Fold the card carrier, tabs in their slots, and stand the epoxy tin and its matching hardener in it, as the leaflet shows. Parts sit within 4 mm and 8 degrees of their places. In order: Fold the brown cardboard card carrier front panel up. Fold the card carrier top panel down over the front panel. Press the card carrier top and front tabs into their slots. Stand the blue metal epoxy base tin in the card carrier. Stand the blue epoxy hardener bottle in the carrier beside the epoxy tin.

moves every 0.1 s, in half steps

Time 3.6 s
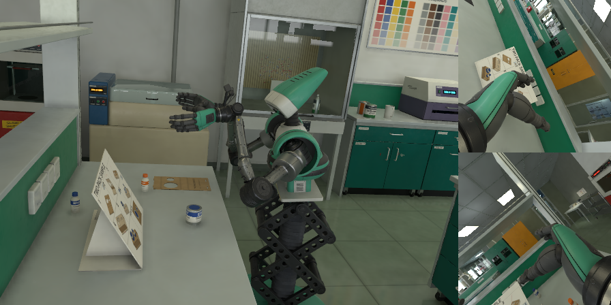C518 R462594699435497424428467562096t515488623i521606624m504606625r487607622l472604602e529673767 L461592624405506529528481594096t515512623i521394624m504394625r487393622l472396602e538648586

hold
B500495503
B502484511
B504468521
B505455529
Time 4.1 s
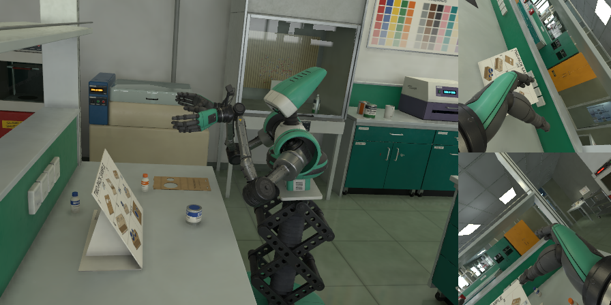C518 R461594701438498421426467559096t515488623i521606624m504606625r487607622l472604602e526673771 L463592626403506525524481595096t515512623i521394624m504394625r487393622l472396602e541648591

B506445535
B507443537
B507446535
B505456529
L500502490 B503469520
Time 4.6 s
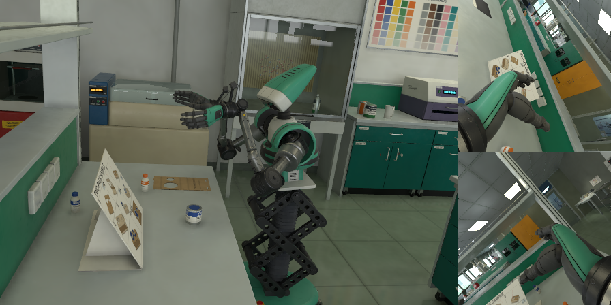C518 R458594714448497415420468550096t515488623i521606624m504606625r487607622l472604602e514673789 L468591639401507514513482598096t515512623i521394624m504394625r487393622l472396602e550648611

B501486510
hold
hold
hold
hold
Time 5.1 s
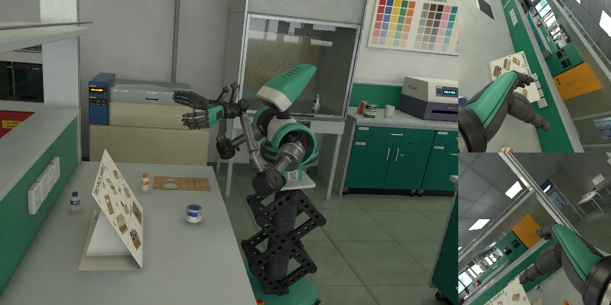C518 R458594712449497414419467549096t515488623i521606624m504606625r487607622l472604602e512673791 L469592638401506513512481598096t515512623i521394624m504394625r487393622l472396602e552648614

hold
hold
hold
hold
hold
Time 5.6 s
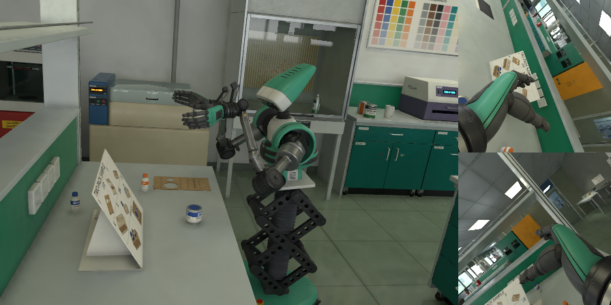C518 R458594713449497414419467549096t515488623i521606624m504606625r487607622l472604602e513673791 L469592639401506513512481598096t515512623i521394624m504394625r487393622l472396602e551648614

hold
Lt505497501i500497499m500499500
Lt534476501i501487494m500492499r500497499
Lt556446489i503478488m500478495r499488496l498496497
Lt551421468i505469477m500465486r497476488l494493495
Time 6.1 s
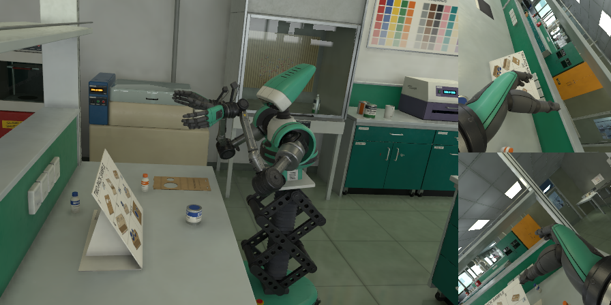C518 R458594713449497414419467549096t515488623i521606624m504606625r487607622l472604602e513673791 L469592639401506513512481598083t564475619i523377616m504377622r487384619l471395602e551648614

Lt513414454i504477481m500469484r496473484l491487489
Lt485436462m501482487l491485486
Lt478466478i501494493m501490491r498490492l494489489
Lt487489494m500493493r499492492
Lt493497500i501496495l498496496
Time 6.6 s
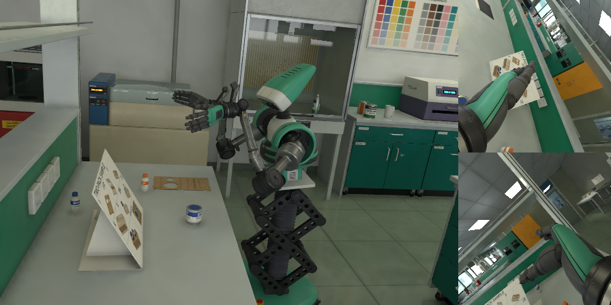C518 R458594713449497414419467549096t515488623i521606624m504606625r487607622l472604602e513673791 L469592639401506513512481598028t558397574i526361603m504348603r483357600l462382591e551648614

Rm500499500 Ll498495494
Ri498500500m500485500r500492501l500499501 Ll499496495
Ri496500500m500453485r500462496l502480507 Lt499499500i500496496
Ri495500500m501446465r502438471l505448498
Rm502460454r503448450l507438471 Li500497496
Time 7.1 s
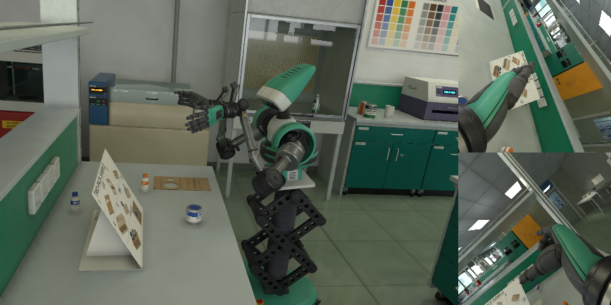C518 R458594713449497414419467549076t515488623i517605624m505553600r488551604l475563606e513673791 L469592639401506513512481598029t555396575i526358600m504347602r483355598l461380589e551648614

Ri498500500m502484466r503476452l505461452 Lt501500500i500497496
Rl502488465
Rm501499495l500501484 Li501497496
Lt497499500
R500502500502500500500t500501500i500499500m500500499l500501497 L500502502498502500500t498499500
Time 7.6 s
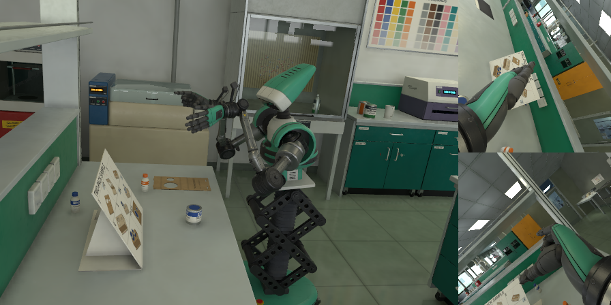C518 R458594713449497414419467549072t515488623i515605624m507544575r490540567l479539561e513673791 L469592639401506513512481598028t555396575i527359600m504347602r483355598l461380589e551648614

R498506500504498498500t500511503i500489503m500500498r500500498l501500498 L498506506494506500500t500500499
R494514500508498496500t500502500i500499500m499500500r500500499 L497514512488512502500t501500500
R490524500512498496500t500504501i500497501 L495520518480520503500
R486534501518496493500t500507500i500494500m500500501r500500501 L493530526472528503500
R484542499524494491500t500511499i500486496 L491536532466534505500
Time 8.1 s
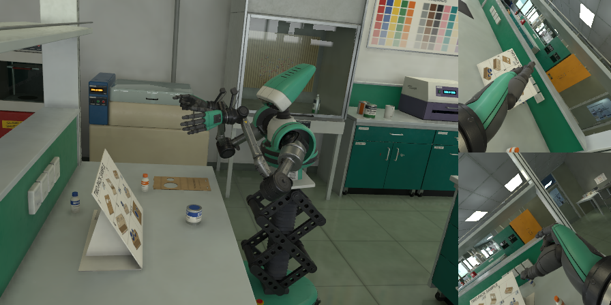C518 R455600713451508413417466544056t515498625i515595626m506544575r490540566l479539559e513673794 L467597644404508528528498596029t556396574i527359600m504347602r483355598l461380589e559651611

R480550499528494489500t500511496i500489495 L492542538462538506500e583508477
R478558499531492487500t500509490i500491488 L494544540460538506500e583498477
R476562499533492485500t501511484i501489486 L498546540460538506500
R474564499535492485500t501510486i500493490e489474534 L500550540462540506500
R474562497535492485500t500505492i500497494 L502552540462540506500
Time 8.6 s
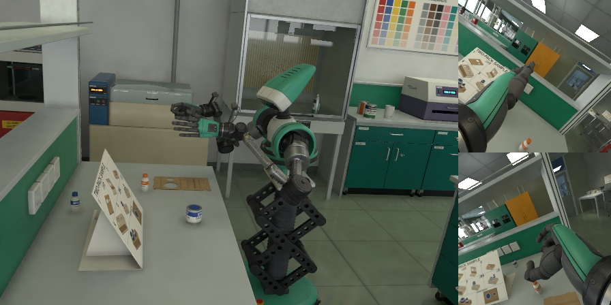C518 R450616713459537417410466529029t517516608i516577609m506544575r490540566l479539559e511669802 L467609656418519554557530576028t556396575i527359600m504347602r483355598l461380589e579651606

R474564499535492485500t499503500i500499500m500500499r500500499 L502554540462538506500
R476562497535492485500t500510498i501490496m500500497r500500498l500501498 L504556540462538506500
R474564497535492485500t500502499i500498499m500499500r500501500l500501500 L506558538460538506500
R474564497535492485500t500498499i500502500m500500501r500500501l500500501 L509560536460538506500
R474564497533492487500t500495500i499505501 L511562536460538506500
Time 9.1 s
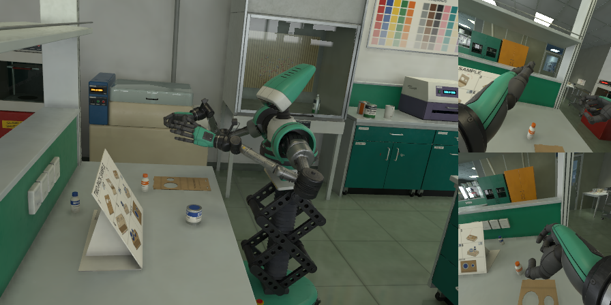C518 R444634713471566430405472513025t516519607i516575608m506543574r491540566l479539560e508663805 L469625666438537569575553539028t556396575i527359600m504347602r483355598l461380589e589642604

R478556497530492489500 L511556530466534503500
R482542497524494491500 L509544522474526503500
R488532499518496491500e490484496 L507536516480520501500
R490526498514498493500e492486496 L505530518484518503500
R490528498514498493500e494488494 L505530518484518503500e486450499
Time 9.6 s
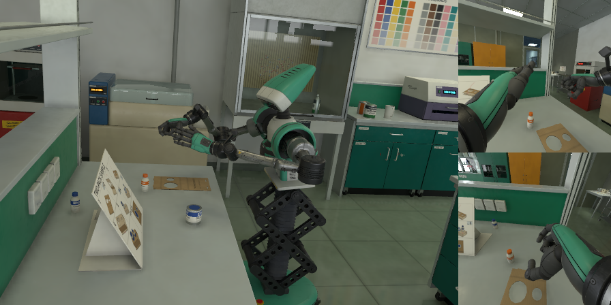C518 R440644713480579442403478505027t516517607i516576607m506544574r491540566l479539560e506659804 L472636672452550572579560511028t556396575i527359600m504347602r483355598l461380589e589628602

R484538497522496491500 L509540518476522503500
R478552495528492489500 L515556517466530503500
R474564495533492487500 L519576521460536504500
R472568495533492485500 L519578523460538504500
R472566493533492485500 L521576521460538504500
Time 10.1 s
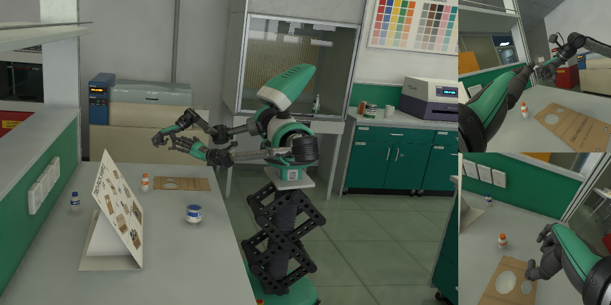C518 R434659712492593463401490494027t516517607i516576607m506544574r491540566l479539560e503656799 L477653677470569565574560471028t556396575i527359600m504347602r483355598l461380589e581609604

R474566493533492487500 L521576517460538504500
R474566493533492487500 L523576513460538504500
R476566495533494487500 L522578511460538504500
R478564495530494489500 L520578507460538506500
R480562495528494491500 L520580503460538506500
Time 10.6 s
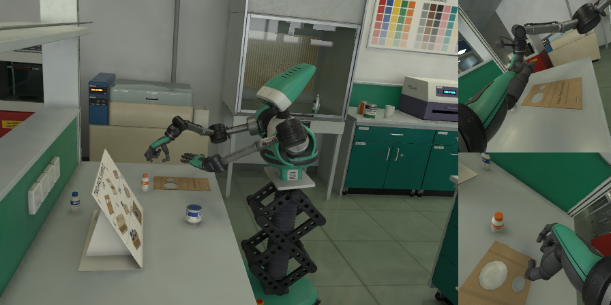C518 R429677712505599490401504487027t516517607i516576607m506544574r491540566l479539560e500651787 L483673679485588546554546430028t556396575i527359600m504347602r483355598l461380589e567597611

R484558497522494491500 L520578501462538504500
R488554497516496493500 L520576499464534504500
R492548498510498496500 L516572497470528503500
R496540498508500500500 L512570498478522503500
R498530500504500500500 L508560498486514501500
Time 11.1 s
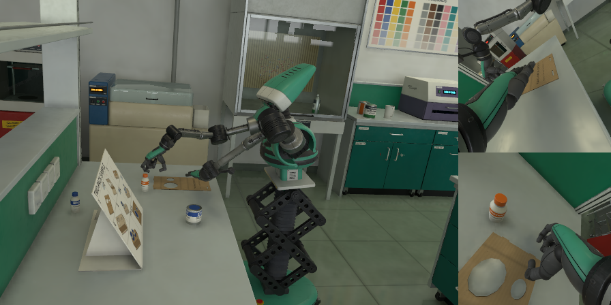C518 R426689712510599502402510485027t516517607i516576607m506544574r491540566l479539560e500651780 L487693678492597525532526409028t556396575i527359600m504347602r483355598l461380589e553595618

R500526498 L504552498492506500500
R500518500 L502536500
R502512500 L500524500
R500504500 L500510500
hold
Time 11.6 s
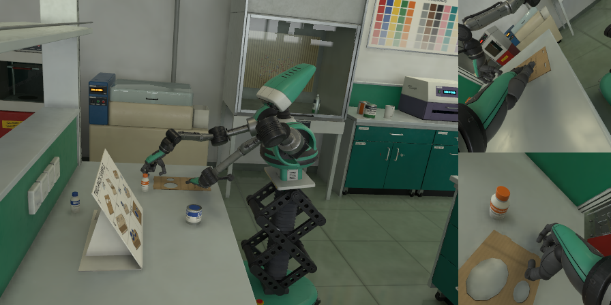C518 R426693712511599502402511485027t516517607i516576607m506544574r491540566l479539560e501653779 L488700678493597523531524408028t556396575i527359600m504347602r483355598l461380589e549599618

hold
hold
R502500500 L502500500
R504504500e498498506 L504504500
R504508500 L504508500
R504510500 L504510502
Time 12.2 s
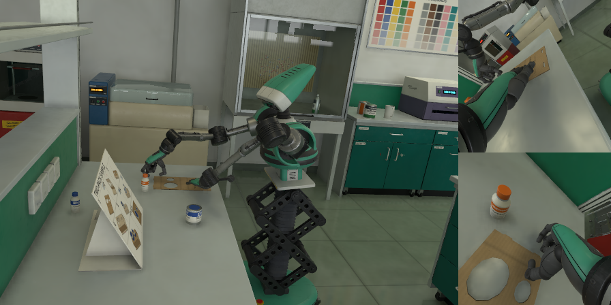C518 R427694711510599502402511485027t516517607i516576607m506544574r491540566l479539560e500652780 L488701678493597523531524408028t556396575i527359600m504347602r483355598l461380589e549600617

R506510500 L504508502
R506510500 L506508500
R504510500 L506508500
R504510500 L506508500
R504510500 L506508502
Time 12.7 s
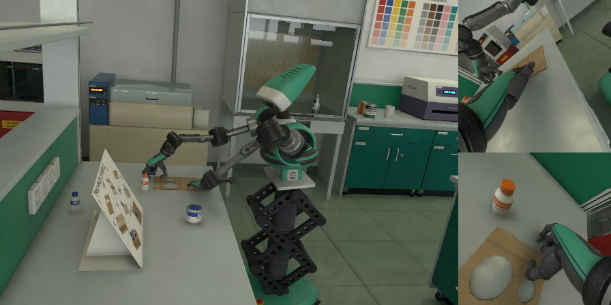C518 R428696711511599502402511485027t516517607i516576607m506544574r491540566l479539560e501654780 L489703678492597523531524408028t556396575i527359600m504347602r483355598l461380589e549602617

R504510500 L504508500
R506510500 L504508500
R506510500 L504508500
R506510500 L506510502
R502510500 L506510500
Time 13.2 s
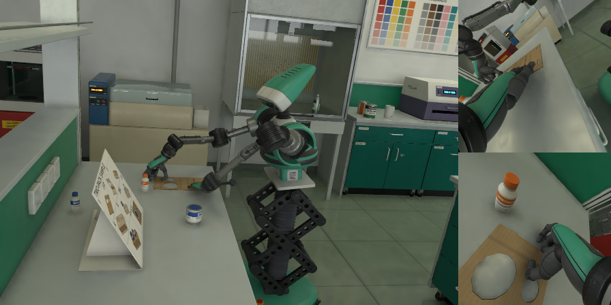C518 R429699711510599502402510485027t516517607i516576607m506544574r491540566l479539560e501656781 L491705678492597523531524408028t556396575i527359600m504347602r483355598l461380589e549603616

R502510500 L504508500
R502512500
R500498500i500501501 L498498500
hold
R500498500i500501502
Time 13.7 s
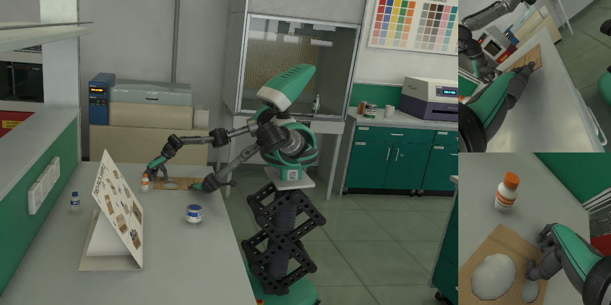C518 R429699711510599502402510485027t516517607i516576607m506544574r491540566l479539560e502656781 L491706678492597523531524408028t556396575i527359600m504347602r483355598l461380589e549604616

hold
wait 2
R502502500 L500502500
L500506500
L500512500
L502514500
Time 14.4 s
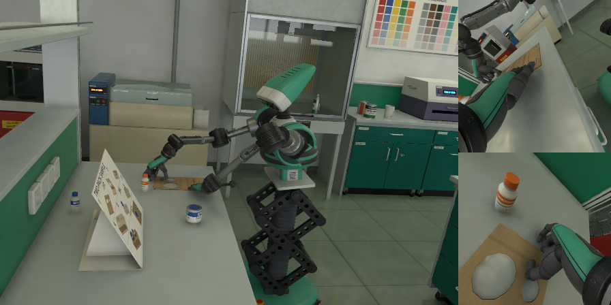C518 R429699711510599502402510485027t516517607i516577608m506544574r491540566l479539560e502656781 L491707678492597523531524408028t556396575i527359600m504347602r483355598l461380589e548605616

Ri499500500 L502516500
L500516500i500498498
L500518500i500499498r500499499
L500520500i500499498r500499499
L500520500m501503504r500500499
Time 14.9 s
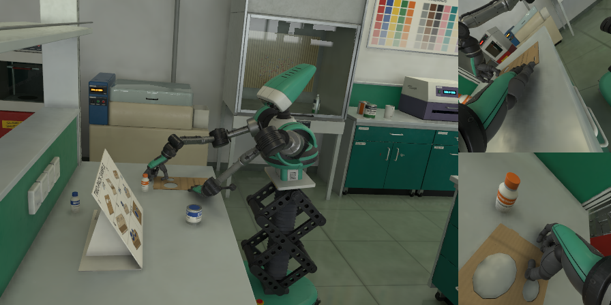C518 R429699711510599502402510485028t516517607i516577608m506544574r491540566l479539560e502656781 L491710678491596526531527409032t556396575i527355595m504343598r483353595l461380589e548608615

L500522500m501504505r499501501
L500524500r499501501
L500524500i501502501r500504504
L500524500i501503502m501506508r500505506l499498497
L500526500i501503502m501507509l499498497
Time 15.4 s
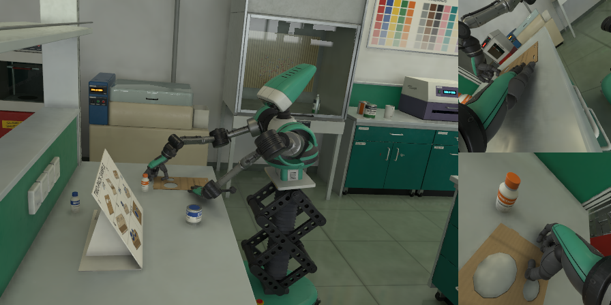C518 R430699711510599502402510485028t516517607i516577608m506544574r491540566l479539560e502656781 L491711678490595528530530409034t556396575i527353592m504342596r483352593l461379588e549611614

Ri500499500 L502526500i501503502m501508510r499504505l499498496
L502526500i501502501m501509511r499506507l499498496
Li501502501m501510512l499498496
Li501502500m501511513r499507508l499498496
Li501501500m501512513l499499496
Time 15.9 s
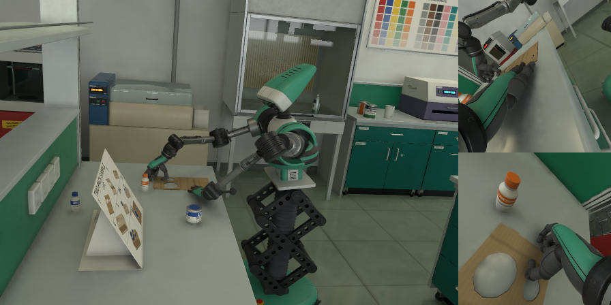C518 R430699711510599502402510485027t516517607i516576607m506544574r491540566l479539560e502656781 L491712678489595529530531410035t556396575i527351590m504341595r482351592l460378586e549613613

Lm501513515r500510511l499499496
R500500498 L502524500i501506506m501514515r500511512l500500498
R502498496 L502528500i501507507m501515515r500511513l500501502
R504500496 L502532498i501506506m501516516r500512513l501501502
R504500498 Li500505507m501516517r499512513l501501503
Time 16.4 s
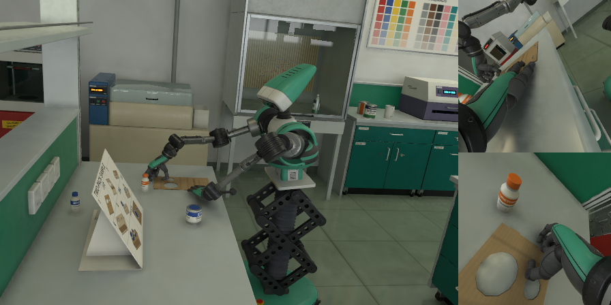C518 R430698711510599502402510485027t516517607i516576608m506544574r491540566l479539560e502656781 L490712678488595530530532410034t556396574i527353590m504342595r482351592l460378585e549613613

R502502500 L504532498i500506508m501518518r499511512l500499500
R502502500 L504534498i500506509m501518519r499514515
R502502500 Li500507509m501519520
R502502500 L502534496i500508510m501520520r500515516
R502502500 L502536496i500509511m501520520r500514514
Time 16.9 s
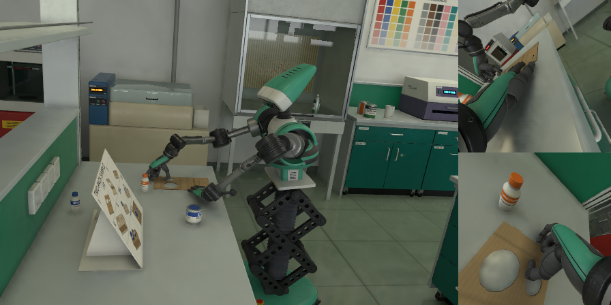C518 R432698711510599502402510485027t516517607i516576608m506544574r491540566l479539560e502657782 L490712679487594531530534411034t556396574i527353591m504342596r482352593l460377585e550614612

R502502500 Li500510512m501520521r500514515
R502502500 L504536496m501521521r500515515
R502502500 Lm501521521
R502504500 Li500510512m501523522r500516516
R502504500 Li500510512m501524522
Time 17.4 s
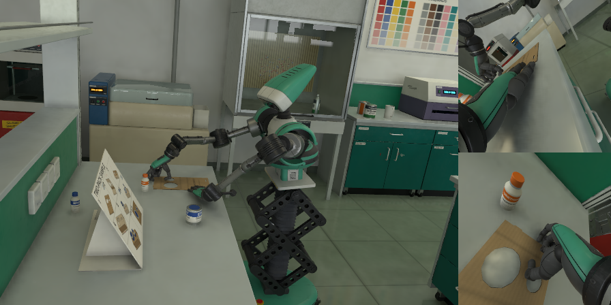C518 R433698711510599502402510485028t516517607i516578608m506544574r491540566l479539560e502657783 L490712679487594532529535411033t556396574i527353592m504343597r482353594l460377585e550615612

R496502500 Li500509511m501525523r500517516
Li500511512m501525523r500517517
Ri501496499 Li500510511m501526523r500518517
R496504498 Lm501527524
Li500511511m501527523
Li500511512m501528523
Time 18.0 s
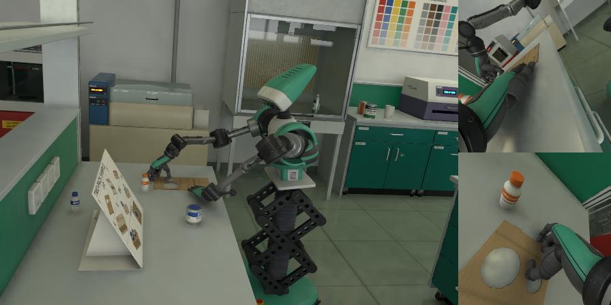C518 R433698711510599502402510485028t516517607i516577608m506544574r491540566l479539560e502657783 L490711679487594533529535411031t556396574i527355595m504345600r482355597l460377585e550615612

Ri500497499 Li500512512m501527523
Ri500496499 Li500512512m501528523r500517515
R500504498 Lm501528523r500517515
R502502496500500496500 L506540494i500512512m501528523
R502498496502500490500 Lm501528523
R500490496503500484500 Li500512512m501528522
R500482496503500478500i501494499 Lm501528522
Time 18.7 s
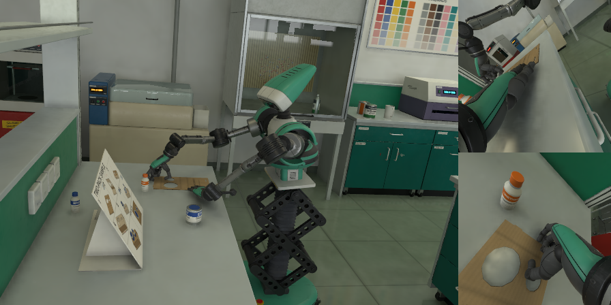C518 R433698711516599502402516485029t516517607i516579608m506544574r491540566l479539560e502656780 L490711679487594533529535411030t556396574i527356596m504346601r482356598l460377585e550614612

R500474496503500474500
R502470496505500472500i501493499 L506540492i500512511m501529522
R504468496503500476500i501492498 Lr500515513
R506466498503498480500i501491498
R510466498501498486500 L506540492
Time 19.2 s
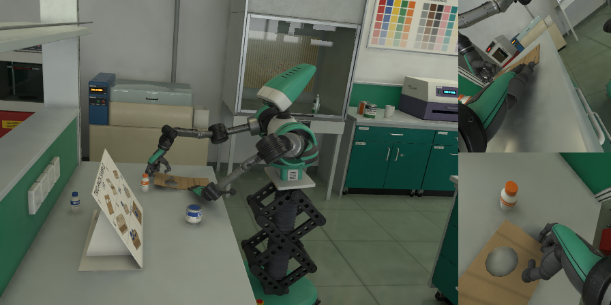C518 R434690711535594505407535486029t516517607i516579608m506544574r491540566l479539560e499647772 L490711679487594533529535411029t556396574i527357597m504347602r482357599l460377585e550614612

R512464496502500490500i501491498 Lm501528521r500513512
R514464497i501490498
R516466497 Li499511510m501527521
R518470497i501490499 L506540492r500512511
R514482497502498500500
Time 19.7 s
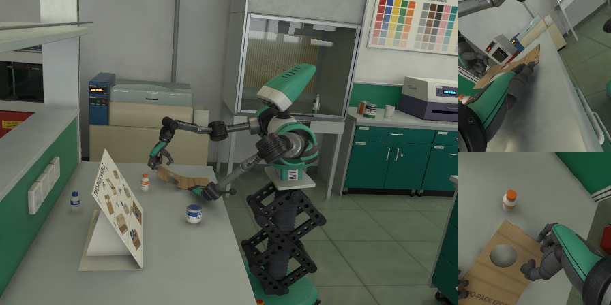C518 R437680712538592505409538487027t516517607i516576607m506544574r491540566l479539560e499644772 L490711679487594533529535411029t556396574i527357597m504347602r482357599l460377585e550614612

R508504496500498504500 Li499511511
R498528494500498508500 Lr500511510
R492548492499498512500 Lm501527521
R490560492499498514500 Li499510510
R490564492497498516500i501494500 Lm501526521r500510510
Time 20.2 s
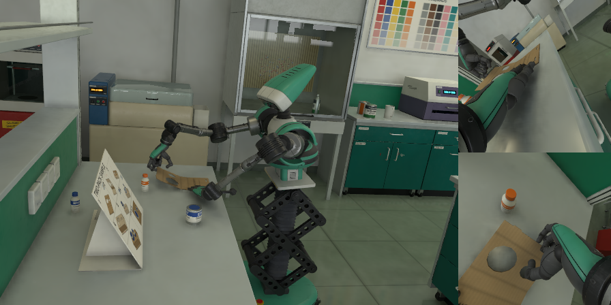C518 R435685712529596504405529486027t516517607i516576607m506544574r491540566l479539560e499648775 L490711679487594532529535411029t556396574i527357597m504347602r482356599l460377585e550614612

R488560493497498514500 Lr500510509
R486552493498500510500i501493499 L504538494
R484540493498500506500
R484528493i500496499
R486518495500500502500i500498499 Lm501527521r501510509
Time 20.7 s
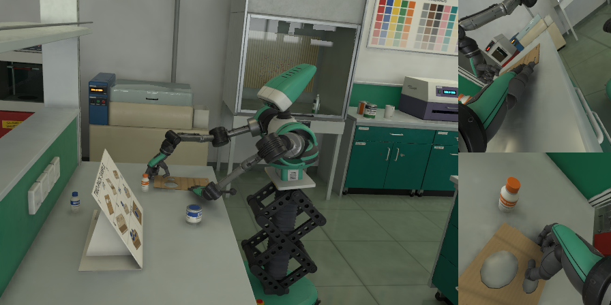C518 R431696710521598503403521485024t516517607i517570607m506544574r491540566l479539560e501653776 L490711679487594532529534411030t556396574i527357597m504346602r482356598l460377585e550614612

Ri500502500 Lr501509509
Ri499505501
Ri499505501
hold
Ri500502500 Li499511510
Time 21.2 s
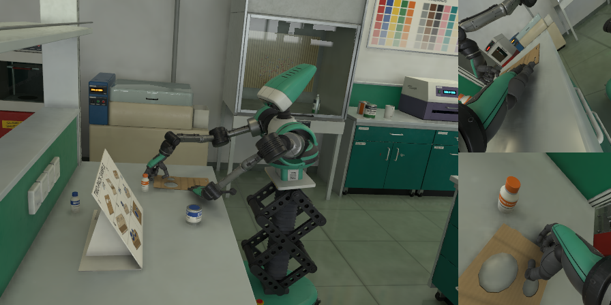C518 R431697710520598503403521486027t516517607i516576608m506544574r491540566l479539560e501653775 L490711679487594532529534411030t556396574i527357597m504347602r482356598l460377585e550614612

Lr500508508
hold
R492506498
R492506496
hold
hold
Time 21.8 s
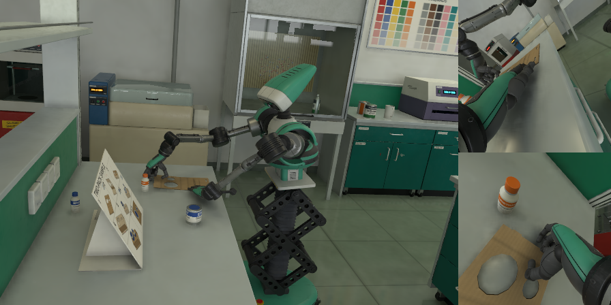C518 R430697710520598503403521486027t516517607i516576608m506544574r491540566l479539560e501653775 L490711679487594532529534411029t556396574i527357597m504347602r482356598l460377585e550614612

Lr500507507
hold
R498504500
R500506500
R502506502e499500512 Li499511511
R506506502500502500500
R508504502 Lr501506507
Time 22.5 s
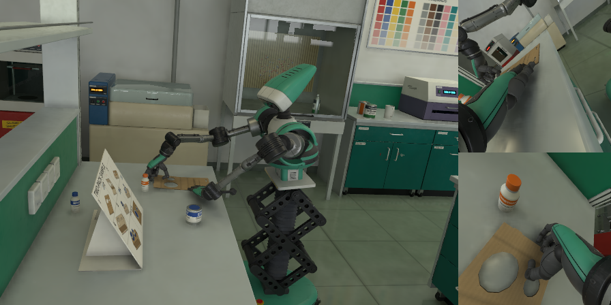C518 R431697710520598503403520486027t516517607i516576608m506544574r491540566l479539560e501653777 L490711679487594532529534411030t556396574i527357597m504346602r482356598l460377585e550614612

R508504502 Li499510511
R506496500500500496500 L504538494r500506506
R504486500502500492500 Li499510510m501528522r500508507
R502476500501500488500 Li499511511r500507507
R502470498501500484500 Lr500506506
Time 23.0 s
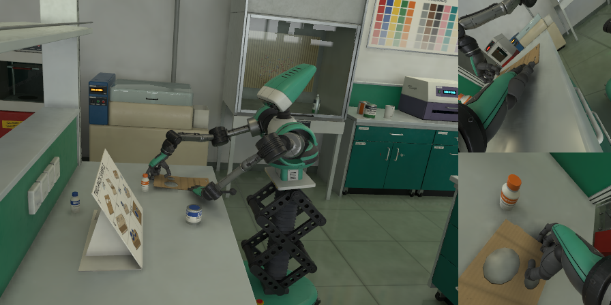C518 R433695711524597503404524487028t516517607i516578608m506544574r491540566l479539560e500652777 L490711679488594532529534411030t556396574i527356597m504346601r482356598l460377585e550614612

R504466498501500486500i500498499 Li499509509
R504464500502498490500i500497499
R508464502502498498500i500496499
R512464501500500510500 Li499510510
R516466501497502520500i500496500
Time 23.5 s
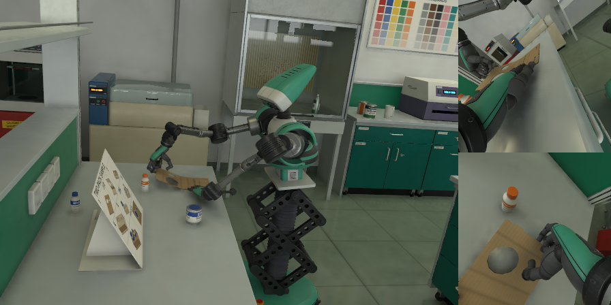C518 R436685711528596504405528487028t516517607i516578607m506544574r491540566l479539560e499649777 L490711679488594532529534411030t556396574i527356597m504346601r482355598l460377585e550614612

R520470503495500528500
R524470505495500532500i500496500
R528474505496500536500i501495499
R528478503495500534500e508514550
R526482503497500528500
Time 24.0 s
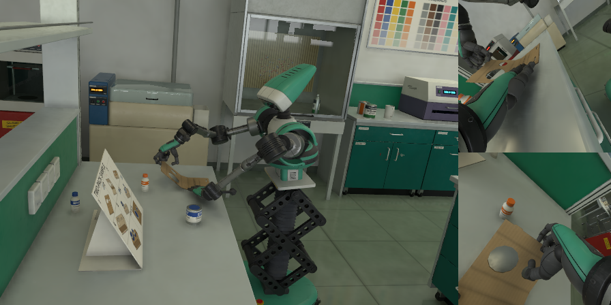C518 R441677712499600499401499486028t516517607i516577608m506544574r491540566l479539560e501654790 L490711679488594532529534411030t556396574i527356597m504346601r482355598l460377585e550614612

Ri500495499 Li498511509
R496510498502500494500 Lr500505506
R478524495503500478500
R466534493505500468500i500495500 Li499509509
R464542492504500464500
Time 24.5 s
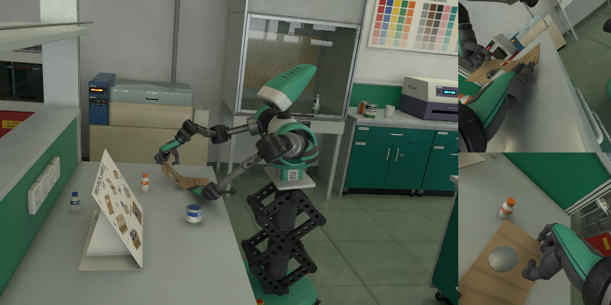C518 R440678712504600500401504486027t516517607i516576607m506544574r491540566l479539560e500653788 L490711679488594532529534411030t556396574i527357596m504346601r482355598l460377585e550614612

R464548492504500464500 Lr500506506
R468550493505500470500t500499500i500498500
R472548495503498480500 Lr500506505
R474544495502500490500t499496502i499504502 Li499509510
R476540495t499497502i499505503
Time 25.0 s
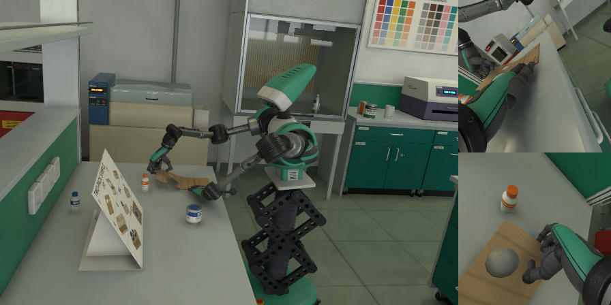C518 R434689711526597504404526487028t516516607i516574608m506544574r491540566l479539560e500650777 L490711679488594532529534411030t556396574i527356596m504346601r482355597l460377585e550614612

R482532497t499497502i499505502 Li499510511r500506507
R488526499 Li499511511
R494518498i500502501
Ri500501500 Lr500505506
R496504498i500501500
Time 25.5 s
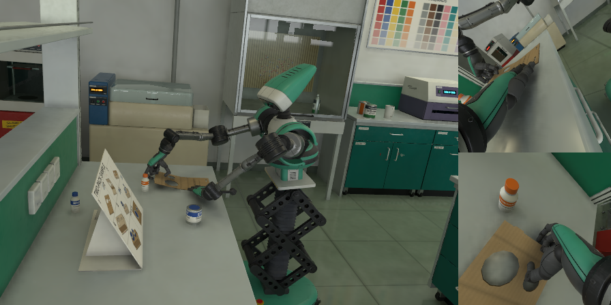C518 R432694711526597504404526487034t515513609i515580611m506544574r491540566l479539560e500651775 L490711679488594532529534411030t556396574i527356596m504346601r482355598l460377585e550614612

Li499511511
hold
Lr500506506
R502504500500500502500
R508506500498500506500 Li499512511r500505505
R516508503498500510500
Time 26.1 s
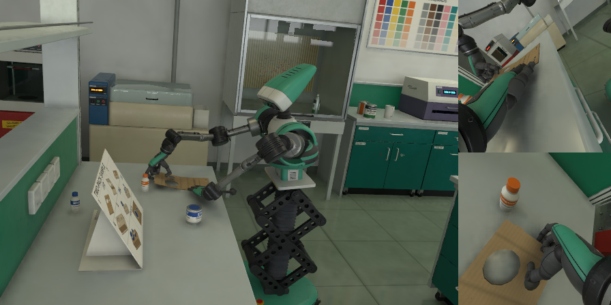C518 R433695711523597503404523487034t515513609i515580610m506544574r491540566l479539560e501652777 L490711679488594532529534411030t556396574i527356596m504346601r482355598l460377585e550614612

R520508503499500514500
R516510501497500520500
R508514500495500528500
R502516500495500534500e512524546 Li499512512
R502516500496500536500
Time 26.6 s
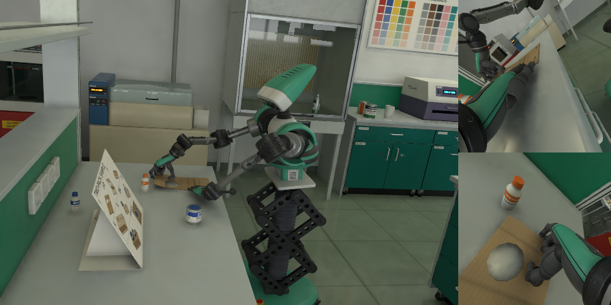C518 R436696711500600500401500486034t515513608i515582611m506544574r491540566l479539560e503659787 L490711679488594532529534411030t556396574i527356596m504346601r482355597l460377585e550614612

R502514500496500538500t500500501
R504514500496500538500i500497499
R508512502495500534500t501499503 Lr501505505
R512510501495500530500t501498503i500496498
R516512503497500524500t501496503i500496498
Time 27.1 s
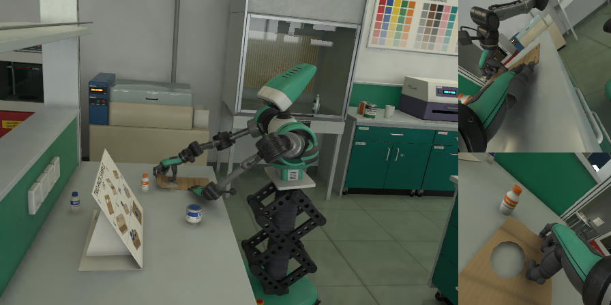C518 R438696711472596496405472487029t515519607i515583611m506544574r491540566l479539560e507664795 L490711679488594532529534411030t556396574i527356597m505346601r483355597l460377585e550614612

R518514503499500516500t501494504i501495498
R520514501t501490504
R522514501t501487504i501493498 Lr500505505
R522512503500500496500t501486503
R520510501502500490500t500484504i500493500
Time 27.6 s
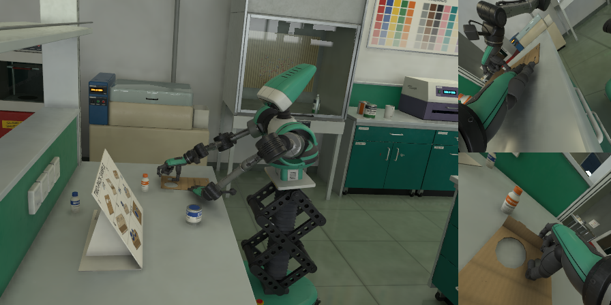C518 R442695712470595495406469487032t515516610i515584611m506544574r491540566l479539560e509666798 L490711679488594532529534411030t556396574i527356597m505346601r483355597l460377585e550614612

R518508501503500484500t500485504i500492501
R518508501503500482500t500486503 Li498513512r500506506
R518510501503500478500t500488503i501491501e494492496
R518512501505500476500 Lm500528522
R514516501505500474500t500495501 Lr500506506
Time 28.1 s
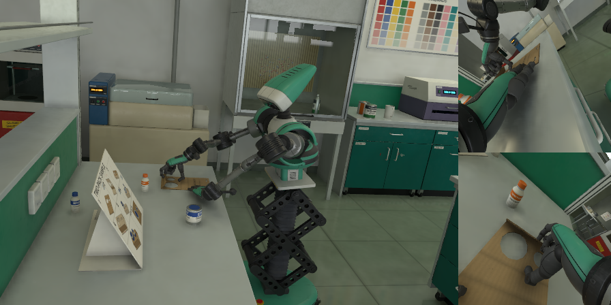C518 R447695713486599498402486487045t515504614i515584614m506544574r491540566l479539560e507664797 L490711679488594532529534411030t556396574i527357597m504346601r482356597l460377585e550614612

R512518501505500474500t500498499
R510520500503500478500t500500499i501490499 Lr500506507
R508520500503498484500t500506498i501489498
R504516500503498488500t500508499 Lr500505506
Rt500507498
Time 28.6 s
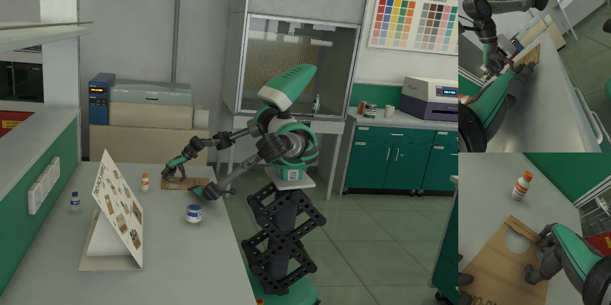C518 R449697713499600500401499486036t515509613i515577612m506544574r491540566l479539560e506664795 L490711679488594532529534411030t556396574i526357597m504346601r482355598l460377585e550614612

R496508498t500504499
R496502498i501498501 Li499512512
R490492498 Lr501505505
R484482497i500501502
R478474497i500502501
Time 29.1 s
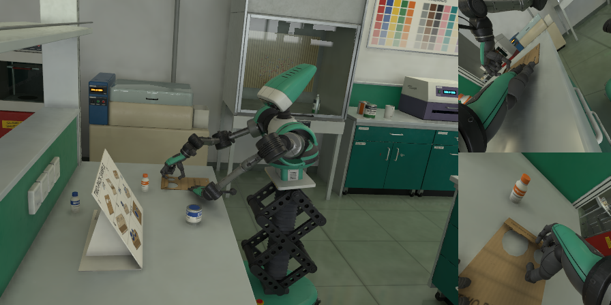C518 R448694713500600500401500486033t515512612i516576613m506544574r491540566l479539560e506663794 L490711679488594532529534411030t556396574i526356597m504346601r482355598l460377585e550614612

R476468495i499504501 Lm501527522
R478458497i499504501
R484448497i499503501 Li499513512
R492452498i500503500
R494462498e490478498
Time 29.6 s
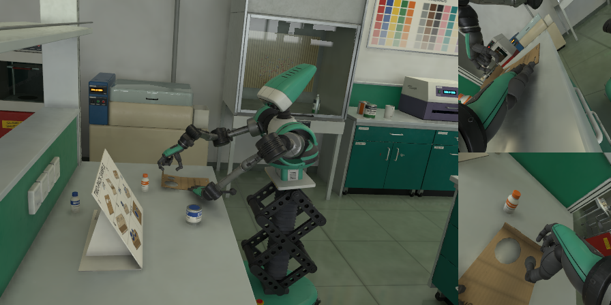C518 R445682712500600500401500486035t515512612i515582614m506544574r491540566l479539560e503658791 L490711679488594532529534411030t556396574i527356597m504346601r483355597l460377585e550614612

R496482498500500500500i500501499 Lm501528522
hold
hold
Lr500505505
hold
Rt500499501i500501501 Lm500528522
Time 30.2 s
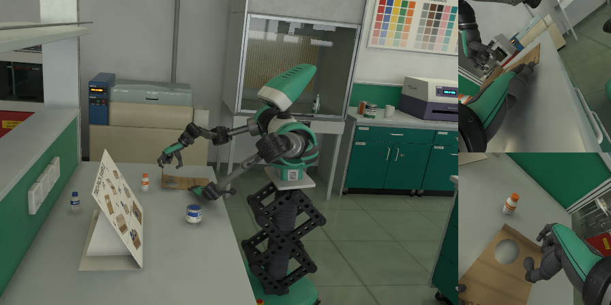C518 R445681712500600500401500486036t515512612i515582613m506544574r491540566l479539560e502656792 L490711679488594532529534411030t556396574i527357597m505346601r482355597l460377585e550614612

Rt501495506i501506507m499501511r500499505l500500501
Rt501487511i503515511m498509532r499501524l501497513
Rt499481510i504519509m498538546r496527549l499509537
Rt500482504i505515503m498559536r496554549l493542546
Rt500491501m500550516r498563526l491562528
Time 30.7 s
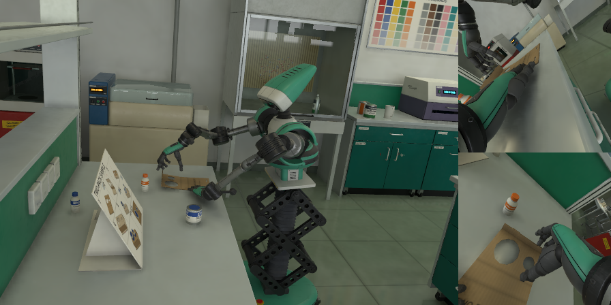C518 R445681712500600500401500486092t516490623i520605624m503590626r486578623l475564608e502656792 L490711679488594532529534411030t556396574i527357597m504346601r482355597l460377585e550614612

Rt500496499m501524501r501535505l495550505
Rm500509500r501517498l499526493
Rm500503500r500507499l500510495
Rm500502500 Li499513513
Rt500499500
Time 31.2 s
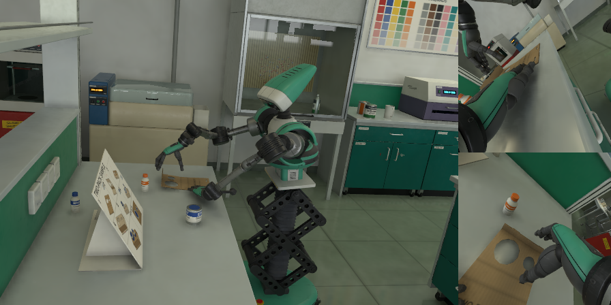C518 R445681712500600500401500486096t515488623i521603625m504606625r487606622l471604603e502656792 L490711679488594532529534411030t556396574i527356597m504346601r482355597l460377585e550614612

hold
R492502498500500498500t500506501i500497500m500496500r500497500l501497502 Li499512512
R484504497502502492500m500495500r500495500
R474506495503502484500t500507501i500494500m500492500r500492500l501494503 Li499512511m501529522r500504506
R462510492503500474500t500509500i501495499m500488500r500489500l500492504
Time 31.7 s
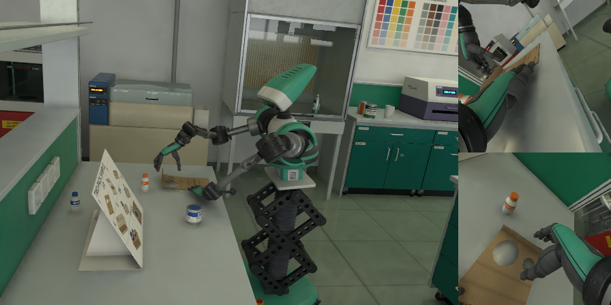C518 R442681712507600501401507487087t515495624i520595627m504599625r487599622l472599605e501655789 L490711679488594532529534411030t556396574i527356597m504346601r482355598l460377585e550614612

R458510490503500470500t500513500i501494498m500488500r500489500l500493503
R466512491503500474500t500512500i500492499m500488500r500489500l500492503 Li499513512r500504505
R480514495503500480500t500506500i500496500m500495500r500496500l500492502 Lr500504504
R490516498503500486500t500503500i500495500m500496500r500496500 Lm500528522r500504505
R496518498501500488500t500506500m500499500r500497500
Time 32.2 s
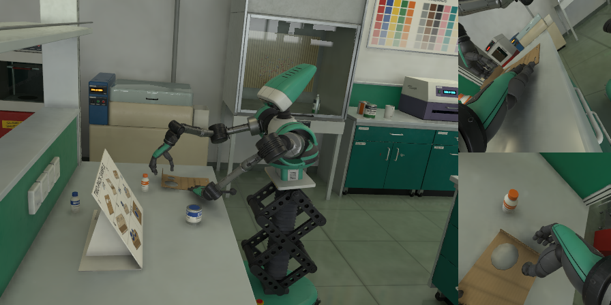C518 R437684711526596504404527487062t515508624i521586625m504586625r487587622l472587609e499649778 L490711679488594532529534411029t556396574i527357597m504347602r482355598l460377585e550614612

R496518498501500488500t499500500i500499500r500500499
R496518498501500488500t500499500i500499500m500499500r500499500 Lr500503504
R496518498501500488500t500498500
R496518498501500488500 Li499512512m500527522
R496518498502500490500 Lr500504504
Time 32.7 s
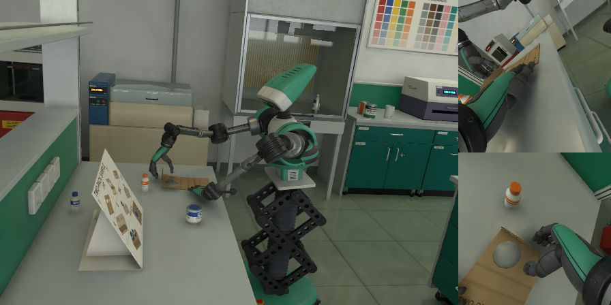C518 R438688711536593504408537488060t515509624i521585625m504585625r487585622l472587609e499648774 L490711679488594532529534411030t556396574i527356597m504346601r482355598l460377585e550614612

R498518498502500494500 Lr500503503
R498520500502500496500
R500518500500500496500 Lr500503502
R502516500500500496500 Li499512511r500503502
R506514500 Lr500502501
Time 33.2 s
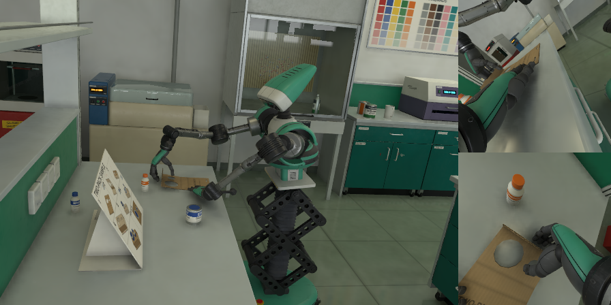C518 R439691711539592505409540488060t515509624i521585625m504584625r487585622l472587609e500649773 L490711679488594532529534411030t556396574i527357597m504346602r482355598l460377585e550614612

R512510501502500498500 Lr500501499
R518506501 Lm500528522r500500498
R520504503 Lr500500498
R518500503 Li499513512r500501499
R512492501500500500500 Lr500502501
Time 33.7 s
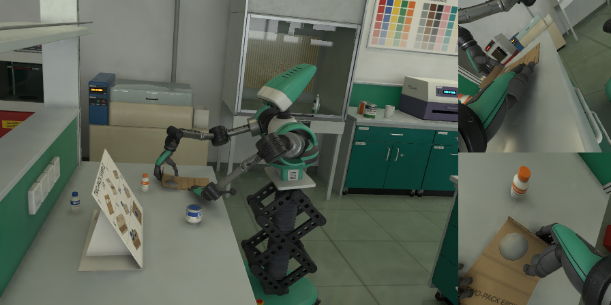C518 R444691712539592505409540488060t515509624i521585625m504584625r487585622l472587609e500652777 L490711679488594532529534411030t556396574i527356596m504346601r482355595l460377585e550614612

R510482500500500502500 Lr500501502
R510472500498500504500 Li499513513m500529523r500500502
R514466501498500506500i500498500e495492524
R522462503498500508500l501499500e493488534 Lr500501502
R532464503498500510500e494488540
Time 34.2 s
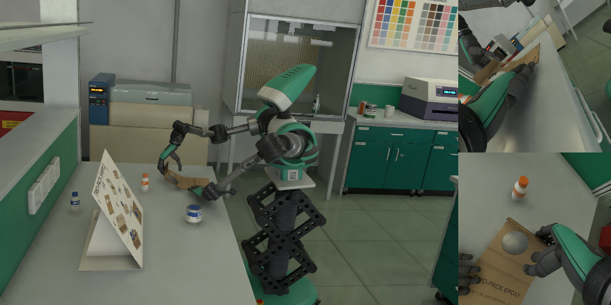C518 R448683712533594504407534487061t515509624i521586625m504584625r487586622l472588609e500651782 L490711679488594532529534411030t556396574i527356596m505346601r482354596l460377585e550614612

R540468504499500514500e498496538 Li498514513r500502502
R544472506499500518500i500497501l500498501
R546476506497500522500i500496501l500497501 Lr500502503
R546482506497502524500l500496502
R546488506497502530500i500496500l500496501
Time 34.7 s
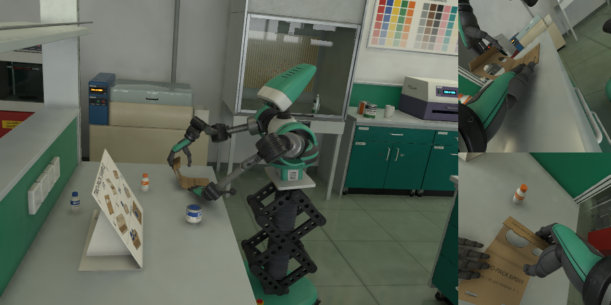C518 R459676714514599502402514487060t515509624i521585626m504585625r487585622l473588609e500652792 L490711679488594532529534411030t556396574i527356596m504346601r482354597l460377585e550614612

R542494506495500534500i499496500 Li499514513
R538496504496500536500l500497500
R536500504496500536500 Li499514514
R534504505496500538500
R532506505494500538500i500498499l499499500 Li499515514r501502502
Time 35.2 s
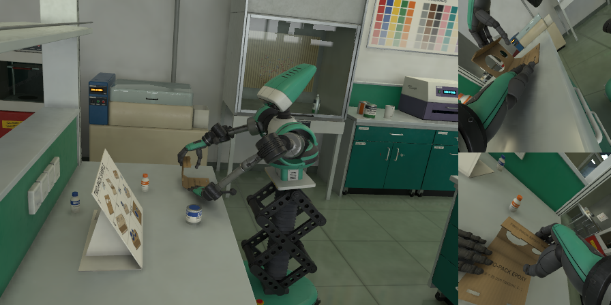C518 R468675715480598497403480487060t515509624i521583626m504585625r487585622l473586609e504656801 L490711679488594532529534411030t556396574i527356596m504346601r482354597l460377585e550614612

R530508503494502536500l499500500e511508524 Li499513513
R528510503495502534500i500499499e509508518
R522508503497500528500i500499500e510514512 Li499514513r500502503
R516508501497500520500e510520506 Li499513512
Re506514502 Lr500502503
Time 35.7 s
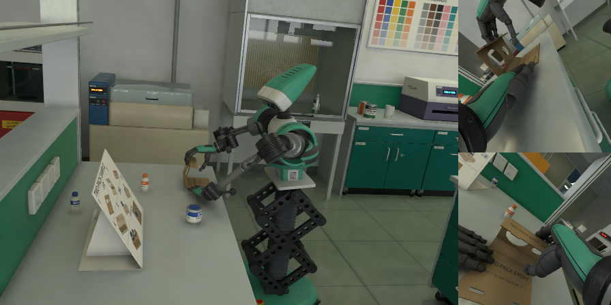C518 R474676716457590494411456488060t515509624i521584625m504585625r487585622l473586609e507659805 L490711679488594532529534411030t556396574i527356596m504346601r482354597l460377585e550614612

Ri500499500 Li499515513
Rl499500501
hold
hold
R494500498502500494500l500499500 Li498515514r500503502
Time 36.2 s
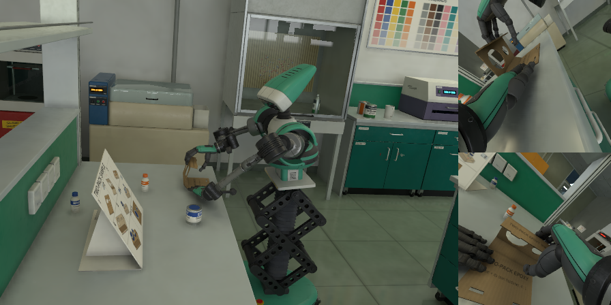C518 R474676716457590494411456488060t515509624i521584625m504585625r487585622l472588610e507660805 L490711679488594532529534411030t556396574i527357596m505346601r482354597l460377585e550614612

R494498498503500488500t500499500i500500501m500501500r500501500l500502499
R492496498503500478500i500501500 Lr500502501
R490494498505500468500l500501500 Lr500503502
R486494497504500462500t500498500i500501500m500501500r500501500 Lr501504503
R482498497504500462500
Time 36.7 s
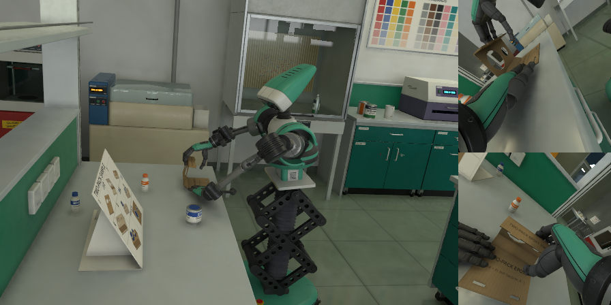C518 R473674716479598497403479488065t515508624i521587625m504587625r487587622l472589609e505659802 L490711679488594532529534411030t556396574i527357597m504346601r482356597l460377585e550614612

R478506497504500462500t500498500i500501500m500502500r500502500l501501500 Li499515514
R476512497506500462500 Lr500502503
R476516495504500464500t500498500i500501500m500502500e491490478 Lr500503503
R478522495505500466500m500501500l500501500
R482522497503500474500m500499500 Lr501503504
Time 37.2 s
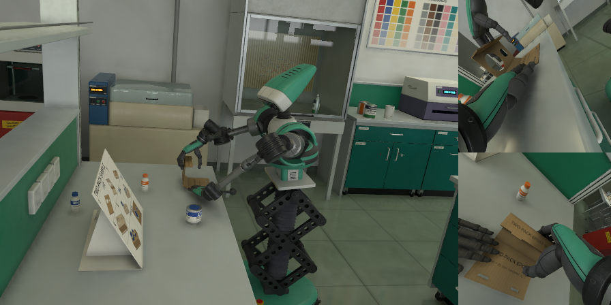C518 R469678715510599502401510487069t515505624i521589625m504590625r487589622l473591609e503657797 L490711679488594532529534411030t556396574i527356597m504346601r482356597l460377585e550614612

R488522499501500482500m500499500l499501500
R500516498500500500500i500499500
R514510501497500516500 Lr500504505
R526508503495500530500
R532508505496500536500
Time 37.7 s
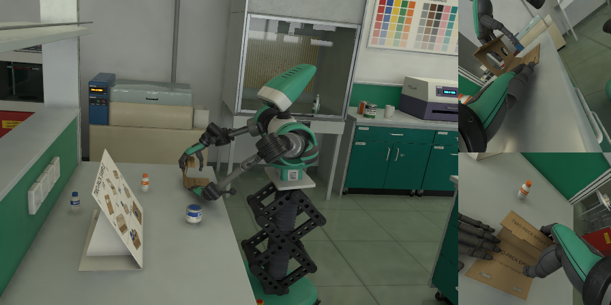C518 R472680716501600500401501487069t515505624i521589625m504589625r487589622l472591609e505659799 L490711679488594532529534411030t556396574i527357597m504346601r482355597l460377585e550614612

R534512503496502536500 Lr500503504
R534514505496502536500 Lm500528522
R534518505496500536500i500498500m500498500
R534520505495500534500i500497500
R528520503495500528500m500497500 Lr500503503
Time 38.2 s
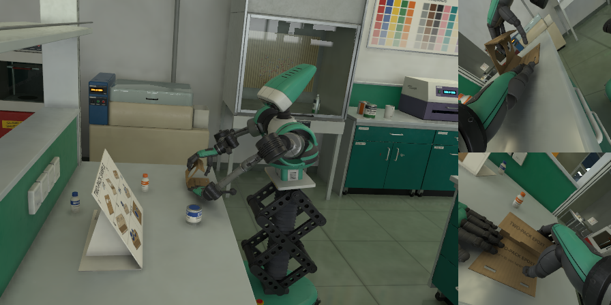C518 R480683717470595496406469488070t515505624i521590625m504590625r487589622l472591609e508663804 L490711679488594532529534411030t556396574i527357597m504346601r482355598l460377585e550614612

R520516501497500520500i500496500m500496500 Lr500502503
R510512500498500510500 Lr500503503
R502508500m499496500 Lr500502502
R498506500500500500500i499496501e498494502 Lr500504504
Lr500503503
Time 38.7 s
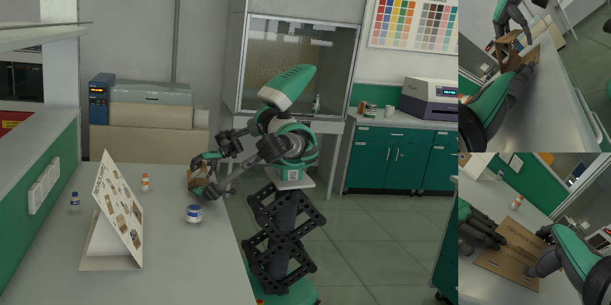C518 R482684717462593495408462488068t515505624i521588625m504588625r487589622l472591609e509664806 L490711679488594532529534411030t556396574i527357597m504346601r482355597l460377585e550614612

hold
hold
Li499515514
R496506500500500500500
R498508500500500504500i500498500
R500512500498500506500m501499501
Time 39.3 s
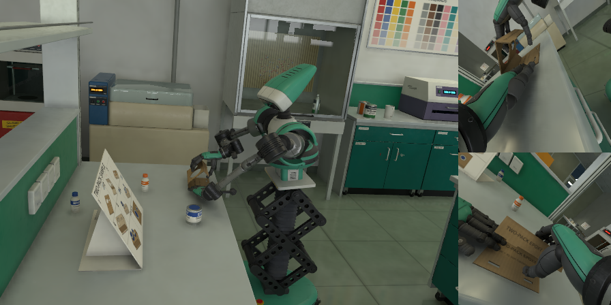C518 R482684717461592495409461488068t515505624i521588626m503588625r487589622l472591609e509664806 L490711679488594532529534411030t556396574i527357597m504346601r482355597l460377585e550614612

R502514500
R504514502502502496500
R502512502503502488500 Lm500528522
R500512500503500482500i500498500m500498500
R498512500503500478500
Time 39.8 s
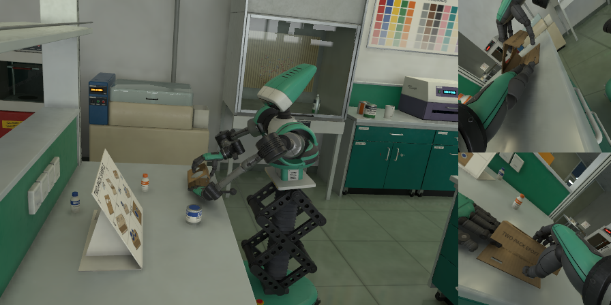C518 R484686717464593495408464488068t515505624i521588626m504588626r487589622l472591609e510665806 L490711679488594532529534411030t556396574i527357597m504346601r482355597l460377585e550614612

R498510500503500478500
R498510500503500482500
R498512500501500486500m499499500 Lr501503504
R498516500i501500500
R496516500t500501500l500499500
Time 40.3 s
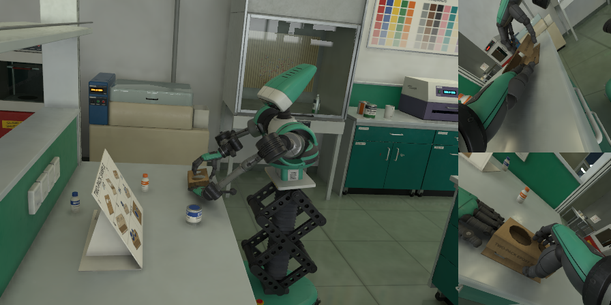C518 R485687717475597496404475487068t515505624i521587626m504589625r487589622l472591609e510666805 L490711679488594532529534411030t556396574i527357597m504346601r482355597l460377585e550614612

R496516500m500498500r500499500 Lr500502503
Rt500504500i500498500m500496500r500497500l500497500 Lr500502502
R492510500t500507500i499497500m500498500
Rt501518499i499490500m500495500r500496500l499500499 Lr500503503
Rt502528496i499484499m500491500l499502499
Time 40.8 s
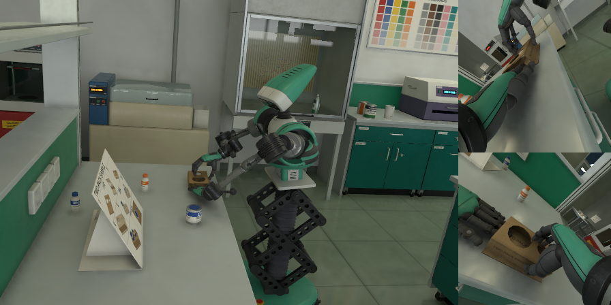C518 R485688717475597496404475487059t515512624i521585625m504587624r487585622l473583611e510666805 L490711679488594532529534411030t556396574i527357597m504346601r482355597l460377585e550614612

R492508500t502529494i499482498m500489499r500494500l499498498
R492508498502500496500t501519497i500485499m500490500r500495500l499498498
Rt500506499i500490499m500493500r500493500l499496498 Lr501503503
Rt500495501i500496500m500496501
Rt500494501
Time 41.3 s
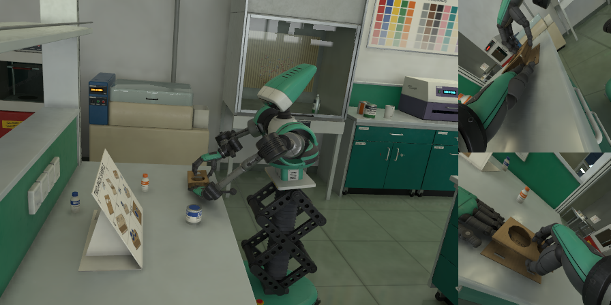C518 R485687717475597496404474487048t515519624i521581625m504584625r487577622l472579609e510666805 L490711679488594532529534411030t556396574i527357597m504346601r482355597l460377585e550614612

R496512500t500496500i500498500m500498500
Rt500498500
Rt500501500i500497500m500496500r500499500l500498500
Rt500499500i500498500m500498501r500502500l500501501
R498510500500500498500t500496500i500502500m500500501r500507500l500506501
R498510500500500500500t500494500i500504500m500501500r500509500l501506500
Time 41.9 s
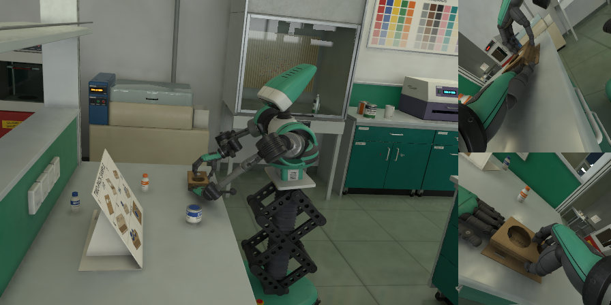C518 R485688717475597496404475487053t515514624i521581625m504584625r487578622l472581610e510666805 L490711679488594532529534411030t556396574i527357597m504346601r482355597l460377585e550614612

R500510500500500502500m500501500l500506499
R498508500500502502500
R498506500500500502500 Lr500503504
R496504498m499499501
R496502498500500500500m499498501
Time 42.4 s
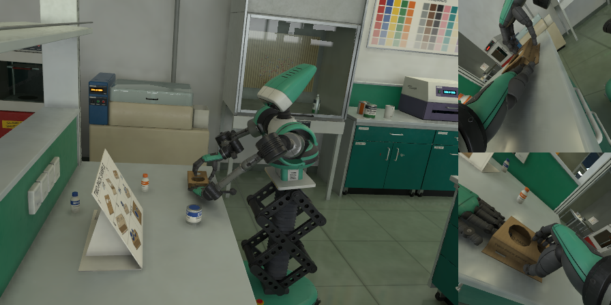C518 R485688717472596496405472487061t515509624i521585625m504586625r487585622l472587609e511666806 L490711679488594532529534411030t556396574i527357597m504346601r482355597l460377585e550614612

Lr500502503
R496502500500500500500 Lr500502502
Rm500497500
R496504500 Lr500503503
hold
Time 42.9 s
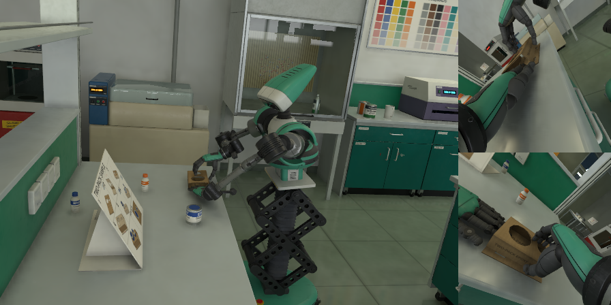C518 R486687717471596496405471487061t515509624i521585625m504586625r487585622l472587609e511666806 L490711679488594532529534411030t556396574i527357597m504346601r482355597l460377585e550614612

Rm500496500 Lr501503503
hold
hold
R496506500m500496500
R496508500
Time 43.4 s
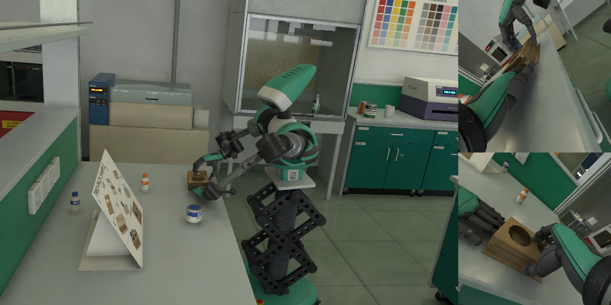C518 R486688717471596496405471487061t515509624i521585625m504585626r487585622l472587609e511666806 L490711679488594532529534411030t556396574i527357597m504346601r483355597l460377585e550614612

R496510500
R494510498
R494512498 Li500515514r500503504
R496514500
R496514500e498498502
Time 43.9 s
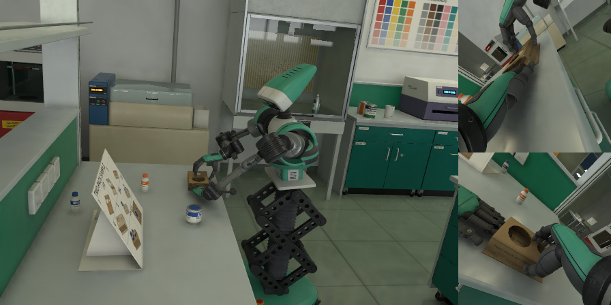C518 R486688717470595496405470487060t515509624i521585625m504584625r487585622l472587609e511666806 L490711679488594532529534411030t556396574i527357597m504346601r482355597l460377585e550614612

Re498496502 Lr500503503
Lr500504503
Li500516513r500503503
hold
Lr500504504
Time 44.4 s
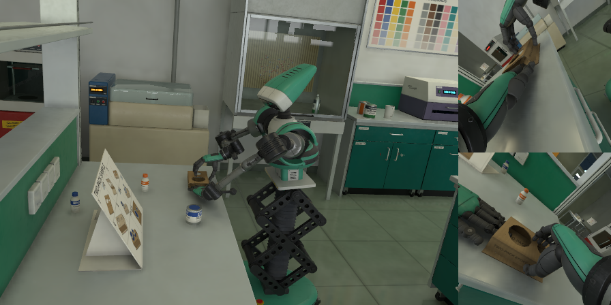C518 R486688717470595496406470487061t515509624i521585625m504585625r487585622l472587609e510666806 L490711679488594532529534411030t556396574i527357597m504346601r482355597l460377585e550614613

R494514500500500498500 Li499516514r500503503
R494514500500500502500 Li499517514
R496516500498502506500m500497501 Lr500504504
R494518498499502512500
R494520498499500516500 Lr501504504
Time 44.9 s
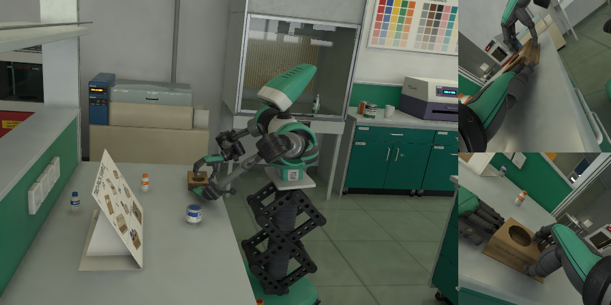C518 R485689717463593495408463488061t515509624i521585625m504585625r487585622l472587609e511666806 L490711679488594532529534411029t556396574i527358597m504347602r482356598l460377585e550614612

R492518498499500514500m500496501 Li500516514m501527521r501504504
R492516500498500508500 Lr501504505
R490514498500500504500
R488512499500500500500 Li499516515
R488512499t500501500 Lr500503503
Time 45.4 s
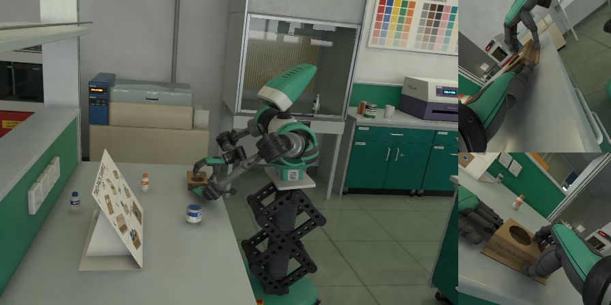C518 R485690717455589494412454488062t515508624i521585625m504585626r487585622l472587609e512667807 L490710679488594532530534411029t556396574i527357597m505347602r483356598l460377585e550614612

Rt500502500m500496500
R490514498 Li499514514r500502503
Rt500503500 Li500514513
Rt500504500 Li500514513
Li500516515r501505505
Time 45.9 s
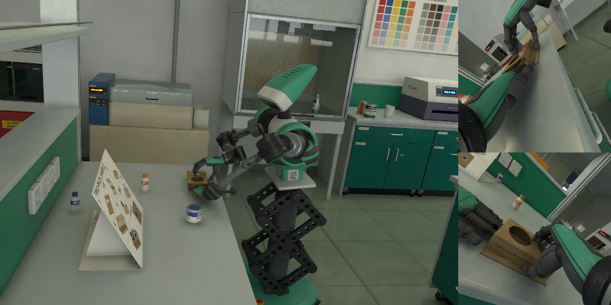C518 R484690717455589494412455488062t515507624i521585625m504584625r487585622l472587609e512667807 L490711679488594532530534411030t556396574i527357597m504347602r482355598l460377585e550614612

Li500515514r501506506
Rt500505500 Lr501505505
Li499516514r500502501
hold
Rt501505500 L502538494484500491500
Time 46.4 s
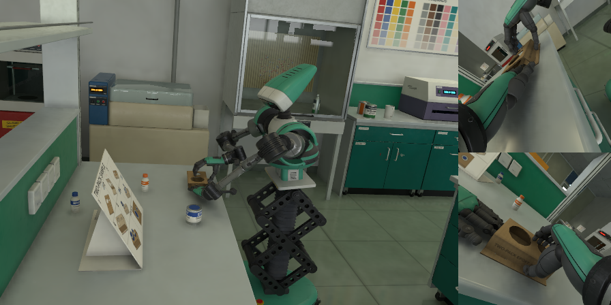C518 R484690717455589494412454488062t515508624i521585625m504584625r487585622l472587609e512667807 L490711679488594532529534411029t556396574i526357598m504347602r482356597l460377585e550614613

R494512500502500494500m501497500 L502536494488500493500i500513512
R496510500502500492500t501506500 L500532494494502492500i500513512
R498508500502500490500 L500528494496502494500
R500506500502500490500 L502524492500502496500i500513511r501501502
R500506500502500490500 L503520488500500498500m501525519
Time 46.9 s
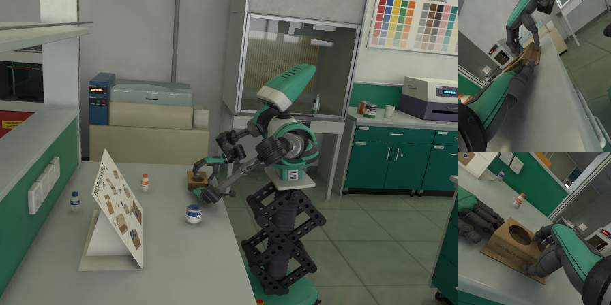C518 R485690717459591494410458488060t516510624i521585625m505586625r487585622l472587609e511667807 L490711680488591539528541413027t556396574i527359600m504349605r483357599l460377585e550617612

Rt499503501m499495501 L503516480498500498500i500511509m501523518r500499500
R498508500 L505514468m501522516r499498498
R498508500500502496500t499501500 L506512458494500496500m500521516
Rt499500500m499494500 L508508448i499508506
R498508500t499498500i500501500r500502500l500501500 L508502442i499506505
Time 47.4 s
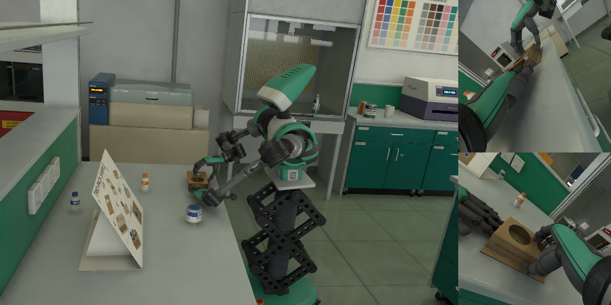C518 R485689717460592494409460488059t515512625i521585625m505587626r487585622l472587609e511667806 L491710673487590542527543414021t556396574i527366605m505354610r482355597l460377585e554617610

R498502500t500496500i500502500m499495500r500503500l500503500 L507490440m499517513
R500494500i500501500m499494500r500501500l500500501 L508474446i499500501m499513509
R500478502t500495500i500503500m499498500r500503500l500502500e492488496 L508452460i500494495m499509506
R500462502t500498499i500501500m499499499r500501500l501500500 L507432480498502498500i500492493m499503502
R490450504496504498500t500498499i500501500m500504499l500501500 L510414506i501491491m500489492
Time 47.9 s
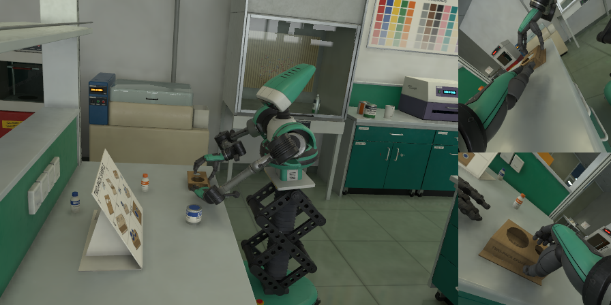C518 R485685717462592495409461488064t515507625i521587625m503584626r487588622l473590609e510665806 L493701662488591540528541413016t556396575i526363603m504368620r482355597l460377585e562610608

R476448505492508498500i500499500m501502500 L513406525500504500500m500484487
R456454512488512499500t500502500i500498500r500498500 L516402541m500485487
R441464516482518497500i500499500m501499500r500499500 L522404551502504500500m500491492
R427476523478524497500t501504500i500499500m500499500r500497500l500498500e503492520 L534414557m500494494
R421484529474526497500t500501500r500500499l500499500e505494524 L547430560m500497496
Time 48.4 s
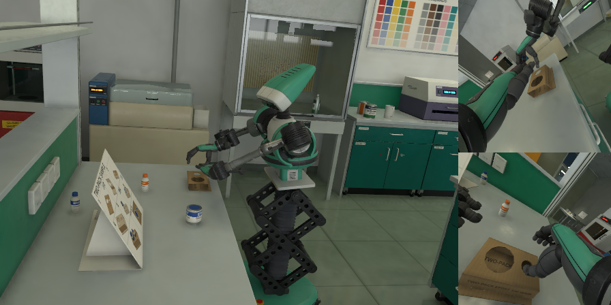C518 R474675720463592488407463504062t515508624i521586625m504585625r487587622l473588610e509663807 L498677672488591540525542413029t556396574i527357597m504348604r482355597l460377585e572598609

R417486535472526497500t500501500i500498500r500498500l499502499e509496526 L552452558500498498500m500498497
R418490541472526495500r500499500l499503499e511500526 L554476552498498496500m500499499
R416488546472528497500i500499500l499503499e511498524 L546492540498498498500
R418490551472528497500 L535504527500498498500
R420490557472528497500 L521506513
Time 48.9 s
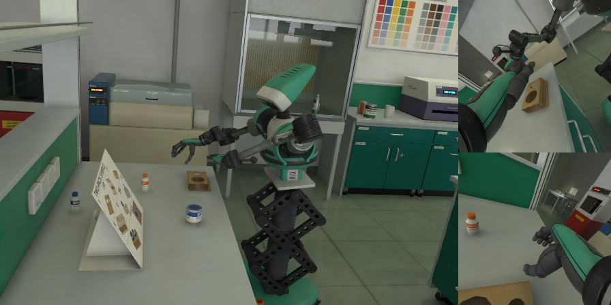C518 R453672730462589475411471534060t515509624i521584625m504585625r487585622l473584610e512662814 L510671683489592539528540413030t556396574i527357597m504346602r482355597l460377585e581591611

R422492561472528495500 Lm500500499
R423490567474528497500 L502502502
R425490573474528497500e511492526 Lm500500499
R429492579472526497500e511490530
R433492585472526497500 Lm500500501
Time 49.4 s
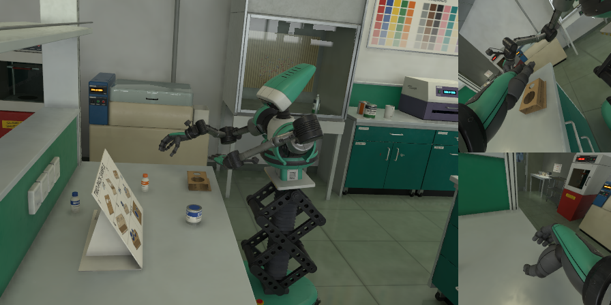C518 R433669747458583463421486560060t515509624i521584625m504585625r487585622l473584611e515661820 L511672684489591539528540413029t556396574i527357597m504347601r482355597l460377585e582592611

R441494581476526497500
R449492572478522497500
R462496556484518497500
R476496539490512498500 Lm500500499
R489498520494506500500
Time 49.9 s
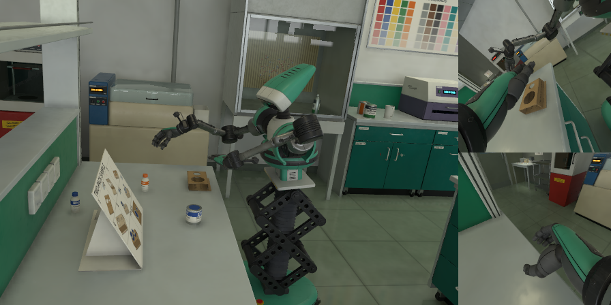C518 R422668763453577457432500573060t515509624i521584625m504585625r487585622l473584611e517661824 L511672684489591539528540413029t556396574i527357597m504347602r482355597l460377585e582592611

Lm500500499
R500500502
hold
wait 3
R502498500
R504496500
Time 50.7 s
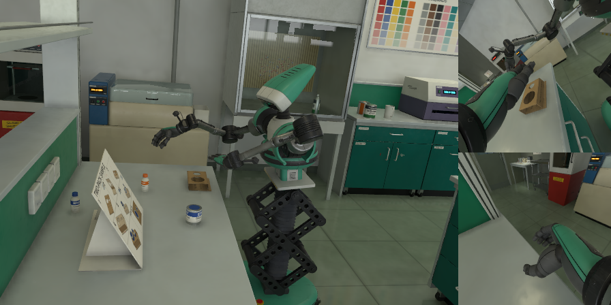C518 R421668764452576457433500574060t515509624i521584625m504585625r487585622l473584611e517661824 L511672684489591539528540413029t556396574i527357597m504347601r482355597l460377585e582592611

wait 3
Ri500501500
Rt500496501i501505501m500502500r500496499l499503499
Rt500489501i501510501m501509501r500481492l501490500
Rt500483500i502516500m502516501r502460472l505464489
Rt500484498i502515498m502518500r502463455l506456466
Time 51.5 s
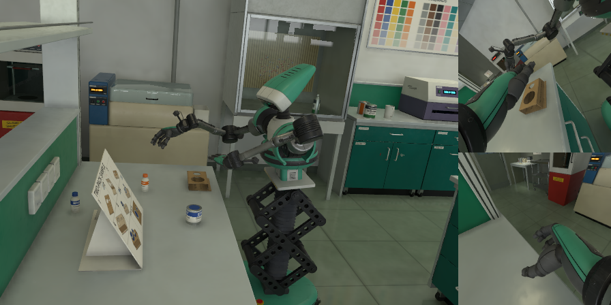C518 R422667764452576457433500574082t515498625i522597626m505594626r487561611l476567610e517661824 L511672684489591539528540413029t556396574i527357597m504347601r482355597l460377585e582592611

Rr503480456l503472454
Rr501495474l501493464
Rm500502499l500500486
Rr500500498
Rr500500499l501500498
Rl501500498
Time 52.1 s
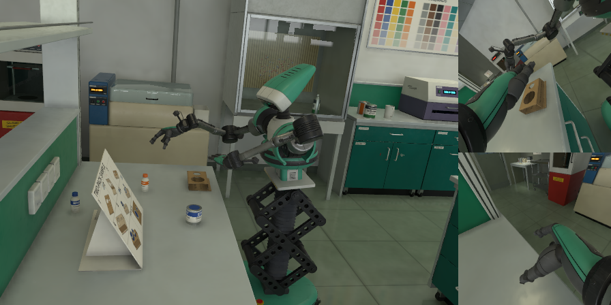C518 R422667764452576457433500574096t515488623i523603625m506606625r490540566l479539562e517661824 L511672684489591539528540413029t556396574i527357597m504347601r482355597l460377585e582592611

hold
Rl500500498
B499503502
B496509507
B493516513
B490522518
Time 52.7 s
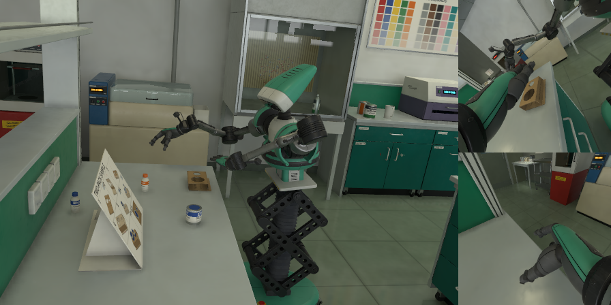C518 R423668757454576455431501572096t515488623i523604625m506606625r490540566l479539560e518661820 L514672678488592538530540414029t556396574i527357597m504347601r482355597l460377585e586592608

B488528522
B485534527
B483539531
B480543534
B479546537
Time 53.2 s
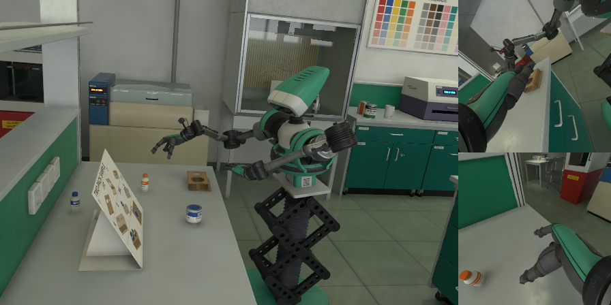C518 R433668722458577451424500565096t515488623i524604625m506606625r490540566l479539560e520661797 L531672654484592537539540417029t556396574i527357597m504347601r482355597l460377585e608592592

B477549540
B476551541
B476552542
B476552542
B476552542
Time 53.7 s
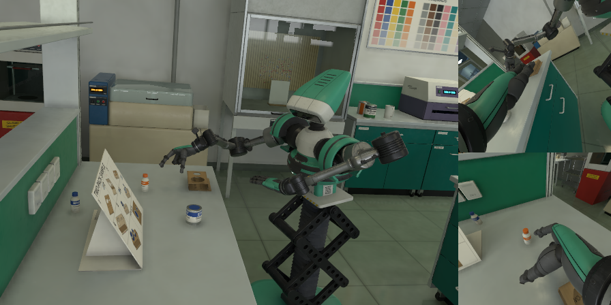C518 R452668677466577446415500553096t515488623i524604625m506606625r490540566l479539560e527661764 L560672623479591535550541424029t556396574i527357597m504347601r482355597l460377585e644592574

B477550540
B479547538
B480544535
B482540532
B484535528
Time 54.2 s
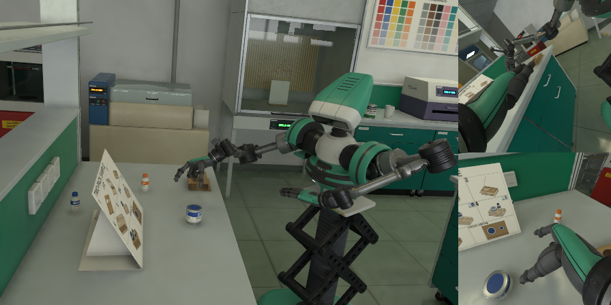C518 R475667640473577442409500542096t515488623i524604625m506606625r490540566l479539560e538661735 L588672600475591532559541431029t556396574i527357597m504347601r482355597l460377585e679592561

B487530523
B489524519
B493517514
B496510509
R496502504
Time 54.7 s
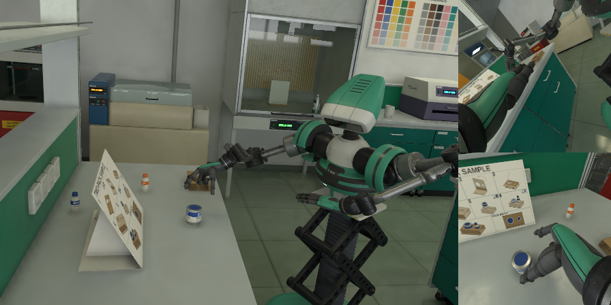C518 R485667625476577440407500538096t515488623i524604625m506606625r490540566l479539560e545661721 L601672591473591530563541434029t556396574i527357597m504347601r482355597l460377585e695592557

hold
hold
hold
hold
hold
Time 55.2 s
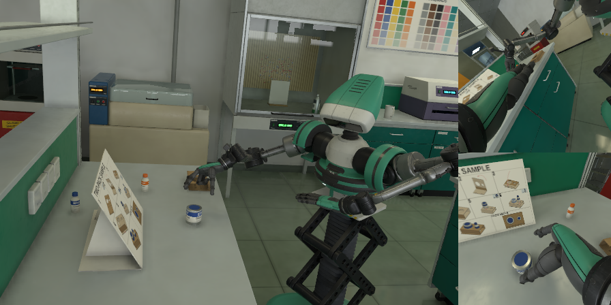C518 R485667626476576440407500537096t515488623i524604625m506606625r490540566l479539560e545661721 L600672592473591530563541434029t556396574i527357597m504347601r482355597l460377585e696592557

hold
hold
hold
hold
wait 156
B501499496
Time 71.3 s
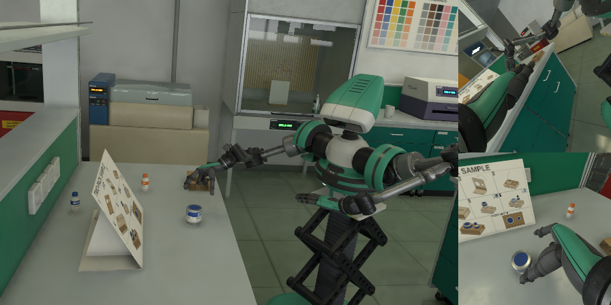C518 R485667626476577440407500538096t515488623i524604625m506606625r490540566l479539560e545661721 L600672592473591530563540434029t556396574i527357597m504347601r482355597l460377585e695592557

B505496487
B510491475
B515486463
B518482451
B522478440
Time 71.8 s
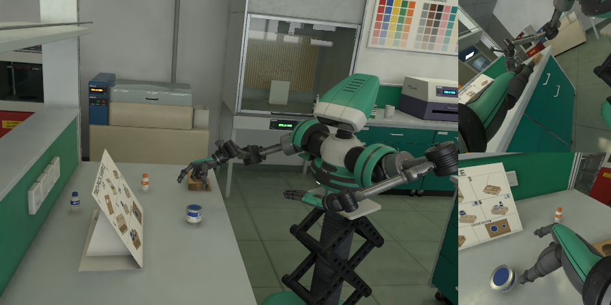C518 R474667643470577443411500547096t515488623i524604625m506606625r490540566l479539560e543661733 L586672598476591533556541428029t556396574i527357597m504347601r482355597l460377585e677592554

B525475432
B527472425
B529470420
B530468416
B531468415
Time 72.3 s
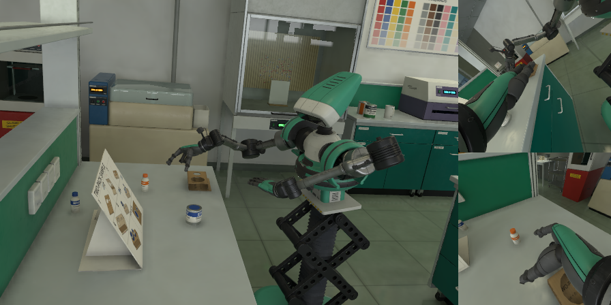C518 R454667695456577453427500568096t515488623i524604625m506606625r490540566l479539560e545661763 L550672622486591538536541416029t556396574i527357597m504347601r482355597l460377585e627592556

B530469416
B529470420
B527472425
B525475432
B522479441
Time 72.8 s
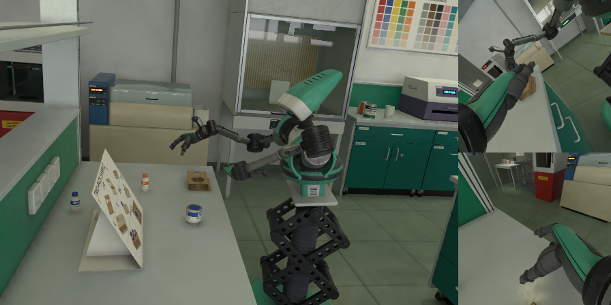C518 R449668752445577466448500585096t515488623i524604625m506606625r490540566l479539560e554661793 L522672656496592540512540409029t556396574i527357597m504347601r482355597l460377585e578592572

B518482451
B514486462
B510491475
B505496488
hold
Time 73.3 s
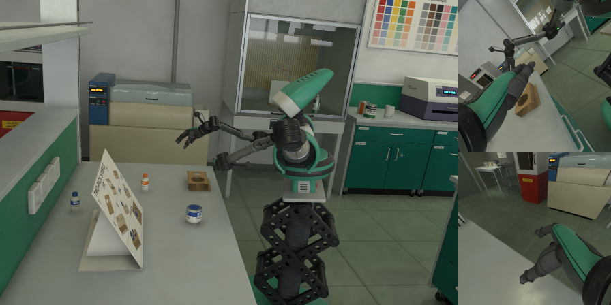C518 R451668777442576472458501591096t515488623i524604625m506606625r490540566l479539560e561661805 L512672674501592540501540408029t556396574i527357597m504347601r482355597l460377585e558592583

hold
hold
hold
hold
hold
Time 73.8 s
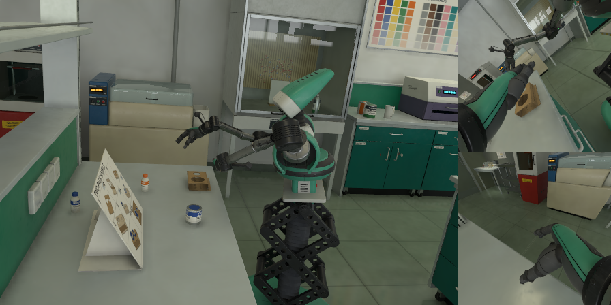C518 R452668777442577473458500591096t515488623i524604625m506606625r490540566l479539560e561661805 L512672673501591540501540409029t556396574i527357597m504347601r482355597l460377585e558592582

hold
hold
hold
hold
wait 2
Ri499502499r500499506l500500502
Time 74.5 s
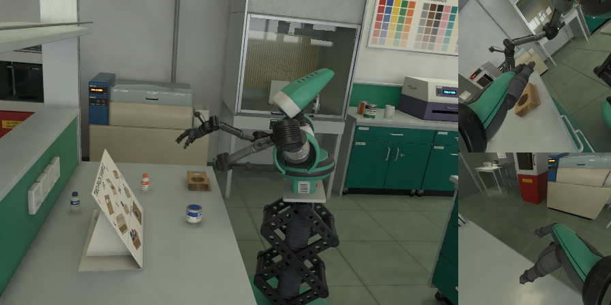C518 R452667777442577473458500591096t515488623i524604625m506606625r490540566l479539560e561661805 L513672673501591540501540409029t556396574i527357597m504347601r482355597l460377585e559592582

Ri498502499m499500500r499503529l501498517
Rm498500500r496529552l498515542
Ri499503499r497561546l494550544
Rr499560523l491561523
Rr501537502l494546499
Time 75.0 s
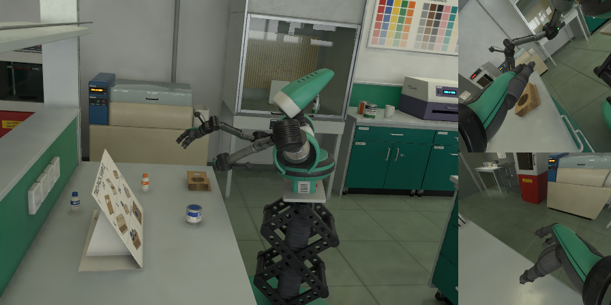C518 R452667777442576473458500591096t515488623i521604625m504606625r487593624l473582610e561661805 L513672673501591540501540409029t556396574i527357597m504347601r482355597l460377585e559592582

Rr501514498l500518495
Rr500505499l501507497
Rt500504501i500499500m500498500r500500499l501501500
R502500492502496498500t500509501i500495501m500495500r500496500l500498501 L498498498
R501500480504492496500t500509501i500494501m500494500r500494500l500496502 L494496498498498500500
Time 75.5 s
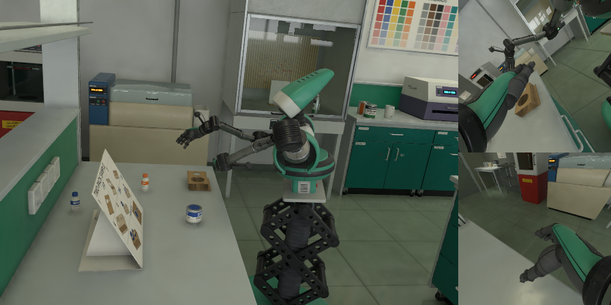C518 R452668776442577473457500590095t515493624i521600626m504604625r488604621l472601604e561661805 L512672673501591540501540409029t556396574i527357597m504347601r482355597l460377585e559592582

R502500460508484494500t500511500i500492499m500490500r500490500l500493503 L488494495498494500500
R503500440514476489500t500512500m500488500r500488500l500493503 L482494493496490500500
R509500420517468485500t500512500i500496498m500488500r500488500l500494503 L476498489496488500500
R512500405521462481500t500514500i500493499m500488500r500488500l500491502 L471504487496488500500
R518500397523458481500t500514500i500488500m500488500r500488500l501487501e461486474 L467512485496486500500
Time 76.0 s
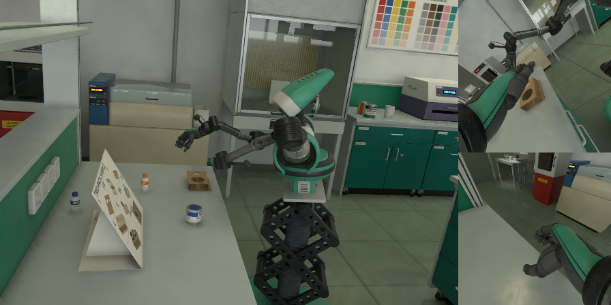C518 R454668760457586471438495579062t515511624i521590625m504587625r488587622l472590609e555660801 L507671671498593538508538408029t556396574i527357597m504347601r482355597l460377585e559590583

R524500397523456481500t500512500i500487500m500488500r500488500l500489500e459482474 L465520483494484498500
R530502399523456479500t500508500i500487500m500488500r500488500l500494499e461484472 L465530481492484498500
R534502404523458479500t500501500i500489500m500495500r500495500l500493499e461486468 L465538481492484500500
R538500406523458479500t500502500i500495500m500495500r500496500l500496500 L467546483494484502500
R544502410523456479500t500500499i500501500m500499500l500496500 L469554485496486500500
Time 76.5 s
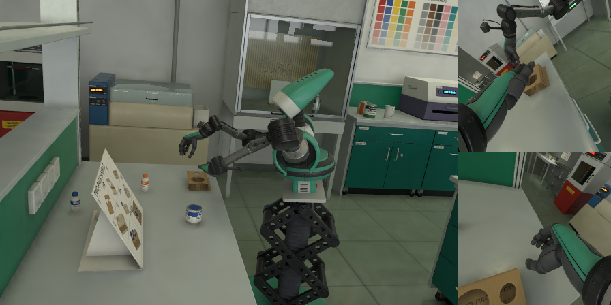C518 R462669735482596479413495549034t515522624i521571625m504573625r488573622l473574609e545656793 L498680666494595532521532408029t556396574i527357597m504347601r482355597l460377585e554593584

R548502414523456479500t501511498i500496499m500496499l500498500 L477558487496488500500
R553500418523456479500t500499500i500499500m499500500 L482556489496490500500
R557498424523456479500t501507499i500495500m500498500 L486552491
R561498427523456479500t500496501i500501501m500500501 L488548493498494500500
R561500433521458481500 L492544494
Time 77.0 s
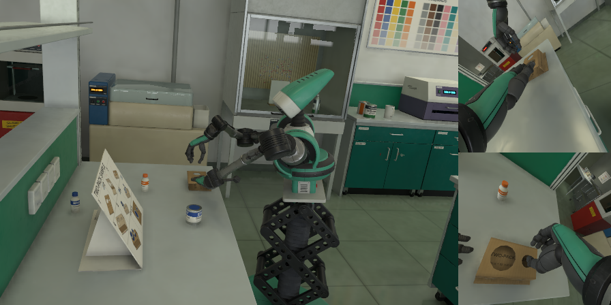C518 R477670716505600498401505513026t516528623i521568625m504570625r488571622l473572609e537653783 L494694664492595529528530409029t556396574i527357597m504347601r482355597l460377585e548602582

R558504442521462481500 L496540496498496502500
R548514454517470485500e485488471 L498534498
R537524466512476490500 L500526498
R523530481506486494500 L500518498
R514536491504492494500 L500516500
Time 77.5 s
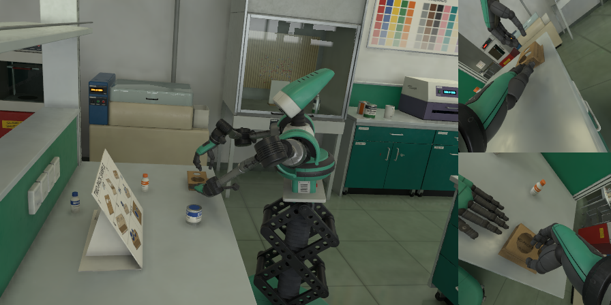C518 R488674706515598513402516490031t515524624i521570626m504570626r488571622l473572609e534651777 L493701663491596528529529409029t556396574i527357597m504347601r482355597l460377585e546608581

R504530496 L500512502
R500522498 L500508500
R500512500 L500504500
hold
hold
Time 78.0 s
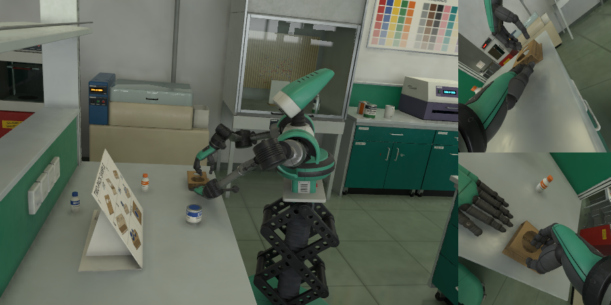C518 R489679705516598514402518489031t515524624i521570626m504570626r488571622l473572609e535653777 L493704663491596528529529409029t556396574i527357597m504347601r482355597l460377585e545610581

L500498500
hold
hold
R500500500
hold
R500498502
R500498502
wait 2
R500504500 L502502502498500500500
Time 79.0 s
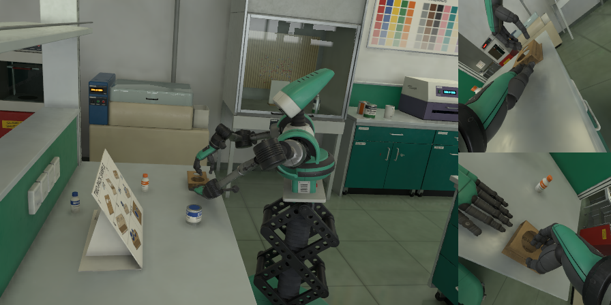C518 R488679705516598514402518489031t515524624i521570626m504570626r488571622l473572609e535653777 L493703663491596528529529409029t556396574i527357597m504347601r482355597l460377585e545610581

R500508498 L504506506
R502516498 L506512512496500498500
R502520496 L507514518496500498500
R502522498 L507512524496500498500
R500522498 L503508530496500498500
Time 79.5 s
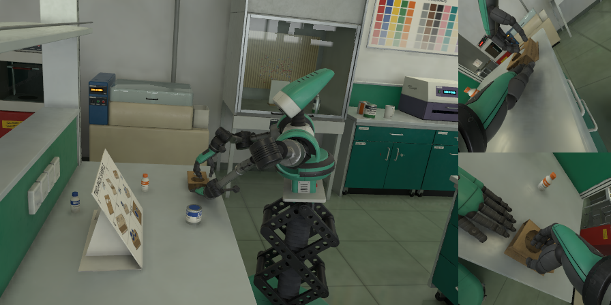C518 R489683705516598514402518489031t515524624i521570626m504570626r488571622l473572609e535655777 L494706667492597525529526408029t556396574i527357597m504347601r482355597l460377585e542610583

R500520500 L500502536
R500518500 L496500538
R502518500 L496498538
R502516500 L495498534498500500500
R500512500 L497496528
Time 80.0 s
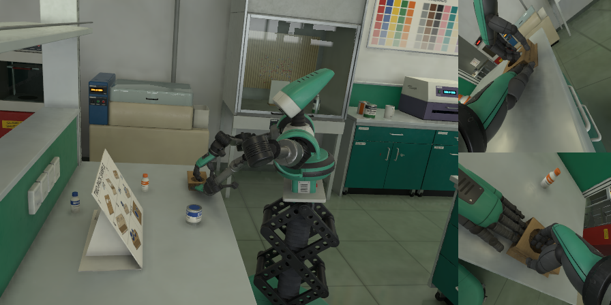C518 R489688705516598514402518489031t515524624i521570626m504570626r488571622l473572609e536657777 L494707676493597523529524407029t556396574i527357597m504347601r482355597l460377585e536610588

R500508500 L497496520
L498498510
hold
hold
hold
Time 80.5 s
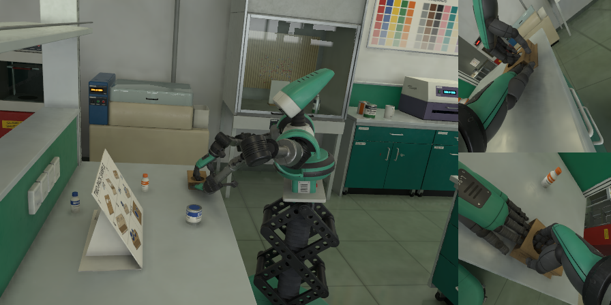C518 R489689705516598514402518489031t515524624i521570626m504570626r488571622l473572609e537658777 L493706678493597523529524407029t556396574i527357597m504347601r482355597l460377585e534610589

hold
L500502500
R500500500 L500508500
L500512500
L500514500
L500516498m500501502
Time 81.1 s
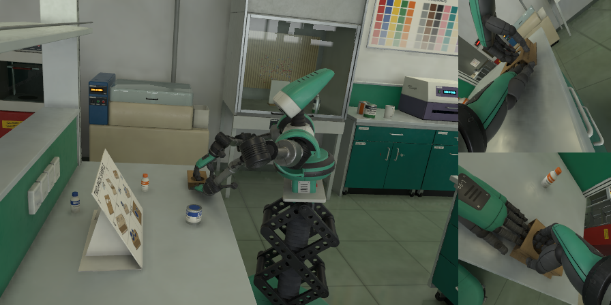C518 R489689705516598514402518489031t515524624i521570626m504570626r488571622l473572609e537658777 L493708678492597524529525408031t556396574i527356596m504345599r482354597l460377585e534612589

L500518498m500501502
L500520500
L500522500m500504505
L500524500r501503503
L500526500m500507508
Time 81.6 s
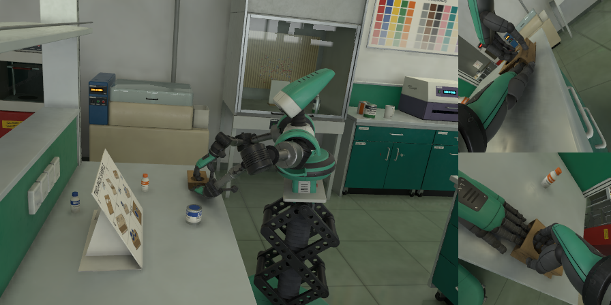C518 R489689704516598514402518489031t515524624i521570626m504570626r488571622l473572609e537658777 L493711678491596527528528408034t556396574i527353592m504342596r482352593l460377585e535617587

L500528500r501505505
L500528500m500507509r501506507
L502528500r500507508
Li499506507m500509511r500508510
Li499507509m500511513
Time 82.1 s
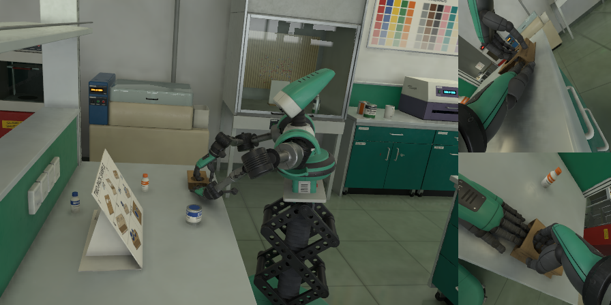C518 R489689705516598514402518489031t515524624i521570626m504570626r488571622l473572609e537658777 L493712678490595529528530409035t556396574i527352590m504341594r482351592l460377585e536621586

Li500508510m500512514r501509511
Li500508510r501510512
Rt500502500i500496500m500496500r500497500l500497500 Li500508511m500513514r501508510
R498500504i500497499m500498499r500494500l500495500 L502528500i500509511m500513515r501509511
R498500508t500510498i500493498m500497499r500493500l500493500 L502534500i499512514m500514515r501510511
Rt500504500i500495500m500495500r500497500l500497500 L502536500i499513514m500514516
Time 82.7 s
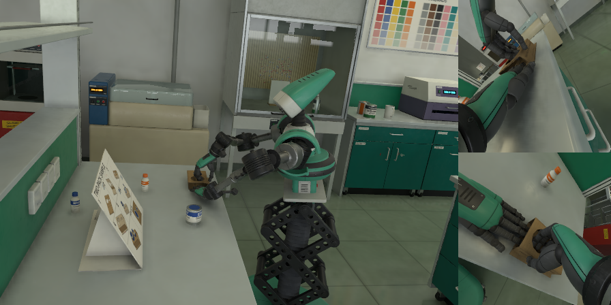C518 R489688706516598514402517489020t515530623i521564624m504567625r488565622l472566609e537658778 L493711679489595530528532409034t556396574i527353592m504342596r482352593l460377585e536621585

Rt500503501i500497501r500495500l500495500 L502538498m500516517r501510511
Rt500501501i500497501m500496500r500495500l500495500 Li499514515m500517518r501512513
Rt500503500i500494500m500495500r500495500l500495500 L502538498m500518519r501513513
Rt500505500i500493500m500495500r500500499l500495500 L504540498i499515515m500519519r501513514
Rt499500500i500499499m500495500r500501499l500495500 Li499515516m500520520r501514514
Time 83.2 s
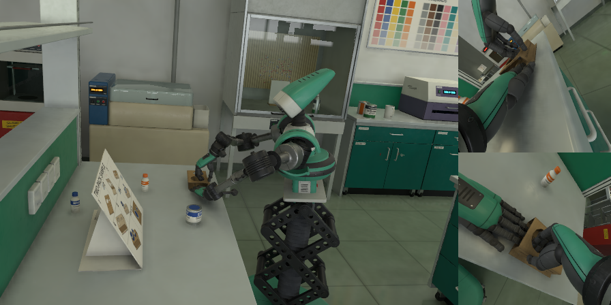C518 R489688706516598514402517489013t515531625i521561627m504559625r488562622l472559609e537658778 L493711679488594531527533410033t556396574i527354593m504343597r482353595l460377585e537623585

Rm500495500l500495500 Li499516516m500520520r501514514
Rt500504499i500495499m500499500l500496500 Lm500521521r501515515
Rt501515496i500489498m500497498r500499500 Lm500522520
Rt502525491i499484495m500494496r500498499 Li499516516m500523521r501515515
Rt503530488i499481493m500492496r500496499 Li499516516m500523521
Rt503528488 L504544496i499517516r501515514
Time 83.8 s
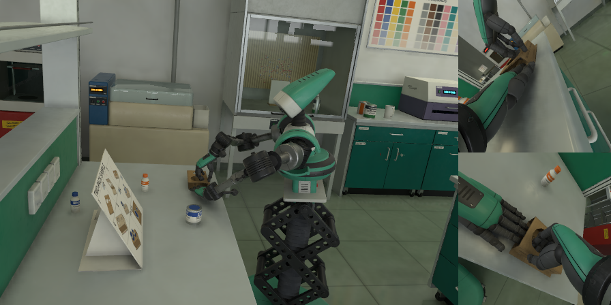C518 R489689706516598514402518489009t515534624i522559626m503557625r488563621l472554609e537658778 L493711679488594532527534410031t556396574i527355595m504345600r482354597l460377585e537623584

R498500498 Lm500523520
R500500498 Lm501523521
R502500498 Li499517515m501524520
R502500498 Li499517515m500524520r502515513
R504500500 Li499518515m500525521
Li499517515r501514513
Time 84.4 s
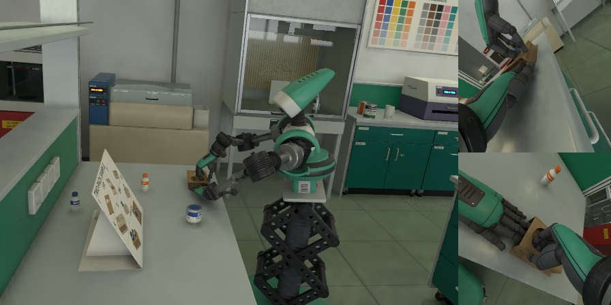C518 R490689706516598514402517489009t516535624i522560626m503558626r488564622l472554609e537658779 L492711679488594532526535410030t556396574i527356596m505346601r483356598l460377585e537623584

R504500498t502525490i498480492m501491496r500495498 L506546494i499517515r501514513
L506544494i498518516
Lm500525521
R502500500
Lr501513512
R500498500 Li498518516m499525521
R496496500
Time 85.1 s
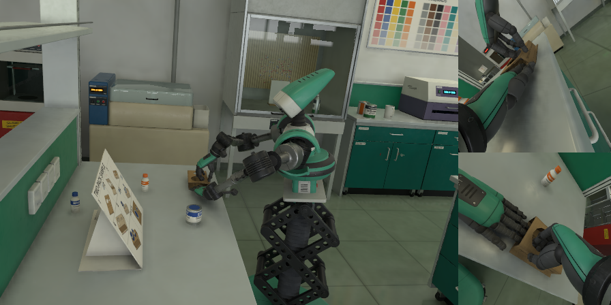C518 R490689706516598514402518489008t516536624i521560626m504558626r488564621l472554609e537658779 L492711679488594532526534410030t556396574i527357596m505346601r483356598l460377585e537623584

R496494500 Lm499526521
R496490500
R496488500
R496488500t501525490r500496499 Lr501512512
R496492500
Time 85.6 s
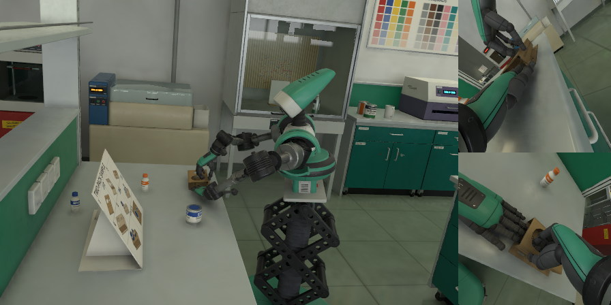C518 R490686706516598514402518489008t516535624i521559626m504558626r488563621l472554609e537657778 L493711679488594532527534410030t556396574i527357597m504346601r482356598l460377585e537623584

R496492500 Lm500526521r501512511
R496494500 Lr501511511
hold
hold
Li499517516r501511510
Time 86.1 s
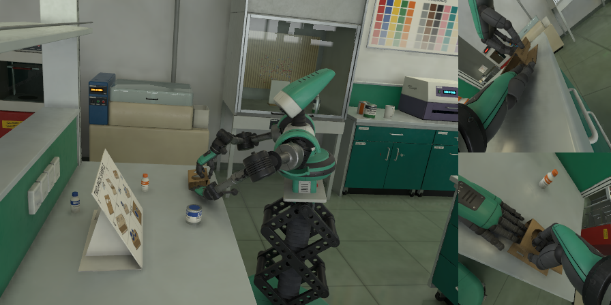C518 R490685706516598514402518489007t516536624i521559626m504557625r488564621l472554609e537657778 L493711679488594532527534410030t556396574i527357597m504346601r482356598l460377585e537623584

hold
hold
Rt500523490m501493496 Lm500527521r502511510
Rt500521492i499483493m501494497 Li498518516
R496504500t499516494i500485494m500495498
R498506500t499513496i500487495m500497498r500497499
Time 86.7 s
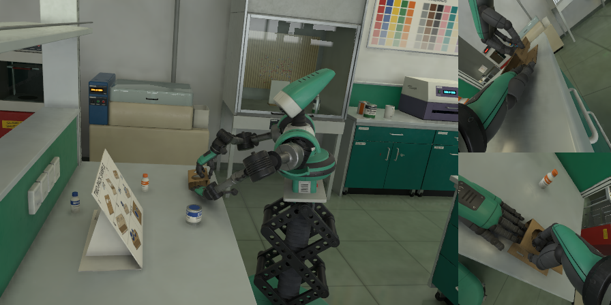C518 R490685706516598514402518489007t515536624i521558626m504557625r488563621l472554609e537657778 L493710679488594532526534410030t556396574i527357597m504347602r482356598l460377585e537623584

R498510500t498510497i500488496m500497499 Lr501510509
R500512500t498510497i499490496m500498499 Li498518515
R500512500t498509497i500491497m500499500r500499500 Lr501509509
R500512500 Li499517514r502510509
R498512500t498508498i500492498 Lr502509509
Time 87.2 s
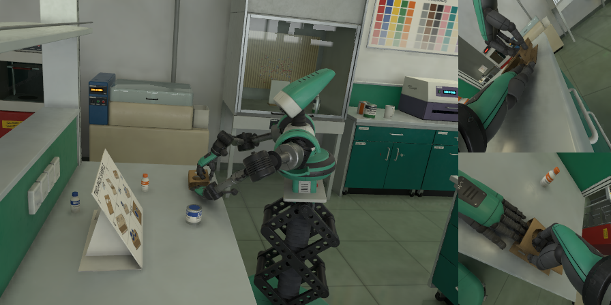C518 R491687706516598514402517489008t515534624i521558625m504556625r488563621l472554609e537658778 L493710679488594532526534410029t556396574i527357597m504347602r482356598l460377585e537623584

R498510500i499493498 Lm500527521
Rm499500500 Li499516514
hold
Lr501509509
Rt499508498m501500500 Lr501508508
hold
R496504500500500498500t499507498i500494498 Lm500526522
R496504500500500494500m500499499
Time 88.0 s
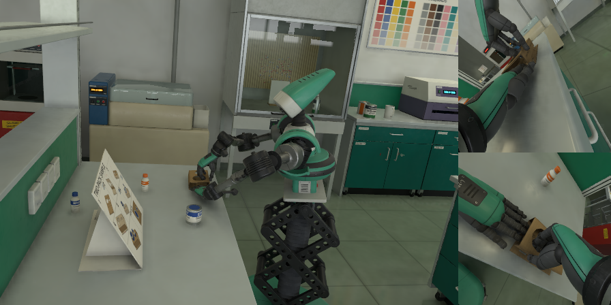C518 R491688706516598514402518489009t515533625i520558626m505557625r488562621l472554609e538658779 L493711679488594532527534410030t556396574i527357597m504346601r482356598l460377585e537623584

R494504498502500490500e492492496
R494506498501500484500i500495498 Lm500526521
R494506498503500480500t499507498 Li498516515m500525521
R492506500503500478500
R492506500501500482500 Lm500526521r502508508
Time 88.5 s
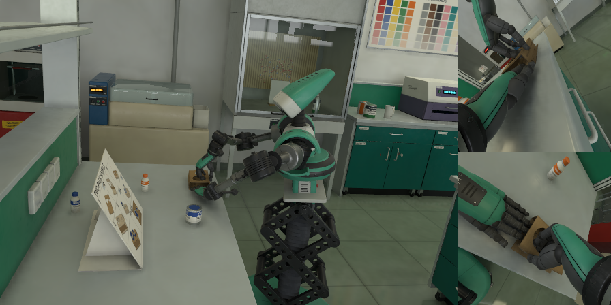C518 R491689706529594516405531490007t515534625i520556625m504556625r488563621l472554609e535657776 L493711679488594532527534410030t556396574i527356597m504346601r482356598l460377585e537623584

R494506498501500486500
R494504498502500490500t499505498
Rl501499500
Ri500497500 Lm500527521r501507508
hold
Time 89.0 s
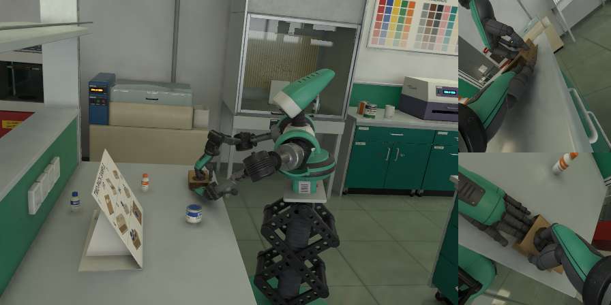C518 R491689706536592517408538490007t515534624i520556625m504556624r488562621l473554609e534656774 L493711679488594532527534410030t556396574i527356596m504346601r482355598l460377585e537623584

hold
Lr501506507
Lr501507507
R494506498
R492508498
Rt499506499r499501500 Lm500528522r501507506
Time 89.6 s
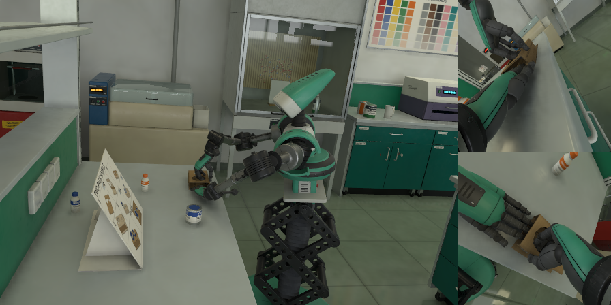C518 R491689706536592517408537490007t515534624i520556626m504556624r488562621l473553609e534656773 L493711679488594532527534410030t556396574i527356596m504346601r482355597l460377585e537623584

Li499517515r501508507
hold
Li499518515r502508508
Lr502509509
R496502498 Lm500528523
R498502498
hold
R498502500 Li498518515m500529522
hold
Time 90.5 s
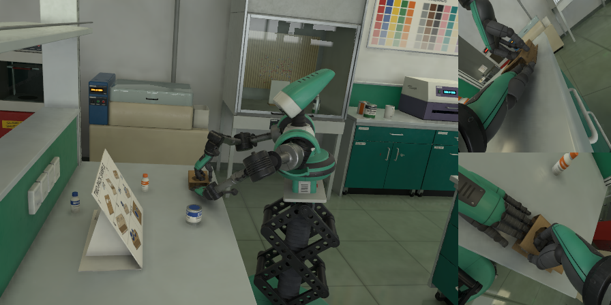C518 R491689706536592517408537490006t515535624i520557626m504556624r487564621l473553609e534656774 L493711679488594532527534410030t556396574i527357597m505346601r483356598l460377585e537623584

Li498518516
Li498518516
Lr501508508
R498502498 Li498517515
R500504498
Lr501507508
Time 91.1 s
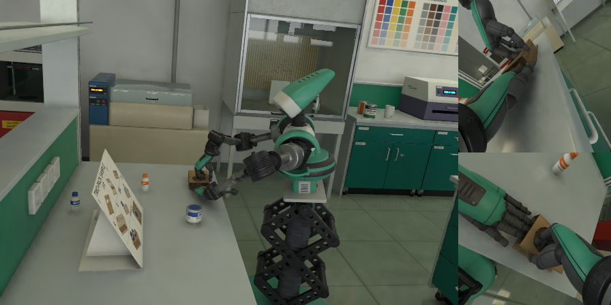C518 R491689706536592517408537490006t515535624i520557626m504556624r487564621l473553609e535656774 L493710679488594532527534410029t556396574i527357597m504347602r482356598l460377585e537623584

R498508498
R496508498 Lr501506507
R496510498
R494510498 Lm500528522
R496512498 Lr501506506
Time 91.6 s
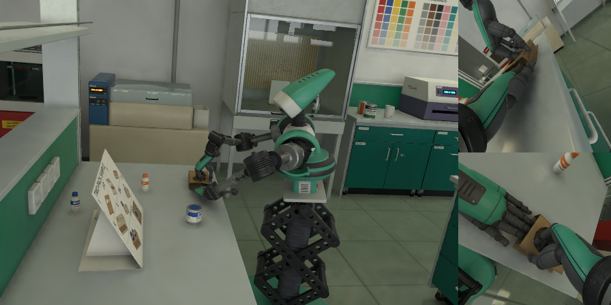C518 R492690706535592517408537490007t515534624i520556626m504556624r487564621l473552609e535657774 L493710679488594532527534410030t556396574i527357597m504346602r482355598l460377585e537623584

hold
Li499517515
Lm500528522
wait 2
L504546496482498489500i499516515
R496508498 L504544496484498489500
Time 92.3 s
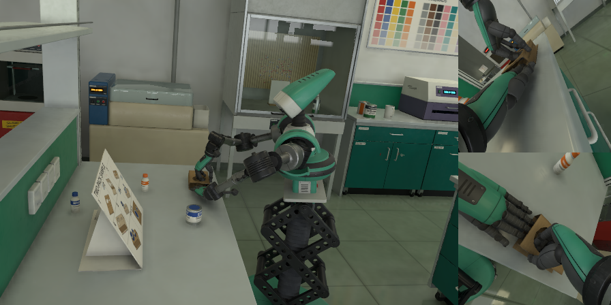C518 R492690706535592517408537490007t515534625i520556625m504556624r487564621l473552609e535657774 L493711679488594533527535410030t556396574i527356597m504346601r482355598l460377585e537623584

R496506498 L508542496488500489500e467482527
L506540496494500490500e463476532
L504536496498500494500i499515514e467476527
R496504500l499502501 L504530494500500496500i500515513m501527521r502505505e477484519
L505526486498500496500i500515513m501525519r502504504e488494510
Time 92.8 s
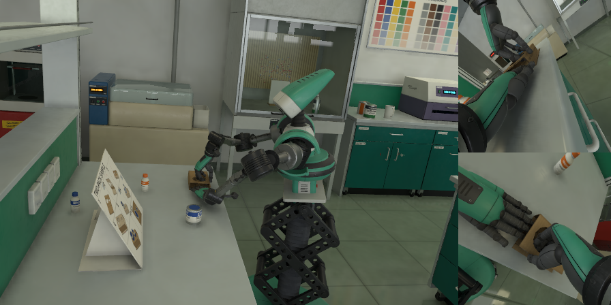C518 R492690706535592517408537490007t515534625i520555625m504556624r487564621l474552609e535657774 L493711680487590542526544414026t556396574i526360601m503350606r482358601l460377585e536623585

R496502500t499505498 L505522478494500496500i500515512r502503503e496488504
Rt499502499i500500499l499501500 L507518468m502523517r502502501e502480500
Rt499499500i500501500 L508516458490500494500i499512509r502501501e506478498
Rt499498500i500503500m500502500r500501500 L508508446i499511508r501499499e514468491
R494500502i500502501e502500502 L507498438492498494500i499509507m501520514r499496497e522460491
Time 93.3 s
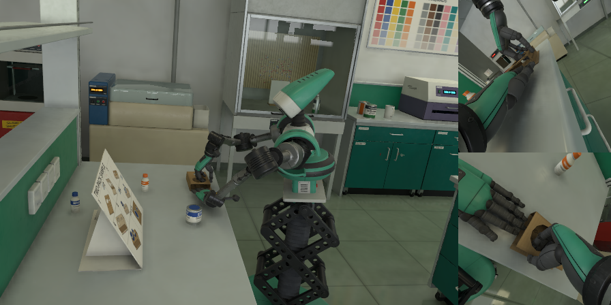C518 R491690705536592517408538490010t515532625i521556625m504557624r488564621l473552608e535657773 L494710672488590542526544414020t556396574i526367606m506356611r484359602l460377585e539619583

R496498504t500499500i500502500m500502500r499502500l500502500e500498504 L509484438m499518513r498496496
R496496502t500496500i500504500m500504500r499505500l500505500 L512468441m499513509r498497497
R498496502t500492500i500512500m500510500r500508500l500518501 L514454445i500497498m499508506r499499498
R498496500t500489500i500515501m500514501r500515500l500521501 L516444451i500491493m499503501
R500496502t500492500r501515499l500519500 L520440457i501490492m499486490
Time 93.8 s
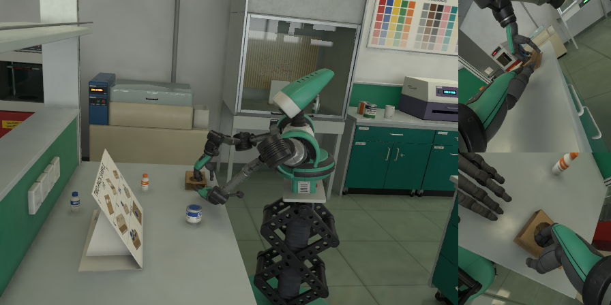C518 R491689706536592517408537490032t515522625i521570626m504570625r487579622l473566609e534656774 L497700658488591540528542413015t556396575i526364605m505368620r482356598l460377585e549606580

R500498502r501511499l500515500 L524440463i501492492m499483487
R498500502t500499500l501513499 L525442465i501494493m500486488
R498500502r501500500l501511499 L525440465500502500500m500492492
R498496502498500502500t501500500i501500499m500501500l501511499 L524440463m500494493e539426528
R498492502498500504500t501499500i501500499m500501500r500497500 L525440465
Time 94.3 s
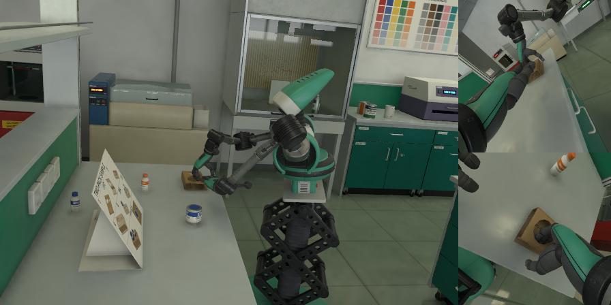C518 R490688706534592517407536490039t515520625i521574625m504574626r489588621l473579608e534655774 L503685649488591540527541413029t556396574i527357597m504348603r482355597l460377585e559589584

R498482502498500510500t500497500i500502499m499504500r499498500l500510499 L523446469
R498474504497500514500t500498500m500503500r499496500l501508500 L521454473m500499499
R496464510497500520500t500493500i500507500m500507500r499501500l501509499 L515466479
R497458516495502524500t500498500i500502501m500501500r499499501l500498501 L509476486e522484507
R491456528493508526500t500493500i500506501m500505500r500504501l499499501 L506488494
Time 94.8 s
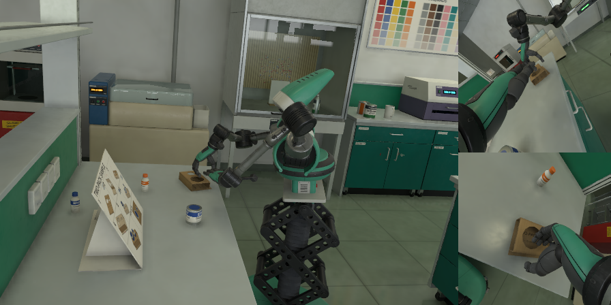C518 R489680709519597514403521490049t515515625i521579626m504579626r487587622l473587608e535654778 L507675643489591540527541413030t556396574i527357597m504347602r482355597l460377585e568578589

R488462543491516524500t500498500i500501500m500501500r500500501l499496501
R482474555487524523500t500493500i500507500m500507500r500506500l500503501
R477482563485528519500t500498500i500502500m500502500r500501500l500499500
R473488567483532517500t500493500i500506500m500507500r500506499l501502500
R471490569483534515500t500490500i500510500m500510500r500510500l500508497
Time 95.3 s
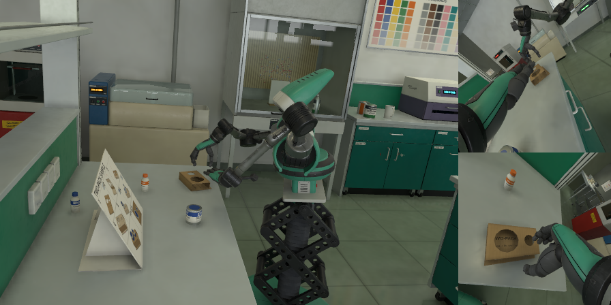C518 R483674723503600499401503512064t515507625i521587626m504587626r488593622l473589609e542655790 L507675643489591539527541413030t556396574i527357597m504347602r482355597l460377585e568578589

R471494569481534515500t500486500i500514500m500514500r500510500l499513496
R471494571481534515500r500508500e540504544
R473492569481534515500r500503500
R473492569483534515500r500499500
R473492569483534515500r500497500
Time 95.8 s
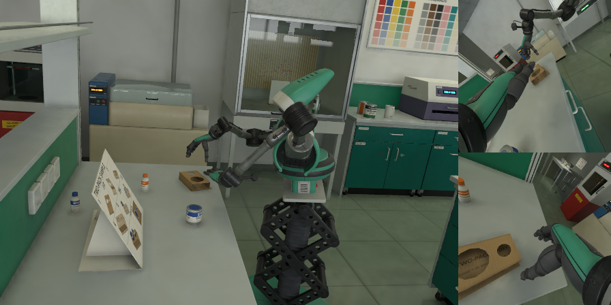C518 R475672740488598484409495540089t515495625i521599626m504599626r488602622l472599605e552656801 L507675643489591539527541413030t556396574i527357597m504347602r482355597l460377585e568578589

R473494569483534515500
R471492567481534517500
R471494567483534517500
R473494569483534515500
R473494567483534515500e525500517
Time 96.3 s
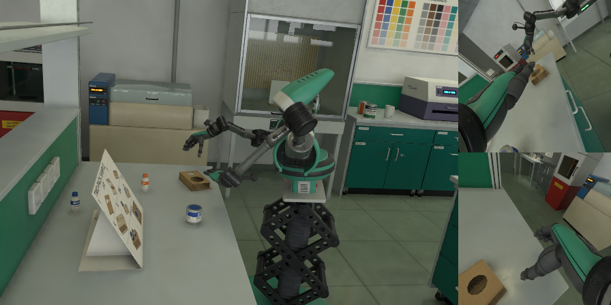C518 R467670757469592475425493566089t515495625i521599626m504599626r488600622l472599605e560658806 L507675643489591539527541413030t556396574i527357597m504347602r482355597l460377585e568578589

R473492567481534515500e523498515
R473492567481534517500e518502511
R473494567481534515500e514506507
R473496565483534515500e510506504
R474494559485532515500
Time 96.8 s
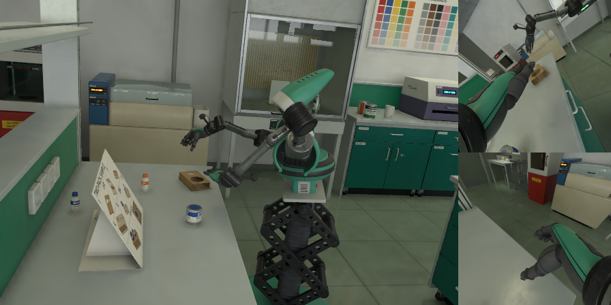C518 R459668773449582473449497586089t515495625i521599626m504599626r488600622l472599605e564659809 L507675643489591539527541413030t556396574i527357597m504347602r482355597l460377585e568578589

R478494551487526513500
R487496531492516508500
R495498512
R500500500500502500500
hold
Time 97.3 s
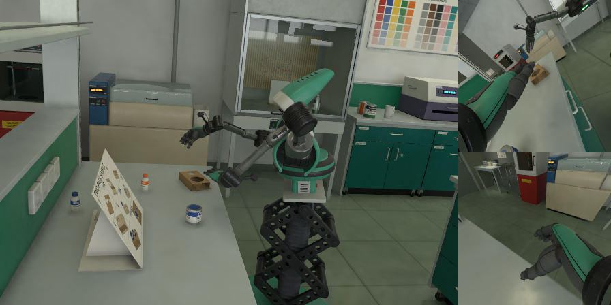C518 R457667779443578474458499591089t515495625i521599626m504599626r488600622l472599605e565659809 L507675643489591539527541413030t556396574i527357597m504347602r482355597l460377585e568578589

hold
Rl501499501
Rt500498500i500502500m500501500r500493500
Rt500496499i501504499m501503500r500469495l502482505
Rt500495499i502505499m502506500r501448474l505454497
Rt501495499i502504499m502506500r503452450l507444470
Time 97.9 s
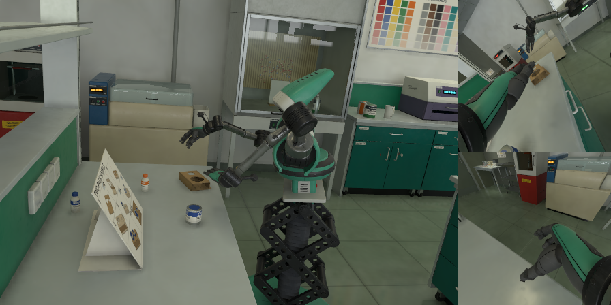C518 R457667779443578474458499591096t515491624i522603625m505602626r487565614l475575612e565659809 L507675643489591539527541413030t556396574i527357597m504347602r482355597l460377585e568578589

Rr502474456l504463452
Ri501501500r501494477l501489461
Rl500500484
Rr501500498l500502495
Rr500500498l500501497 B499501502
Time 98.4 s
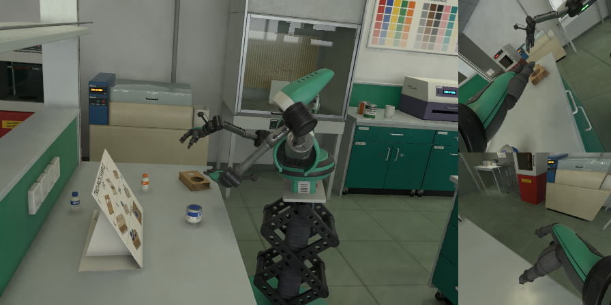C518 R457667779443578474458499591096t516488623i524605625m506606626r490540570l479538562e565659809 L507675643489591539527541413030t556396574i527357597m504347602r482355597l460377585e568578589

Rr500500498 B496504509
Rr500501497 B492509521
Rr500500498 B487514534
Rr500500498 B481519546
Rr500500499 B476523557
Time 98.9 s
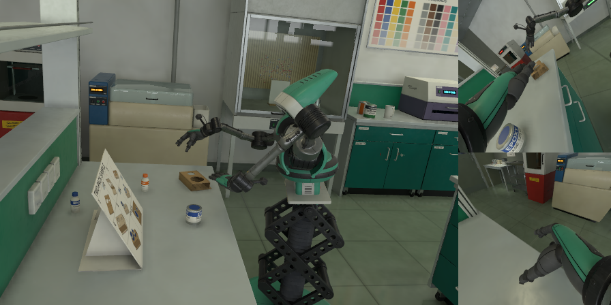C518 R454668760446578469450499586096t516488623i524605625m506606626r490540567l478539560e559659799 L516675630486591538535541416030t556396574i527357597m504347602r482355597l460377585e582578581

B473526566
B470528574
B467531579
B466532583
B465533584
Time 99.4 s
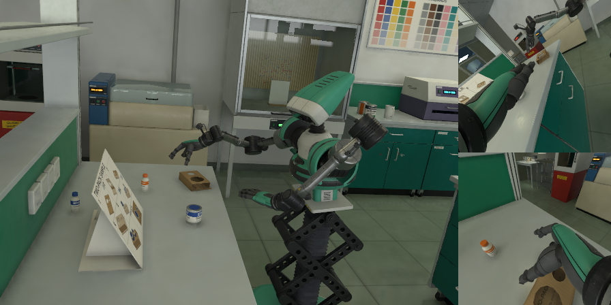C518 R456668705455578457429499571096t516488623i524605625m506606626r490540566l478539560e548659769 L550675594476591533555541427030t556396574i527357597m504347602r482355597l460377585e625578564

B465532584
B466532581
B468530577
B471528570
B475524561
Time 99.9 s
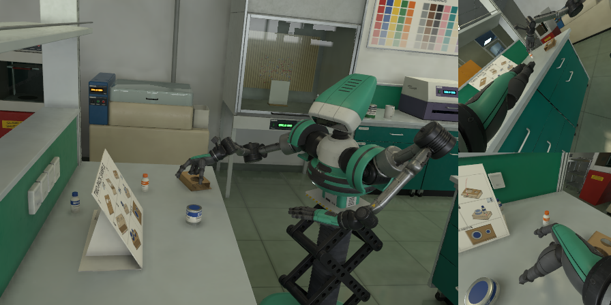C518 R475667648469578446413499549096t516488623i524605625m506606626r490540566l478539560e545659735 L595675567468591526573541445030t556396574i527357597m504347602r482355597l460377585e676578559

B480520551
B484516540
B489512528
B494506515
hold
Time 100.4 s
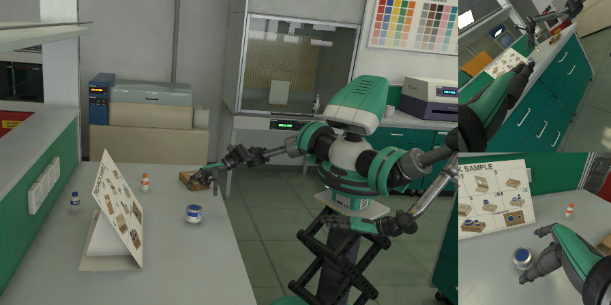C518 R489667624476578443407499538096t516488623i524605625m506606626r490540566l478539560e547659719 L618675559465591521579541455030t556396574i527357597m504347602r482355597l460377585e699578561

hold
hold
hold
hold
hold
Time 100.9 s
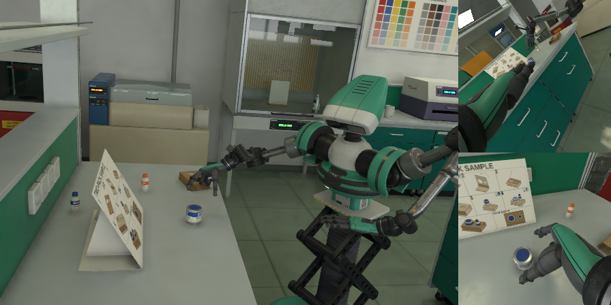C518 R488667624476578442407499537096t516488623i524605625m506606626r490540566l478539560e547659719 L617675559465591521579541455030t556396574i527357597m504347602r482355597l460377585e699578561

hold
hold
hold
hold
hold
hold
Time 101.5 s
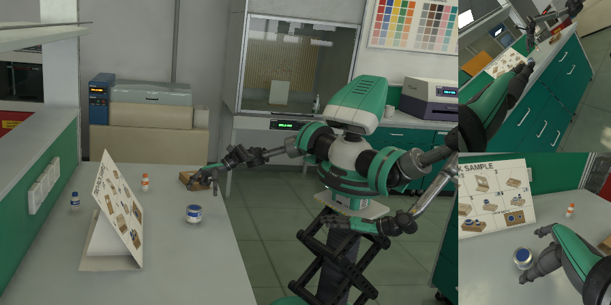C518 R488667624476578442407499537096t516488623i524605625m506606626r490540566l478539560e547659719 L617675559465591521579541455030t556396574i527357597m504347602r482355597l460377585e699578561

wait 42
R498506500t499502500i500499500m500498499
R496512498498502500500t499507502i500497501
R492524496498504500500i500496500m500496500
R488532495496504500500t500507501m500494501
R486542489496504500500m500494500
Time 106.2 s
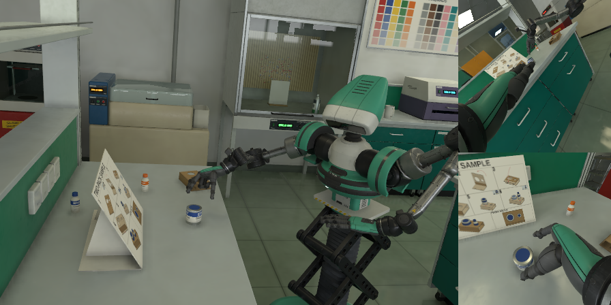C518 R486672623475577442408499539089t515495625i523597627m506601625r490540566l478539560e547661719 L617675559465591521579541455030t556396574i527357597m504347602r482355597l460377585e699578561

R485544481498504500500m500495500
R487542475
R487538473t500501500i500507498
R489532476t500509501i500503499m500496500r500500498l501500498
R493522482t500499500i500503499m500499500r499500500l501500500
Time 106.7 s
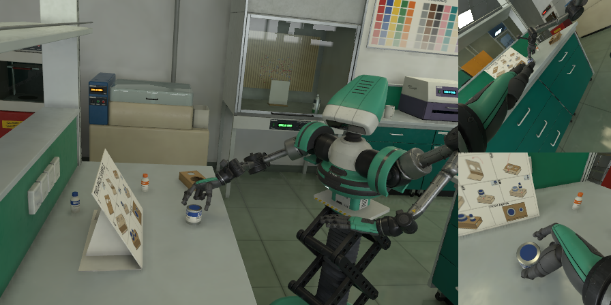C518 R483682617474577442409500541081t515500625i523597627m506595625r490540566l478539559e548665713 L617675559465591521579541455030t556396574i527357597m504347602r482355597l460377585e699578561

R496512488t500498500i501502499m500501500r500500501
R498508492i501504498r500500501
Rt500498499
Ri500504498
Ri500504498
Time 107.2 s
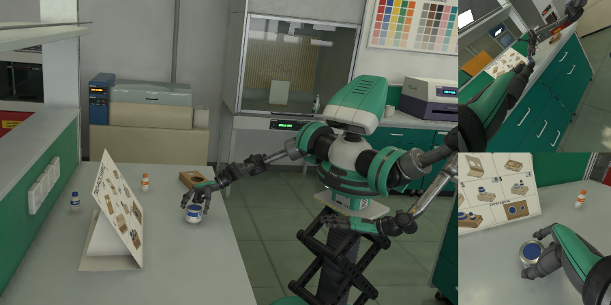C518 R482684616474577442409500541083t515498624i524595627m506596625r490540566l479539560e549666711 L617675559465591521579541455030t556396574i527357597m504347602r482355597l460377585e699578561

Rt500505500i500509498m500494500
Rt500511500m500489500
Rt500513500m500488500
Rt500512500m500488500
Rt500512500m500488500
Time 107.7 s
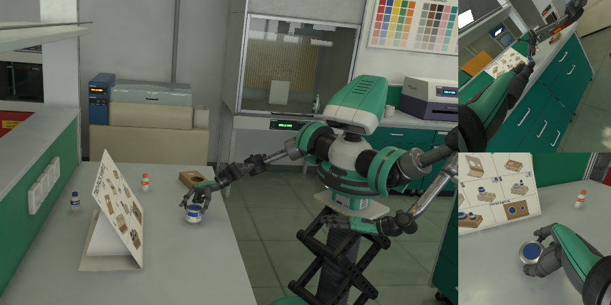C518 R482684616474577442409500541068t515510624i523602626m506583626r490540566l479539560e549666711 L617675559465591521579541455030t556396574i527357597m504347602r482355597l460377585e699578561

Rt500504500i500499500m500499499
Rt501512499i500495501m500495498r500500497l500500498
Rt501521497i500491502m500491497
Rt501521497i500494501m500489498r500500497l501500497
Rt500520497i500496500m500485497r500500497l501501497
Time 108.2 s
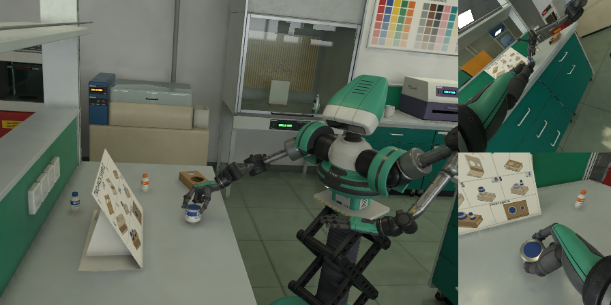C518 R482684616474577442409500541057t516515624i523589628m506585625r490540564l479539557e549666711 L617675559465591521579541455030t556396574i527357597m504347602r482355597l460377585e699578561

Rm500483497r500500497
Rt500519497r500500497l500500498
Rt501520497i500501499m500483497r500500497l500500498
hold
Rr500501497l500501498
R502498502
R504496504
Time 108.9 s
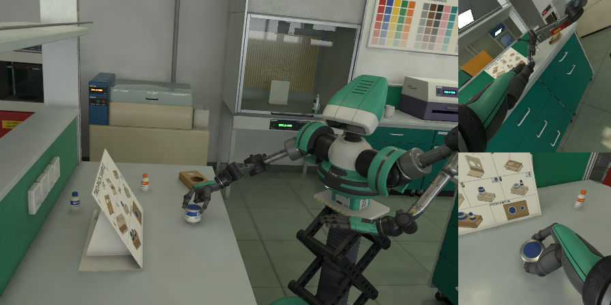C518 R482684616474577442409500541057t516514624i523588629m506584625r490541558l479540552e549666711 L617675559465591521579541455030t556396574i527357597m504347602r482355597l460377585e699578561

Rt500520497r500501499l500501499
R502496502498500500500
R500496500
Rr499501499l500501499
hold
R500496500
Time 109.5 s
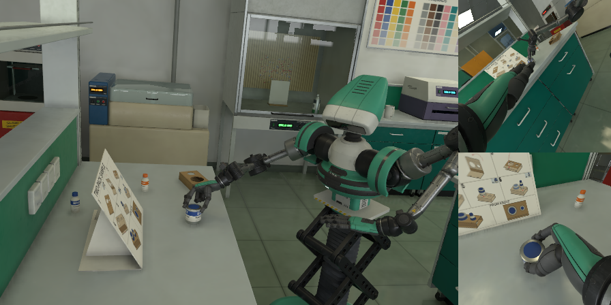C518 R482684616474576441409500541057t515514624i523587629m506584625r490542556l478542551e549666712 L617675559465591521579541455030t556396574i527357597m504347602r482355597l460377585e699578561

R502492500
R502484502
R502474502e492486500
R498460504
R496448510500502500500
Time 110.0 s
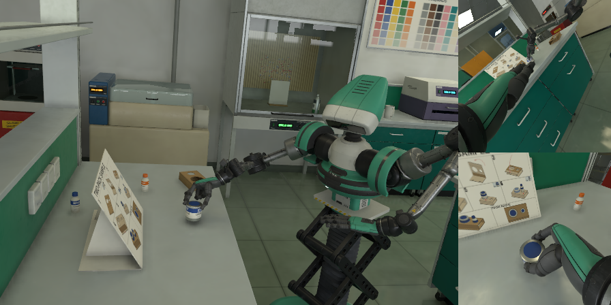C518 R482679616474576441409500541057t515514624i523587629m506584625r490542556l478542551e547664712 L617675559465591521579541455030t556396574i527357597m504347602r482355597l460377585e699578561

R495442522502504500500
R490438538502506502500
R482442557502508504500
R479448573500512504500
R478452585500514502500e500472552
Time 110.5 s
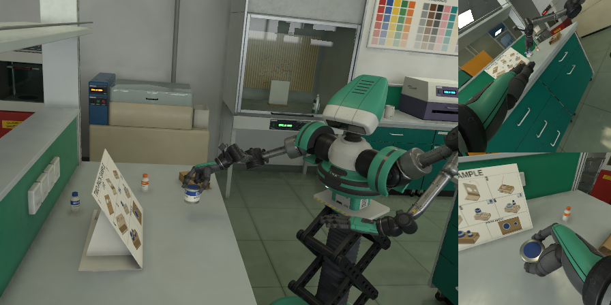C518 R479665627469576444412498547057t515514624i523587629m506584625r490542556l478542551e546659717 L617675559465591521579541455030t556396574i527357597m504347602r482355597l460377585e699578561

R480456591500516502500e502470556
R482460595502518502500e506470558
R486468595502518502500e512472560
R488474597502518500500
R492480598502518500500
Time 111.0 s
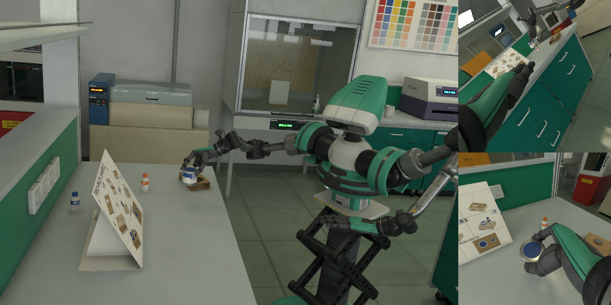C518 R474656651460576450419496559057t515514624i523587629m506584625r490542556l478542551e548652732 L617675559465591521579541455030t556396574i527357597m504347602r482355597l460377585e699578561

R496486600502518500500
R500492602500520500500
R504500602500522498500
R508506602500522498500e545424576
R512512600500522498500e549390572
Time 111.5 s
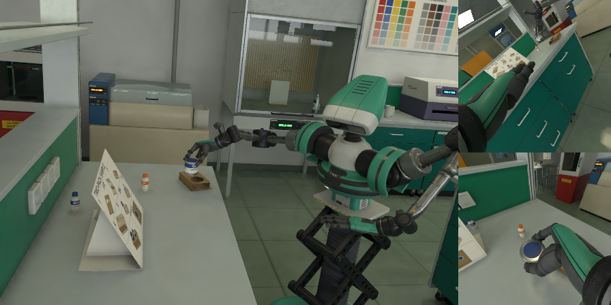C518 R474655677452577457431497572057t515514624i523587629m506584625r490542556l478542551e557640750 L617675559465591521579541455030t556396574i527357597m504347602r482355597l460377585e699578561

R514516597500522498500e557360562 Le502500500
R520522595498522498500e558354540
R522522591498522498500
R522526585498522498500
R519532567498516498500
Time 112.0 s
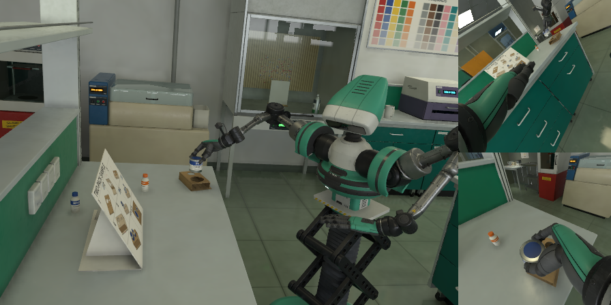C518 R478661700445576465446499584057t515514624i523587629m506584625r490542556l478542551e571609760 L617675559465591521579541455030t556396574i527357597m504347602r482355597l460377585e699579561

R514536547500512498500
R507534526
R502530512500504498500
R500522504
R502512500
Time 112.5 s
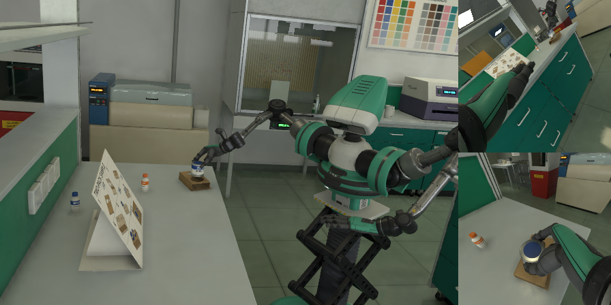C518 R480669707444576468451500587057t515514624i523587629m506584625r490542556l478542551e573606761 L617675559465591521579541455030t556396574i527357597m504347602r482355597l460377585e699579561

hold
R502500500
Rt499521496m500484497r500501500
hold
hold
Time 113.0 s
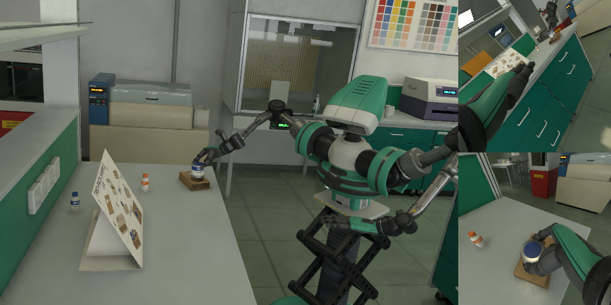C518 R480670707444577468451500587056t514514624i523587629m506585625r490543556l478542551e572607761 L617675559465591521579541455030t556396574i527357597m504347602r482355597l460377585e699579561

R500500498
R500502496
R498506496
R498508496t501520497i500502499
R500508498
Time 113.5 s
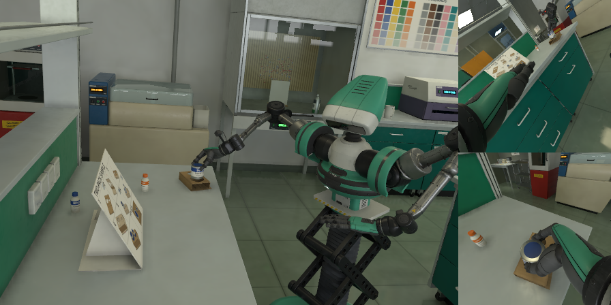C518 R479671706444577468451500587056t514514624i523588629m506585626r490543556l478542551e571608760 L617675559465591521579541455030t556396574i527357597m504347602r482355597l460377585e699579561

R502508498
R502510500
R500510500
R500510500
R500510500
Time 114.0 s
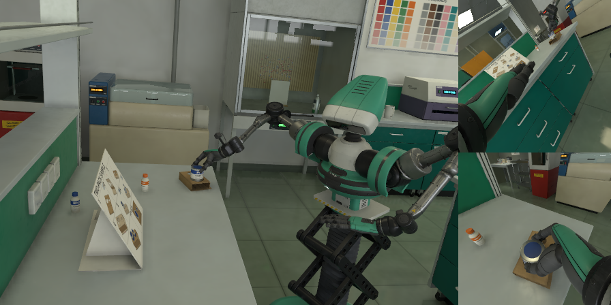C518 R479674706444577468451500587057t514514624i523588629m506585626r490543556l478542551e570610760 L617675559465591521579541455030t556396574i527357597m504347602r482355597l460377585e699579561

R502510500
R500508500t502520497
R500508498
R500510500
R500510500
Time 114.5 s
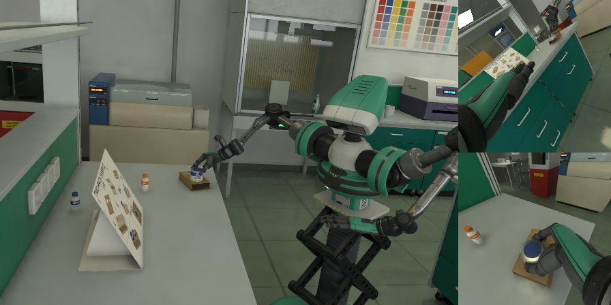C518 R479677706444577468451500587056t515514624i523588629m506585626r490543556l478542551e569612760 L617675559465591521579541455030t556396574i527357597m504347602r482355597l460377585e699579561

R500510500
R500510500
R500510500
R500510500
R500510500
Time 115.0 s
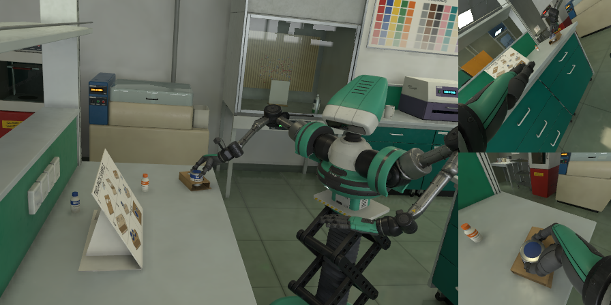C518 R479680706444577468451500587056t515514624i523588629m506585626r490543556l478542551e569613760 L617675559465591521579541455030t556396574i527357597m504347602r482355597l460377585e699579561

R500510500
R502508500
R502508500
R502508500
R500510500
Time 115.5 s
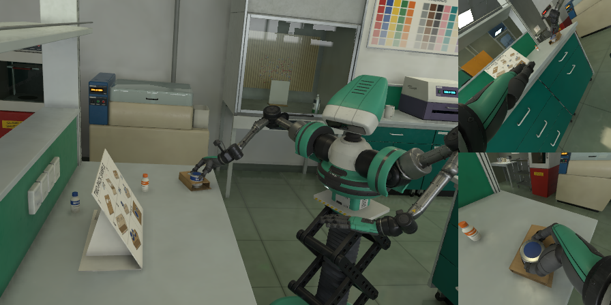C518 R479683706444576468451500587057t515514624i523588629m506584625r490543556l478542551e568615760 L617675559465591521579541455030t556396574i527357597m504347602r482355597l460377585e699579561

R500510500
R500498500
hold
hold
hold
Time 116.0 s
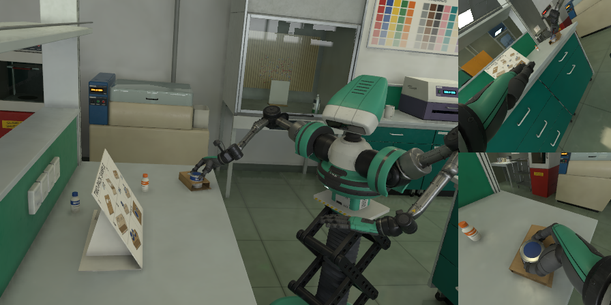C518 R479683706444577468451500587057t516514624i523588629m506584625r490543556l478542551e568615760 L617675559465591521579541455030t556396574i527357597m504347602r482355597l460377585e699579561

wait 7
R500500498t500515498m500488499
Rt500505500i500501500m500496500
Rt500499500m500501500
Rt500499500i500502500
Rt500499500m500502500
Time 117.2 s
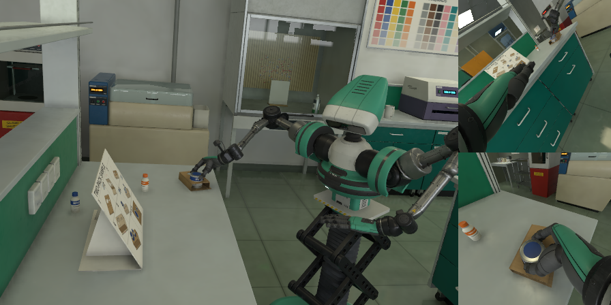C518 R479683706444577468451500587061t515512625i523589629m506587626r490543556l478542551e568615760 L617675559465591521579541455030t556396574i527357597m504347602r482355597l460377585e699579561

Rt500498500m500502500
Rt500497500m500503500
Rm500502500
Rt500498500m500502500
Rt500492500i500509498m500504500r500498504l501498503
Rt500491500i501513497r500499504l501497505
Ri501513497r500498507l500499503
Ri501510498l500499505
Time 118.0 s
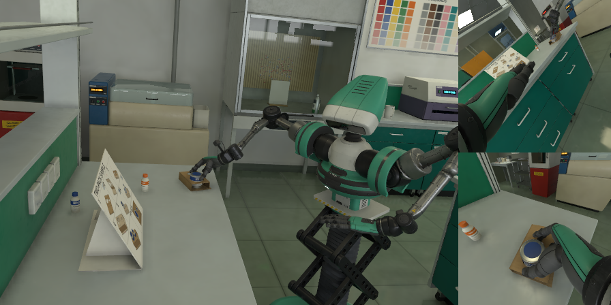C518 R479683706444577468451500587079t515501625i524599626m506593626r490541561l478540555e568615760 L617675559465591521579541455030t556396574i527357597m504347602r482355597l460377585e699579561

Rr500499505
Ri500501500r500500502l501499504
R502498502i500499500r500500502
R502496502i500498500
R506488504i500497500
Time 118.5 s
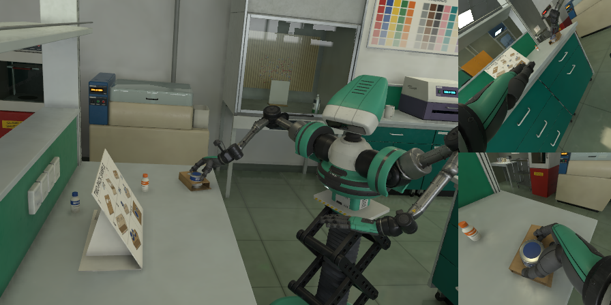C518 R479682706444577468451500587081t515500625i524601626m506593626r490540566l479539560e568615760 L617675559465591521579541455030t556396574i527357597m504347602r482355597l460377585e699579561

R510480504i500497500
R516464509i500496500
R521452513t500502500i500498500m500498500
R519444521t500503500i500496500
R511446530500498502500t500504500i500493500m500495500
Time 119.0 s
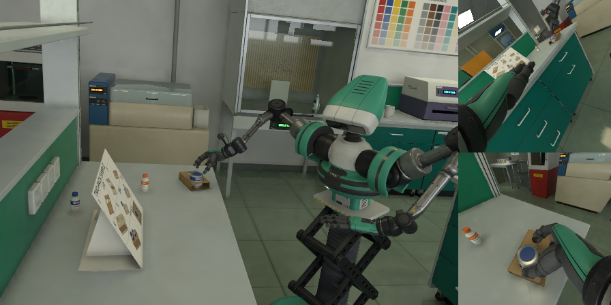C518 R483673709444576468451500587077t515502625i524596626m506591626r490540566l479539560e574605761 L617675559465591521579541455030t556396574i527357597m504347602r482355597l460377585e699579561

R494454546498498504500t500504500i500490500m500495500
R479466561496496504500t500506500i500490500m500495500
R459478578494496506500t500504500i500496500m500495500
R446486590494496508500t500504500i500496500m500495500
R442492599494496508500t500504500i500497500
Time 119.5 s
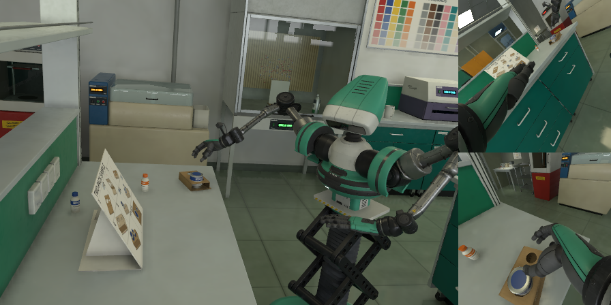C518 R476665725441573464448500586060t515508625i524584626m506583626r490540566l479539560e583596762 L617675559465591521579541455030t556396574i527357597m504347602r482355597l460377585e699579561

R444494602494496508500e506498502
R448494604494496510500t500505500i500498500m500496499r500500499e502500502
R450494606494496510500t500501500i500499500m501500500r500501500
R454494608494496508500r500501500
R459496610494498508500r500500501
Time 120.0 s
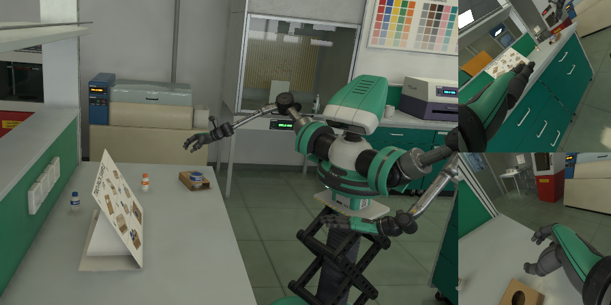C518 R463663751438566458444501583054t515512625i524581626m507581626r490541566l479539560e583597762 L617675559465591521579541455030t556396574i527357597m504347602r482355597l460377585e699579561

R463496612494498508500
R465496612494498508500
R469494613496496510500
R473496613496496510500r500500499
R478496605496498508500
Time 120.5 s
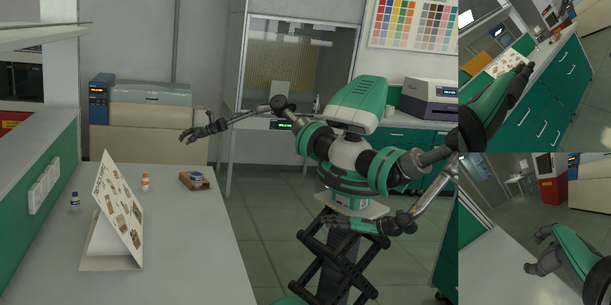C518 R455662778435559453441500581054t515512625i524581626m507582626r490540566l479539560e575600760 L617675559465591521579541455030t556396574i527357597m504347602r482355597l460377585e699579561

R484498589496500506500
R489498565496500504500
R494498542
R497498522
hold
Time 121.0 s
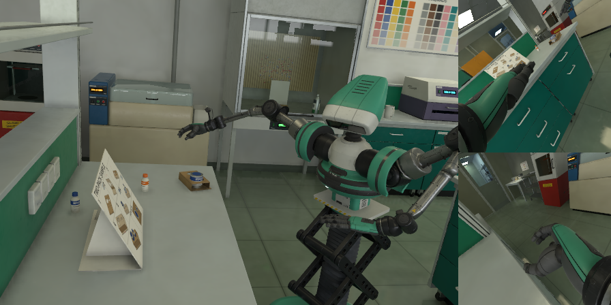C518 R452661793434556450440500580054t515512625i524581626m507582626r490540566l479539560e567607757 L617675559465591521579541455030t556396574i527357597m504347602r482355597l460377585e699579561

hold
R500500500500500502500
hold
R500500500
hold
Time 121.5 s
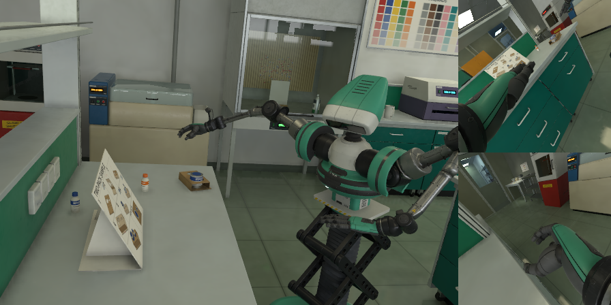C518 R452661793433556450440500580054t515512625i524581626m507582626r490540566l479539560e568607758 L617675559465591521579541455030t556396574i527357597m504347602r482355597l460377585e699579561

B500499503
B502495510
B504489522
B506483534
B508478546
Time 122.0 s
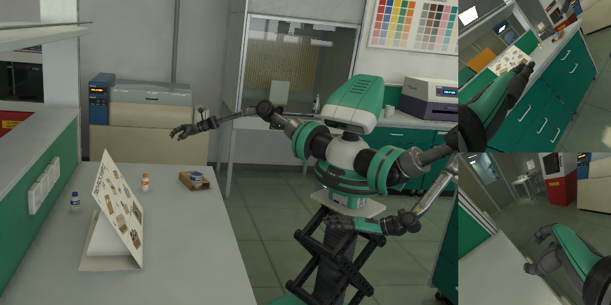C518 R440661782437556446435500576054t515512625i524581626m507582626r490540566l479539560e559607755 L621675560464591519582541461030t556396574i527357597m504347602r482355597l460377585e701579566

B510473556
B512468565
B514465572
B515463578
B516461583
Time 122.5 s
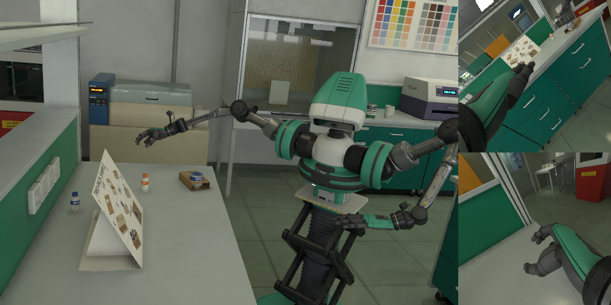C518 R401661737452556432418500558054t515512625i524581626m507582626r490540566l479539560e526607741 L630675565460591510589541481030t556396574i527357597m504347602r482355597l460377585e707579589

B516459585
B517459585
B516461583
B516462579
B514465574
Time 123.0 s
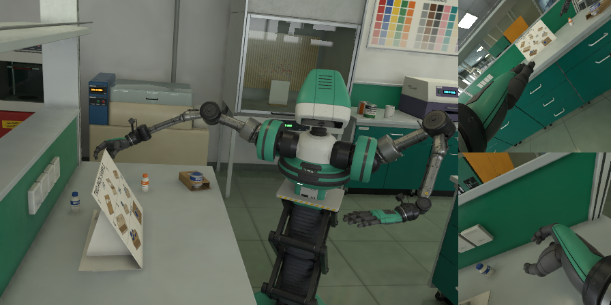C518 R371661674473556421405500532054t515512625i524581626m507582626r490540566l479539560e490607713 L640675574459591498591541508030t556396574i527357597m504347602r482355597l460377585e707579619

B512468567
B510472558
B508476547
B507482536
B504489525
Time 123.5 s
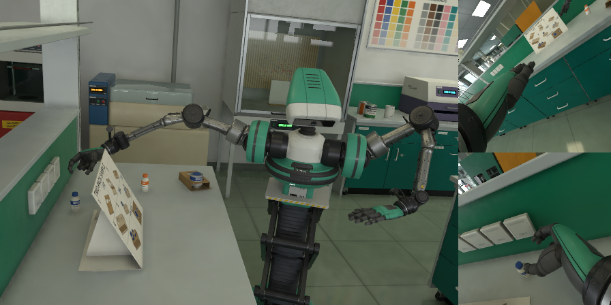C518 R362661632487556418401500516054t515512625i524581626m507582626r490540566l479539560e471607689 L644675581460591491588541523030t556396574i527357597m504347602r482355597l460377585e702579638

B502494512
hold
hold
hold
hold
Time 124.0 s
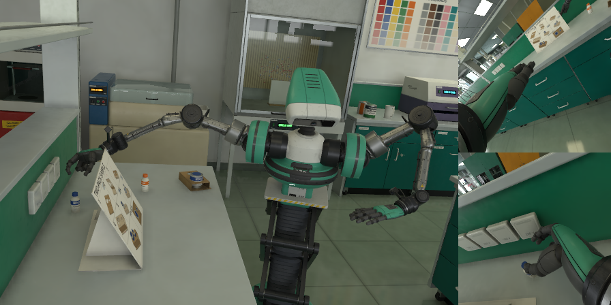C518 R363661629488556418401500514054t515512625i524581626m507582626r490540566l479539560e469607686 L645675581460591490588541524030t556396574i527357597m504347602r482355597l460377585e701579640

hold
hold
hold
R504508498t500501500m499499500
R506520496t500503500i500498500m499497500
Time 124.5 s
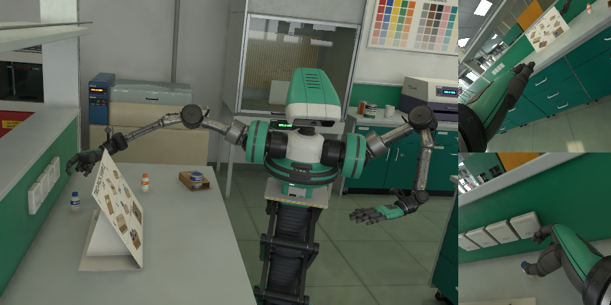C518 R363662629488556418401500514054t515512625i524581626m506581626r490540566l479539560e469607686 L645675581460591490588541524030t556396574i527357597m504347602r482355597l460377585e701579640

R510540492t500504500
R513550485500502500500t500502500
R511554478t500503499i500498499m500498499
R507550470t499500500i500499500m500499500
R500542462
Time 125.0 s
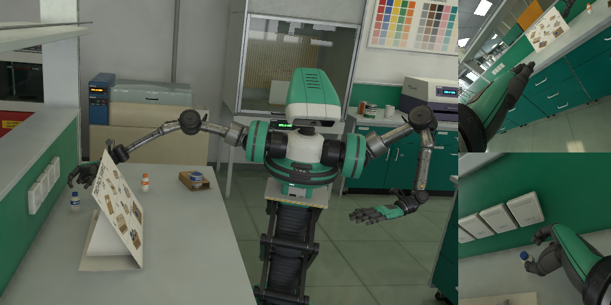C518 R365674624487556418401500515047t515516624i524578625m506578625r490540566l479539560e468614688 L645675581460591490588541524030t556396574i527357597m504347602r482355597l460377585e701579640

R498534458t500499500
R495524466
R495518476
R495510486
R498506492
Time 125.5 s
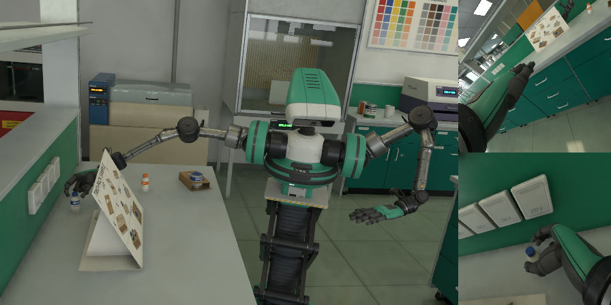C518 R364679617487556418401500515048t515515624i524579626m506578626r490540566l479539560e466622684 L645675581460591490588541524030t556396574i527357597m504347602r482355597l460377585e701579640

hold
hold
hold
Rt500506500i500494500m500494500
Rt500511500i500488500m500488500
Rt500512500i500487499m500487499
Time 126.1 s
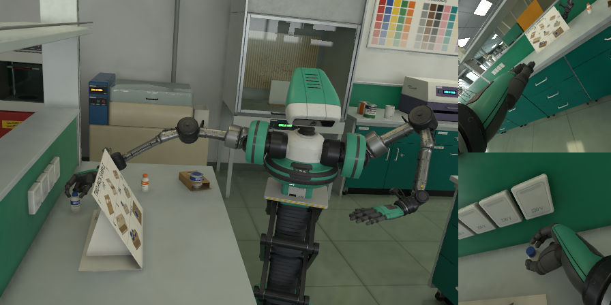C518 R364680617487556418401500515032t515523624i524570626m506570626r490540566l479539560e466623684 L645675581460591490588541524030t556396574i527357597m504347602r482355597l460377585e701579640

Rt500510500i500487499m500487499
Rt500510500i500489500
Rt500501500i500496500m500501500
Ri500501500m500498499
Rt500508497i499498498m500495498r500500499l500500499
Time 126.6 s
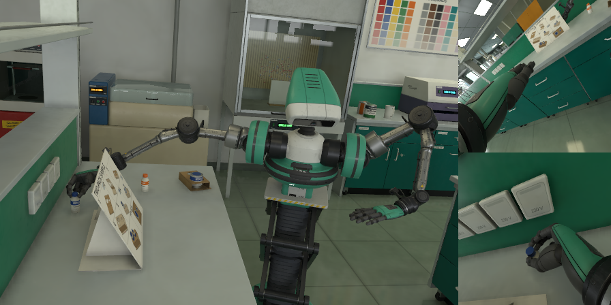C518 R364679617487556418401500515020t515527625i524561625m506563625r490540566l479539560e466623684 L645675581460591490588541524030t556396574i527357597m504347602r482355597l460377585e701579640

Rt501514496i499494498m500492497r500500497l501500497
Rt501518495i499492498m500490497
Rm500490496r500500497l501501497
Rr500500497l501500497
Ri498492497l500500498
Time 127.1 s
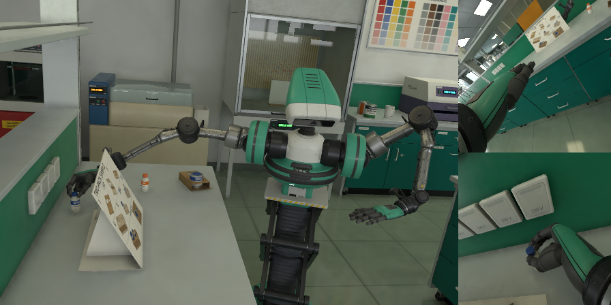C518 R364679617487556418401500515017t515529624i524561626m507562625r490540561l479539555e466623684 L645675581460591490588541524030t556396574i527357597m504347602r482355597l460377585e701579640

Ri498491497r500500497l500500498
hold
Rr500501497l500501498
R500498498
R500492500
R500482504r500501499l500501499
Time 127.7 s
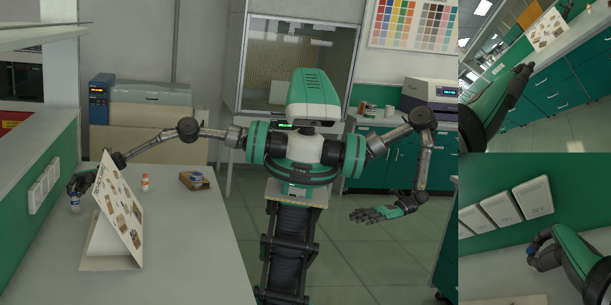C518 R364679617487556418401500515016t515529624i523561625m507561625r490541558l479540552e466622684 L645675581460591490588541524030t556396574i527357597m504347602r482355597l460377585e701579640

R502472510
R505464522
R508460538t502516495m499493497r499501499l500501499
R510458558
R513460574
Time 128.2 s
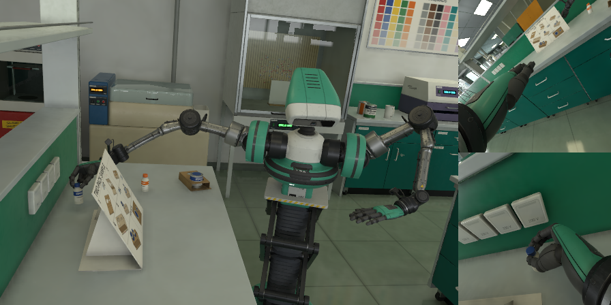C518 R365671624487556418401500515016t515530624i523561625m507561625r490542556l478542551e468613688 L645675581460591490588541524030t556396574i527357597m504347602r482355597l460377585e701579640

R518466585
R526472589500498498500
R536478589500496498500
R544482588502494500500
R552488588502494500500
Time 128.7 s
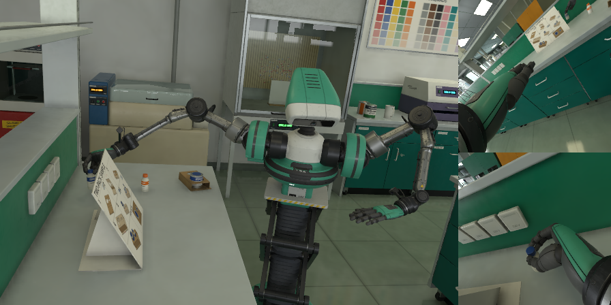C518 R372664646488556418401500514016t516530624i523561626m507561625r490542556l478542551e475601700 L645675581460591490588541524030t556396574i527357597m504347602r482355597l460377585e701579640

R556490586500494500500
R558492586500494500500
R558492586500492500500
R560492586500492500500
R557492582500492500500
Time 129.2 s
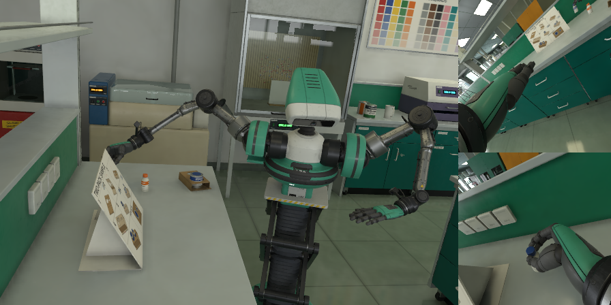C518 R387662668492555417400500510016t516530624i523561626m507561625r490542556l478542551e485593712 L645675581460591490588541524030t556396574i527357597m504347602r482355597l460377585e701579640

R551492574500492500500e537480530
R545492564e529486525
R532494547502494498500e523488515
R521496531e512492507
R511498514e504496502
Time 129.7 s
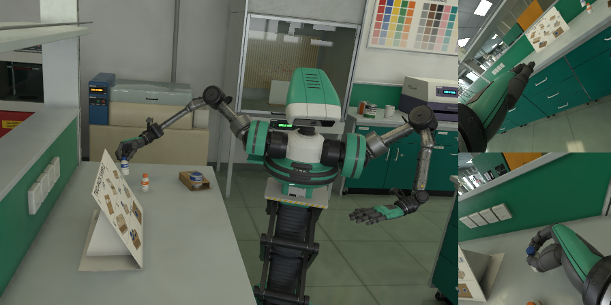C518 R397661683495556417400500506016t516530624i523561626m507561625r490542556l478542551e492589718 L645675581460591490588541524030t556396574i527357597m504347602r482355597l460377585e701579640

Re502498500
hold
hold
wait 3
R498498500
hold
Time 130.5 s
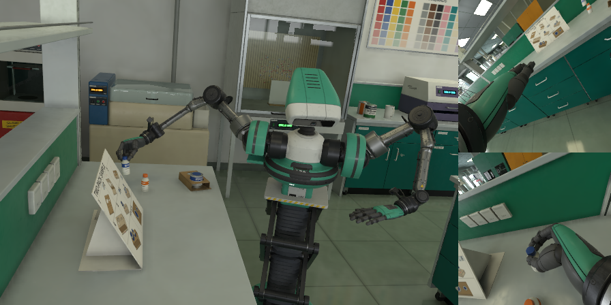C518 R397661683496556417400500505016t516530624i523561626m507561625r490542556l478542551e493589718 L645675581460591490588541524030t556396574i527357597m504347602r482355597l460377585e701579640

hold
R500500500
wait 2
B500502498
B501509493
B501520485
B502531477
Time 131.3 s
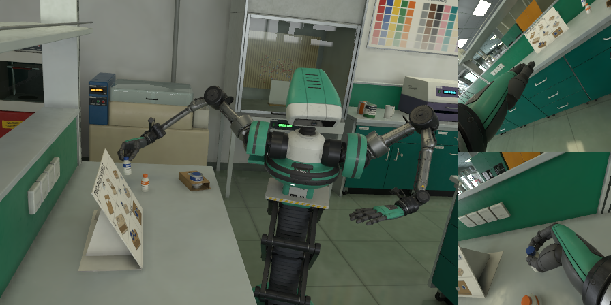C518 R399662686495556417400501507016t516530624i523561626m507561625r490542556l478542551e497589719 L645675580461591491589540523030t556396574i527357597m504347602r482355597l460377585e704579637

R510490498 B503541470
B504549463
B504556458
B505559455
B506561454
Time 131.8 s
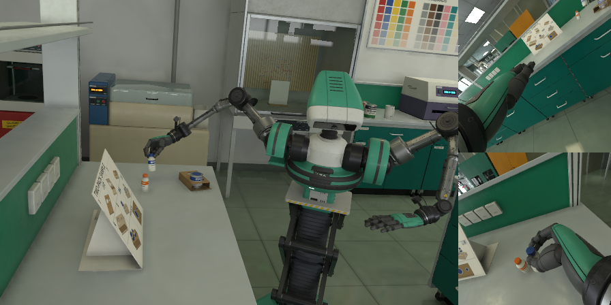C518 R427661704484556419402500520016t516530624i523561626m507561625r490542556l478542551e527589724 L657675567459591496591541511030t556396574i527357597m504347602r482355597l460377585e722579616

B506561454
B505560455
B504555459
B504548464
B503539470
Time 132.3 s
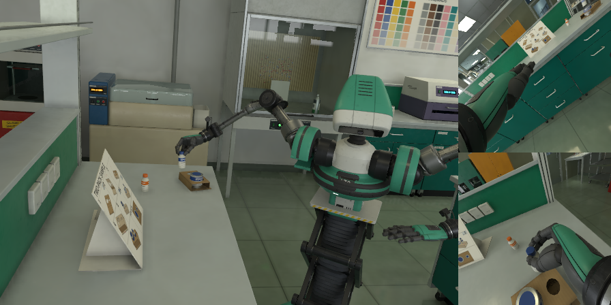C518 R461660719472556422406500534016t516530624i523561626m507561625r490542556l478542551e561589725 L668675550459591503591541498030t556396574i527357597m504347602r482355597l460377585e738579590

Rt501515496r500501499 B502530477
B501519486
hold
hold
hold
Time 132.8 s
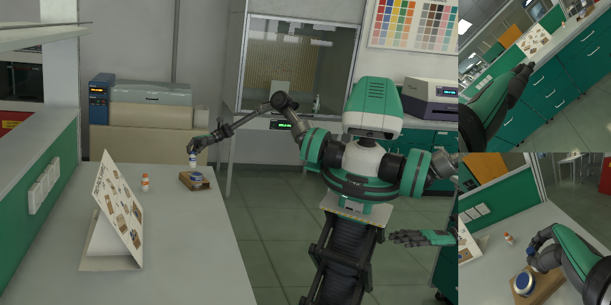C518 R471661723468556424408500539016t516529624i523561625m507561625r490543556l478542551e572589725 L670675544459591504591541493030t556396574i527357597m504347602r482355597l460377585e742579581

hold
hold
hold
R502500500
R500508500502500502500
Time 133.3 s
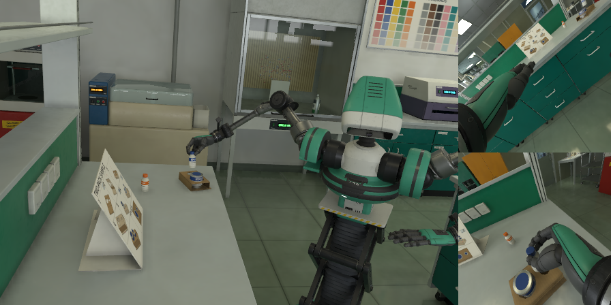C518 R471661723468556424408500538016t516529624i523561625m507561625r490543556l478542551e572589724 L670675544459591504591541493030t556396574i527357597m504347602r482355597l460377585e742579581

R500512502
R500512500504500504500
R502510500504500504500
R502510500504500504500
R502510502
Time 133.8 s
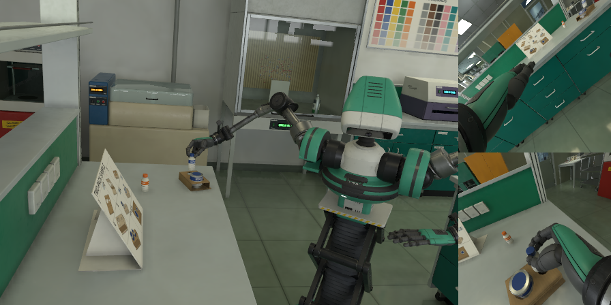C518 R470664724467557425408496538016t516529624i523561625m507561625r490543556l478542551e573591726 L670675544459591504591541493030t556396574i527357597m504347602r482355597l460377585e742579581

R502512500504500504500
R502510500
R502510500504500504500
R500510500
R500510500502500502500
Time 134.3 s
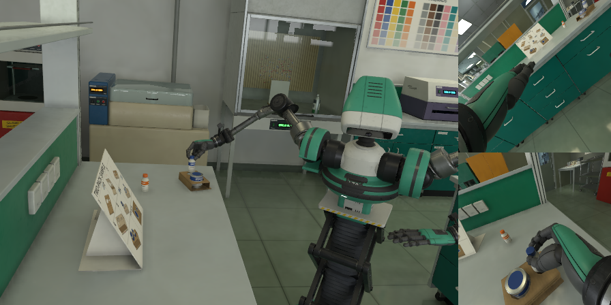C518 R471667724465559427408493538016t516529624i523561625m507561625r490543556l478542551e574594728 L670675545459591504591541493030t556396574i527357597m504347602r482355597l460377585e742579581

R500510502
R500510502
R500512500
R500512498
R500512498
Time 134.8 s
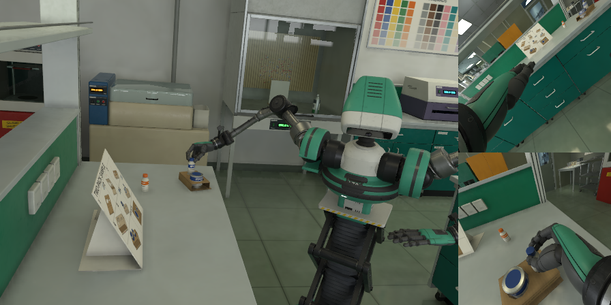C518 R471670724465559427408492538016t516529624i523561625m507561625r490543556l478542551e573596729 L670675545459591504591541493030t556396574i527357597m504347602r482355597l460377585e742579581

R500510500
R500512500
R500512500
R500512498
R500510498
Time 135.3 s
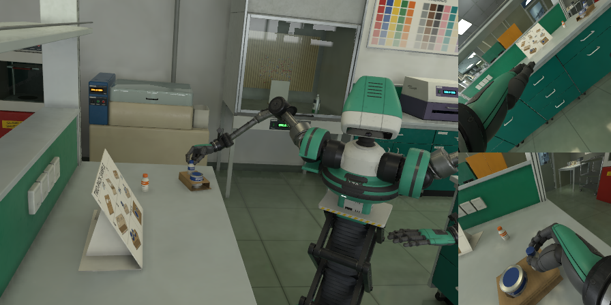C518 R470673724465559427408492538016t515529624i523561625m507561625r490543556l478542551e572598730 L670675545459591504591541493030t556396574i527357597m504347602r482355597l460377585e742579581

R500510500
R498510500
R498510500
R500510498
R500512500
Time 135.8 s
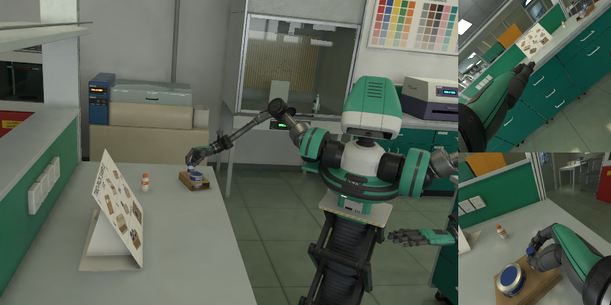C518 R470676724465559427408492538016t515529624i523561625m507561625r490543556l478542551e572599730 L670675545459591504591541493030t556396574i527357597m504347602r482355597l460377585e742579581

R500512500
R500512500
R500510498
R500510500
R500510500
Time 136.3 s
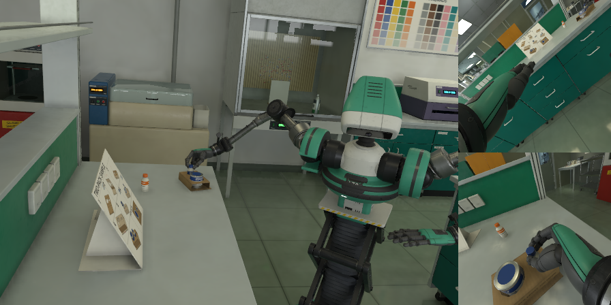C518 R470679724465559427408492538016t515529624i523561625m507561625r490543556l478542551e571602731 L670675545459591504591541493030t556396574i527357597m504347602r482355597l460377585e742579581

R500500500
hold
hold
R500500500
hold
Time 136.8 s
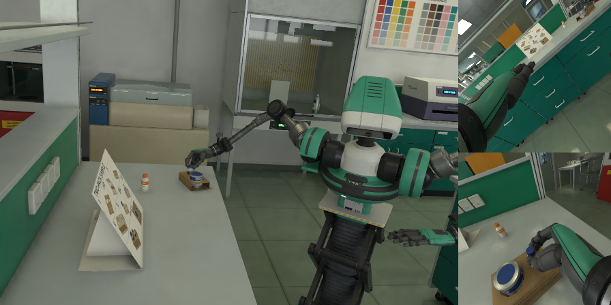C518 R470679724465559427408492538016t516529624i523561625m507561625r490543556l478542551e571602731 L670675545459591504591541493030t556396574i527357597m504347602r482355597l460377585e742579581

hold
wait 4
Rt500511497i500493498m499495499
Rt500504499i500498499m500498499
Rt500499500i500501500m500501500
Rt500499500i499501500
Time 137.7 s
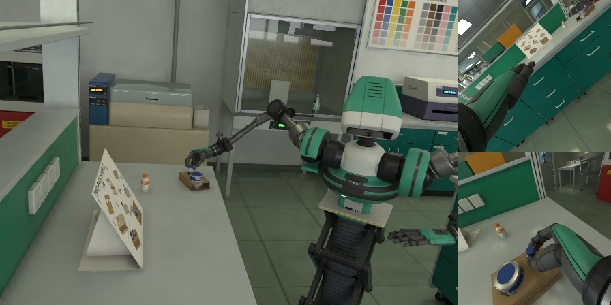C518 R470679724465559427408492538018t516528624i524562626m507561625r490543556l478542551e571601731 L670675544459591504591541493030t556396574i527357597m504347602r482355597l460377585e742579581

Rt500498500i499502500m500502500
Rt500498500i500502500m500503500
Rt500497500i500503500m500504500
Ri500504500m500504500r500499501l500499501
Rt500499500r500499502
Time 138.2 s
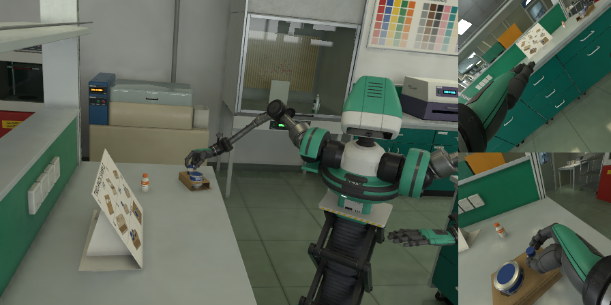C518 R470679724465559427408492538026t515525624i523566626m507566625r490543556l478542551e571602731 L670675544459591504591541493030t556396574i527357597m504347602r482355597l460377585e742579581

Rt500501500m500502500r500498506l501498505
Rt500499500i500503500m500503501r500499504l501499504
Rl501499506
Rr500498503
Rr500498503l501499503
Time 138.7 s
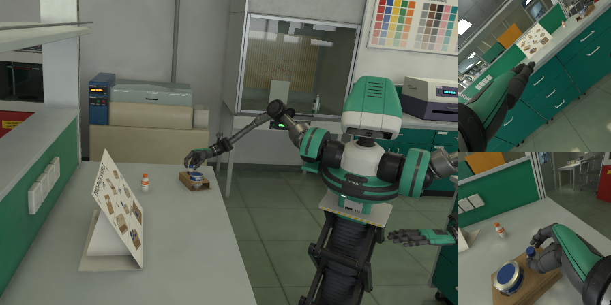C518 R470679724465559427408492538030t515524624i523570626m507569626r490540562l479539558e571602731 L670675544459591504591541493030t556396574i527357597m504347602r482355597l460377585e742579581

R502498502r500499503l500500502
R504492506
R506486510r500501502
R509474516
R511464522t500499500i501501500m499501500
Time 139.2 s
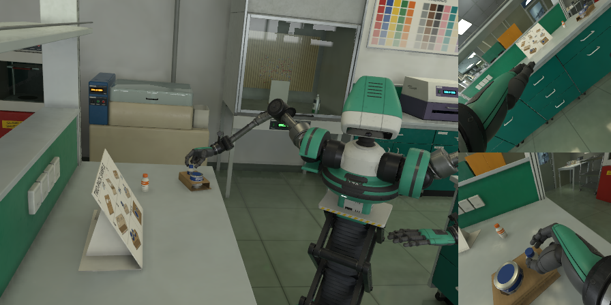C518 R471676725465559427408492538031t515524624i523570626m507570626r490540565l478539560e572600730 L670675545459591504591541493030t556396574i527357597m504347602r482355597l460377585e742579581

R515452529
R521446529t500498500i500502500m500503500
R531440523t500494500i500505500m500506500
R538438510t500498500i500502500m500502500
R544440496t500494500i500506500m500506500e533444477
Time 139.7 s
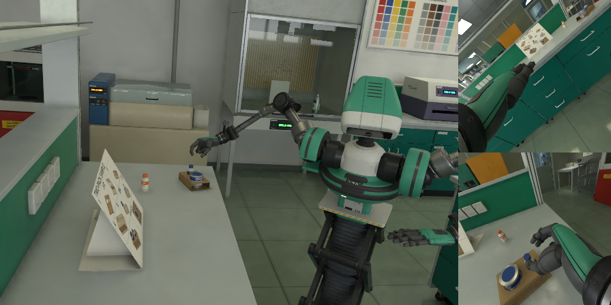C518 R478663731465559427408492539039t515520624i524574626m506574626r490540566l478539560e578590728 L669675545459591504591541493030t556396574i527357597m504347602r482355597l460377585e742579581

R547446486i500505500m500506500e510430452
R547452480t500495500m500504500e471418417
R545456478t500498500i500503500m500503500e441424392
R537464482t500495500i500504500m500503500e440446400
R527476487t500491500i500509500m500508500e453472426
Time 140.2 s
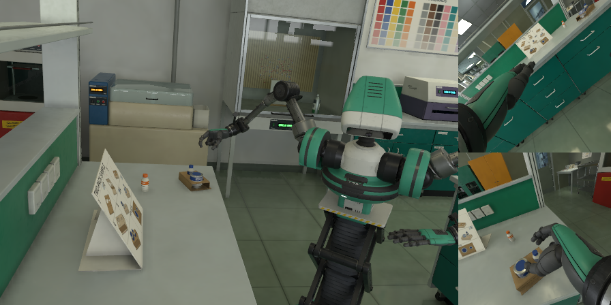C518 R489651727465559428408492538051t515514624i524581626m506581626r490540566l478539560e572572708 L670675544459591504591541493030t556396574i527357597m504347602r482355597l460377585e742579581

R516486495t500486500i500513500m500513500e472488459
Rt500487500i500512500m500513500
hold
R500500500500500500500
hold
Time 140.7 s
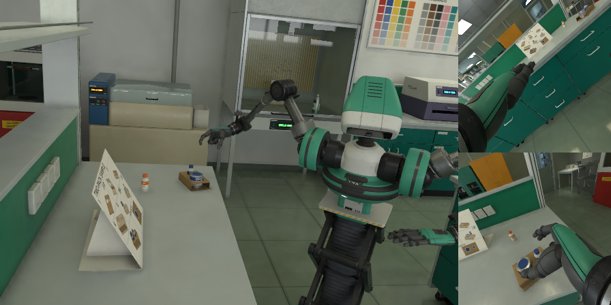C518 R491649726465559427408492538082t515498624i524595626m506596626r490540566l478539560e569571703 L670675545459591504591541493030t556396574i527357597m504347602r482355597l460377585e742579581

hold
hold
hold
hold
hold
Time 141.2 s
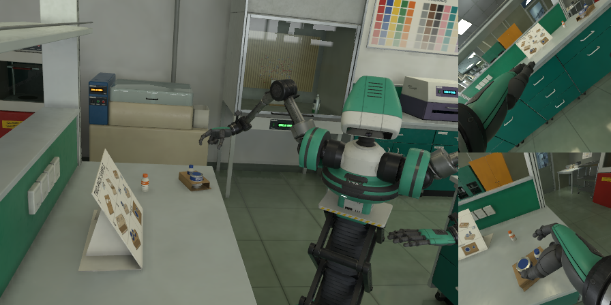C518 R491649726465559427408492538083t515498624i524595626m506596626r490540566l478539560e569571703 L670675545459591504591541493030t556396574i527357597m504347602r482355597l460377585e742579581

hold
hold
hold
hold
hold
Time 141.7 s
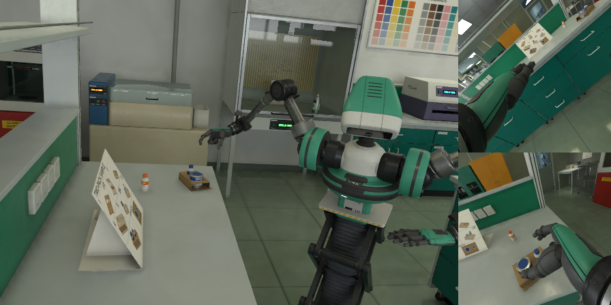C518 R491649726465559427408492538083t515498624i524595626m506596626r490540566l478539560e569571703 L670675544459591504591541493030t556396574i527357597m504347602r482355597l460377585e742579581

done
